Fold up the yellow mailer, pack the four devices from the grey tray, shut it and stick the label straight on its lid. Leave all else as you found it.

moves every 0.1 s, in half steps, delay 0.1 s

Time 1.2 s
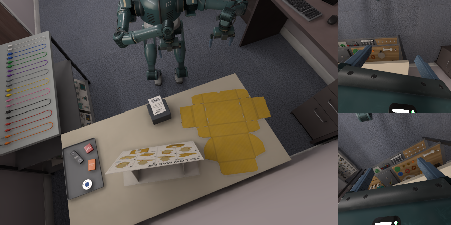C565 R489725453499600500600501508110e418693462 L570723468501600500600499508110e604699527

hold
R500496500 L500496500
R500486500e500486500 L500486500e500486500
R500470500e500470500 L500470500e500470500
R500456500e500458500 L500456500e500458500
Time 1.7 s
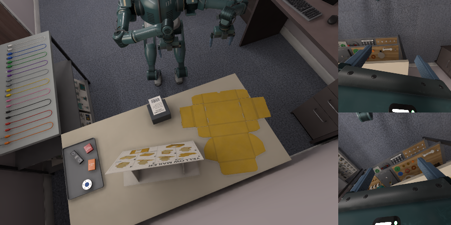C565 R489724453499600500600501508110e418692462 L570722468501600500600499508110e604698526

R500448500e500452500 L500448500e498454497
R500446500e500448500 L500446500e498452497
R500448500e500450500 L500450500e499452498
R500452500e500452500 L500452500e500452500
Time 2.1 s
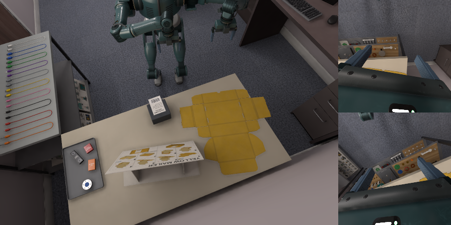C565 R489713453499600500600501508110e418682462 L570711468501600500600499508110e604689526

R500454500e500454500 L500452500e500452500
R500460500e500458500 L500458500e500458500
R500464500e500464500 L500464500e500464500
R500466500e500466500 L500466500e501464502
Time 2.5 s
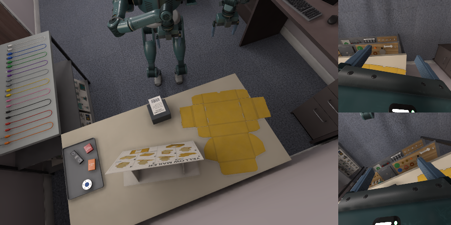C565 R489702453499600500600501508110e419672462 L570700468501600500600499508110e604679526

R500468500e500468500 L500468500e500466500
R500470500e500468500 L500470500e500470500
R500470500e500468500 L500470500e500470500
R500474500e499472498 L500474500e501470502
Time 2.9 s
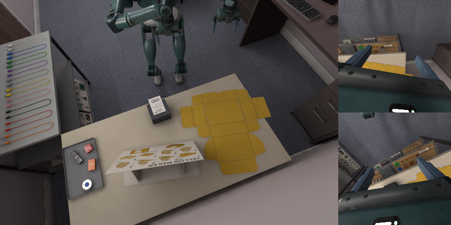C565 R489696453499600500600501508110e419665462 L570694468501600500600499508110e604672526

R500486500e497482499 L500486500e501476506
hold
hold
hold
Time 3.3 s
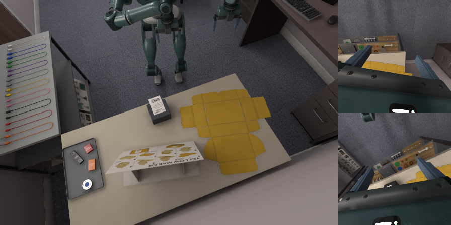C565 R489693453499600500600501508110e418661462 L570691468501600500600499508110e604667527

hold
hold
B505502504
B513506513
B524512524
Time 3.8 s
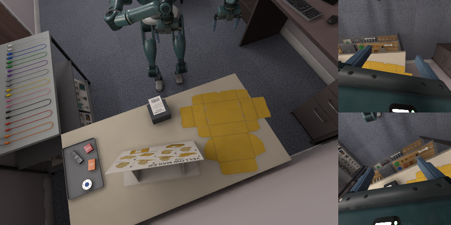C565 R489693453499600500600501508110e419661461 L570691468501600500600499508110e604667526

B533517533
B542522541
B549525548
B554528554
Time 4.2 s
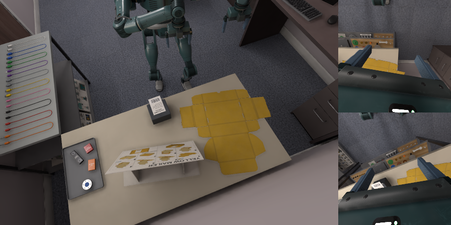C565 R506693443500600500599501517110e435661444 L585691465501600500599499517110e614667526

B559531559
B561533561
B561533562
B559532560
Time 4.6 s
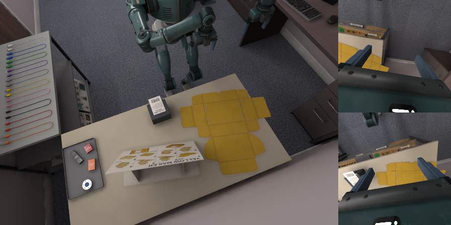C565 R540693427499600500594501533110e469661417 L614691463501600500594499533110e632667528

B556530557
B551527551
B544523545
B536518536
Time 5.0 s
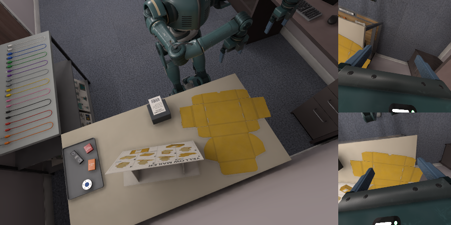C565 R575693418499600500588501548110e508661397 L643691465500600500587500548110e649667533

B527514527
B517509517
B507503507
hold
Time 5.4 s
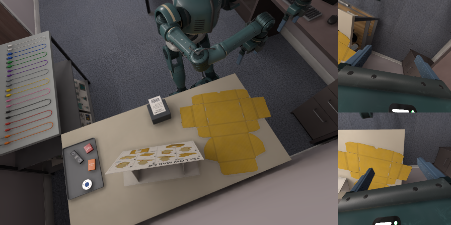C565 R594693416499600500583501556110e528661389 L657691468500600501583500556110e658667536

hold
hold
hold
hold
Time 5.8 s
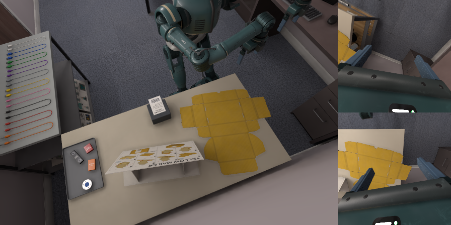C565 R594693416499600500583501556110e528661389 L657691469500600500583499556110e658667536

hold
hold
R501500502502502499500
R499502505504504500500
R497502511511508498500
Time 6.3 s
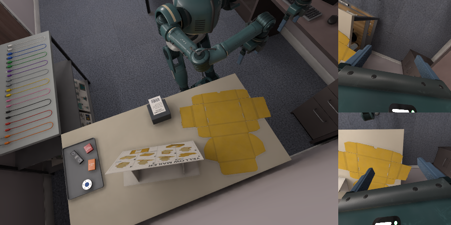C565 R594693416500600500584500555110e528661389 L657691469500600501583499556110e658667536

R497504515515512498500e486504492
R496504521522516499500e482502490
R495502526527522498500e485506490
R494498534534528499500e479512487
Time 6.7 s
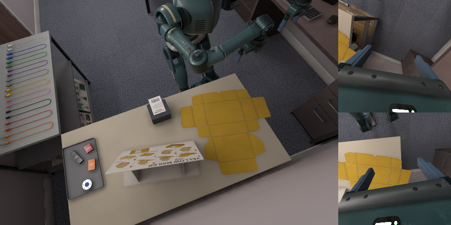C565 R593694420502599513588492546110e526662387 L657691469500600500583499556110e658668536

R494496538539532500500e476514486
R494488541544538504500e473514486
R491480545552542509500e469518483
R491468545558546512500e461516481
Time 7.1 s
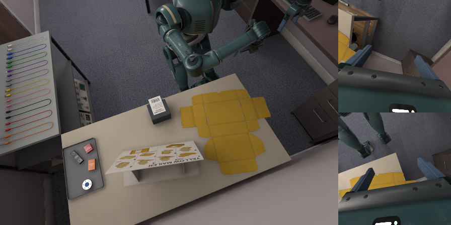C565 R592692428507591540597484519110e521665384 L657691469500600500583499556110e658668536

R492460542563550516500e457516481
R494448538567554523500e456522484
R496434533575556533500e451524484
R496422521581556539500e447522485
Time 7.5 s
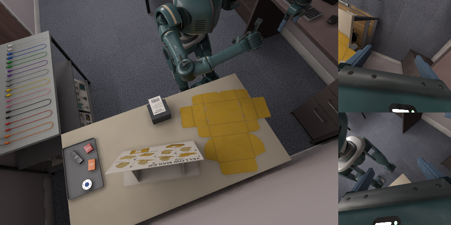C565 R591685436516570569598496482110e512669381 L657691469500600501583499556110e658667536

R500414504587556546500e444524487
R504404486593554552500e440524489
R503402466599550558500e439522492
R506406443605546564500e434526495
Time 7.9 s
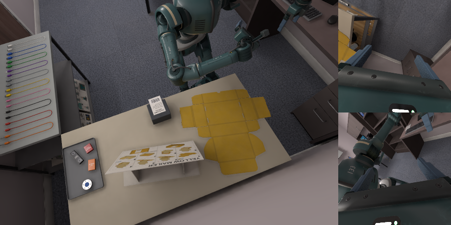C565 R591664437537521591573554458110e501673378 L657691469500600500583499556110e658667536

R510410422609540568500e433522497
R509420400618534570500e433520500
R507438382622528570500
R503460366627524570500
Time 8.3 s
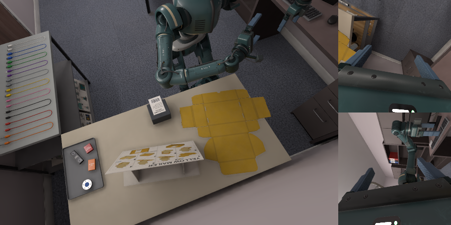C565 R592648422559481578532595499110e487677377 L657691469500600501583499556110e658667536

R498482355632520566500
R491508354636514562500
R484536354639512555500
R475558362639512551500
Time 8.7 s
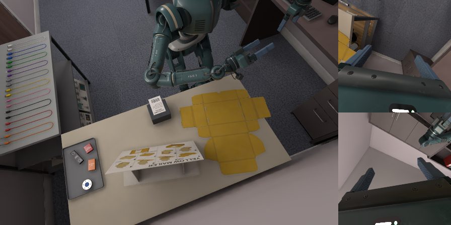C565 R592643393585461536494560579110e472680379 L657691469500600500583499556110e658668536

R465580372643512546500
R454598386642514540500
R441616400642518537500
R432626419638522533500
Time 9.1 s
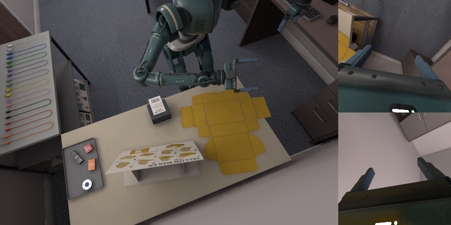C565 R583662363598483489501450586110e458681383 L657691469500600500583499556110e658668536

R420632438636526529500e442500532
R412630457626530526500
R408620477621534524500
R407610499614534524500
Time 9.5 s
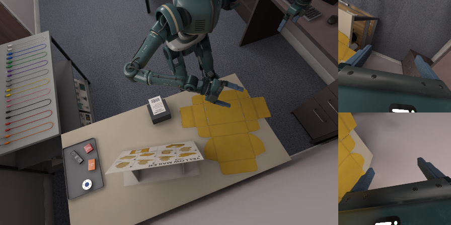C565 R566689351593524472527404507110e446680390 L657691469500600500583499556110e658667536

R407598515606534523500e454486532
R411584529597532522500e462486529
R419570540587532521500e467484526
R427554545577530520500e473486525
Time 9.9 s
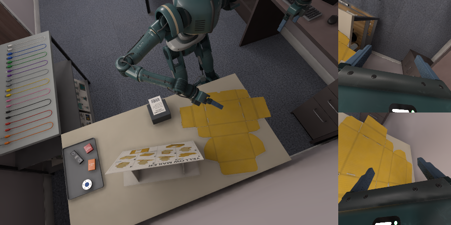C565 R547709355580557482533433433110e436677397 L657691469500600501583499556110e658668536

R435542547569526520500
R440530547564524518500
R449520544554520517500
R458514539543516514500
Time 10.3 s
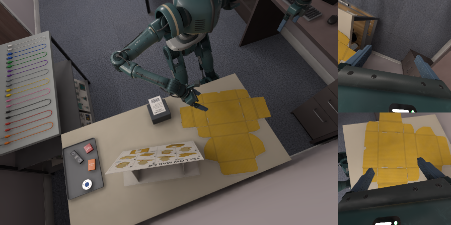C565 R533717365570572500522479405110e430673402 L657691469500600500583499556110e658667536

R466510534535514512500
R474506527528510512500
R482504520521508508500
R490502511512504505500
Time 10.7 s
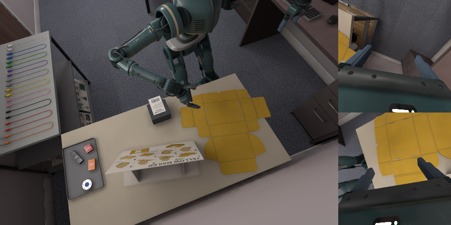C565 R527719372564576512514504401110e428670404 L657691469500600501583499556110e658667536

hold
hold
R494532471500500500474 L488520456492488502460
R488564440 L474540413485478506460
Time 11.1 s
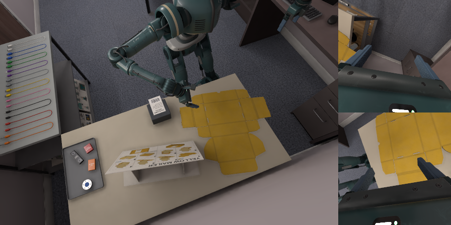C565 R526719373563576514513508401109e428670405 L657691468500600500583500557110e658667536

R485584423 L469550391482472508460
R486580425 L470548393480472509460
R485578427 L471548394479472508460
R487572434 L471550392479472508460
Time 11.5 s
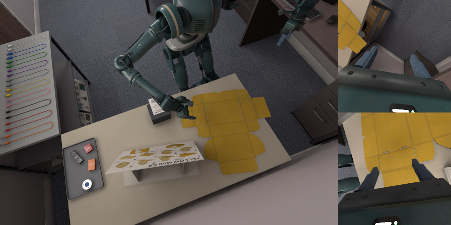C565 R523736357563576515513508401084e433678400 L650701446496599486570513571079e660671525

R492548458500502500500 L470548390479472508460
R495518484 L471548392480470509460
L471548394480470509460
R500498500 L471548394481472507460
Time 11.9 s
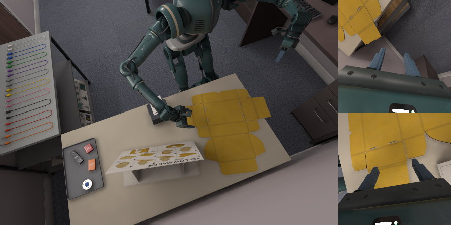C565 R521744350563576514512508401084e438685397 L644712424494596472552527581043e659678512

L472546393481472507462
L473548391479472508500e480530438
L474548392479472508500
L474546392478470506500
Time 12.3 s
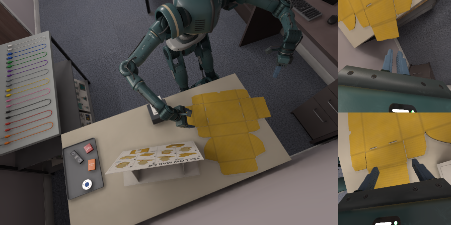C565 R521744350563576514512508401084e438685397 L638722401496591458534541585007e655685498

L472546393479470508500
L472548393479470508500
L474548392479472508500
L475546394478472506500
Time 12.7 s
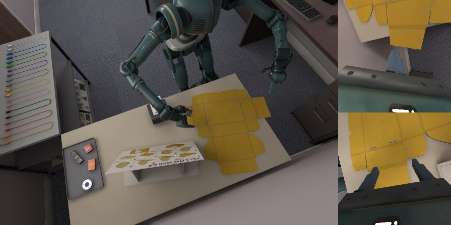C565 R521744350563576514512508401084e438685397 L632732379501584445513554583000e647693484

L475546394479470508500
L474544397481472507500
L478540406482474506500
L482534422484478505500
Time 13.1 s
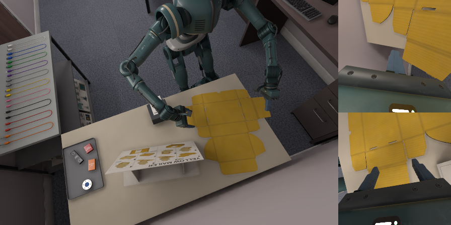C565 R521744350563576514512508401084e438685397 L627741357508576435494565576000e634699469

L493518456489486502500
L497506483
hold
hold
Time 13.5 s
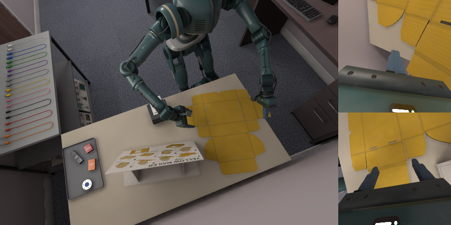C565 R521744350563576514512508401084e438685397 L625745349513572432487569571000e624700461

R501520502 L503516501e502500499
R503542505 L505532501
R506552506 L507540500
R505548504 L504540500
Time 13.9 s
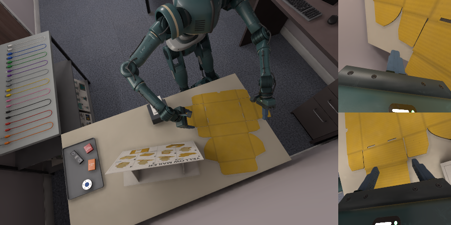C565 R522749351563576514512508401084e439687397 L626749350513572432487569571000e624701461

R501542502 L505538501
R501534502 L505540501
R500520500 L505538501
L502532499
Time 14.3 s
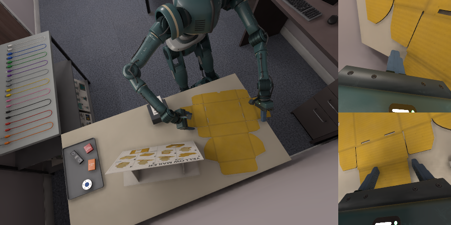C565 R522756351563576513512507401083e440691397 L627757350513572432487569571000e621703461

L499522498
L499516498
hold
hold
R501506513503494501500 L499510531
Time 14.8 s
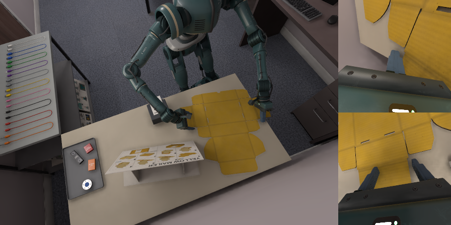C565 R522756351564576513512506401083e440691397 L627759350513571431488570570000e620704461

R502504527503490501500 L498506564
R502502538504486502500 L499504586e566528582
R502502543504484502500 L499506589e557520578
R502502538504484500500 L498508584
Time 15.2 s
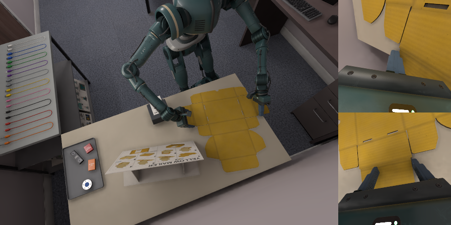C565 R522756356562577516518506402084e439690398 L626758362513571431488570570000e629709471

R503502537504484500500 L496510584
R503502537503484501500 L495512586
R502502536503486501500 L495512586
R503502537503486501500 L496512584e528506572
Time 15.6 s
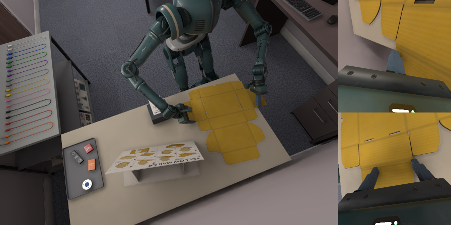C565 R522756363560576524529507404084e438689398 L625758379513571430487571570000e637712487

R502504536501486502500 L494512585e527500570
R501504534501486502500 L492512586
R502498531501488502500 L491504579
R510472524502492499500 L493476551
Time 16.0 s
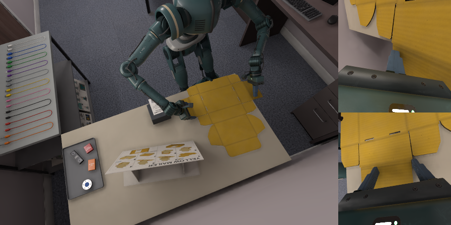C565 R522756370557577529537507407084e437688399 L623758396512571431487570570000e642713502

R517448509 L488450523503500501540
R536454514501498497500 L466450517500500504540e510486501
R561480529500498496500 L438472532501500509540
R582498540499500494500 L416488547502500511540
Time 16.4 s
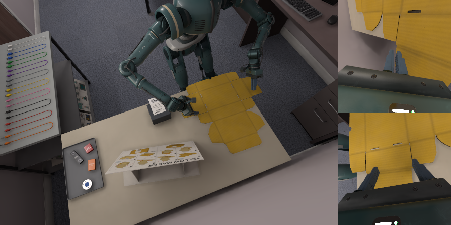C565 R528749374557576531540507409084e437687399 L618750402511572432486569571011e645711507

R588506543499502494500 L407492550500500512540
R592508546499500494500 L400494554500500512540e479528512
R591506544496500493500 L401496553500500512540e476528507
R592506546496500493500 L401496553500500512533e471532506
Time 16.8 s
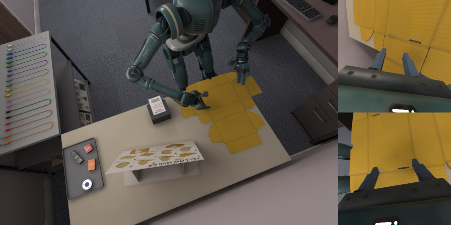C565 R544750382560574530540505409084e444694396 L601748412505573431480568571042e642716509

R590508547499502494500 L401496553501500513500e465538504
R586508544499502494500 L401494553501500513500e449550509
R577508541499500494500 L401494553498500513500e431562517
R547510526 L405498551500500512500e416566531
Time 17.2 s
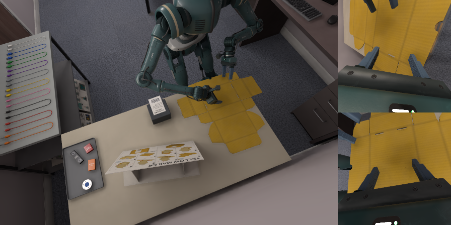C565 R565751393564571529540501408084e456702393 L578747424498573431473566570075e634724511

R518516508499500498500 L414508548499500510500e424552533
R500520500 L443532538500500507500e449530544
R498522501 L470554527e463520556
R500520500 L490542515e477510544
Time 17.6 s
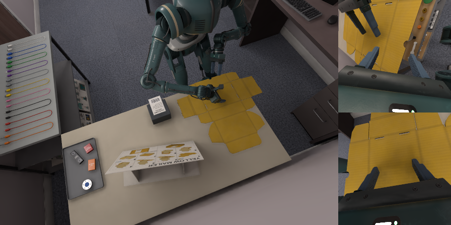C565 R569754395565570529540500408084e461706393 L563749433494572431469564570075e619735518

R500518500 Le491502519
R499512498 L500502500
hold
hold
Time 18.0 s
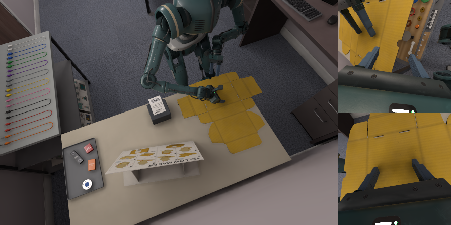C565 R570756395566570529540500408084e461707393 L562754435493572431469564570075e616736524

hold
R497498499 L507530464500510500500
R497488499 L511558436500518500500
R500486500 L511556447500514500500
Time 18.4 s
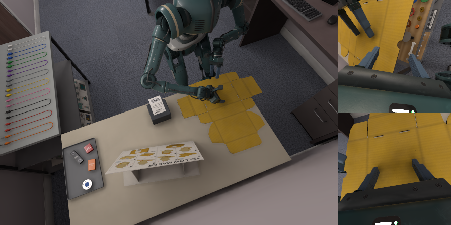C565 R569756395565570529540500408084e461707393 L563758430490572431472564571075e617736522

L503538482e509496492
L498518504
L496512514
L493512520
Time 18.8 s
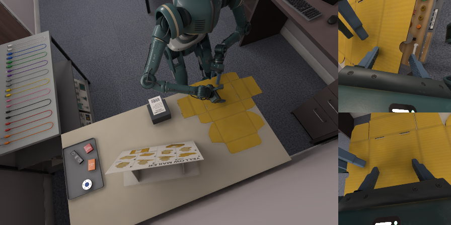C565 R569754395565571528540500408084e461706393 L563764426487571430475566571077e619735519

L493512523
L494512525
R500500500500502500500 L495510524
R497504499500510500500 L508500518
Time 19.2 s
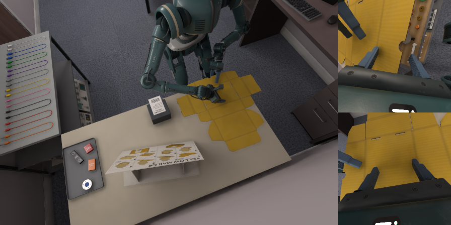C565 R569754395565571528540500408084e460706393 L562764429487570430476566571077e619735522

R494508501500516500500 L521490513
R494514501500514500500 L522490506
R498518501
hold
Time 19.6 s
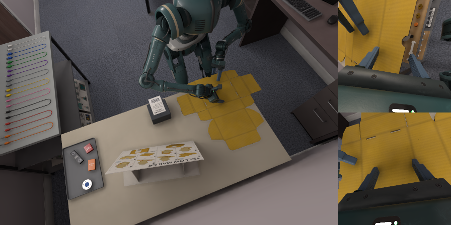C565 R569756395567570523532500405084e458706394 L565763431487572432475564572075e621734524

hold
hold
R500512500 L512500477
L522496459e513496467
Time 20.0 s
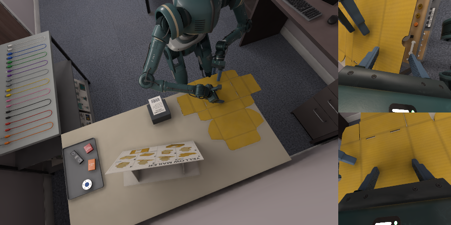C565 R569756395568570523532500405084e458706394 L565763431487572432475564573075e621734524

L517476467e515494466
L507454489501500502489e510494473
R498514501 L501446495504500502500e505496474
L502450492508500502479e504496463
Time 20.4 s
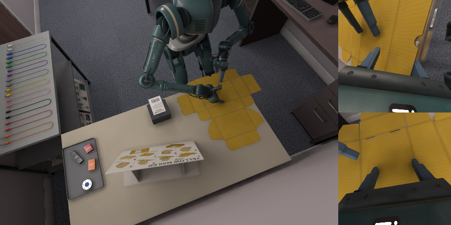C565 R569756395568570523532500405084e458707394 L568757426487572432475564573067e624733518

L503462489511500503500e505494460
L501474490512500505479
L500484493515500505500
L500490496517500506479
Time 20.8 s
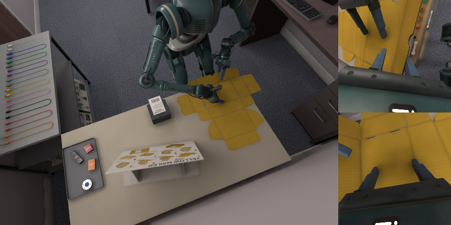C565 R569756395568569523532500405084e458707394 L569750424485577438473557578037e624732512

L501494497517500506500
L500498500515500505481
L499500503515500505500
L500498500515500505487
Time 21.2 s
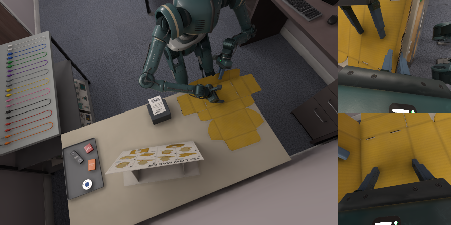C565 R569756395568569523532500405084e458707394 L569750424482583447472548583013e624731506

R496514500 L500498500511500503500
L498498501
hold
hold
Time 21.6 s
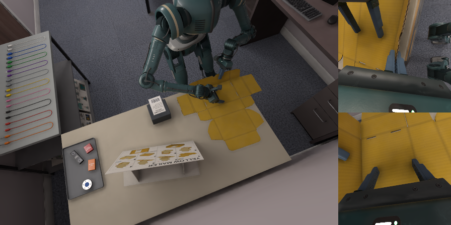C565 R569756395568569523532500405084e458706394 L569750425480586453471541586003e624731504

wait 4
L499496503
hold
hold
R473482478511502496466
R449450456523504489500
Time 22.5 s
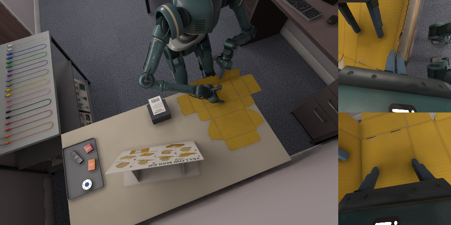C565 R569756395568569523532500405084e458706394 L568750425481586452470541586003e623731504

R440420440528506481500
R442416444530504480500
R442416444532504479500
R442418444533506481500 L501500502
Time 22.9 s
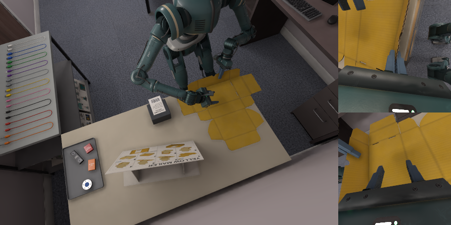C565 R557743385576557533529515406052e448700396 L568749425481586452471541586003e624731504

R445422446534508483500 L506482503505500504500
R452432454534510487500 L515462505507500508500e519486484
R464444463536514495500 L518452508510500508500e521482481
R474458471538514501500 L518452508510500508500
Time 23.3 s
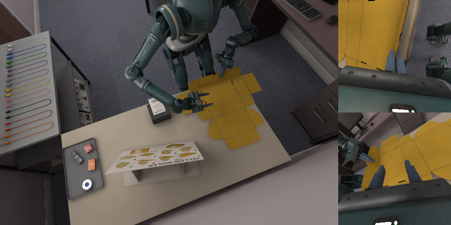C565 R546727374584538539526534410050e441695398 L570745426478586454470539587003e625730502

R479464475536516502500 L517450509508500509500
R480468477536516502500 L518450510507500508500
R481474479537516504500 L516450511509500507500
R486482485538514506500 L516450511510498508500
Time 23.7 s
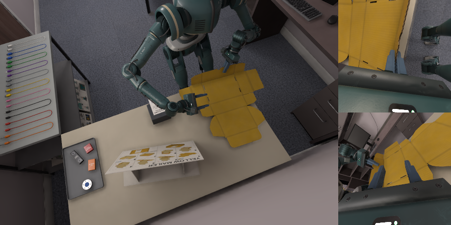C565 R541718368588529538516558420050e439692399 L574735428473587459468532589003e629726499

R493500492536514507500 L517450509510498508500
R498514501536512507500 L518450510509498507500e516478479
R500522504537512508500 L516450511509500507500e527468479
R503524505537512508500 L518450510508498509500e537458483
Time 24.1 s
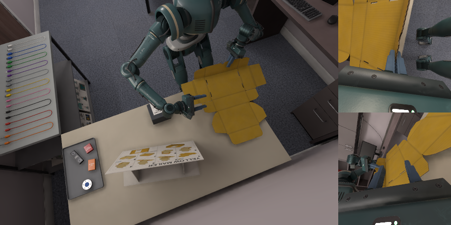C565 R539718366591522536506578437050e438691400 L577724430469588464466525591003e631723494

R503526505537512508500 L518450510510498508500e540452486
R503524505536512507500 L518450510509498507500e540448488
R503524505537512508500 L518450510509498507500e539446491
R503526505537512508500 L515454510509498507500e537452497
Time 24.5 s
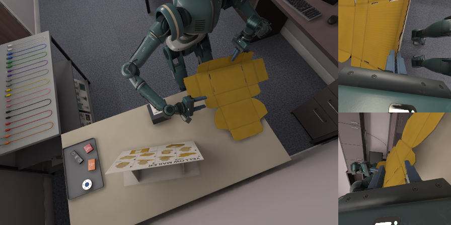C565 R539722367592518534496592461050e438693400 L581714432465588469464518592003e639713491

R504522502532510507500 L510470506506498506500e521468497
R502520503526508505500
R501512502516506504500
hold
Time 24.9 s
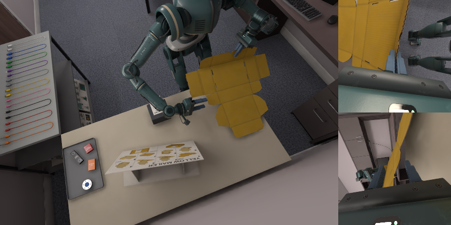C565 R540727368594515531489598484050e438694401 L583707433462588472463513592003e644706491

hold
hold
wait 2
L500502500
hold
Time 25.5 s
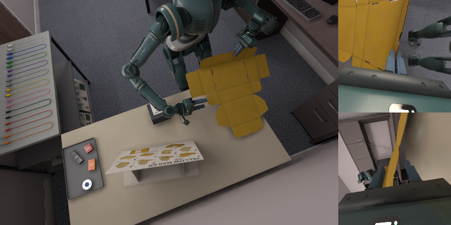C565 R540728368594515530488598487050e438694401 L583707433462588472463514592003e644706491

hold
hold
R529514511502490496496e530524487
R556526520503480494500e560548476
R571526523504474491500e579554472
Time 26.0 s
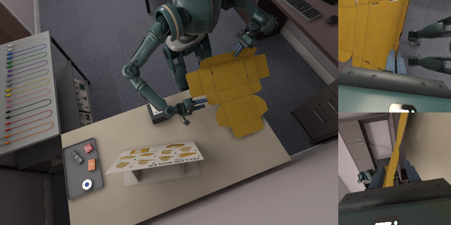C565 R542729369594514532490599487046e440696400 L583708433462588472463514592003e644706491

R570518521504474491480
R566510522504474491500
R558506524505476493500
R553506527505478493500
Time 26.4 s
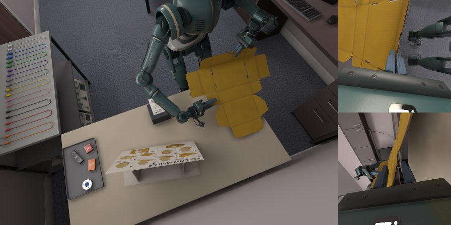C565 R555733373588507548498599489033e457706395 L583708433462588472463514592003e644706491

R545504525505482493500
R528502516504488495500
R510500506
hold
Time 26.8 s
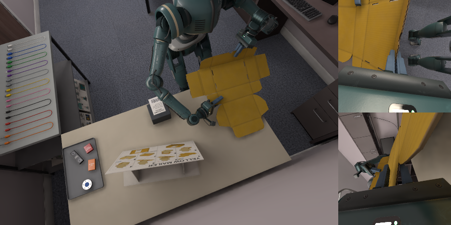C565 R565734378579500561505600493026e469710393 L583708433463588472462513592003e644706491

R501500502498502501474
hold
L496500498499500503500
hold
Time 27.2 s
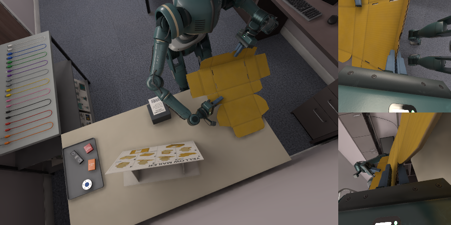C565 R565734378579501561505600492014e469710393 L583708433463589472462513592003e644706491

R502496499 L498500497
R504482495490498503500 L494510494499500503500
R507466489481496507500 L490520492
R511456487476496510500 L489526490501500502500
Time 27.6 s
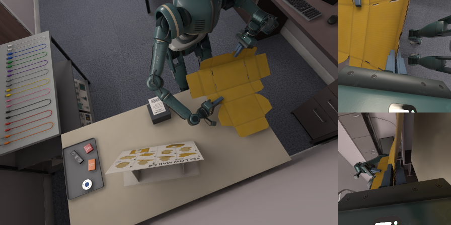C565 R566733377579504561502600491007e469709392 L583709433464589473463513592003e644706490

R513456490475496508500 L490526487501498502500
R511458491473494497500 L490526487501498502500
R511462496470492488500 L489528485501498497500
R509466499467492483500 L489526485500498496500
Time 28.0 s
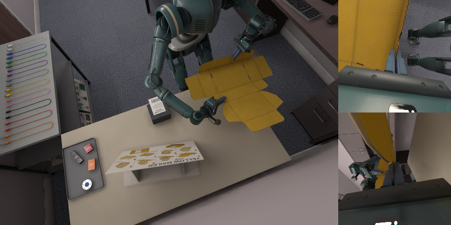C565 R567725374577518561497597476003e469702388 L582713432463589474462511592003e642708491

R504466502464492482500 L488526488501498497500
R501466506464494482500 L488526488501498497500
R501468509466494481500 L489526490502498496500
R498468513466494481500 L489524490502498496500
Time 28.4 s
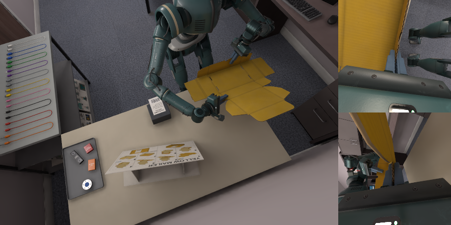C565 R568717372577524560512586451003e467700387 L579720430466591475460510591003e640711490

R497470515467494483500e477484500 L489524493501498497500
R493470520467494483500 L489522493501500497500
R490470522466496481500 L489522493502500496500
R487472526465496479500 L489524493502500496500
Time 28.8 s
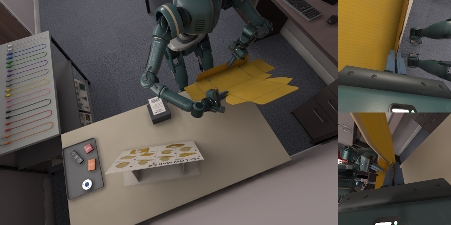C565 R567711374577527558523572435003e463697387 L578724429468592476458509590003e638712489

R487474529466496481500 L488524495502498496500
R486476531466496481500 L488524495502498496500
R483478533466496481500 L488524495502498496500
R479482535465496479500 L488524495502498496500
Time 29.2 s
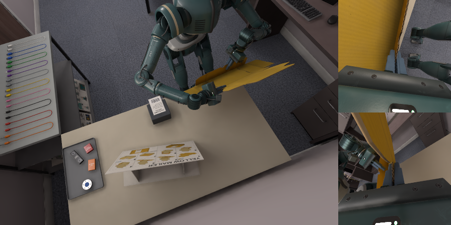C565 R563705380579531553535547419003e456695389 L576730428471592476455509589003e637714489

R478484538466496478500 L489524497504498495500
R478486541466496478500 L487526498505498497500
R476488542466494478500 L487524498503498498500
R475490545466494478500 L493516500
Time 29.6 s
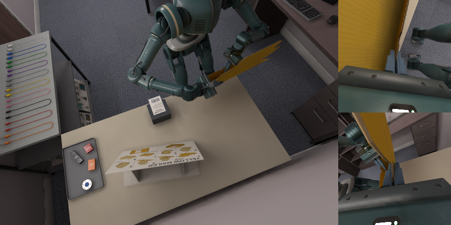C565 R558702387582532548544521412003e446692393 L574734427472593475452509587003e635717489

R479496543471494478500 L497510499
R499514510 L502510492508498498500
R521532472 L506512483509496499500
R534546452504496500500 L510514478
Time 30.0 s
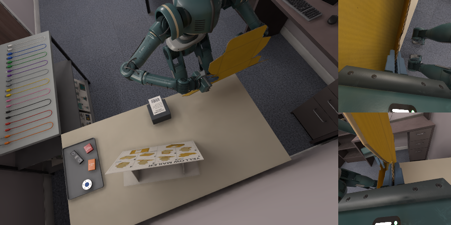C565 R554701393584532543546498411003e439690398 L573736427473593474453511588003e634717490

R534552448504498500500 L508512479505500501500
R531556450504500502500 L507510480
R529560451 L504508479502502503500
R528564453502502503500e548526488 L506508478
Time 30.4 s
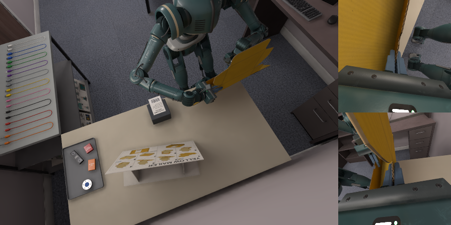C565 R560711381583530547549501413003e450699394 L576740423473594478452506587003e633717488

R526566457504502502500e548524491 L506508478501500502500
R524570463 L507508477501500502500
R524574465504500502500 L507510477
R520578470505500504500 L506512478501500502500
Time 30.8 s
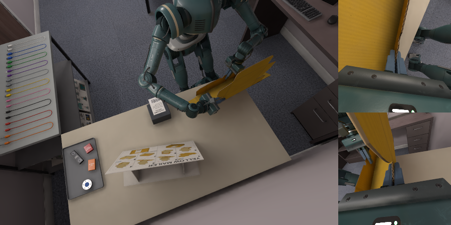C565 R565723372583530547548504412003e461705392 L577742419472594480451504587003e633717487

R516580476505500504500 L506514478
R512584486505500504500 L504522484502502503500
R510580494505500504500 L504530486502502503500
R505552501 L499520491
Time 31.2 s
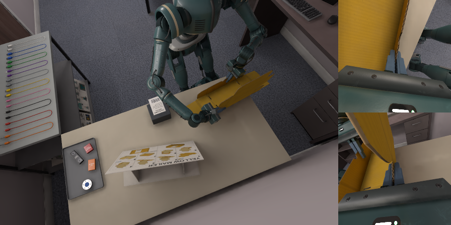C565 R568740365582530548548508413003e472710392 L579747416471594484452500588003e632717485

R503522505501500502500 L497506495498500501500
hold
hold
L499498494497500499519
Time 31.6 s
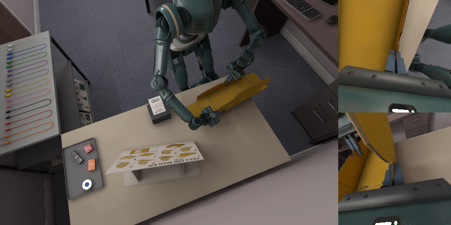C565 R569746364582530548547510413003e475712393 L579750415470594485452499588003e631718486

L501490497
R502500503 L513458511
L528428523498500501483
L534434522496500505500
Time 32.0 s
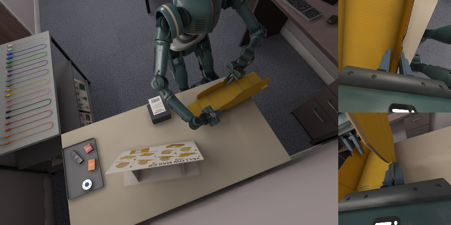C565 R569747365582530549548511413003e475712393 L580746415470594484451500587022e632717486

L536462514493498509500e532486530
L547488505489494516500
L560500500483490526500
L566508498479488531500
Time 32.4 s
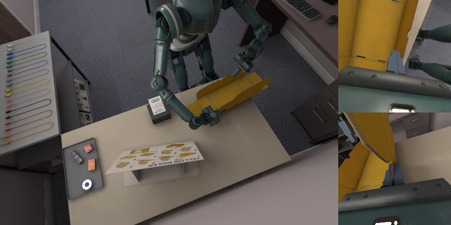C565 R569747365582530548547511413003e475712393 L588737418465591478450501586000e638714492

L567508496479488531500
L567506496478488529500
L567506496478488529500
L570504496478486529500
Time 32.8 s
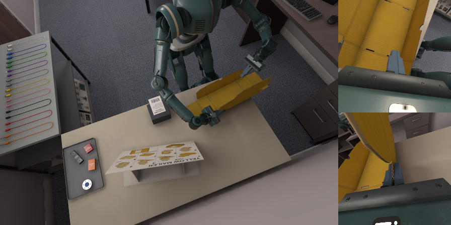C565 R569746365582530548547511413003e475712393 L600738418450579464443502582000e641717510

L571504495478486529500
L576506490479488528500
L577510481481490527500
L578516459488492519500
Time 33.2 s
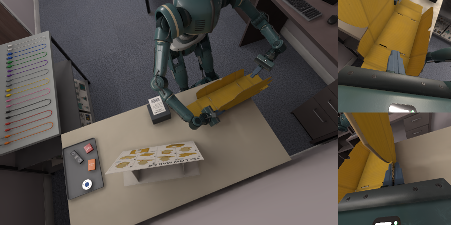C565 R569746365582530548547511413003e475712393 L617739417439558446434501575000e640719519

L574524440493496509500
L561526427
L542526425
L518522436500502496500
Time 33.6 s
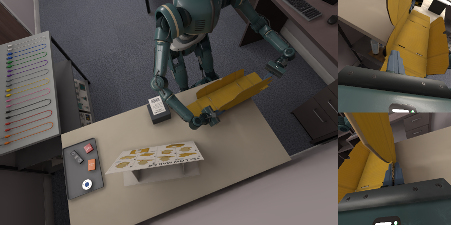C565 R569746365582530548547511413003e475712393 L633744406436548440432500573000e638720507

L497520451496504493500
L469524463490508483500
L451526471484514477500
L454520492479518473500
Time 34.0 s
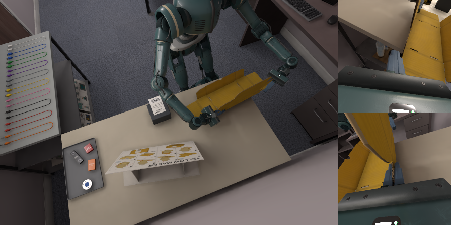C565 R569746365582530548547511413003e475712393 L633749395436549441434506575000e636718494

L472506512479520473500
L476502523480520474500
L476504526482518473500
L471506529481514472500
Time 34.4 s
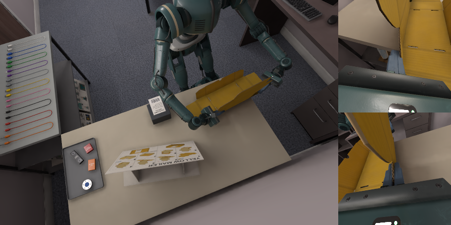C565 R568747365582531548547511413003e475712392 L626750396438553442449529581000e634721497

L463508528480512470500
L451510524482512469500
L446512518484510468500
L451502503483508466500e499504526
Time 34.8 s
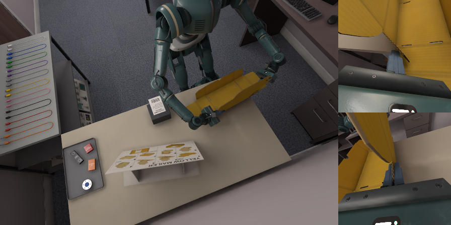C565 R569747365582531549548510413003e475712392 L621750400443556439462548579000e634724507

L453502495484508468500
L457502486484510468500
L459504478485510467500
L466504469487512466500
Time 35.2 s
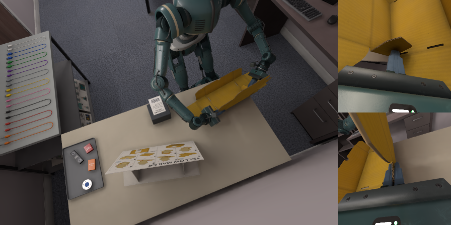C565 R569746365582530549548511413003e475712392 L611751401453560435480564574000e633725510

L472504463488514468500
L480504463489516469500
L492502470489520474500
L515500503491524480500
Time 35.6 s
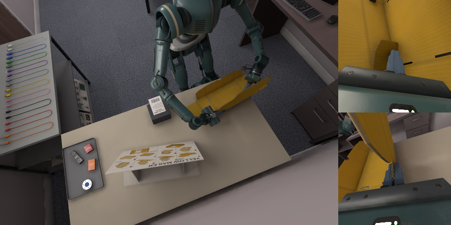C565 R569746365582530549548511413003e475712392 L603752393463564433507574567000e631725503

L536498537493530483500
L549498559494530485500
L547498568494530485500
L539500582497530490500
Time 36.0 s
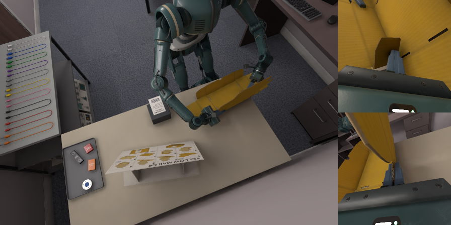C565 R569746365582530548548511413003e475712393 L608752397460566436527575560000e636721507

L530498594497528495500
L524498600499526498500
L517500599500522500500
L508504597500520500500
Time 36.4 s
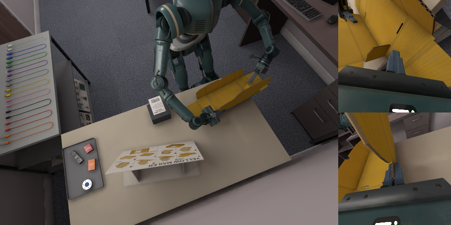C565 R569746365582530549548511413003e475712393 L615751415452567444544574550000e642716522

L496512595500516500500
L478520585
L458524566501504502500
L439516522
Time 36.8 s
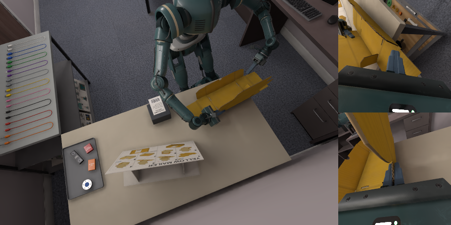C565 R569746365582530549548511413003e475712393 L615753437445567450550574544000e644710538

L433504477503500501500
L462490448507492508500
L501478439511486515500
L510478434516482519500
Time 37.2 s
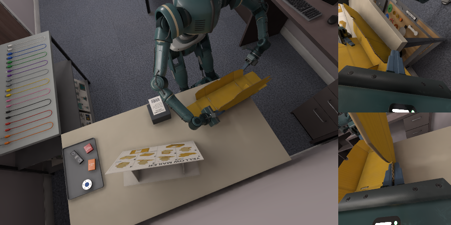C565 R569746365582530549548510413003e475712392 L604754435444566451548575546000e642713537

L500476433516480519500
L481480439516478519500
L467484448517478520500
L453490460517478520500
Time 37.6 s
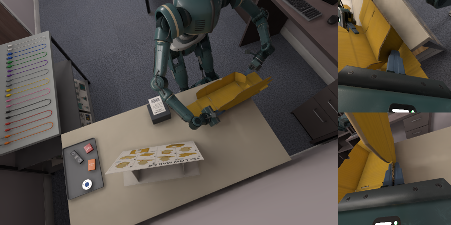C565 R569746365582530548547511413003e475712393 L605750423442565450533574558000e641718524

L447498473517478520500
L445504488515478521500
L449508500514482520500
L469506502510488513500e494506501
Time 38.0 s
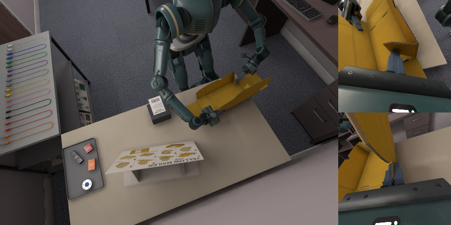C565 R569746365582530549548511413003e475712393 L594749416441562448508569572000e637722518

hold
hold
hold
L545506494511494510540
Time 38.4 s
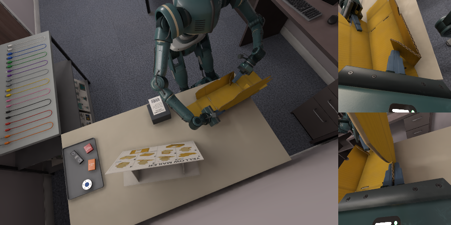C565 R569746365582530549548511413003e475712392 L590750416440560448501566575000e636723518

L587510491521490520540
L595508495523488524540
L576502511519488521540
L564492541522488522538
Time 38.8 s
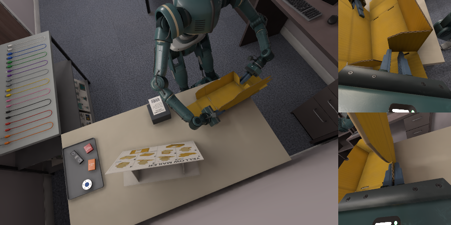C565 R569747365582530549548511413003e475712392 L603751415436559451489556582022e638721517

L562484570526486524500
R497500499501500495500 L561480585526486524500
R495500496505500488500 L561480587524486525500
R494500497507502484500 L569486578525486527500
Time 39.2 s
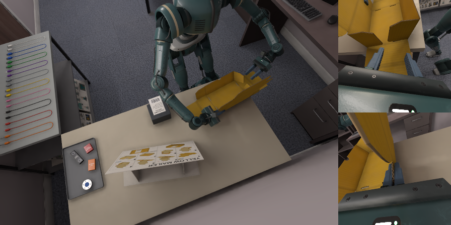C565 R569746365582529549548511413003e475712393 L617749428431557454472538588058e642715526

R495498496507502484500 L578492566525486527500
R497498499506500490500 L573502550522490522500
L558518536516492516500
L535540521511496510500
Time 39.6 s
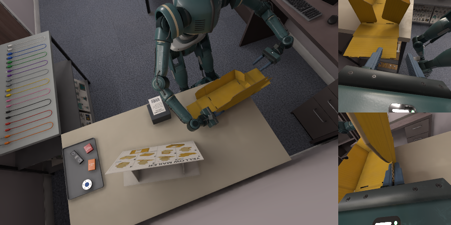C565 R568746364585520549548511413003e477714394 L632747442426551457459516590060e645709535

L514556508506498506500
L490546494
L472524484
L461508477
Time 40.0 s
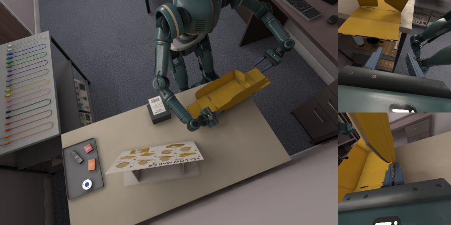C565 R568746364584520550548511413003e477714394 L636756445424549458456509589060e644712532

R501506502499500498500 L458500476499500498530
R505506504493500509500 L456484484490504499500
R507506505490500518500 L459470496479508500500
R509500507492504514500 L457460502475512501500
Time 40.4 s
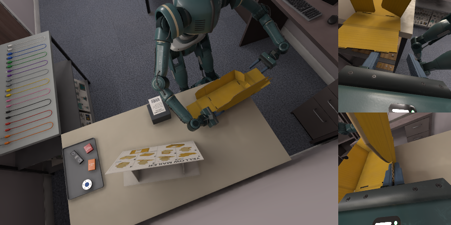C565 R568746364584524549548511413003e476714393 L627755441424549457457512589070e642714532

R506498503498506504500 L454460501473512502520
L445462493469512502500
L441468486467514503509
R503500501 L443472482466514501500
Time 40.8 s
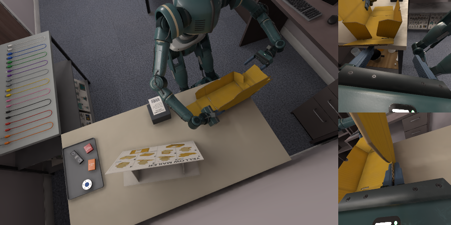C565 R569747365583530547546511412003e474713393 L618747440420539454463529588099e640716536

R503500501497504499500 L441478479465512500500e481524491
L440486473466510501500e478528485
R499502498e492496498 L436490466467508503500
R499502498496502498500 L434490462473506505500
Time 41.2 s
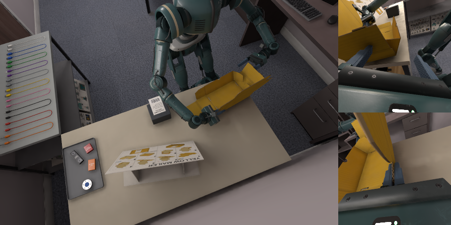C565 R569746365583530547546511412003e473713393 L606742436416527452470550581106e635721534

R498502501493502495500 L436490461477504504500
R498500501488502495500 L436494459482502506500
R498500501488502495500 L442498457490502506500
L462498471496502505500
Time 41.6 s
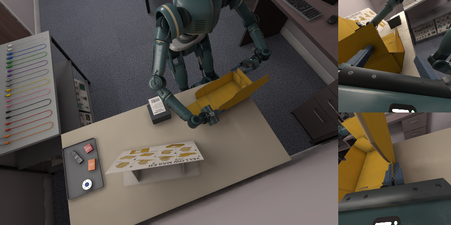C565 R568746365584530545545507411003e472712393 L592741427414515451470563572106e628728528

hold
L496502498500500500500
R505502504
hold
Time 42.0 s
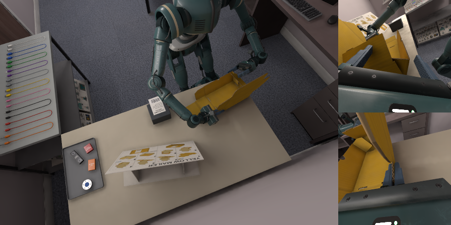C565 R568746365584530545546504411003e471712393 L588740424414512451469564570106e626731525

L502500499502502499489
L504498495
L507494489502500499477
L507494484
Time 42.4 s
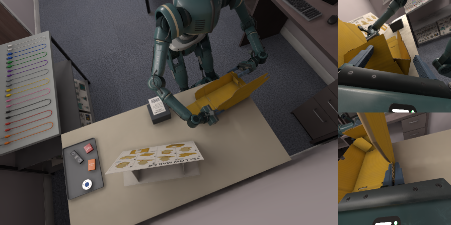C565 R568746366584530545546504411003e471712394 L588740423414512451469565570097e626731524

L507494480503500501484
L496496474
L487500470505500501491
L474514471515500503500
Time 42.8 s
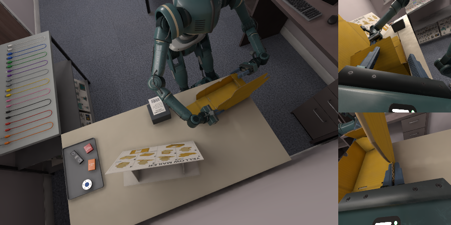C565 R568747365584530544546504411003e471713394 L588738419414511451469564570072e626731520

R504498502499502498500 L466526474523498503500
L476530484525496495500
L494524494523496484500
R503500501 L503514501515498486500
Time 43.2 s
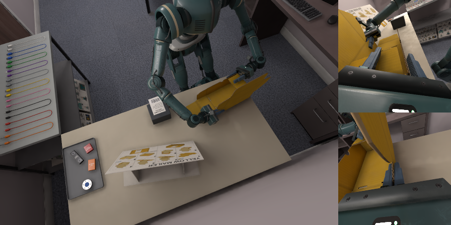C565 R568746366585530544545503411003e471713394 L583742414414518452468554577066e626731515

hold
L500504500502500499497
L500502500
hold
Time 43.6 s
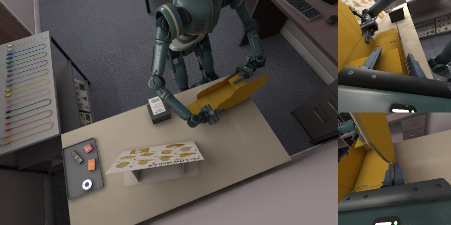C565 R569746366585530544545503411003e471713394 L583744414416526452470551581063e628729515

hold
R500500500499498498500 L502510499509500488500
R500500500499494498500 L503520498521498476500
L506524499527498470500
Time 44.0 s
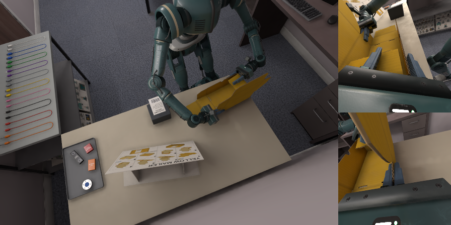C565 R568746366584530545546503411003e471713394 L583745414418533453473549583063e629729514

L508524502526496469500
L510520506525496467500
L512518509525496467500
L515514510523498468500
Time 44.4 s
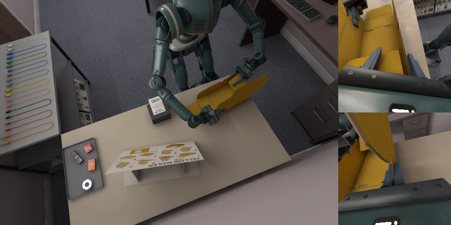C565 R569746366583530546547503412003e472713393 L585750415429558459480539590063e635723511

R500500500 L516512511523498468503
L519510512520500467500
L520508514516502465506
L521506516515506463500
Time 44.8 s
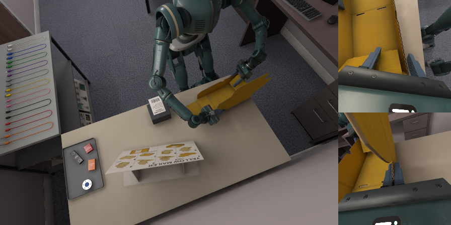C565 R569746366584530546547503412003e472713393 L589752417446578469488529595071e639718506

L521502516514510464503
R499500498500498500500 L520500514510512466500
L520500511508516465500
L518502508503518466500
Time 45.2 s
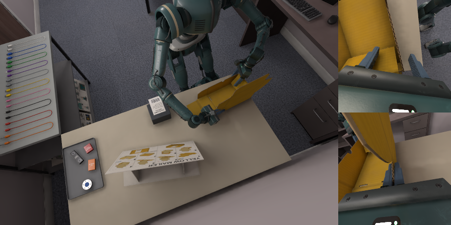C565 R569746366583530546547504412003e472713393 L593753420466592480502522597075e642714499

L518502503498522469497
R497500499 L516502500496524470500
L518502499494524471500
L517502497494524471500
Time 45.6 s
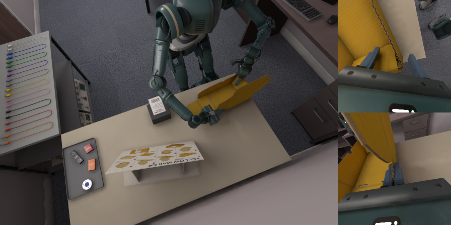C565 R569746366583530546547504412003e473713393 L596753420484597482523521595072e642710494

L517502497494526471496
L513500495494528474500
L512500493496530477497
L513500490497532479500
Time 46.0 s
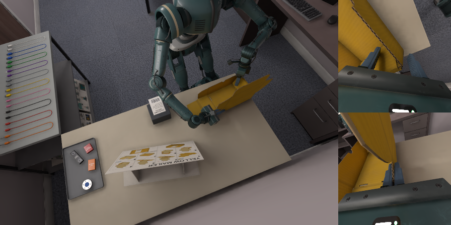C565 R569746366584530546547504412003e472713393 L599753420500598479545519587066e643708491

L513500490497532479495
L510500489497532479500
L507500489498532480492e505482485
L506500487498534480500
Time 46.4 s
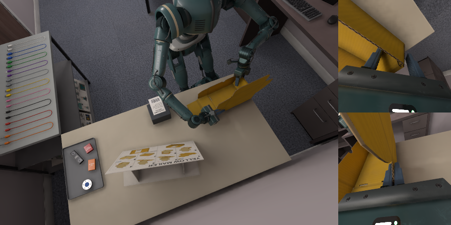C565 R569746366584530546547503412003e472713393 L601753417509597476567512573057e643705489

L506500487498534480493
L503498485499534482500
L500498484499532482460
L504500491500518488460
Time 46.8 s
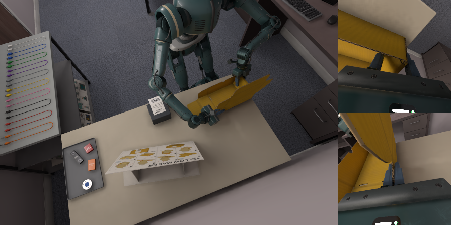C565 R569746366584530546547503412003e472713393 L602753414515595471584503554042e644702486

L509502499500506496462
hold
hold
hold
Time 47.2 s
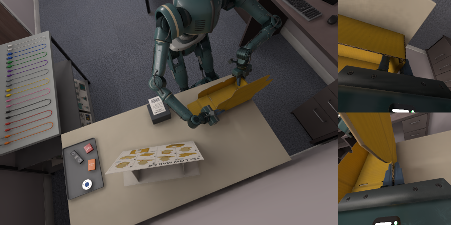C565 R569747365584530545547503412003e472713393 L602753414515594469588502548021e645701486

hold
L503504501
hold
hold
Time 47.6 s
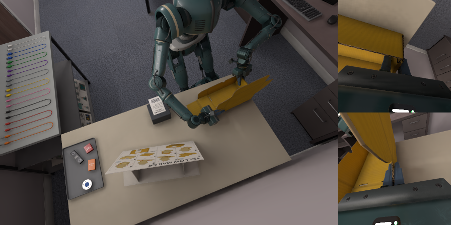C565 R569747365584530545547503412003e472713393 L603753414515594468588502548015e645701487

hold
hold
hold
hold
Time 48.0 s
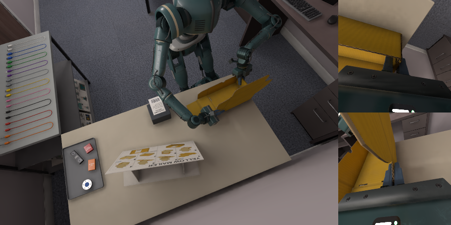C565 R568747365584530545547503412003e472713393 L603753414516594468588501547009e645701487

L503510494501498497497
L506516487498500497500
L510524482497502495500
L510530482495502496507
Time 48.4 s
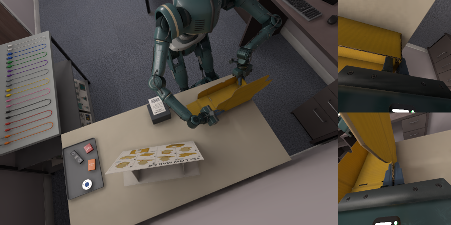C565 R568746365584531545546503411003e472712393 L603753414516593467589501546009e645701486

L510532482494498494500
L506526490498498497500
L503524494
L503524494501498497500
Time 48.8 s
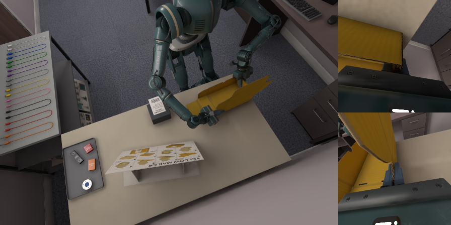C565 R568747365584531545546503411003e472712393 L605756411517591463590501543010e645702487

L501526495
L502524496
L502520499
hold
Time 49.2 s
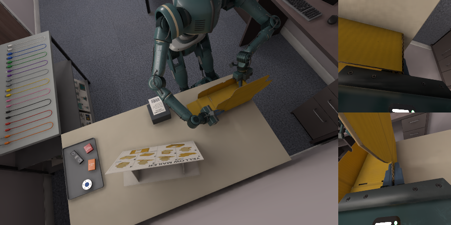C565 R568747365584531545546503411003e472712393 L605758410517591462590501543010e644703487

hold
R505498509502496499531 L500510500502496499490
R498496504 L500504500
R465484484 L500502500
R427470459502498499484 L498502501
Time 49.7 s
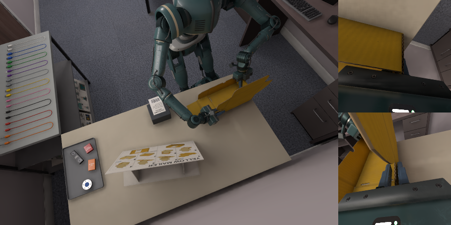C565 R568747366583531546547503412016e472712393 L605758410518591463590500544009e644703487

R406464446 L485502511500490500500
R412468449 L475502521500484500500e489506490
R447480469 L480502517500488500500
hold
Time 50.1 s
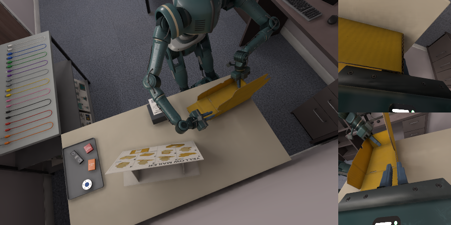C565 R550739355583530546548503412008e465707392 L602758413521591464587500550009e643704486

R500500500 L498502501
hold
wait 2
R505514485493512509500
R511526468488524519500
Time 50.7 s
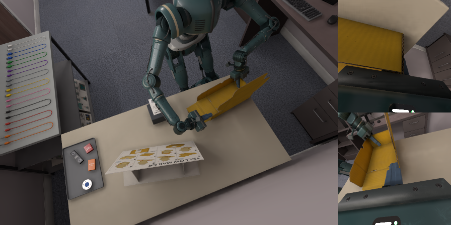C565 R549739355583530547548503412000e464707392 L602758413521591464586500551009e643704486

R514534464484528524500
R519534473483524522500
R534532499475508512500
R548530523468490500500e509506499
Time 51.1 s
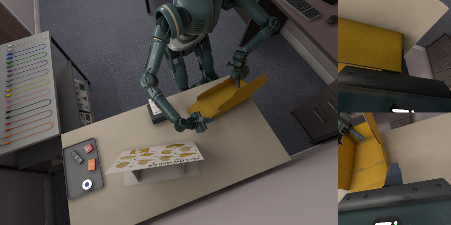C565 R552745348584546528532499405000e461705392 L602758413521591464586500551009e643704486

R532520535466482497500e499506503
R505508532465480495500e482502508
R485500530465480495500
R484500532466480497500
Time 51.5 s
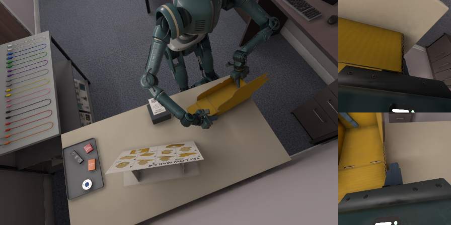C565 R558749353582552524539480410000e461706393 L602758413521591464586500551009e643704486

R487498538466484497500 L500502500502498499500
R495498542463488496500
R503500549461490497500
R513502550462490499500
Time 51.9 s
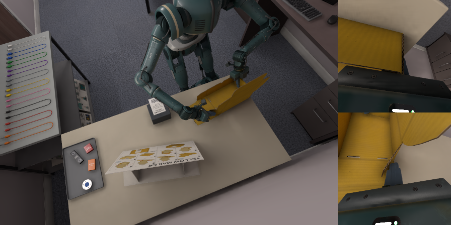C565 R555749362581556519549454426000e452705396 L602758413521591464587500550009e643704486

R524502544463492501500
R531502537462492502500
R540500528463490503500
R546502519463488503500
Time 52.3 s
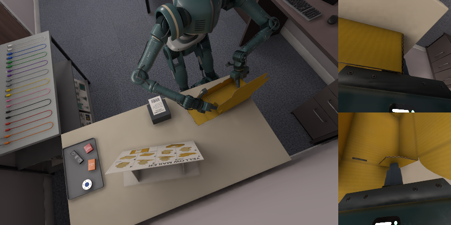C565 R559749371580560508554436445000e449703397 L602758413521591465586500551009e643704485

R548504507464486505500
R545506501466484506500
R536504495473484505500
R522504494479484503500
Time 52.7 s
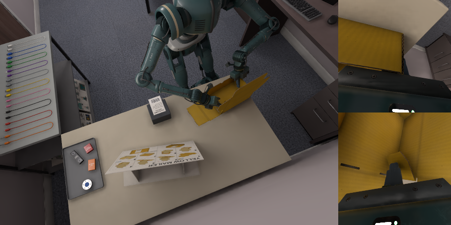C565 R569750373577564499560426469000e455706395 L602758413521591465586500551009e643704485

R488502491481480504500
R450500490483474503500
R428498489485470502500
R423498492487470501500
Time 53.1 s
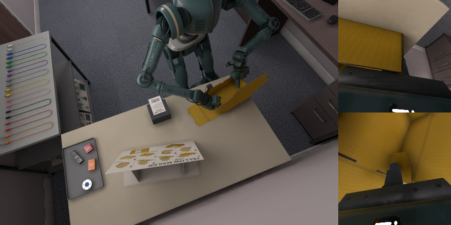C565 R567750372576566501565425490000e455704394 L602758413521591465586500551009e643704485

R418500502489472502500
R410504513494472501500
R408502521497474499500
R408502529500476500500
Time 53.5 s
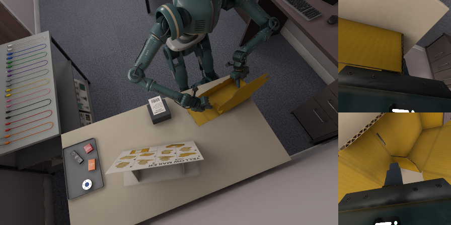C565 R550750372574567512566426509000e443697398 L602758413521591465586500551009e643704485

R411504538500478500500
R419506548500482500500
R435506563500488500500
R457504574
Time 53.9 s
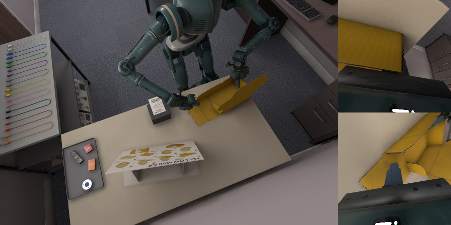C565 R533751378572567521564425519000e432687403 L602758413521591465586500551009e643704485

R509502567
R553502548
R565498504e530544480
R553496469
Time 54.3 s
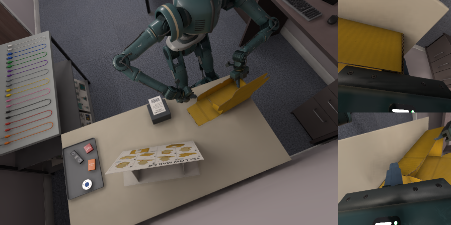C565 R529752392571567524563425521000e429684405 L602758413521591465586500551009e643704485

R549496453
R557496462
R564494479
R566496498
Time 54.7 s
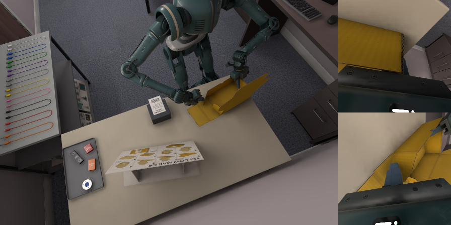C565 R543751386570567524563425521000e438693400 L602758413521591465585500552009e643704485

R563496521
R555498538
R539500547
R522504545
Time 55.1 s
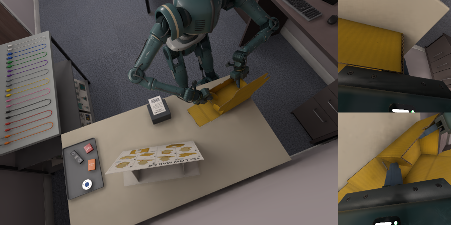C565 R555750389570567524563426521000e446699397 L602758413521591465586500552009e643704485

R508502530
L500502500
hold
hold
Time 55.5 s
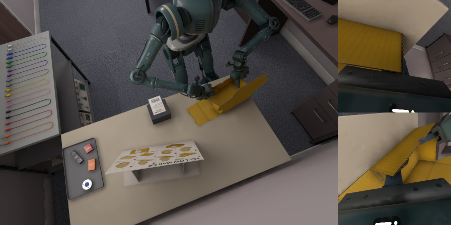C565 R558750395571567524563425521000e447701397 L602758413521591465586500551009e643704485

hold
hold
R500502500
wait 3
R482498457499494503500
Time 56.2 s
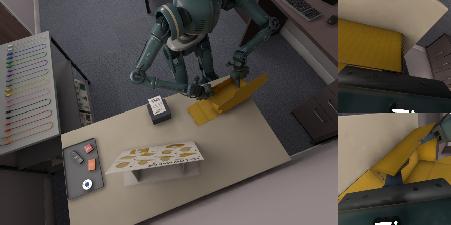C565 R558751395571567524563425521000e447701397 L602758413521591465586500551009e643704485

R464494415498490504500
R452486394498488504500
R447484401499488505500 L502502499499500503500
R438482406497488506500 L502502499493500511500
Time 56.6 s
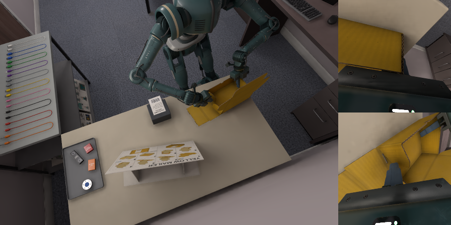C565 R552749381568568527563427525000e447699396 L602758413521591465586500551009e643704486

R430480411497488506500 L503502501489500520500
R422482418499488505500 L501502502491500517500
R414488425499488505500
R414500437496490505500
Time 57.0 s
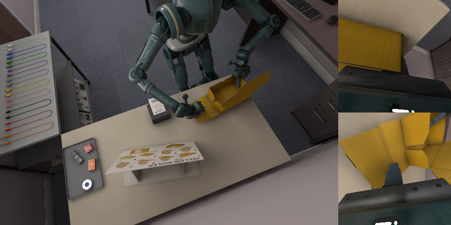C565 R537745363562572532564430532000e447695394 L602757413512591459586511550009e645704491

R417512449496490505500
R443526466e502496496
R471540482499496503500
R495546496
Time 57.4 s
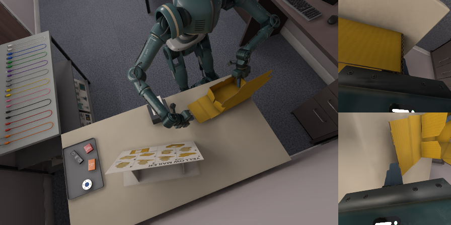C565 R521747352558574534563432538000e447694393 L602757413512591459586511550009e645704491

R510540506501500502500
R535524521
R555506535 L499502498500500500500
R558478536502500496500 L499504498506500490500
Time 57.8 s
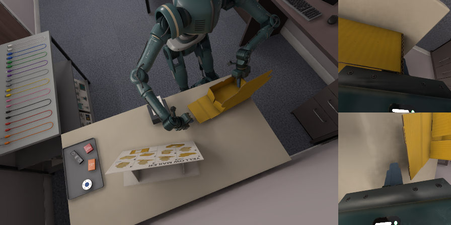C565 R523755353557574535563433538000e450697393 L602757413512591459586511550009e645704491

R547454528505500493500 L497504499512500481500
R544442528506500490500 L493502495510500485500
R544442528506500490500 L494502497
R551444532502498492500
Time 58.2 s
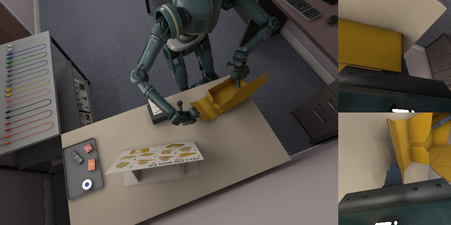C565 R533747359560571536561430536000e449696393 L602758413521591465586500551009e643704486

R562450538498498497500
R563456537489500502500e512486486
R563462537483500507500
R561470536479502515500
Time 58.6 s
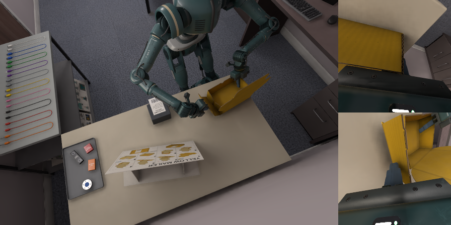C565 R545737366562571535559429538000e451694392 L602758413521591465586500551009e643704486

R560476535474502520514
R545484525473504521513
R527492514473504518524
R519500509475504517500
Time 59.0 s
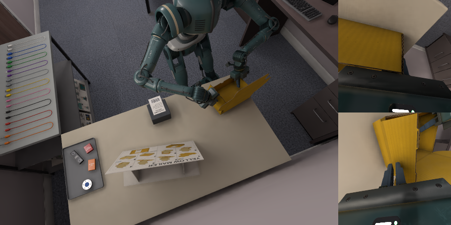C565 R556732373552583520568445549012e457692387 L602758413521591465586500551009e643704486

R520506511475504517521
R520512511475506517500
R520518511473506518516
R514524508473508521500
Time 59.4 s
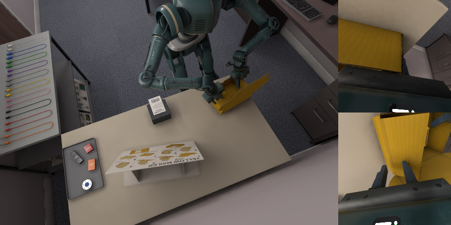C565 R560733375541591502576464555038e463692385 L602758413521591465586501551009e643704486

R511528507472508519511
R505536504471508514500
R503540505470508513494
R499548503470508508500
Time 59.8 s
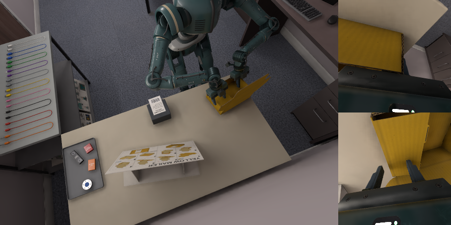C565 R562738376529594480582486555058e472694383 L602758413521591465586500551009e643704486

R498550501473506502483
R491552496478504499500
R487546494485502497460
R482530490492502498460e482504506
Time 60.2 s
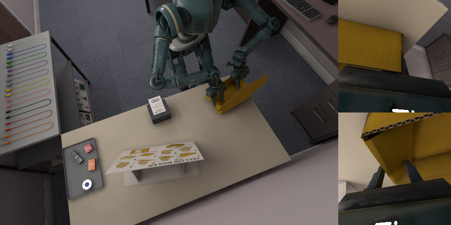C565 R562747376526588461585498553048e474699385 L602758413521591465586500551009e643704486

R482516490498502501460
hold
hold
hold
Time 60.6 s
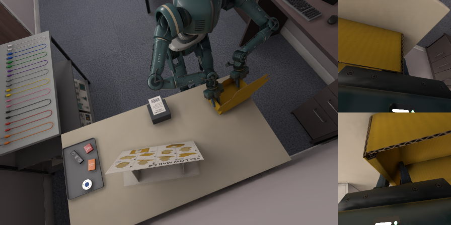C565 R560751375528587458585498552023e471700386 L601758413520591464586501551009e642704485

hold
hold
hold
hold
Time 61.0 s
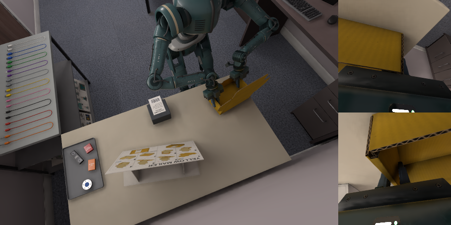C565 R560751375528587459586497552019e471699386 L601758413521591465586500551009e642704485

hold
hold
R495502496
R495498496
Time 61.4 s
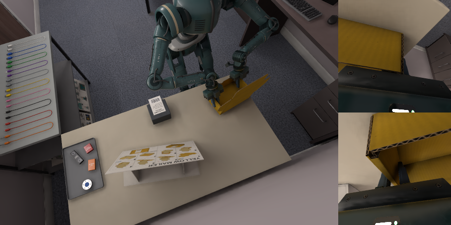C565 R560751375528587459586497552018e470699386 L601758413521591465586500551009e642704485

R495498496
R498498497498500504500
hold
hold
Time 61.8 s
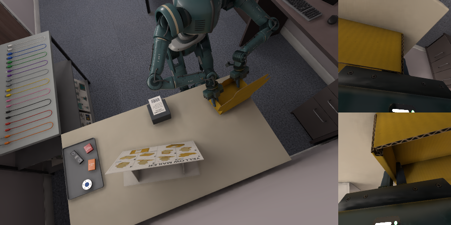C565 R559750375526587458586499551009e471699386 L602758413521591465586500551009e643704486

hold
hold
R502498499
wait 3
R499508498500500500507
R500516496
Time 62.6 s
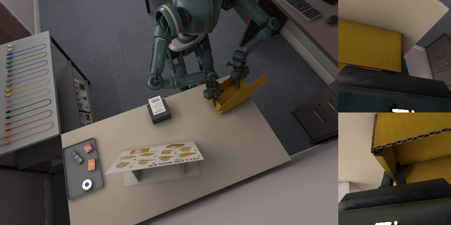C565 R559750375526587458586500552009e471699385 L602758413521591465586500551009e643704486

R498524497500500500500
R497530495
R497532495
R496530498
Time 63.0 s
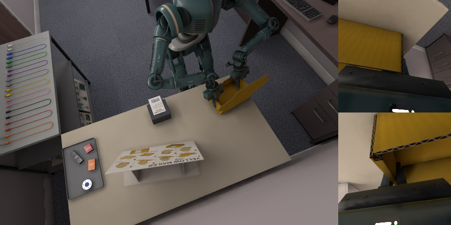C565 R560752374527586457585499552009e471700386 L602758413521591465586500551009e642704486

R496532498
R496532498
hold
R495522499501500502507
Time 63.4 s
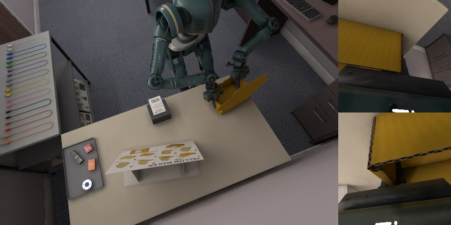C565 R560754374527586457585499552009e471701386 L602758413521591465586500551009e642704486

hold
hold
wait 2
R495508499501500502490 L502502499500502500517
R495502499 L498496501
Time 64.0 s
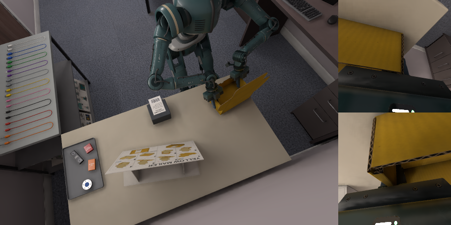C565 R560755374527586457585500552009e471701386 L602758413521591465586500551009e642704486

R496500498 L492464514
L484428528
L485414534498500501500e516468500
R493500500500502500500 L494426534500498504530e519468505
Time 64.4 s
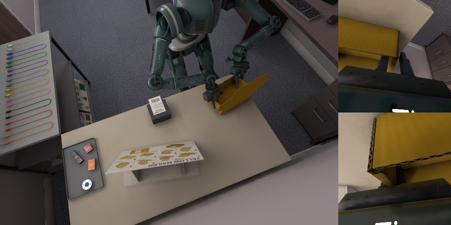C565 R559755374526587458585500552009e471701386 L600748417521591465586500551026e644702486

R460500491500504500500 L515444533501492509500
R423500483500506500500 L536460537500488516500
R398502472499506503500e408462517 L566472545499484522500
R388504464498504501500e398450523 L594480554501480525500
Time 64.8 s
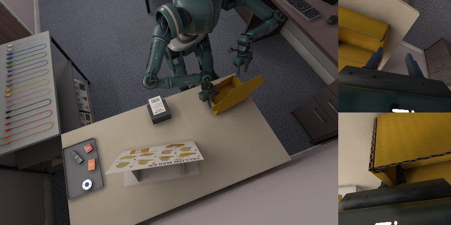C565 R553754374525587458587499550010e465700387 L601737422514592464584508554058e649697491

R398500476500506500500e410450528 L585480550497480530500
R402500479500508500500 L584480548497480530500
R402500476500508500500 L584478548497480530500
R402500476500508500500 L584478548498480532500
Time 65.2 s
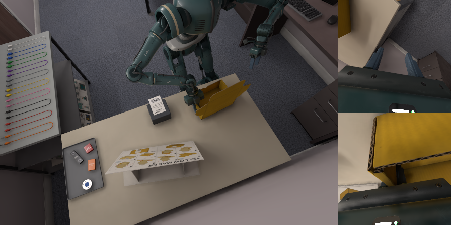C565 R528754367523587456589500546009e445689393 L622733435499593464570526566056e656690517

R408500477500506500500 L580480546497480530500
R416500480500506500500 L573482541496482528500
R446500487 L547488526498488517500
R479500496
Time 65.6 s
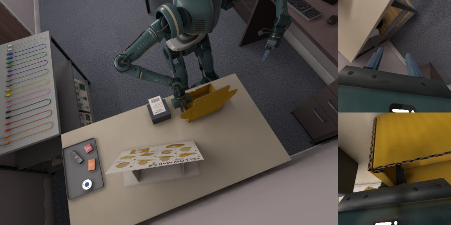C565 R509754362521587455591500542009e432678401 L638728444486591461554540574056e656681538

L502500499500500500500
L500500500
hold
R502500499500500500517
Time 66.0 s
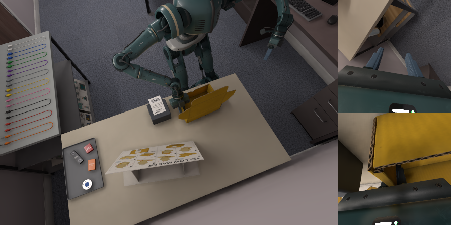C565 R508754362521587455591500542009e430677402 L639728444485591461553541574056e656680540

hold
hold
hold
R498494501
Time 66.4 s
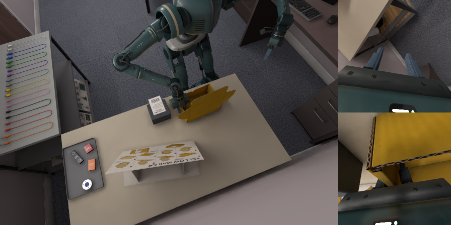C565 R509754362521587455591500542026e430677402 L639728444485591461553541574056e656680540

R496462505506504503500
R493424509515508505500
R490406511517510506500
R480408509517510506530
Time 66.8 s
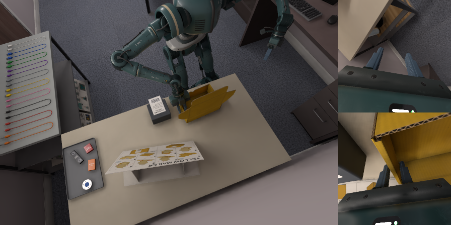C565 R508744363517590460592499538026e429674403 L639728444485591461553541574056e656680540

R461424504517510506500
R442438499517510506500
R421456495515508505500
R409470495512506505500
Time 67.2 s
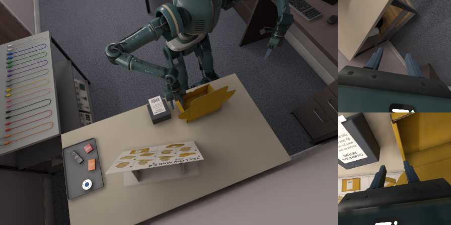C565 R498729364511595470595499531049e425667408 L639728444485591461553541574056e656680540

R403484497509506504500e464460565
R400492499506504503500
R398496500505504501500
R396496501505504501500
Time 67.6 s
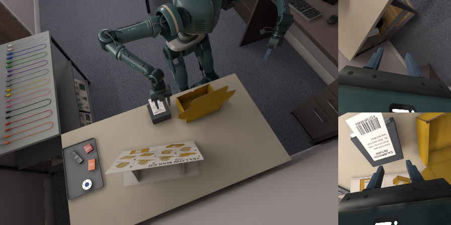C565 R478726363508597475596499528056e417658421 L639728444485591461553541574056e656680540

R398496500506502503500
R398496500506502503500
R409496500504502502500e492486542
R424496501504504502500
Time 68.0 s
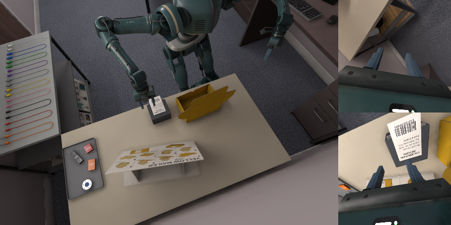C565 R456725363506598479597499526056e414650434 L639728444485591461553541574056e656680540

R456498500
R484500500
hold
hold
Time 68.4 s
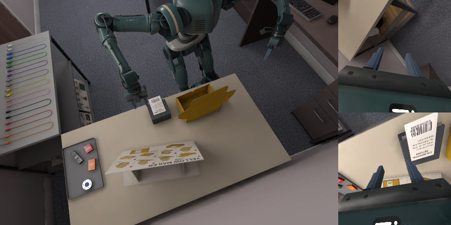C565 R448724363505598480597500525056e413649438 L639728444485591461553541574056e656680540

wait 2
B499498500
B498495501
B497491502
B496487502
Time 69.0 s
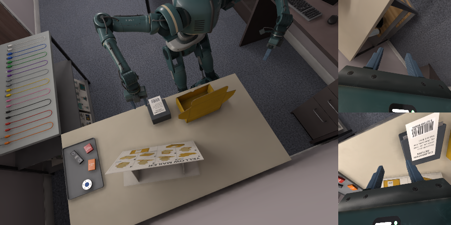C565 R448724363505598480597500525056e412649438 L638728444485591461553541574056e655680540

B495483503
B495479504
B494476505
B493473505
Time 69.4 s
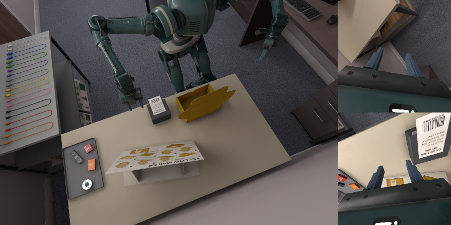C565 R441724360505598480597500526056e406649435 L630728443486591460552541575056e648680539

B491471505
B491469505
B491466506
B490463507
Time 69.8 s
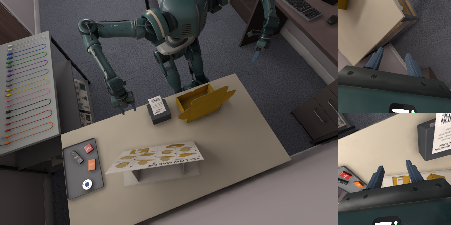C565 R432724355506598480596500527056e395649429 L620728441486591460551541576056e635680537

B489462507
B489462507
B489461507
B489460508
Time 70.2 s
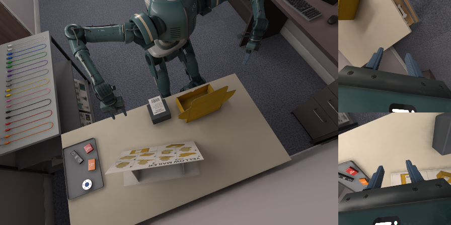C565 R418724347506598481596500529056e381649421 L604728437487591460549541577056e619680534

B489459508
B489460507
B489461507
B490462507
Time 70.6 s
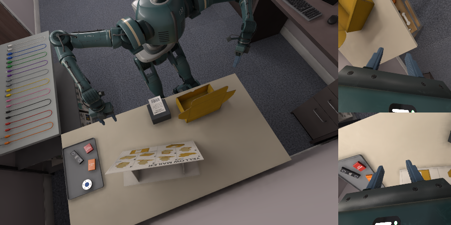C565 R405724339507598481595500531056e366649413 L589728433488591460548541578056e601680530

B490464507
B490465506
B491467506
B492470505
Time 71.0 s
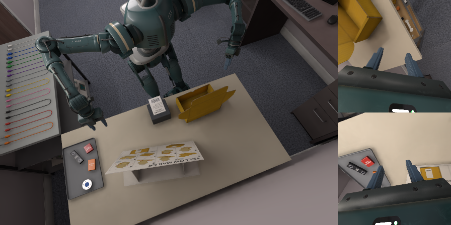C565 R393724332507598481594500533056e353649404 L575728429489591460546541579056e585680527

B492472505
B493475505
B494479504
B495482503
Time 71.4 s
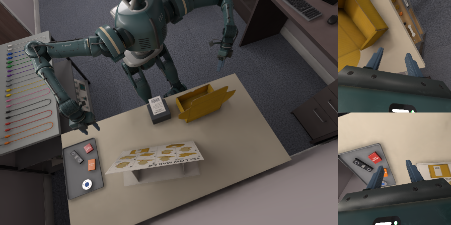C565 R384725326507598481594500535056e342649398 L565728426489591459545541579056e573680524

B496485503
B497490502
B498494501
hold
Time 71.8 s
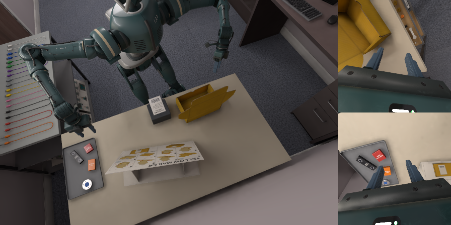C565 R380725323507598481594500535056e337649394 L560728425490591459545541580056e567680522

hold
hold
R471522475500486500494
R444546447500470500500
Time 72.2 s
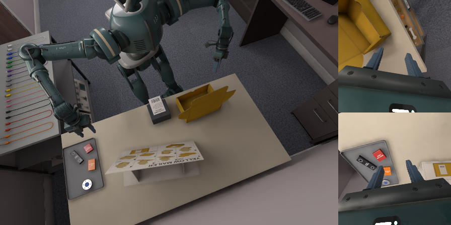C565 R379725323508598481593500536056e336649394 L560728425490591459545541580056e566680522

R427558434500464500500
R429556435500464500500
R430554437500464500500
R430554437498464501500
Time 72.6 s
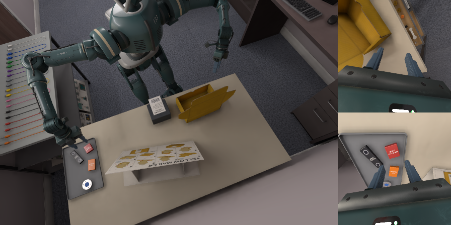C565 R365736310512598484581499558050e338654387 L560728425490591459545541580056e566680522

R431554438498466501500
R437548444498468501500
R463528464498480501500
hold
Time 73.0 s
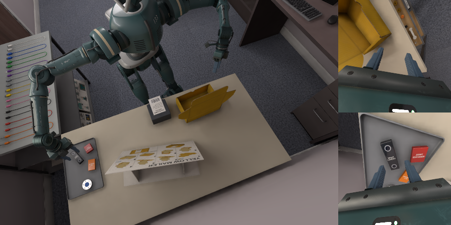C565 R351747298516598487565500576050e343662375 L560728425490591459545541580056e566680522

hold
hold
R500520500500500500500
R501538502
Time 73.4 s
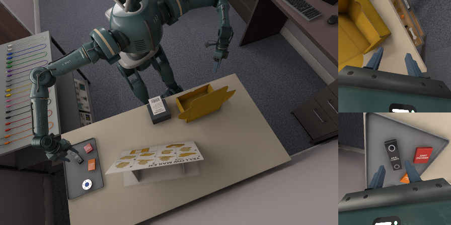C565 R351747297515598486564501577050e344663373 L560728425490591459545541580056e566680522

R503548501
R500542500
R500528500
hold
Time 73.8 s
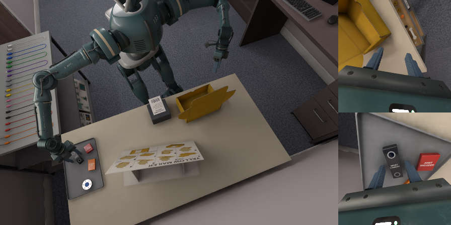C565 R351756297516598487564500577050e347666370 L560728425490591459545541580056e566680522

hold
R500498500500500500468
hold
hold
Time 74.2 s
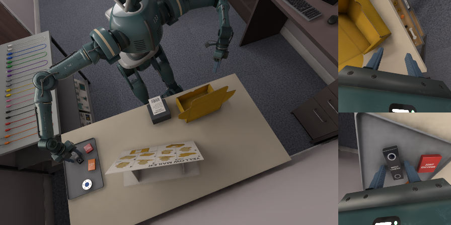C565 R351757297515598487564500577048e347666370 L560728425490591459545541580056e566680522

R502500499
hold
hold
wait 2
R504474502
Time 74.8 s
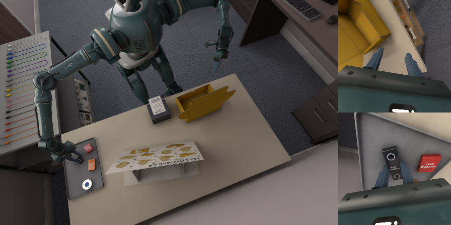C565 R351757297515598487564500577029e347666370 L560728425490591459545541580056e566680522

R513444506
R535424516500504500500
R562424526500506500500
R583438530500508500500e479482535
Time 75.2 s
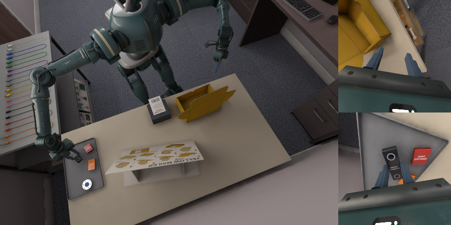C565 R354747299515598486565500576029e344662375 L560728425490591459545541580056e566680522

R595456532502508499500
R604470532502508499500
R607476532502508499500
R607478532499508498500
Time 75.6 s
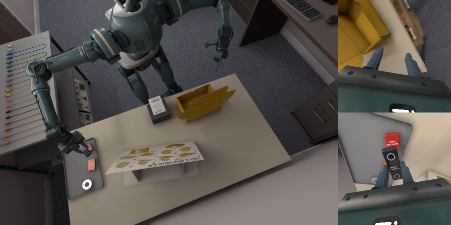C565 R374737305514598486569501572029e341659380 L560728425490591459545541580056e566680522

R608478534499508498500
R610476533500508500500
R608478534502508499500
R608484538502508499500
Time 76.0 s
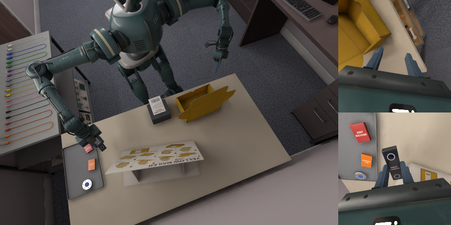C565 R396732312513598484573501568029e342660377 L560728425490591459545541580056e566680522

R604490543500508500500
R605494549499508498500
R602498551499508498500
R601500554502508499500
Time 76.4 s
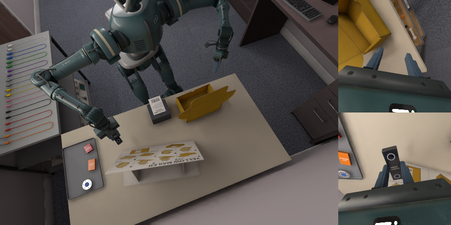C565 R419729321513598484577501564029e348665368 L560728425490591459545541580056e566680522

R603500553502508499500
R606500554502508499500e571536440
R603500553500508500500e579532442
R603500553499508498500
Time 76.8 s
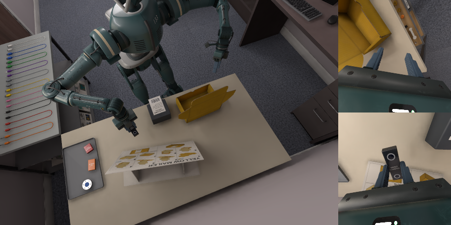C565 R440729333512598484581500559029e360672357 L560728425490591459545541580056e566680522

R601502554500508500500
R604500555500508500500
R606498554500508500500
R603500553501508497500e618526475
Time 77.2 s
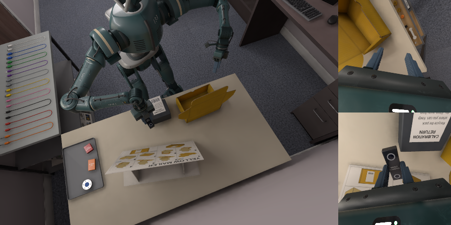C565 R462729344511598483584500554029e381680346 L560728425490591459545541580056e566680522

R601500554501508497500e621518485
R601500554500508500500e623514493
R603500553500508500500
R602500551499506498500
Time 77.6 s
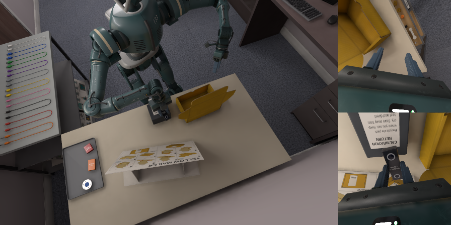C565 R484730355510598482587500549029e407685342 L559728425490591459545541580056e566680522

R602500551499506498500
R604500550
R604500548502502499500
R606500547502502499500e605492545
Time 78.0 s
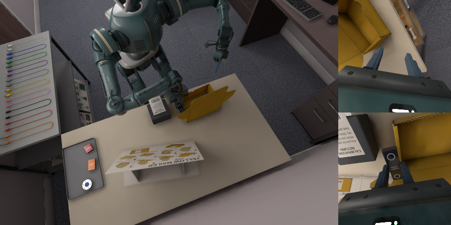C565 R505730366509598481589500545029e432687347 L560728425490591459545541580056e566680522

R605502545e599486551
R605502545499502498500
R602502544499504498500
R596506541
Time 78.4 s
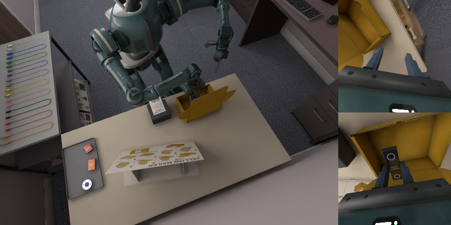C565 R528730375508598482590500543029e454685358 L560728425490591459545541580056e566680522

R583512535
R558524524
R536540514
R516572504
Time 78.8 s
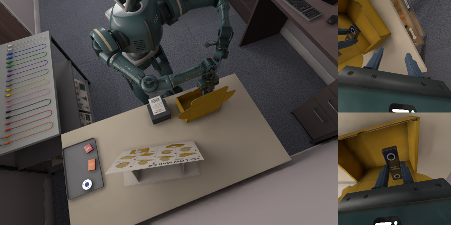C565 R545733383508598481591501542029e469684372 L560728425490591459545541580056e566680522

R504596500500502500500
R500586500e497534515
R500558500
R500544500
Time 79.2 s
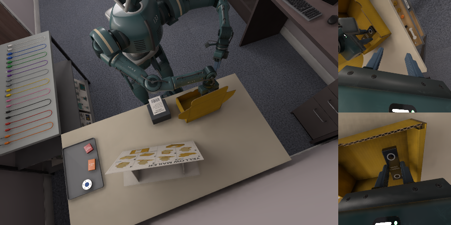C565 R547750384508598481591501541029e470691377 L560728425490591459545541580056e566680522

R500542500
R499524498
hold
hold
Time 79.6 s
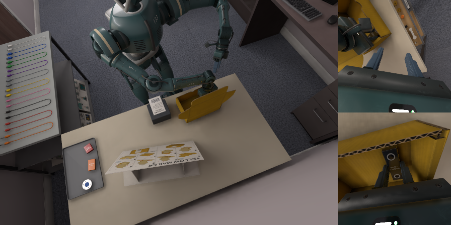C565 R547757384508598481591500542029e470694379 L560728425490591459545541580056e566680522

R500504500500500500515
R500504500500500500511
R500502500
hold
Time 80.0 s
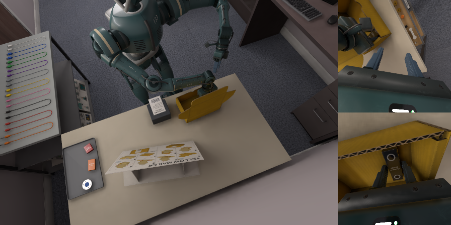C565 R547757384509598481591500542040e470694379 L560728425490591459545541580056e566680522

R499494498
R499464498
R500430500
R501412502
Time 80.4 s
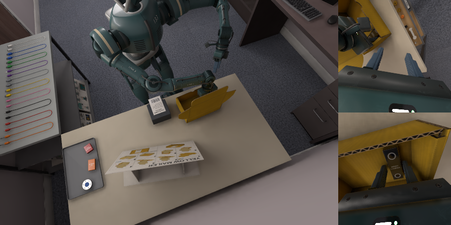C565 R547755384508598481591500542040e469693378 L560728425490591459545541580056e566680522

R500414500e503456482
R499418498
R493422495500500500534
R457450481
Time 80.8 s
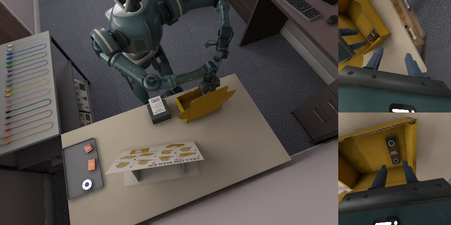C565 R547737384509598481591500542040e470685374 L560728425490591459545541580056e566680522

R418482462497500499500
R396500452495500499500e411516415
R394502453495500499500e406510423
R392502454496498500500
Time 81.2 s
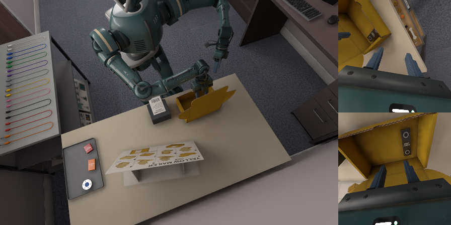C565 R533730378510597479591499542049e458685361 L560728424490591459545541580056e566680522

R392502454497498499500
R391502453497500499500
R393502452497500499500
R396502452496500500500e388494464
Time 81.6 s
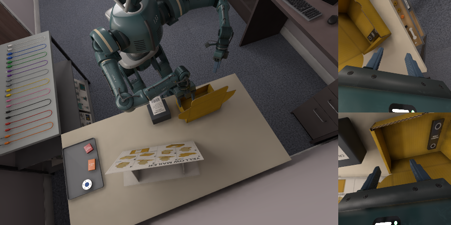C565 R510730368512596476590499543074e437686348 L560728425490591459545541580056e566680522

R393502449496500500500
R394502446496500500500
R395504443497498499500
R398502444496498498500
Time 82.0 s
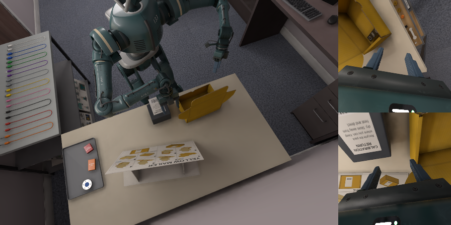C565 R488730357513596473590500543074e413685343 L560728425490591459545541580056e566680522

R396502445
R397500447496500500500
R399500446496500500500
R399500446495500499500
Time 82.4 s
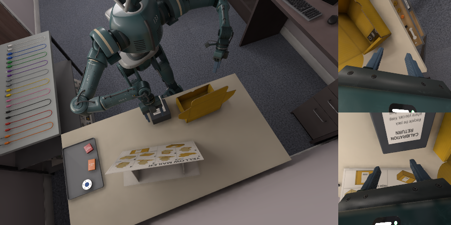C565 R467730346515595471590499544074e385682345 L560728425490591459545541580056e566680522

R398500444496498498500
R399502446496498498500
R399500446495500499500
R396500445
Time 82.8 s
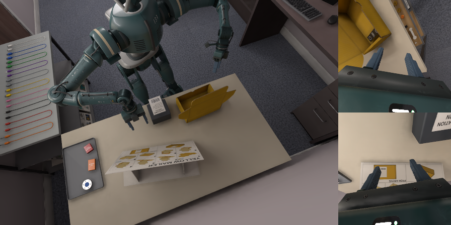C565 R445730335517593468589499545074e361673356 L560728425490591459545541580056e566680522

R396500445497500499500
R399500446496498498500
R400500445495498499500e455468561
R407502441
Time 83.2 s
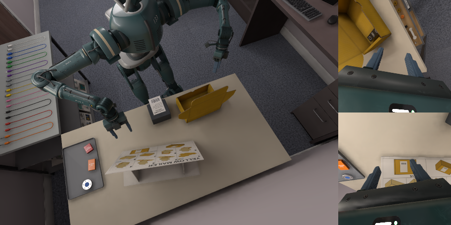C565 R424730323518592466589499545074e346663371 L560728425490591459545541580056e566680522

R417506433496500498500
R430514420
R441518407497500499500
R449520400495498499500
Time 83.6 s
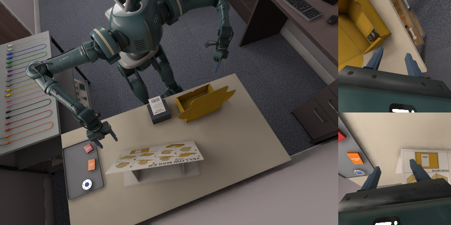C565 R406731309520591463589499546074e342660377 L560728425490591459545541580056e566680522

R449522398
R451522397497500499500
R453520400496500498500
R452520398
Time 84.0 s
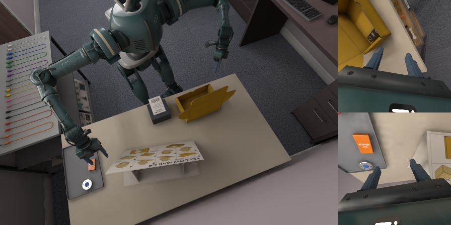C565 R395736287521590462589500547074e347664370 L560728425490591459545541580056e566680522

R450522402496500500500
R448530412497500499500
R446536427497500499500
R454536448
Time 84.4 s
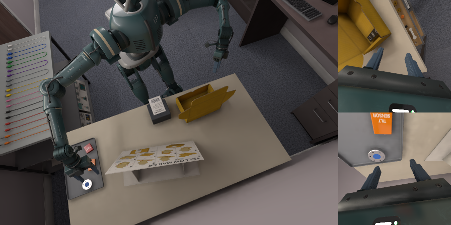C565 R384741267522589460588500547074e357671360 L560728425490591459545541580056e566680522

R465530467
R482518485
hold
hold
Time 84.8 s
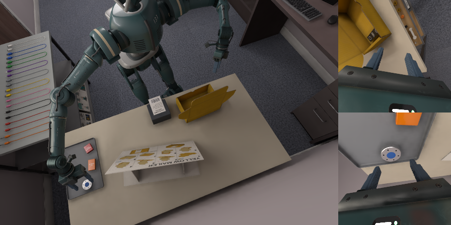C565 R376747259522588459588500547074e365678354 L560728425490591459545541580056e566680522

R500500500
hold
hold
R499516498
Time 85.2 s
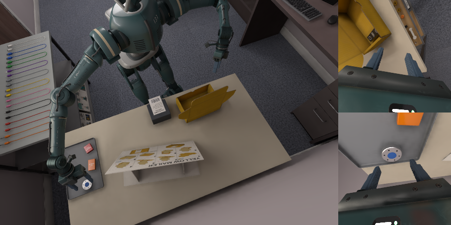C565 R375747259522588459588500547074e365678354 L560728425490591459545541580056e566680522

R495534496
R497544495
R497544499
R500528500
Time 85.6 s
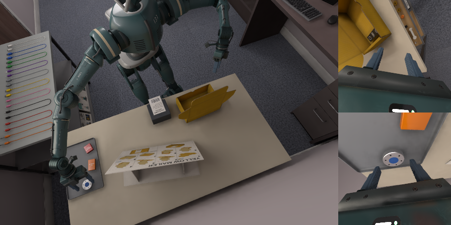C565 R375752258522588459588500547074e369681353 L560728425490591459545541580056e566680522

hold
hold
R498500501500500500468
hold
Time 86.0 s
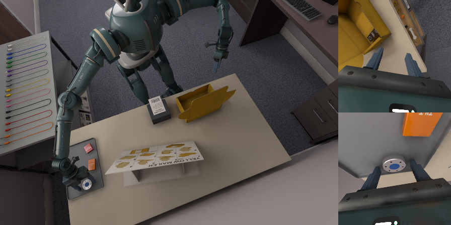C565 R375756258522588459588500547074e371684352 L560728425490591459545541580056e566680522

hold
hold
hold
hold
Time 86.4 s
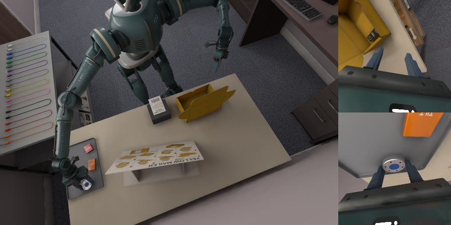C565 R375756258522588458588500547053e370684352 L560728425490591459545541580056e566680522

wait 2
R506472503
R511444507
R528426523
R547426540
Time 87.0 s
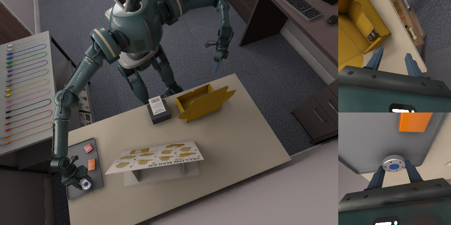C565 R376751259522588458588500547052e366680354 L560728425490591459545541580056e566680522

R557438562
R556454580
R554468596500502500500
R551476600e451466554
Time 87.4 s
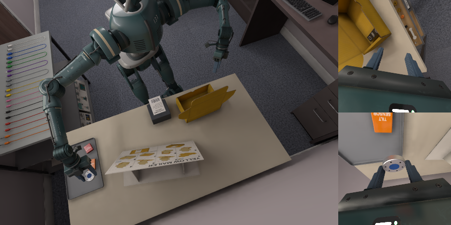C565 R386738271521588458589501546052e353669363 L560728425490591459545541580056e566680522

R552480601e458474550
R552480601
R551478602
R551482602502500499500
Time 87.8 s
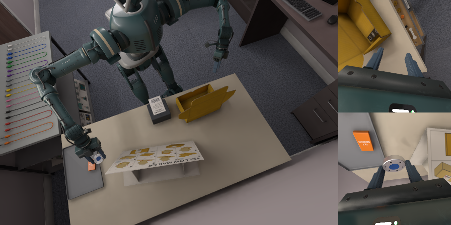C565 R397733292521588458589501545052e344662374 L560728425490591459545541580056e566680522

R557482597502502499500
R564484590
R577490576
R591496565500500500500
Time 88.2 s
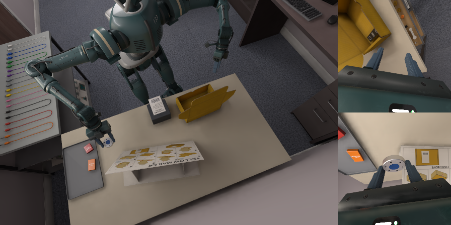C565 R409729313521588458590500545052e341659380 L560728425490591459545541580056e566680522

R600500555
R603500553500502500500
R603500553
R603500553
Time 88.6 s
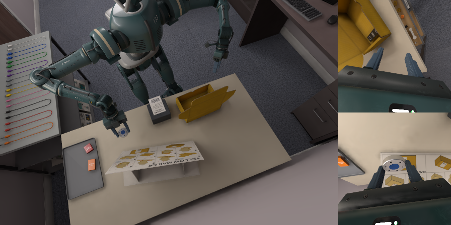C565 R429729326520588458590500544052e347664369 L560728425490591459545541580056e566680522

R605500552e585550424
R605500552e601544427
R603500553499502498500
R601500554
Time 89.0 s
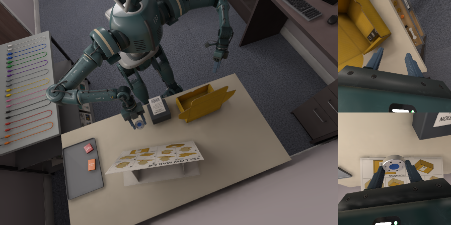C565 R448729335520588458590500544052e365675353 L560728425490591459545541580056e566680522

R604500555
R603498553
R604500555502500499500e637526480
R604500555e637518492
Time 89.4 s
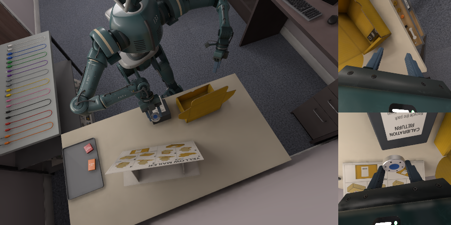C565 R472729348520588457590500543052e392684344 L560728425490591459545541580056e566680522

R604500555500500500500
R602500551
R605500545
R609500536
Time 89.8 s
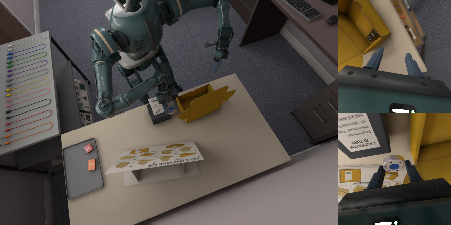C565 R494729359519588458591500542052e419688344 L560728425490591459545541580056e566680522

R611500528e605498536
R611502523501500497500e598490540
R609506524e592492546
R603512521e586496552
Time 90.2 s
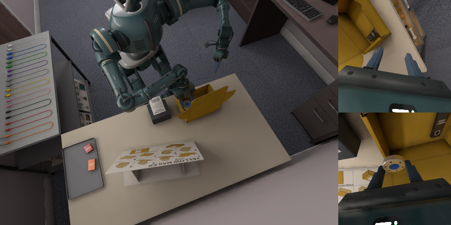C565 R518729365519588457591500542052e442688351 L560728425490591459545541580056e566680522

R578524514500500500500
R549540508
R522568501
R507594500
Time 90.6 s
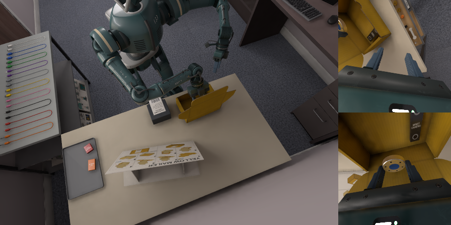C565 R534734369519588457591501541052e456688361 L560728425490591459545541580056e566680522

R500588500
R499562498e495524507
R499546498e496514505
R500540500
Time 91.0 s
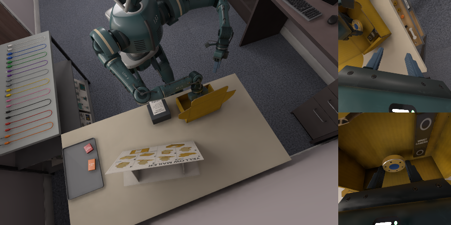C565 R535751369519588457591500541052e456696364 L560728425490591459545541580056e566680522

R498528501
hold
hold
R500502500500500500515
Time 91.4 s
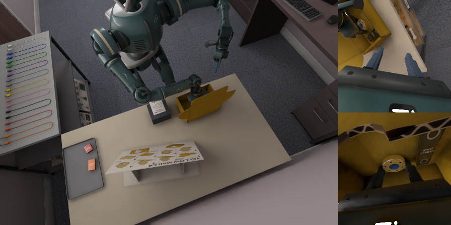C565 R535756369520588457591500541052e455698365 L560728425490591459545541580056e566680522

R500502500500500500511
hold
hold
R499486503
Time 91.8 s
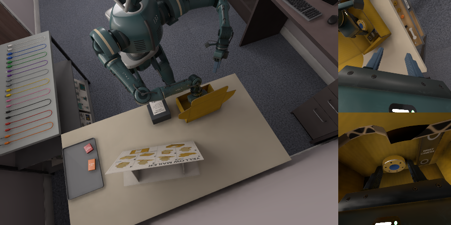C565 R535757369520588457591500541063e455698365 L560728425490591459545541580056e566680522

R496454509
R491426517
R489416520
R491416519e506460487
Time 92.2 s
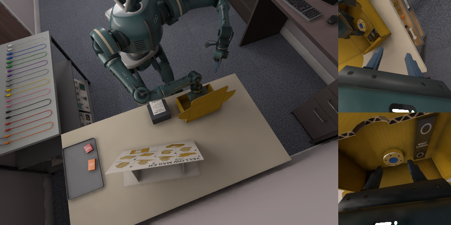C565 R534748371520588458591500542063e455696363 L560728425490591459545541580056e566680522

R493418520
R478430510500504500500
R438460485503514501500
R405486461504524500500
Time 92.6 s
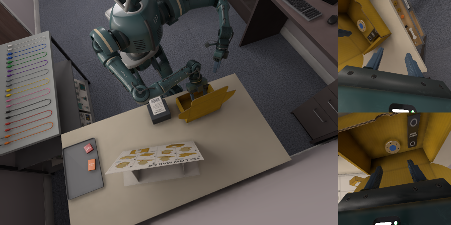C565 R532732375520588457591499541063e456688361 L560728425490591459545541580056e566680522

R392498450506528499500e418500446
R393498452506528499500e413470442
R393498452507526500500e411458448
R393498452507528500500e406472458
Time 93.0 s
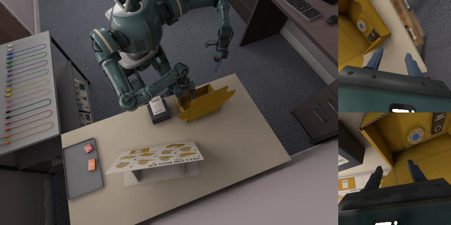C565 R511729366513590458597497524063e440687350 L560728425489591459545541580056e566680522

R393502449507528500500
R393502449506528499500
R392502447506528499500
R394502446504528500500
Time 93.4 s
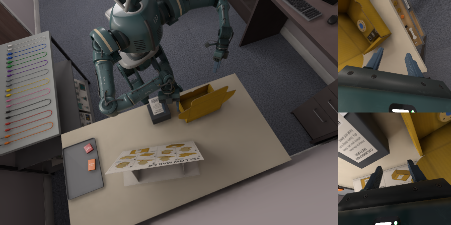C565 R491729357507591460600496507063e419684343 L560728425490591459545541580056e566680522

R395502448505526501500e391482499
R395502448507526500500
R395502448506528499500
R396502450506528499500
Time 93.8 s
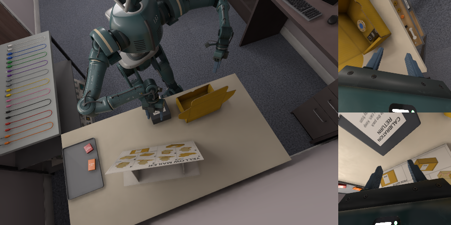C565 R466729344499593464599495485063e395681343 L560728425489591459545541580056e566680522

R396500450506526499500
R395500448507526500500
R395502448504526500500
R395502448504528500500
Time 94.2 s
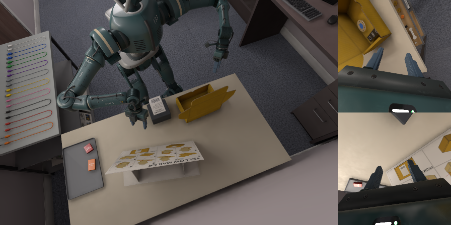C565 R447730335495595468595495468063e373677349 L560728425490591459545541580056e566680522

R393500449506528499500
R396500450506526499500
R395502448506528499500
R397504454506526499500
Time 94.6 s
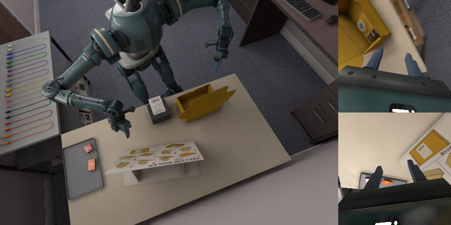C565 R422730323489596475585496447063e357670360 L560728425490591459545541580056e566680522

R394512462504524500500
R389522472504524500500
R392530482504522500500
R393536488504522500500
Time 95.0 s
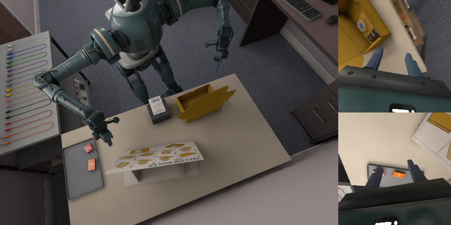C565 R399732315486597481574498432063e348665369 L560728425490591459545541580056e566680522

R392540489504520500500
R395542487504516500500
R398550481502510499500e490496515
R418546479500506500500e496506505
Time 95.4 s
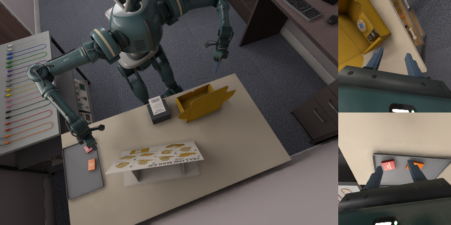C565 R377741312484598487563500423063e343660375 L560728425490591459545541580056e566680522

R455526487
hold
R500500500
hold
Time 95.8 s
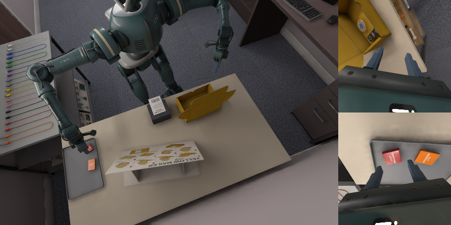C565 R366747309484598487561500421063e343661376 L560728425490591459545541580056e566680522

R500508500
R500524504500498500500
R499540505
R499546503
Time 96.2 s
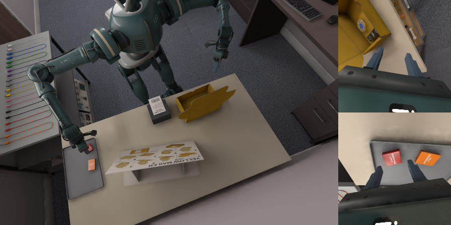C565 R366749310484598487562500421063e343661375 L560728425490591459545541580056e566680522

R501540502
R501522502
R498506501
hold
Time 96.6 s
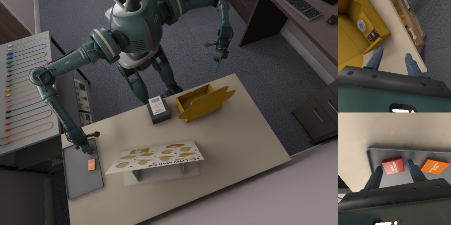C565 R366757310484598487562500421063e345663373 L560728425490591459545541580056e566680522

R500500500500500500466
hold
hold
hold
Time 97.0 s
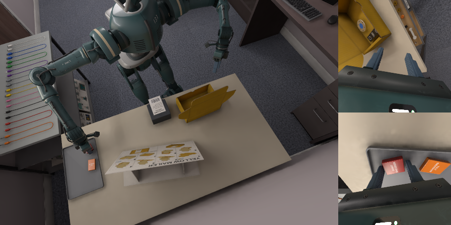C565 R365757310484598487562500421050e345663373 L560728425490591459545541580056e566680522

hold
hold
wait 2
R505472501500498500500
R512444505500494500500
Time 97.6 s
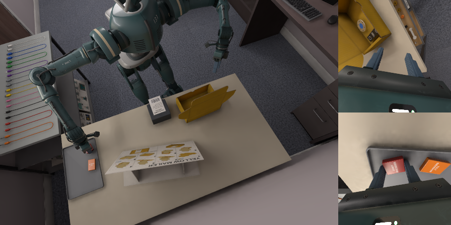C565 R366756310484598487562500422047e345663373 L560728425490591459545541580056e566680522

R536424514500486500500
R563422521500478500500
R588432520500474500500
R599446514500472500500
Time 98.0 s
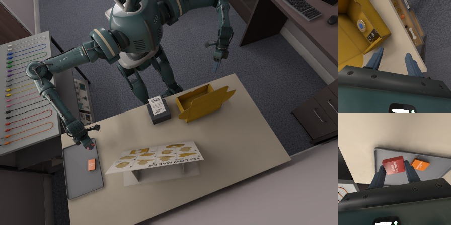C565 R375741313486598485571500430047e342659377 L560728425490591459545541580056e566680522

R607458509502472499500
R611464507502472499500
R612470513500472500500
R610474521500472500500
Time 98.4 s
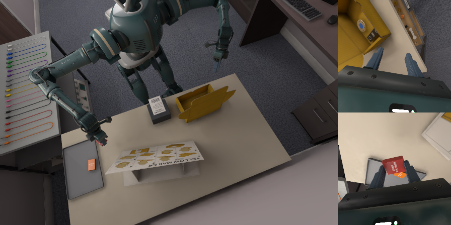C565 R394733315489598483582500443047e345662372 L560728425490591459545541580056e566680522

R605484536500474500500
R603494549500472500500
R603498558500472500500
R602500559500472500500
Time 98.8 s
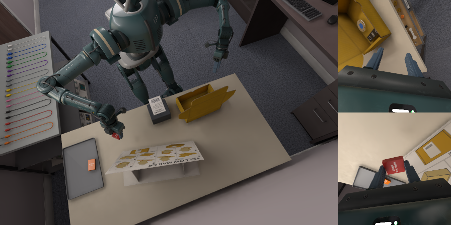C565 R420729324492598480593500464047e353668363 L560728425490591459545541580056e566680522

R602500559502472499500
R600502560502472499500e568526453
R601500561500472500500
R600498560500474500500
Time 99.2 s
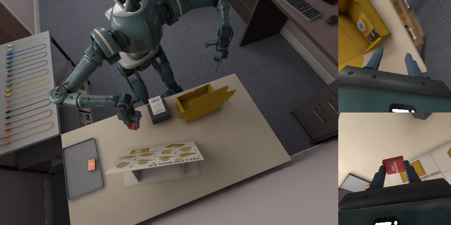C565 R438729335496598480598500481047e366675353 L560728425490591459545541580056e566680522

R600500560502474499500
R600500560502472499500
R600500560500472500500
R603500560499472498500e610520482
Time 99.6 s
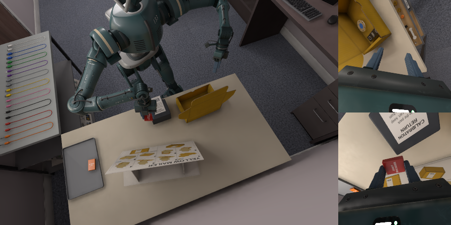C565 R462729349500598480600500503047e386681345 L560728425490591459545541580056e566680522

R601500561499472498500e612512490
R601500561500472500500e612510497
R600500560502474499500e611510507
R600500560502474499500e609508515
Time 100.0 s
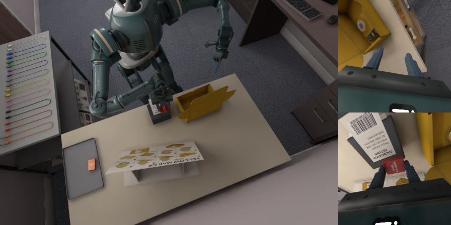C565 R483729362504598480597501523047e410684342 L560728425490591459545541580056e566680522

R601500557499480498500e605504522
R602502551499486498500
R603502549501490497500
R603504549502492499500
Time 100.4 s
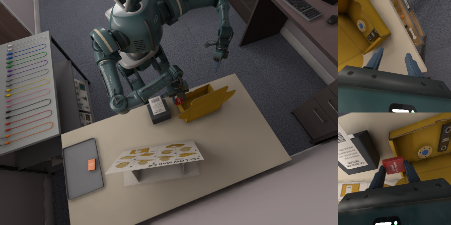C565 R505730373507598481593500536047e433685347 L560728425490591459545541580056e566680522

R603506549500492500500
R598510545499494498500
R573522534499496498500
R545540518501496497500e533508529
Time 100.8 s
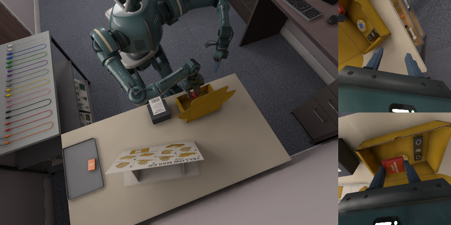C565 R526731383508598481592500540047e453686358 L560728425490591459545541580056e566680522

R520572507e507526517
R507594500e495540512
R498586501
R497566499
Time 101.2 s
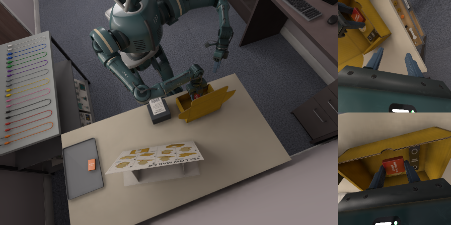C565 R530747384509598481591500542047e457690363 L560728425490591459545541580056e566680522

R500548500
R500540500
R500524500
hold
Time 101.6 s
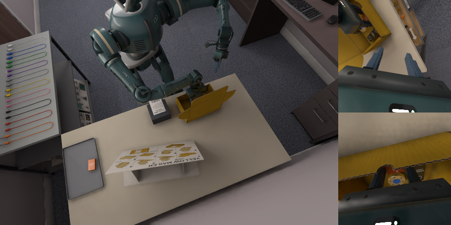C565 R530757385509598482591500542047e457696365 L560728425490591459545541580056e566680522

hold
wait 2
R500502500500500500515
R500502500500500500511
hold
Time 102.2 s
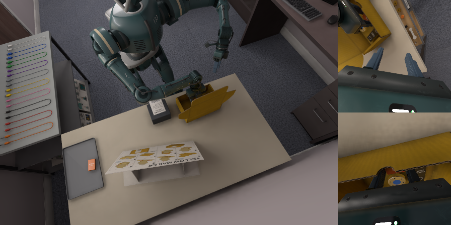C565 R530757384509598481591500542051e456697365 L560728425490591459545541580056e566680522

hold
R500480500
R500446500
R500418500
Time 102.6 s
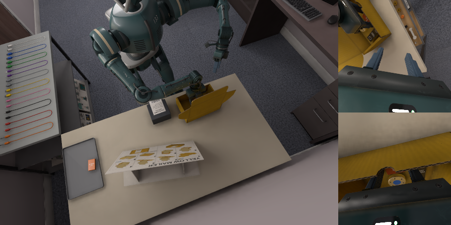C565 R530756385509598481591500542058e456696365 L560728425490591459545541580056e566680522

R500412500e508454486
R500414500
R500418500
R478436490501502502495
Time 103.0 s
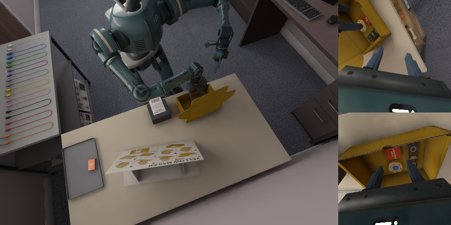C565 R530741385509598481591499542058e457688362 L560728425490591459545541580056e566680522

R436470470501504502500
R404494454500504500500
R396500452500504500500e407504444
R396500452498504501500
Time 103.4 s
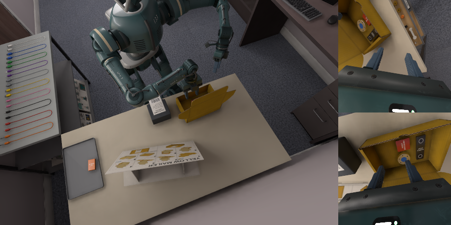C565 R518730379509598481592499540053e448686354 L560728425490591459545541580056e566680522

R395500451499504503500
R395502448501504502500
R396502445501504502500
R397502442500506500500
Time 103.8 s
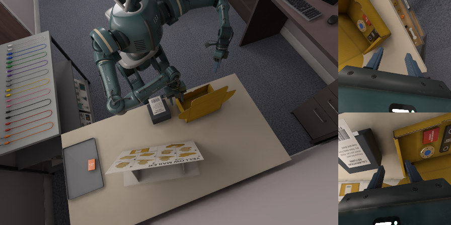C565 R499730371508598481593500538053e427686345 L560728425490591459545541580056e566680522

R400502440e380486489
R402502439501504502500e382476497
R399500439499504503500
R400500440498504501500
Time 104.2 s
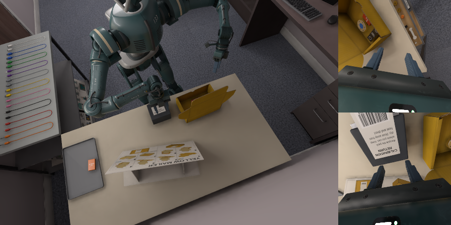C565 R475730357508598481594499535053e401683342 L560728425490591459545541580056e566680522

R402502439500504500500
R399502439501506502500
R402500439
R402500439500504500500
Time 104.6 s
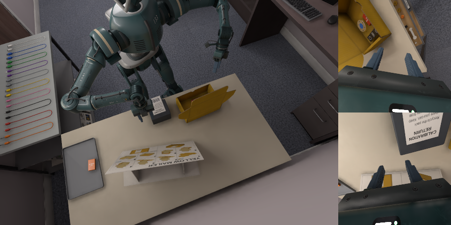C565 R454730344507598481595500531053e376678348 L560728425490591459545541580056e566680522

R400502440500504500500
R400500440500504500500
R400500440500504500500
R402500439498506501500
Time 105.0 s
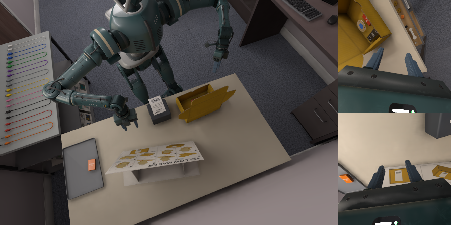C565 R434730332506598481596499529053e357671359 L560728425490591459545541580056e566680522

R400502440
R404504438501504502500
R405510433501504502500
R413518426500504500500
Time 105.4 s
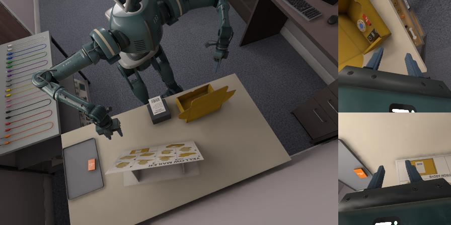C565 R415730321506598480596500526053e347664369 L560728425490591459545541580056e566680522

R418526420500504500500
R425530419500504500500
R428532417
R427536420498504501500
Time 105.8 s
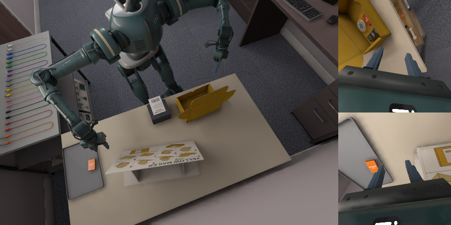C565 R395735303505598481597499523053e347664370 L560728425490591459545541580056e566680522

R425540423
R430542437
R443540454
R460530472
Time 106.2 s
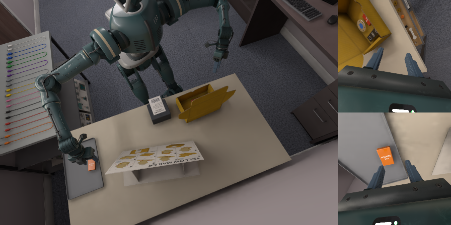C565 R380743287505598480598500521053e351668365 L560728425490591459545541580056e566680522

hold
R498502497
hold
hold
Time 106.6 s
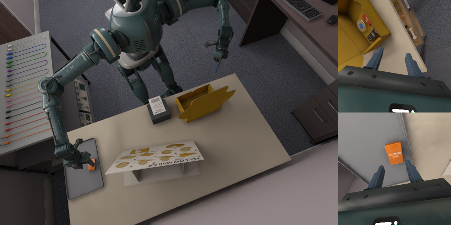C565 R375747283504598480598500522053e353670363 L560728425490591459545541580056e566680522

R502518499500502500500
R503534498
R504546500500502500500
R500544500
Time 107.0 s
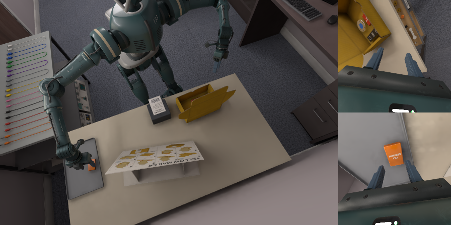C565 R375749283504598480598500521053e354671362 L560728425490591459545541580056e566680522

R500528500
hold
R500500500
R501498502500500500475
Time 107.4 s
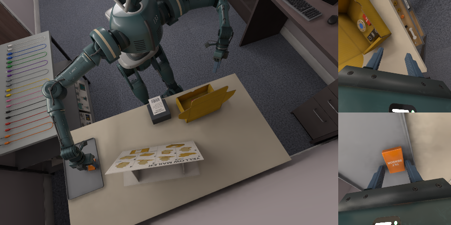C565 R375757283504598480598500520053e356673361 L560728425490591459545541580056e566680522

R500500500
R500500500
hold
hold
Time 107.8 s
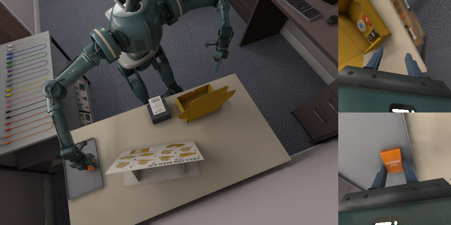C565 R375757283504598480598500520039e356673361 L560728425490591459545541580056e566680522

hold
R504472502
R511444507
R531424521500498500500
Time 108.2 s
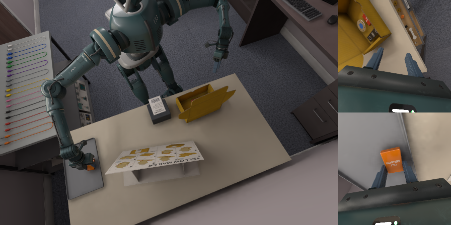C565 R376755283504598480598500520039e355672361 L560728425490591459545541580056e566680522

R556422539502496499500
R567434558502494499500
R571450570500494500500
R573462580500494500500
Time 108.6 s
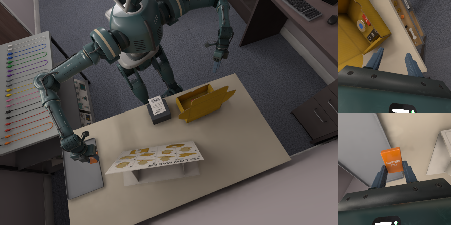C565 R387738293505598480597500523039e350666366 L560728425490591459545541580056e566680522

R575466584
R575470584502496499500
R578474582502494499500
R587482577502494499500
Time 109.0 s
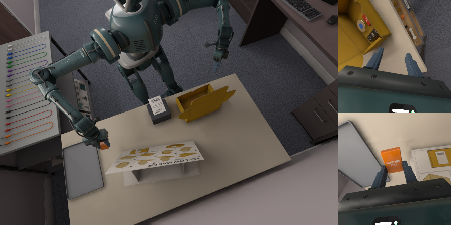C565 R401732308505598479597500526039e346662371 L560728425490591459545541580056e566680522

R593488568502494499500
R599496562
R602500559500496500500
R602500556500494500500
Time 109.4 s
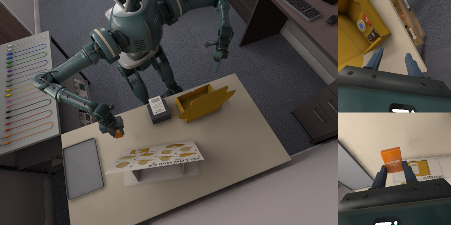C565 R422729324506598480596500530039e350665366 L560728425490591459545541580056e566680522

R601500557500494500500e567546444
R602500559500496500500e576542444
R601500557500496500500
R601500557502494499500
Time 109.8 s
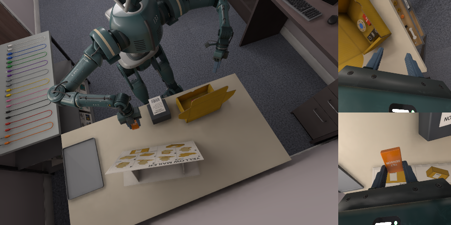C565 R444729336506598480594500533039e363675355 L560728425490591459545541580056e566680522

R602502559502494499500
R602502559500494500500
R602500559500496500500
R603498558499496498500e621524480
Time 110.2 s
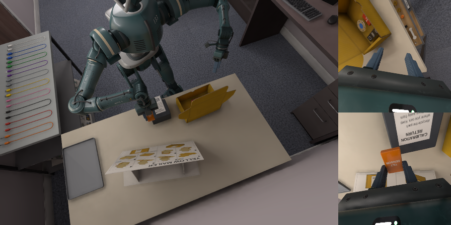C565 R465729348507598481593500537039e385684346 L560728425490591459545541580056e566680522

R602500559501494497500e620520492
R602500559e621516501
R598500556500496500500e616512508
R599500551500496500500e614506517
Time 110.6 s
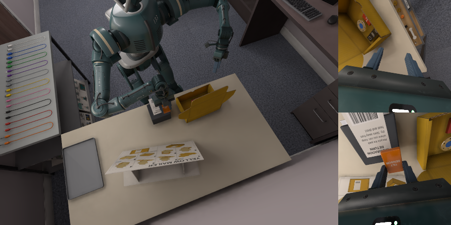C565 R484729359508598481592500539039e410689343 L560728425490591459545541580056e566680522

R604502548500496500500
R608504541
R605510536
R579520523
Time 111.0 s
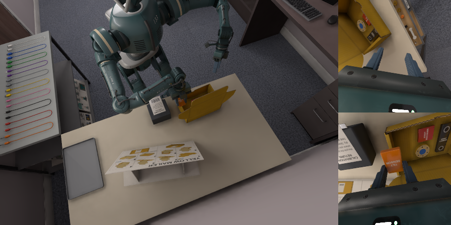C565 R508730370508598481591501541039e435690349 L560728425490591459545541580056e566680522

R550534515
R524568505
R510596501
R503592501e490536511
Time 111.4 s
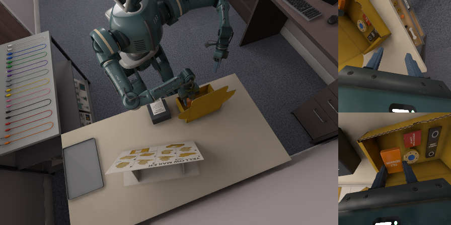C565 R518740373508598481591500541039e445693355 L560728425490591459545541580056e566680522

R500570500e493524509
R500552500e494518506
R498542501
R500524500
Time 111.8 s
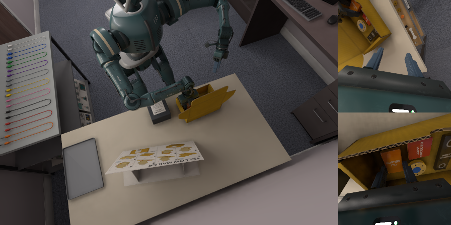C565 R518755373508598481591500541039e443699357 L560728425490591459545541580056e566680522

hold
hold
hold
R498500501500500500514
R498500501500500500509
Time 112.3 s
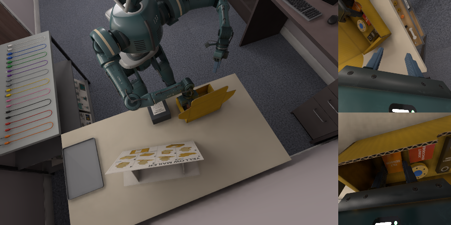C565 R518757373509598481591500541039e443701357 L560728425490591459545541580056e566680522

hold
hold
R500476500
R500432500
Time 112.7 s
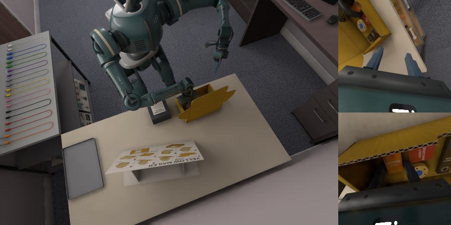C565 R518757373508598481591500541048e443701357 L560728425490591459545541580056e566680522

R500398500
R497390499
R489394504e507450484
R478396510e499438478
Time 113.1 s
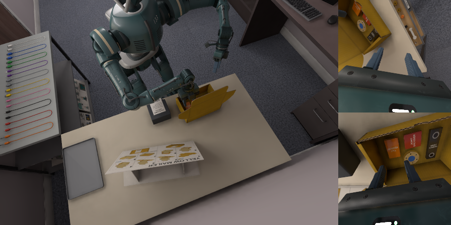C565 R518736373509598481591500541048e444694355 L560728425490591459545541580056e566680522

R477422511e498440480
R487464505e498466489
R496492500
hold
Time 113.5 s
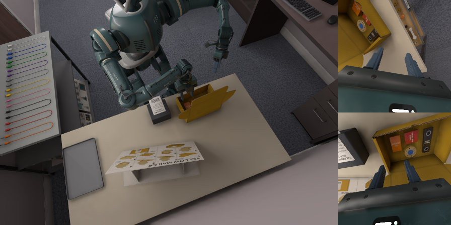C565 R514723375509598481591500541048e444683351 L560728425490591459545541580056e566680522

hold
B500501499
B501505495
B502511490
B503518484
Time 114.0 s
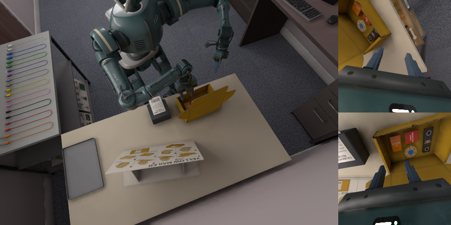C565 R514723375509598481591500541048e444683351 L560728424489591459545541579056e567680522

B504524480
B504528476
B505531472
B506534469
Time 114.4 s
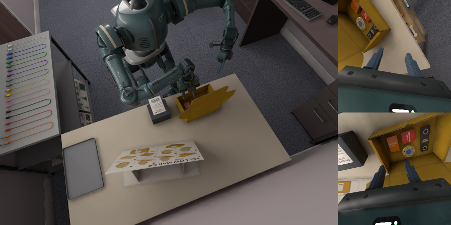C565 R517723376507598481593500536048e446683356 L566728423487591460549541577056e578680519

B507536468
B506536468
B506536468
B506534469
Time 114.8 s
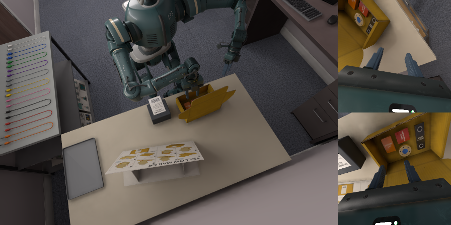C565 R522723377506598480596500527048e449683364 L575728419483591461556541572056e596680514

B506532471
B505528475
B504523479
B503518484
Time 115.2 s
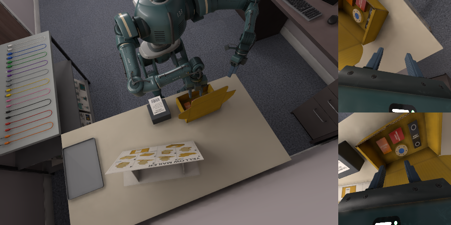C565 R526723377504598480598500519048e452683370 L582728415480591463562541567056e611680508

B502513488
hold
hold
hold
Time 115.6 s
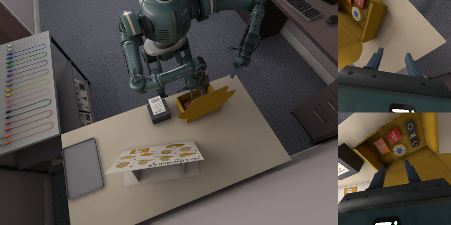C565 R528723377503598480599500515048e454683373 L586728413479591464564541565056e618680504

hold
hold
R480498498510510494508e467488491
R459494496523520489500e439488487 L499498498501498502500
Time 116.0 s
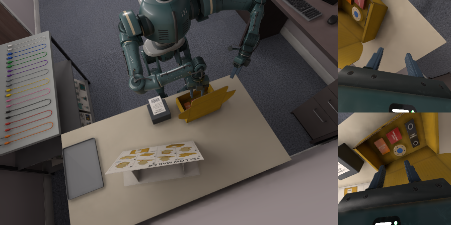C565 R528723377503598480599500515048e454683373 L585728413479591464564541565056e618680504

R448492494529524486500 L498490489507492512500
R451494496530524485500 L498480480512484525500
R453494495529524486500 L499476475515480530500
R452492493529524486500 L499476475515480530500
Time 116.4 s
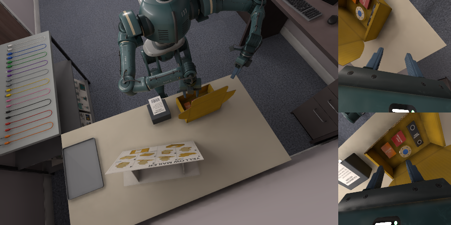C565 R518722376511599497599489498056e440683371 L585726411473590466557543570056e618681502

R453492488529526486500 L499474475515480530500
R459492482529524486500 L499474475515480530500
R461494477527524487500 L499476475515480530500
R463494473527524487500 L498474473515480530500
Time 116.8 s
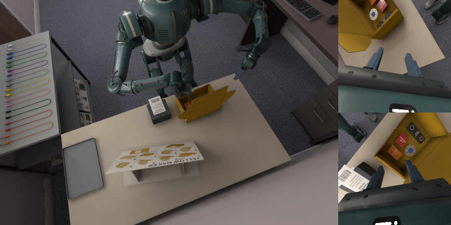C565 R509720374523596514596481478056e425687373 L585721405458586472535544582056e618683494

R463492473529524486500 L498474473515480530500
R465492472529524486500 L499474475515480530500
R464492470529524486500 L501474474515480530500
R464492470528524484500 L500472472515480530500
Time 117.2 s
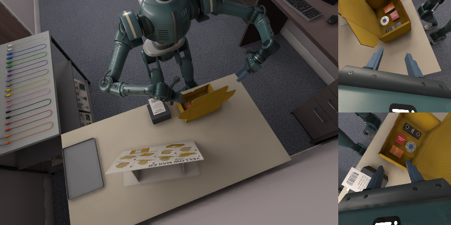C565 R501718368536589528587478457056e413689377 L585716400444578474513540591056e617685488

R463490468528524484500 L500474472516480532500
R462490471529524486500 L500474472515480530500
R464490470529524486500 L500472472515480530500
R465492467527524487500 L500472472515480530500
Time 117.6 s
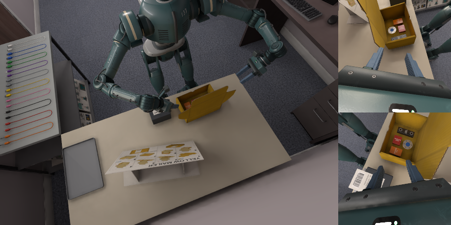C565 R494717363550579536577479440056e404691381 L585711395432569473493530595056e616687482

R470492464527524487500 L502472471515480530500
R481494460529524486500 L503472473515480530500
R502496452529524486500 L502472471515480530500
R520498444527524487500 L499476470514480529494
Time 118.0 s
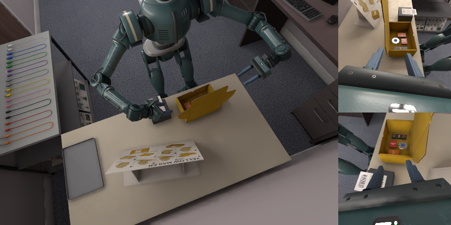C565 R487715354566563541561487422056e399692385 L585704388422554469472513595056e615688477

R533502437529524486500 L486486464511484523500
R538502434526524485500 L465502460507490517476e491506477
R554504426519518489500 L441518456505494509500
R568508426510512494500 L424530454
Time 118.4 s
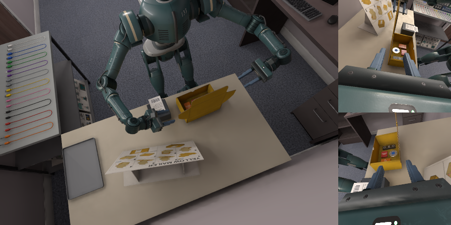C565 R493714341579547540546498411056e408696382 L582701381417543464460499592041e613689473

R568510453 L419536457
R558508484500502500500 L423538464
R548508511 L435528473
R541508522 L450522478
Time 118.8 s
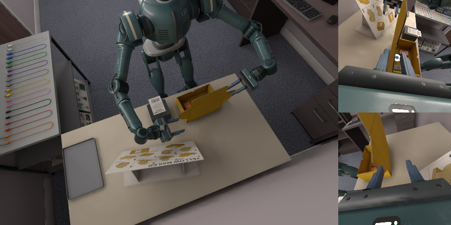C565 R506716331582542538541502409056e425696376 L566708372417542464459498591029e609694466

R526506517 L471514487
R509500504500500500500
R500500500
L501500502500500500470
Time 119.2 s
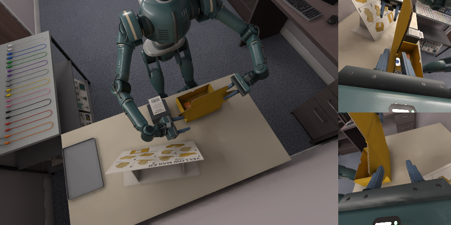C565 R512717334582542538541502409056e426697377 L559711369417542463459498591029e607696463

hold
hold
hold
hold
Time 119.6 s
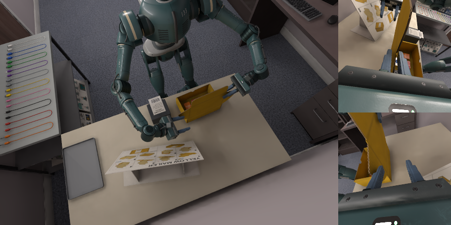C565 R512717334582542538541502409056e426697377 L559711369417542463459498591011e607696463

hold
hold
hold
R490500527
R481500555
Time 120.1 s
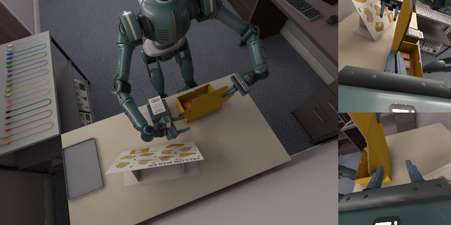C565 R512717334582542538541502409056e426697377 L559711369417542463459498591002e607696463

R488500570
R507500570 L501500497
R530500563
R546500554500500500490e498506504
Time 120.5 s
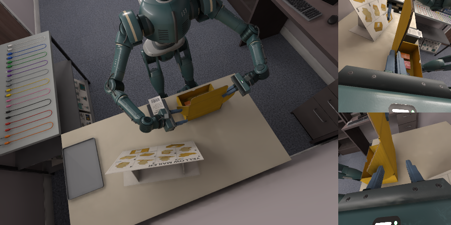C565 R510717346582542538541501409056e415701382 L559711370416542465461498592003e607696463

R556500539
R559500526500500500481
R555500514
R544500504500500500479
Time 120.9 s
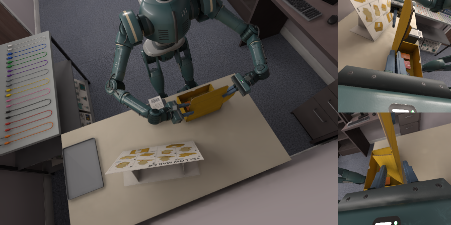C565 R520717355582543538541502409037e417703382 L559711369417542464460498592003e607696463

R526500496
R515500494
hold
hold
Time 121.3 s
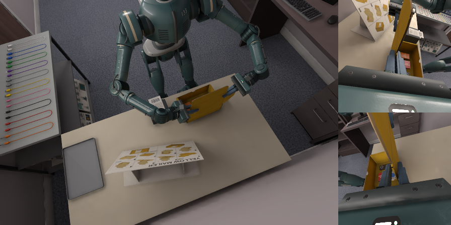C565 R526717356582543538541502409016e422703380 L559711369417542463459498591002e607696463

hold
R501500497500500500484
R500500500
hold
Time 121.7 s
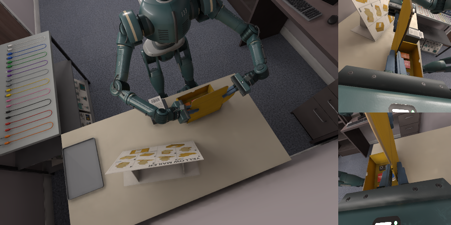C565 R526717355582543538541502409010e422703380 L559711369417542463459498591002e607696463

hold
hold
hold
L500500500500500500516
hold
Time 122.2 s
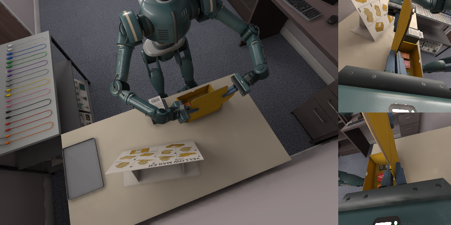C565 R526717355582543538542501409008e422703380 L559711369417542464459498591003e607696463

hold
hold
L521490508500498500537
L557474522
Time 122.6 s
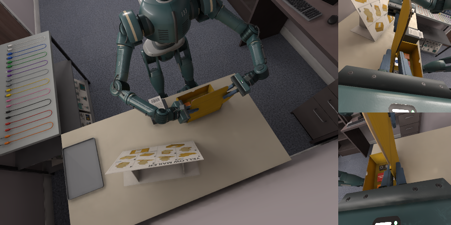C565 R526717355582543538541502409008e422703380 L559711369417542464459498591023e607696463

L584460532
L590458531
L579470505
L563490461498502501500
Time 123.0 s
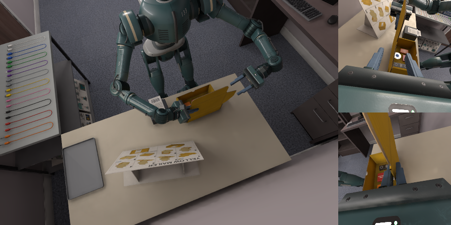C565 R526717355582543538541502409008e422703380 L576704375417542463458498591055e610692468

L537516444
L510538457
L488560479e485514483
L478576490
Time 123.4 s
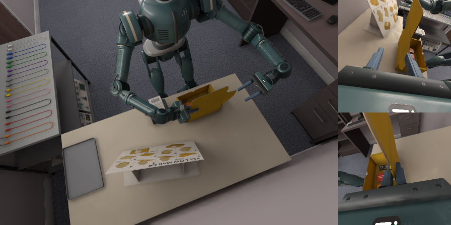C565 R526717355582543538541502409008e422703380 L582708366417542464459498591055e606690458

L472568507
L469536534
L462508550
L447506547502500499500
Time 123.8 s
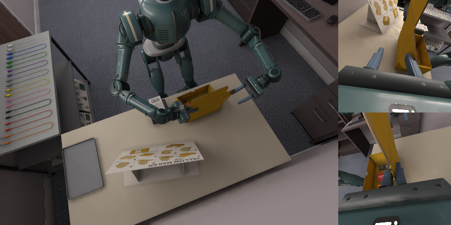C565 R526717355582543539542501409008e422703380 L576718370417542463459498591055e606695461

L438502532
L431502513
L431502494500502500491
L434500478
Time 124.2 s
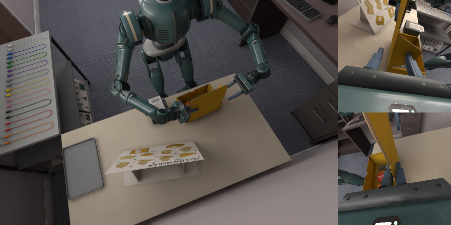C565 R526717356581543539543501410008e423703380 L564718375417542463458498591055e608698470

L446500471500500500480
L459500470
L477500476500500500479e492494475
L489498481e493494481
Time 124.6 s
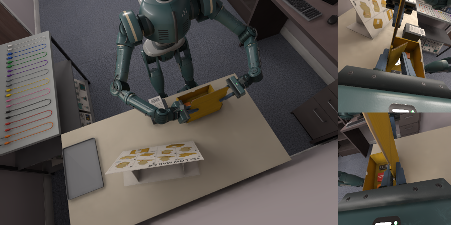C565 R526717355582543538541501409008e422703380 L554719369417542463459498591027e605700465

L496498489e497496490
hold
hold
hold
L500500500500500500492
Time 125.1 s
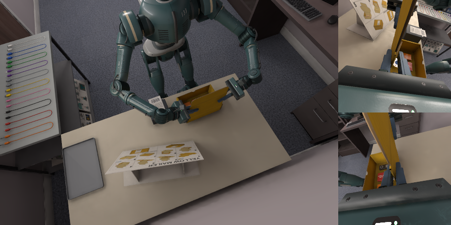C565 R526717355582543538541502409008e422703380 L553719368417542463459498591016e605699462

L498500501500500500492
L498500501500500500492
R502500499502502499500 L498500501500500500495
L499500498500498500495
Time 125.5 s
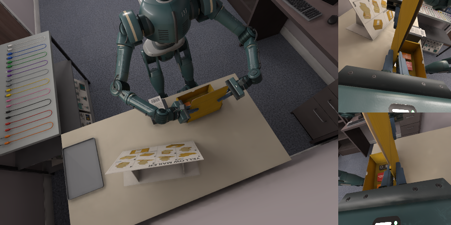C565 R526717355582543539542501409008e422703380 L553719368417542464460498591009e605699462

hold
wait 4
R502500499500502500522
hold
R500500500
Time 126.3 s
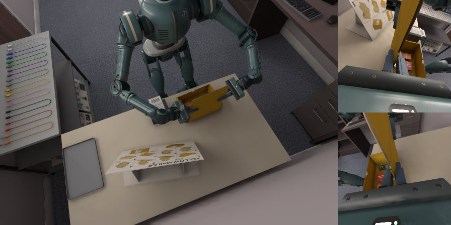C565 R526717355582543539542501409011e423703380 L553719368416542464460498592008e605699462

hold
hold
hold
R478488494500502500510
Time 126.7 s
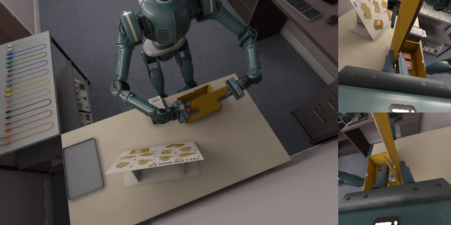C565 R526717355582543538541502409030e422703380 L553719368417542463459498591008e605699462

R440468484
R412450473
R408442466
R431442462502500499460
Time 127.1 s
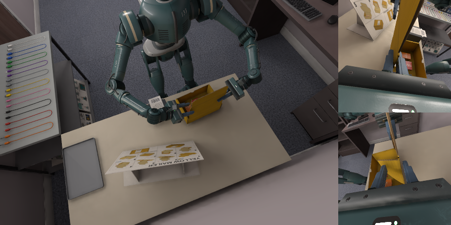C565 R516711352582543537540502409040e415700381 L553719368417542463459498591008e605699462

R467452464
R505452460
R531442447498500501500
R548444456496500505500
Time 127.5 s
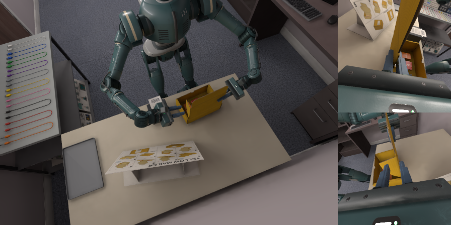C565 R507700344583542537540502408021e414695379 L553719368417542463459498591008e605699462

R552464486496500509500
R564484518493500516500e539470484
R581494539489500520500
R592494550488500523500
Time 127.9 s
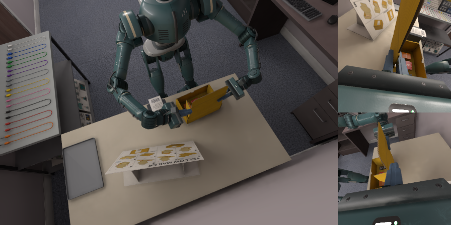C565 R516692339581547536540502409000e426687373 L553719368417542463459498591008e605699462

R598494556487500526500
R597494554487500526500
R596494553487500526500
R587494549488500523500
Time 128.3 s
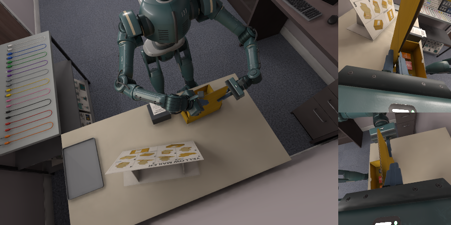C565 R538691351569565532541501409000e440680371 L553719368417542463459498591008e605699462

R573494541491500519500
R540496544494500513500e535474505 L499500503496500498500
R498496559496502505500e481490495 L496500509490500494500
R471500573495502499500e448508491 L495502515483500491500
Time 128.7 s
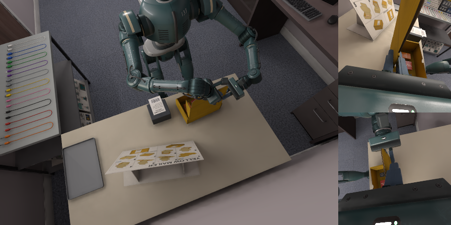C565 R553690361559576527541501409000e454673372 L553719368417542463459499591008e605699462

R464508577493500495500 L494504517478500490500
R466520576488498495500 L494506517476498491500
R467530575483498494500 L496506516476498491500
R470542571481498491500 L496508516476496491500
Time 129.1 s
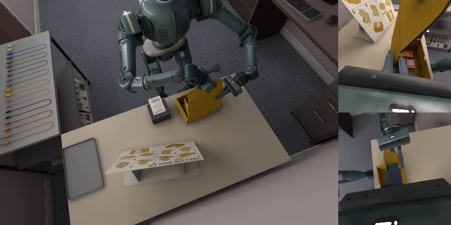C565 R547692376561576521539493408000e443675370 L551719372420542457461517590008e607701469

R472554567481498491500 L496510514475496489500
R476564558479498492500 L495510515473496490500
R481572551479498492500 L496512516472498488500
R485576541479498492500 L494514517471498489500
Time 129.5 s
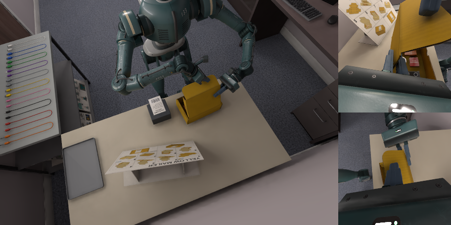C565 R541700387566575510538478410000e434681371 L549720376423540450463535586008e608703477

R487574533482498492500e480558517 L494516517470498488500
R489572525482498492500e483578526 L494520517468498489500
R494568517482498492500e486590536 L494520517470498488500
R496570509480500493500e486590543 L494522517470498488500
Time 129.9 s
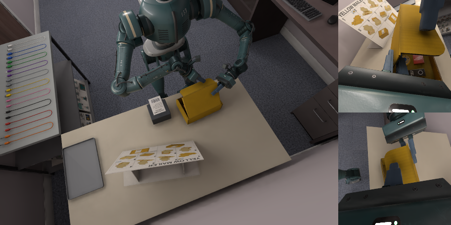C565 R538715396572569498537459416000e429693375 L547724380427534440468561573008e608707485

R500568500480500493500e487580545 L494524517468498489500
R501556497485502497500e491558536 L496520514476498491500
R501532495493502500500e495528519 L499510505492500498500
Re500510507 L499502503
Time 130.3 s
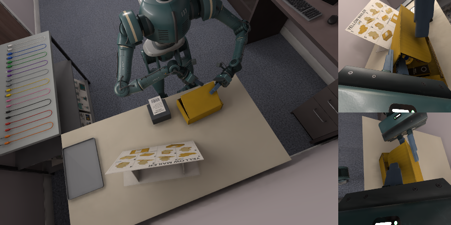C565 R537726398576564489534446423000e426709383 L546728384431526432475579556008e605712492

L498500501502500503500
hold
hold
R499526494497496502500e489518513 L499508505493500500500
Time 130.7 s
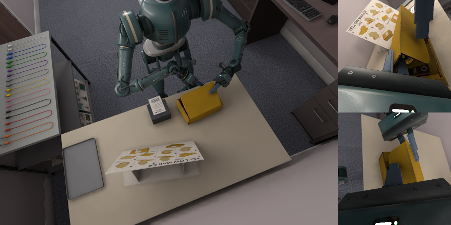C565 R538727398576563488534445423000e426710384 L546728384431526432475580555008e605712493

R494542494496492500500e481532527 L496516509483500494500
R494546497496494500500e480534530 L494520510479500492500
R494538501496500500500e488530528 L494522510478500490500
R494532506e492528526 L494524510476500491500
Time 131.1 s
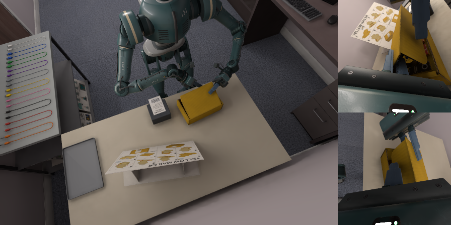C565 R537733398578562490536443426000e423715388 L546731385433520429481588543008e602716496

R493526509e494526525 L496524509478500490500
R495514503e496514516 L497518506488502495500
Re499504505 L498512504497502499500
hold
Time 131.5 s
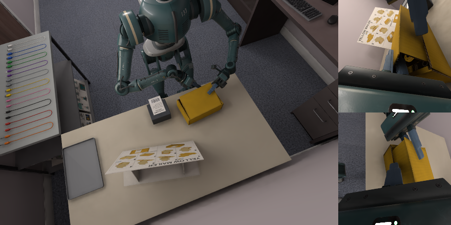C565 R535737400577562489536443426000e421719392 L545734386434515426487594531008e596722500

hold
L499506503
hold
R498490504501500502500e502504503
R493468511502498503500e507508505
R496442509504498502500e520512507
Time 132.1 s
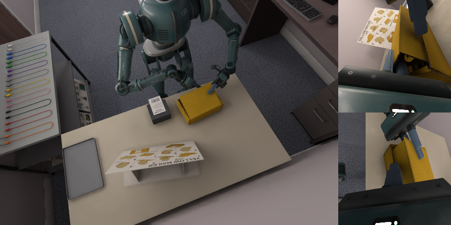C565 R535737400577563489536443426000e421719392 L545734386434515426487594530008e596722500

R501420495e534504494
R504426479504500502500e535486480
R499458466507502508500
R494492450510504513500
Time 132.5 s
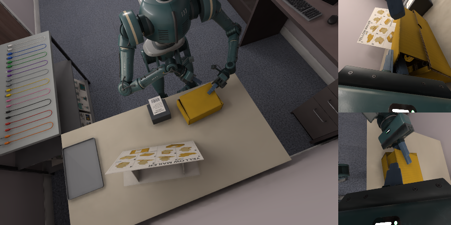C565 R535723400576564491538445425000e427720391 L545734386434515426487594531008e596722500

R488514433514506520500
R488524440513506518500
R491528473508504509500
R495522499 L498506501506500494532
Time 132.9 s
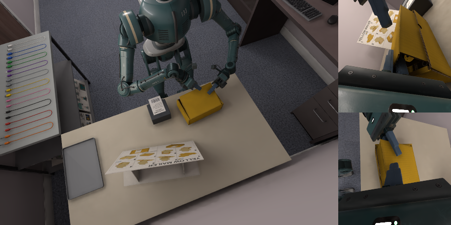C565 R533724388568573494541456420000e428715387 L545734386434515426487594531008e596722500

L500506500511502484500
R500504500 L502504496515500475500
L504500495516500472500
R500502500 L519490512512500477500e546436492
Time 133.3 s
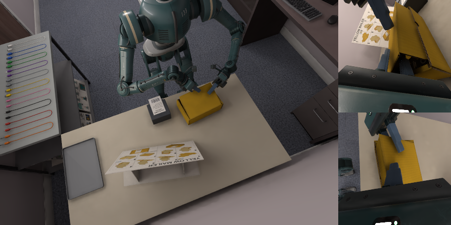C565 R532726388567574495540458419000e426716388 L545735387435523428494593535025e602716497

L543476542506500487500
L558466563
L558464568
R499510503 L545472553
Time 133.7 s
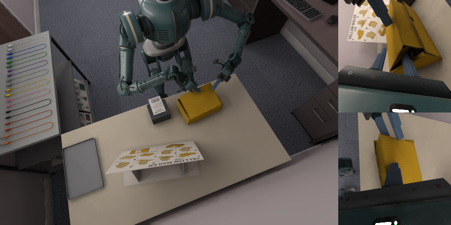C565 R532726387567574495540457419000e426716388 L552731394439537430507591542040e610703502

R497522506 L521486527
R496534509
R496538509
R496534509
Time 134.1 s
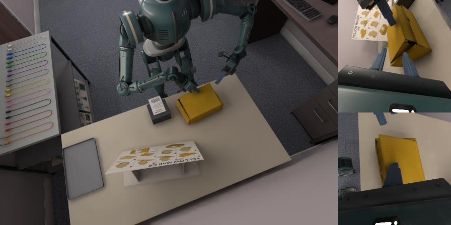C565 R532729388567574495540457419000e425717389 L558727401439537430507591542040e612696510

R497528506
R498524504
R498524501
R498518501
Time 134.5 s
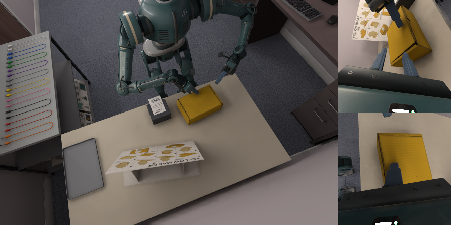C565 R531736390567574495540457419000e423720392 L558727400439537430507591542040e612697510

R500508500
hold
hold
R500498500e501490495 L502496499
R500486500e501478495 L500484500e500482500
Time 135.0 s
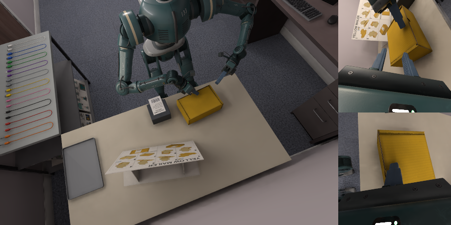C565 R531738390567574495540457419000e422720393 L558727400439537430507591542040e612697510

R500468500e501464497 L500466500e500466500
R500450500e503454498 L500452500e501454502
R500444500e504452495 L500444500e503448501
R500450500e503456498 L500450500e503452501
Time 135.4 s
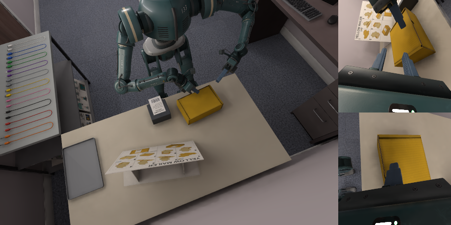C565 R531732390567574495540458419000e422714392 L558721400439537430507591542040e612690510

R500458500e502458499 L500458500e500458500
R500462500e501460502 L500462500e498462501
R500470500e499462503 L500470500e497466499
R500484500e498474504 Le497478499
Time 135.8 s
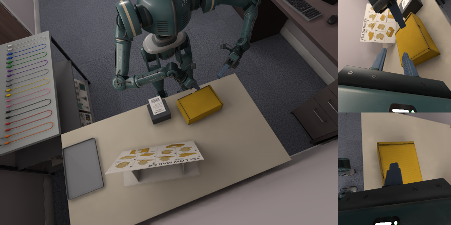C565 R531724390567574495540458419000e423705392 L558712400439537430507591542040e612681510

Re499492503 L500498500
hold
hold
hold
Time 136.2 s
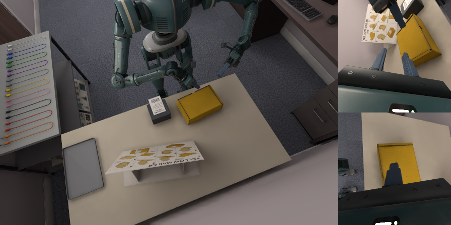C565 R531721390567574495540458419000e422702392 L558709400439537430507591542040e612678510

B499499499
B491498494
B477495485
B461492475
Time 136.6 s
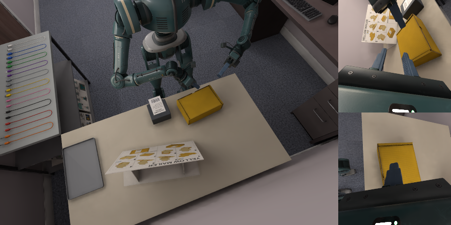C565 R530721390567574495540458419000e421702393 L557709401439537430507591542040e611678510

B450490468
B445490465
B448490467
B456491471
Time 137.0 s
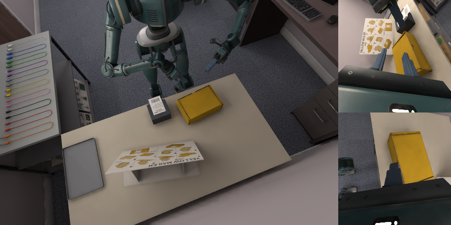C565 R511720403566574489533458416000e403702415 L539709411433537436511591541040e602678515

B471494480
B487498491
R504504495501500502500
hold
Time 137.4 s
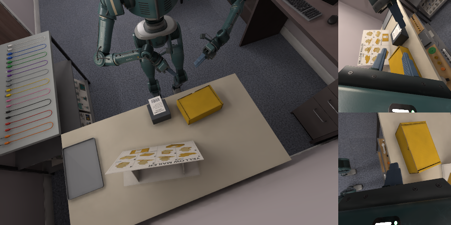C565 R497720413566574484527457414000e391702432 L526709420429537440513591540040e596678520

R500500500
hold
hold
hold
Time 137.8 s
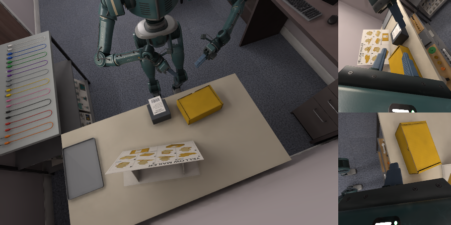C565 R498721412565574485528458414000e392702431 L527709419429537440513591540040e596678519

R481504495487506501540 L516506479513492502460
R462506490472512500540 L529512458528482504500
R453506491466516501540 L536514447534478506500
R453504491466516501537e462518546 L535514449534478506500
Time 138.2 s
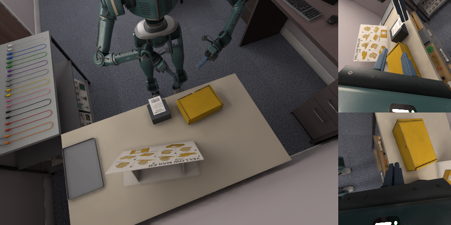C565 R496721412564573478526453416002e388702434 L529710416431540439511588546035e597678516

R453504491466516501500e464526558 L538514450534478506500
R453504491466516501500e468530568 L536514451534478506500
R453502491465516500500e469530574 L536516451535476505500
R453502491466514501500e471526577 L534516452534476503500
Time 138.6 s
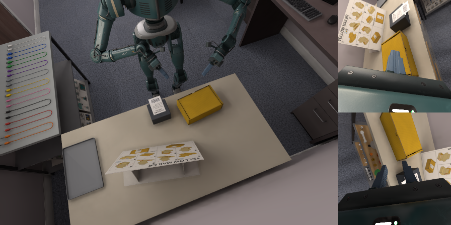C565 R485722410559564451516431429043e380707445 L537713404440553441496572569000e596679506

R452502489466516501500e474524582 L534514452533478504500
R452502489466516501500e477520588 L534512452534478506500
R451502492466516501500e477516592 L536514451534478506500
R452500493465516500500e483512593 L535514454533478504500
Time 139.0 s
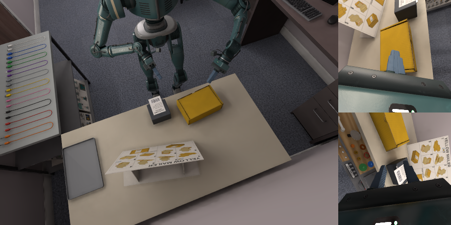C565 R475722408553550431510416447044e374712462 L545717394447566446481553583000e594679495

R452500493465516500500e489510597 L534514455533478504500
R450500494464516502500e497506602 L534512455533478504500
R450500494464516502500e508504604 L533512453531478505500
R454502492466516501500e521504603 L530510457529480506500
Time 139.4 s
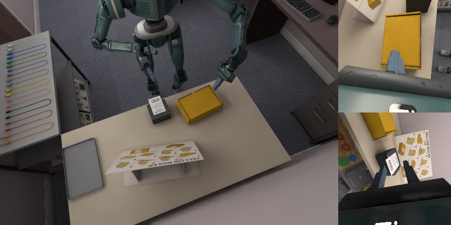C565 R464722406544530416505405469044e371714482 L552720384452576456466531589000e589678482

R467512480473512502500e539512582 L520508474520488502500
R485522467482508501500e553520555 L508502490
R505534449e573530529
R517540442497502499500e582534510
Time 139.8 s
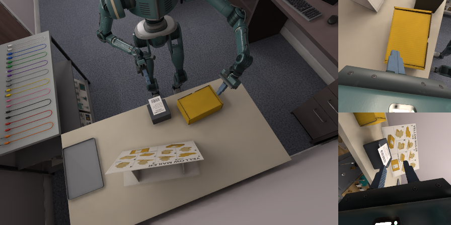C565 R458725402536513408504401487044e378716499 L557721378454581463457517589000e585676473

R515526459e558524501
R507510484e522508499
Re502500499
hold
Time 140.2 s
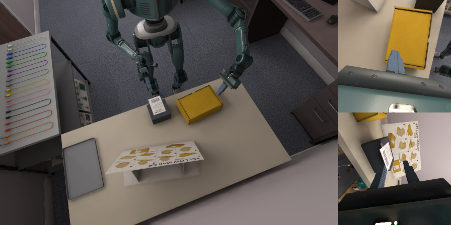C565 R460730394536512407504401489044e390721501 L557721378455581462457517589000e585676473

hold
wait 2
L502500499
hold
hold
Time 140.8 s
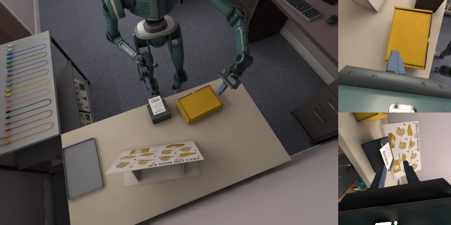C565 R460730394536512407504401489044e390721500 L557722378455581462457517589000e585676473

hold
R513528479500500500492e551512507
R523552456e598522512
R527544447e591520493
R520520451e551514472
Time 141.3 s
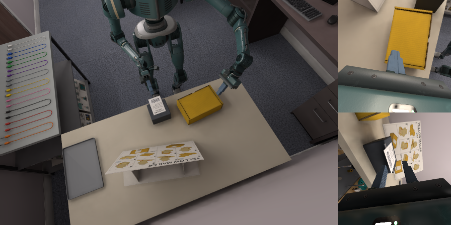C565 R463736389536512407504401489036e400723502 L557721378455581462457517589000e585676473

R511506471
R503502489
hold
R500500500500502500464
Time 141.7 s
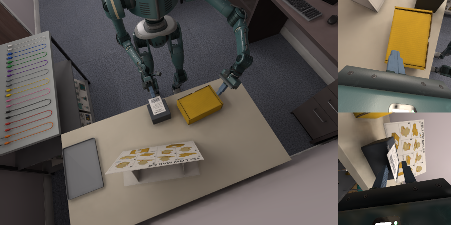C565 R465738383536512407504401489036e407725498 L557722378455581462457517589000e585676473

hold
hold
hold
hold
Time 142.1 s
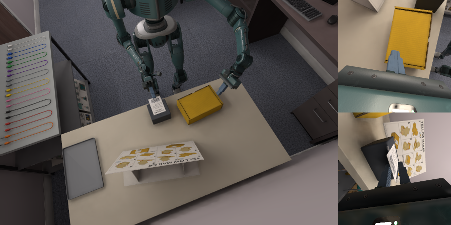C565 R465738383535512407504401489015e408725498 L557721378455581462457517589000e585676473

hold
R500496500
R499486503
R499470505e474498492
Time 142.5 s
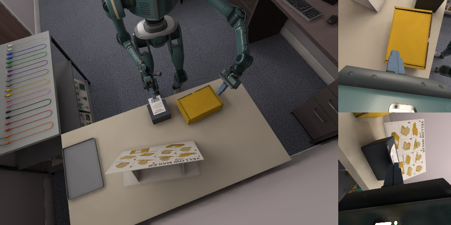C565 R465738383535512407504401489000e408725498 L557721378455581462457517589000e585676473

R495454512e466496494
R494442517497498499500e461496497
R493432523495498499500e460494498
R498430524e467494496
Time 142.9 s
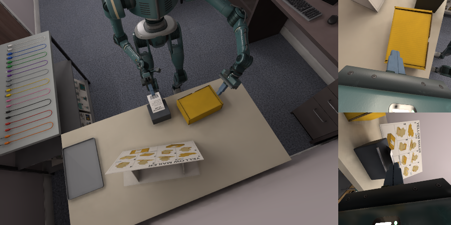C565 R465729385535511407504401489000e401724497 L557722378455581462457517589000e585676473

R536454509501498502500e498502473
R578482494506496503500e535514449
R600496485509496504500e562516440
R606498487512496505500e569514439
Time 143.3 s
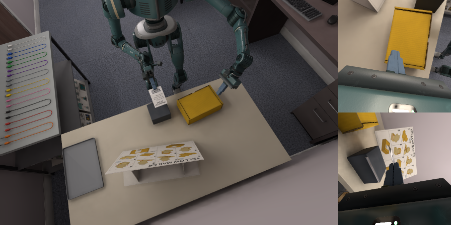C565 R471720387537512408505401489000e400725492 L557721378455581462457517589000e585676473

R604496488512494505500e564506432
R601498487512494505500e559500426
R600498488512494505500e555492419
R602498489512494505500e557486420
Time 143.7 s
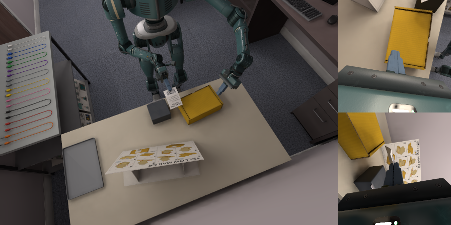C565 R493719384539521410509402481000e414726478 L557721378455581462457517589000e585676473

R600498488510494506500e569482436
R600498488512494505500e572476441
R596498490512496505500e565470434
R583498491509496504500e556468442
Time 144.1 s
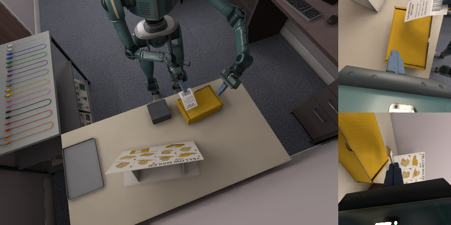C565 R515719382541529414513404474000e428723463 L557721378455581462457517589000e585676473

R550500494e536480470
R518498499503498501500
R501500502
hold
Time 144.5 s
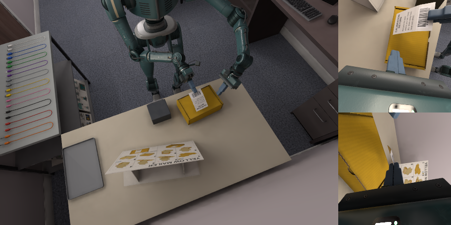C565 R526719380542534416516406470000e436718456 L557722378455581462457517589000e585676473

hold
hold
R499500498
R499502498
hold
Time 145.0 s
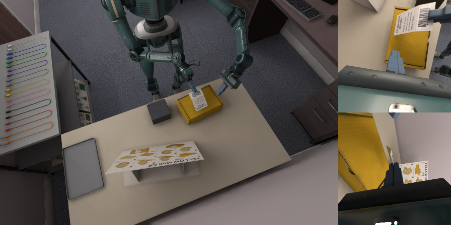C565 R526719380542534416515406469000e436718456 L557721378455581462457517589000e585676473

hold
hold
R494538506 L469512483500498500500
R490574511e477512511 L437526467
R488576512e475510508 L418534460
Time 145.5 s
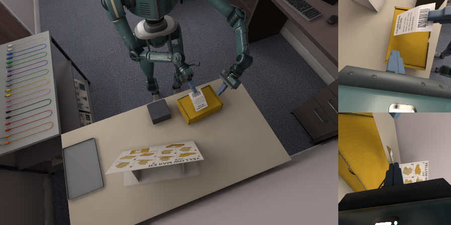C565 R526721380542534416515406470000e435719456 L555722377455581462456517588000e584677472

R492546507e485504506 L423530459
R498536508e493504509 L424530461500498500500
R498532508 L430532464
R498520504 L456540477
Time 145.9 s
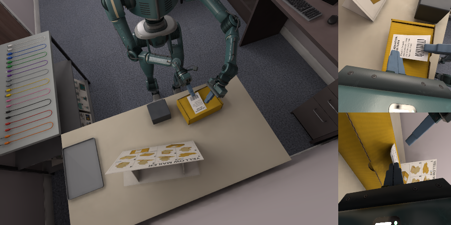C565 R524732382542534416515406470000e432720458 L540728369455581462456517588000e574680463

L483546491
L500544500
L502532499
L500518500
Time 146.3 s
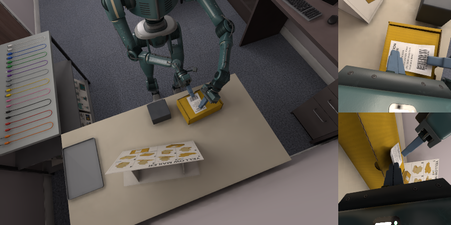C565 R524736383542534416516406469000e432721459 L533738365455581462456517588000e568683460

R500500500
hold
hold
R499494503500500500514
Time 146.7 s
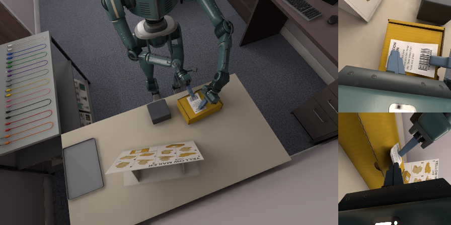C565 R524736383542534416516406470000e432721459 L533739365455580461456517588000e567684460

R497486506
R488482523
R476482530500498500500 L501502502
R453482500500488500500e437506488 L498490508
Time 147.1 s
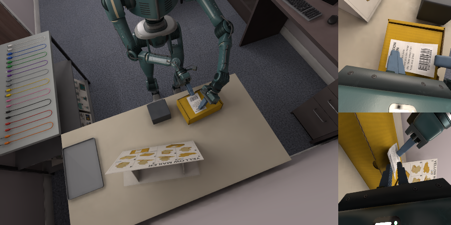C565 R523733385542534416516406470014e431721460 L533740365455580461456517588000e567684460

R433480456500478500536e405492449 L491478517
R422486430500474500500e390478428 L481484534
R426492425499472498500e392462422 L475502549
R427496422500470500500e392446419 L485522537
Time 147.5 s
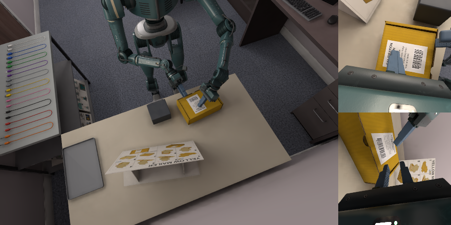C565 R510730379553534422520406472032e413720453 L531737369455581461456517588000e571684463

R425498423500470500500e397428419 L494524513
R422500423500468500500 L495504507
R423500427502468499500 L491480517
R427500434502472499500 L483482533
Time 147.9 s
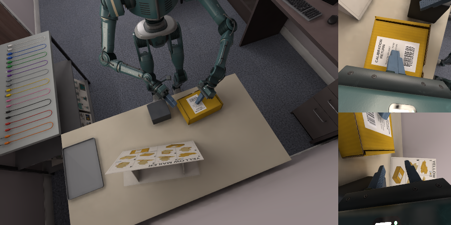C565 R495730364568534435525406477050e392706436 L528739374455581461456517588000e574686467

R434500443500476500500 L476498546
R455500464500484500500 L481518539
R477498481 L491526517
L502496503
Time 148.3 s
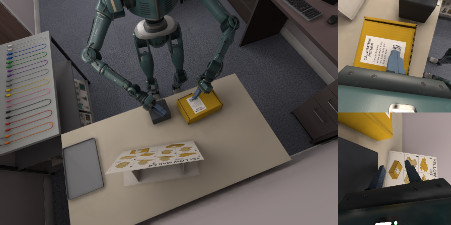C565 R481729352578534448528406482050e382685423 L524739382455581461456517588000e577687472

L509454504500500500540e519476501
L531432514500500500540
L554434529500500500540
L572442536500500500537
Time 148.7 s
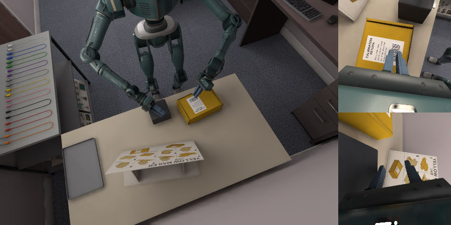C565 R481730351579534448528406481050e382684422 L527732384455581461456517588013e581684473

L576450539
L576452539
L572456536
L549470525
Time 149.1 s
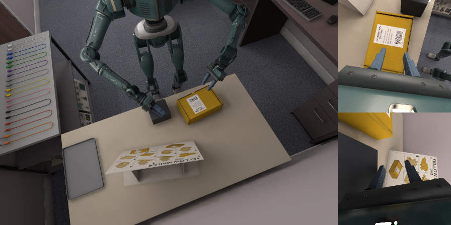C565 R481729352579534448528406481050e382684422 L542721392455581461455518588049e590678484

L519488509
hold
hold
hold
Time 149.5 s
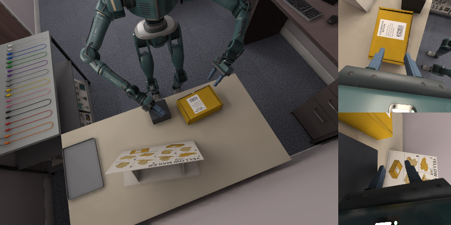C565 R481730352579534448528406481050e382684422 L549717395455581461456517588050e593675488

hold
hold
R501500502
hold
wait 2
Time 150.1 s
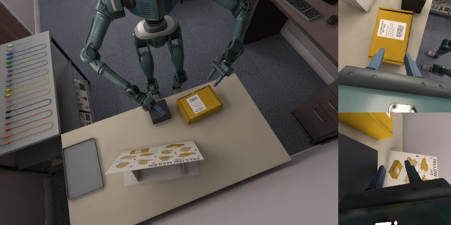C565 R481729352579534448528406481050e382684422 L549717395455581462456517588050e593675488

R500500500
hold
hold
hold
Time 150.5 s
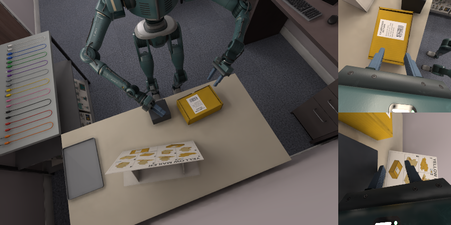C565 R481729352579534448528406481050e382684422 L549717395455581462456517588050e593675488

hold
hold
hold
hold
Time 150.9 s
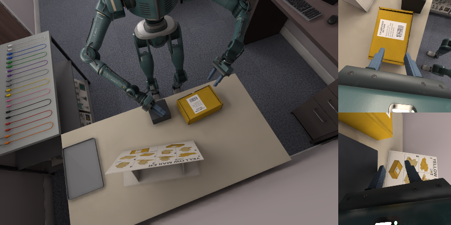C565 R481729352579534448528406481050e382684422 L549717395455581462456517588050e593675488

done
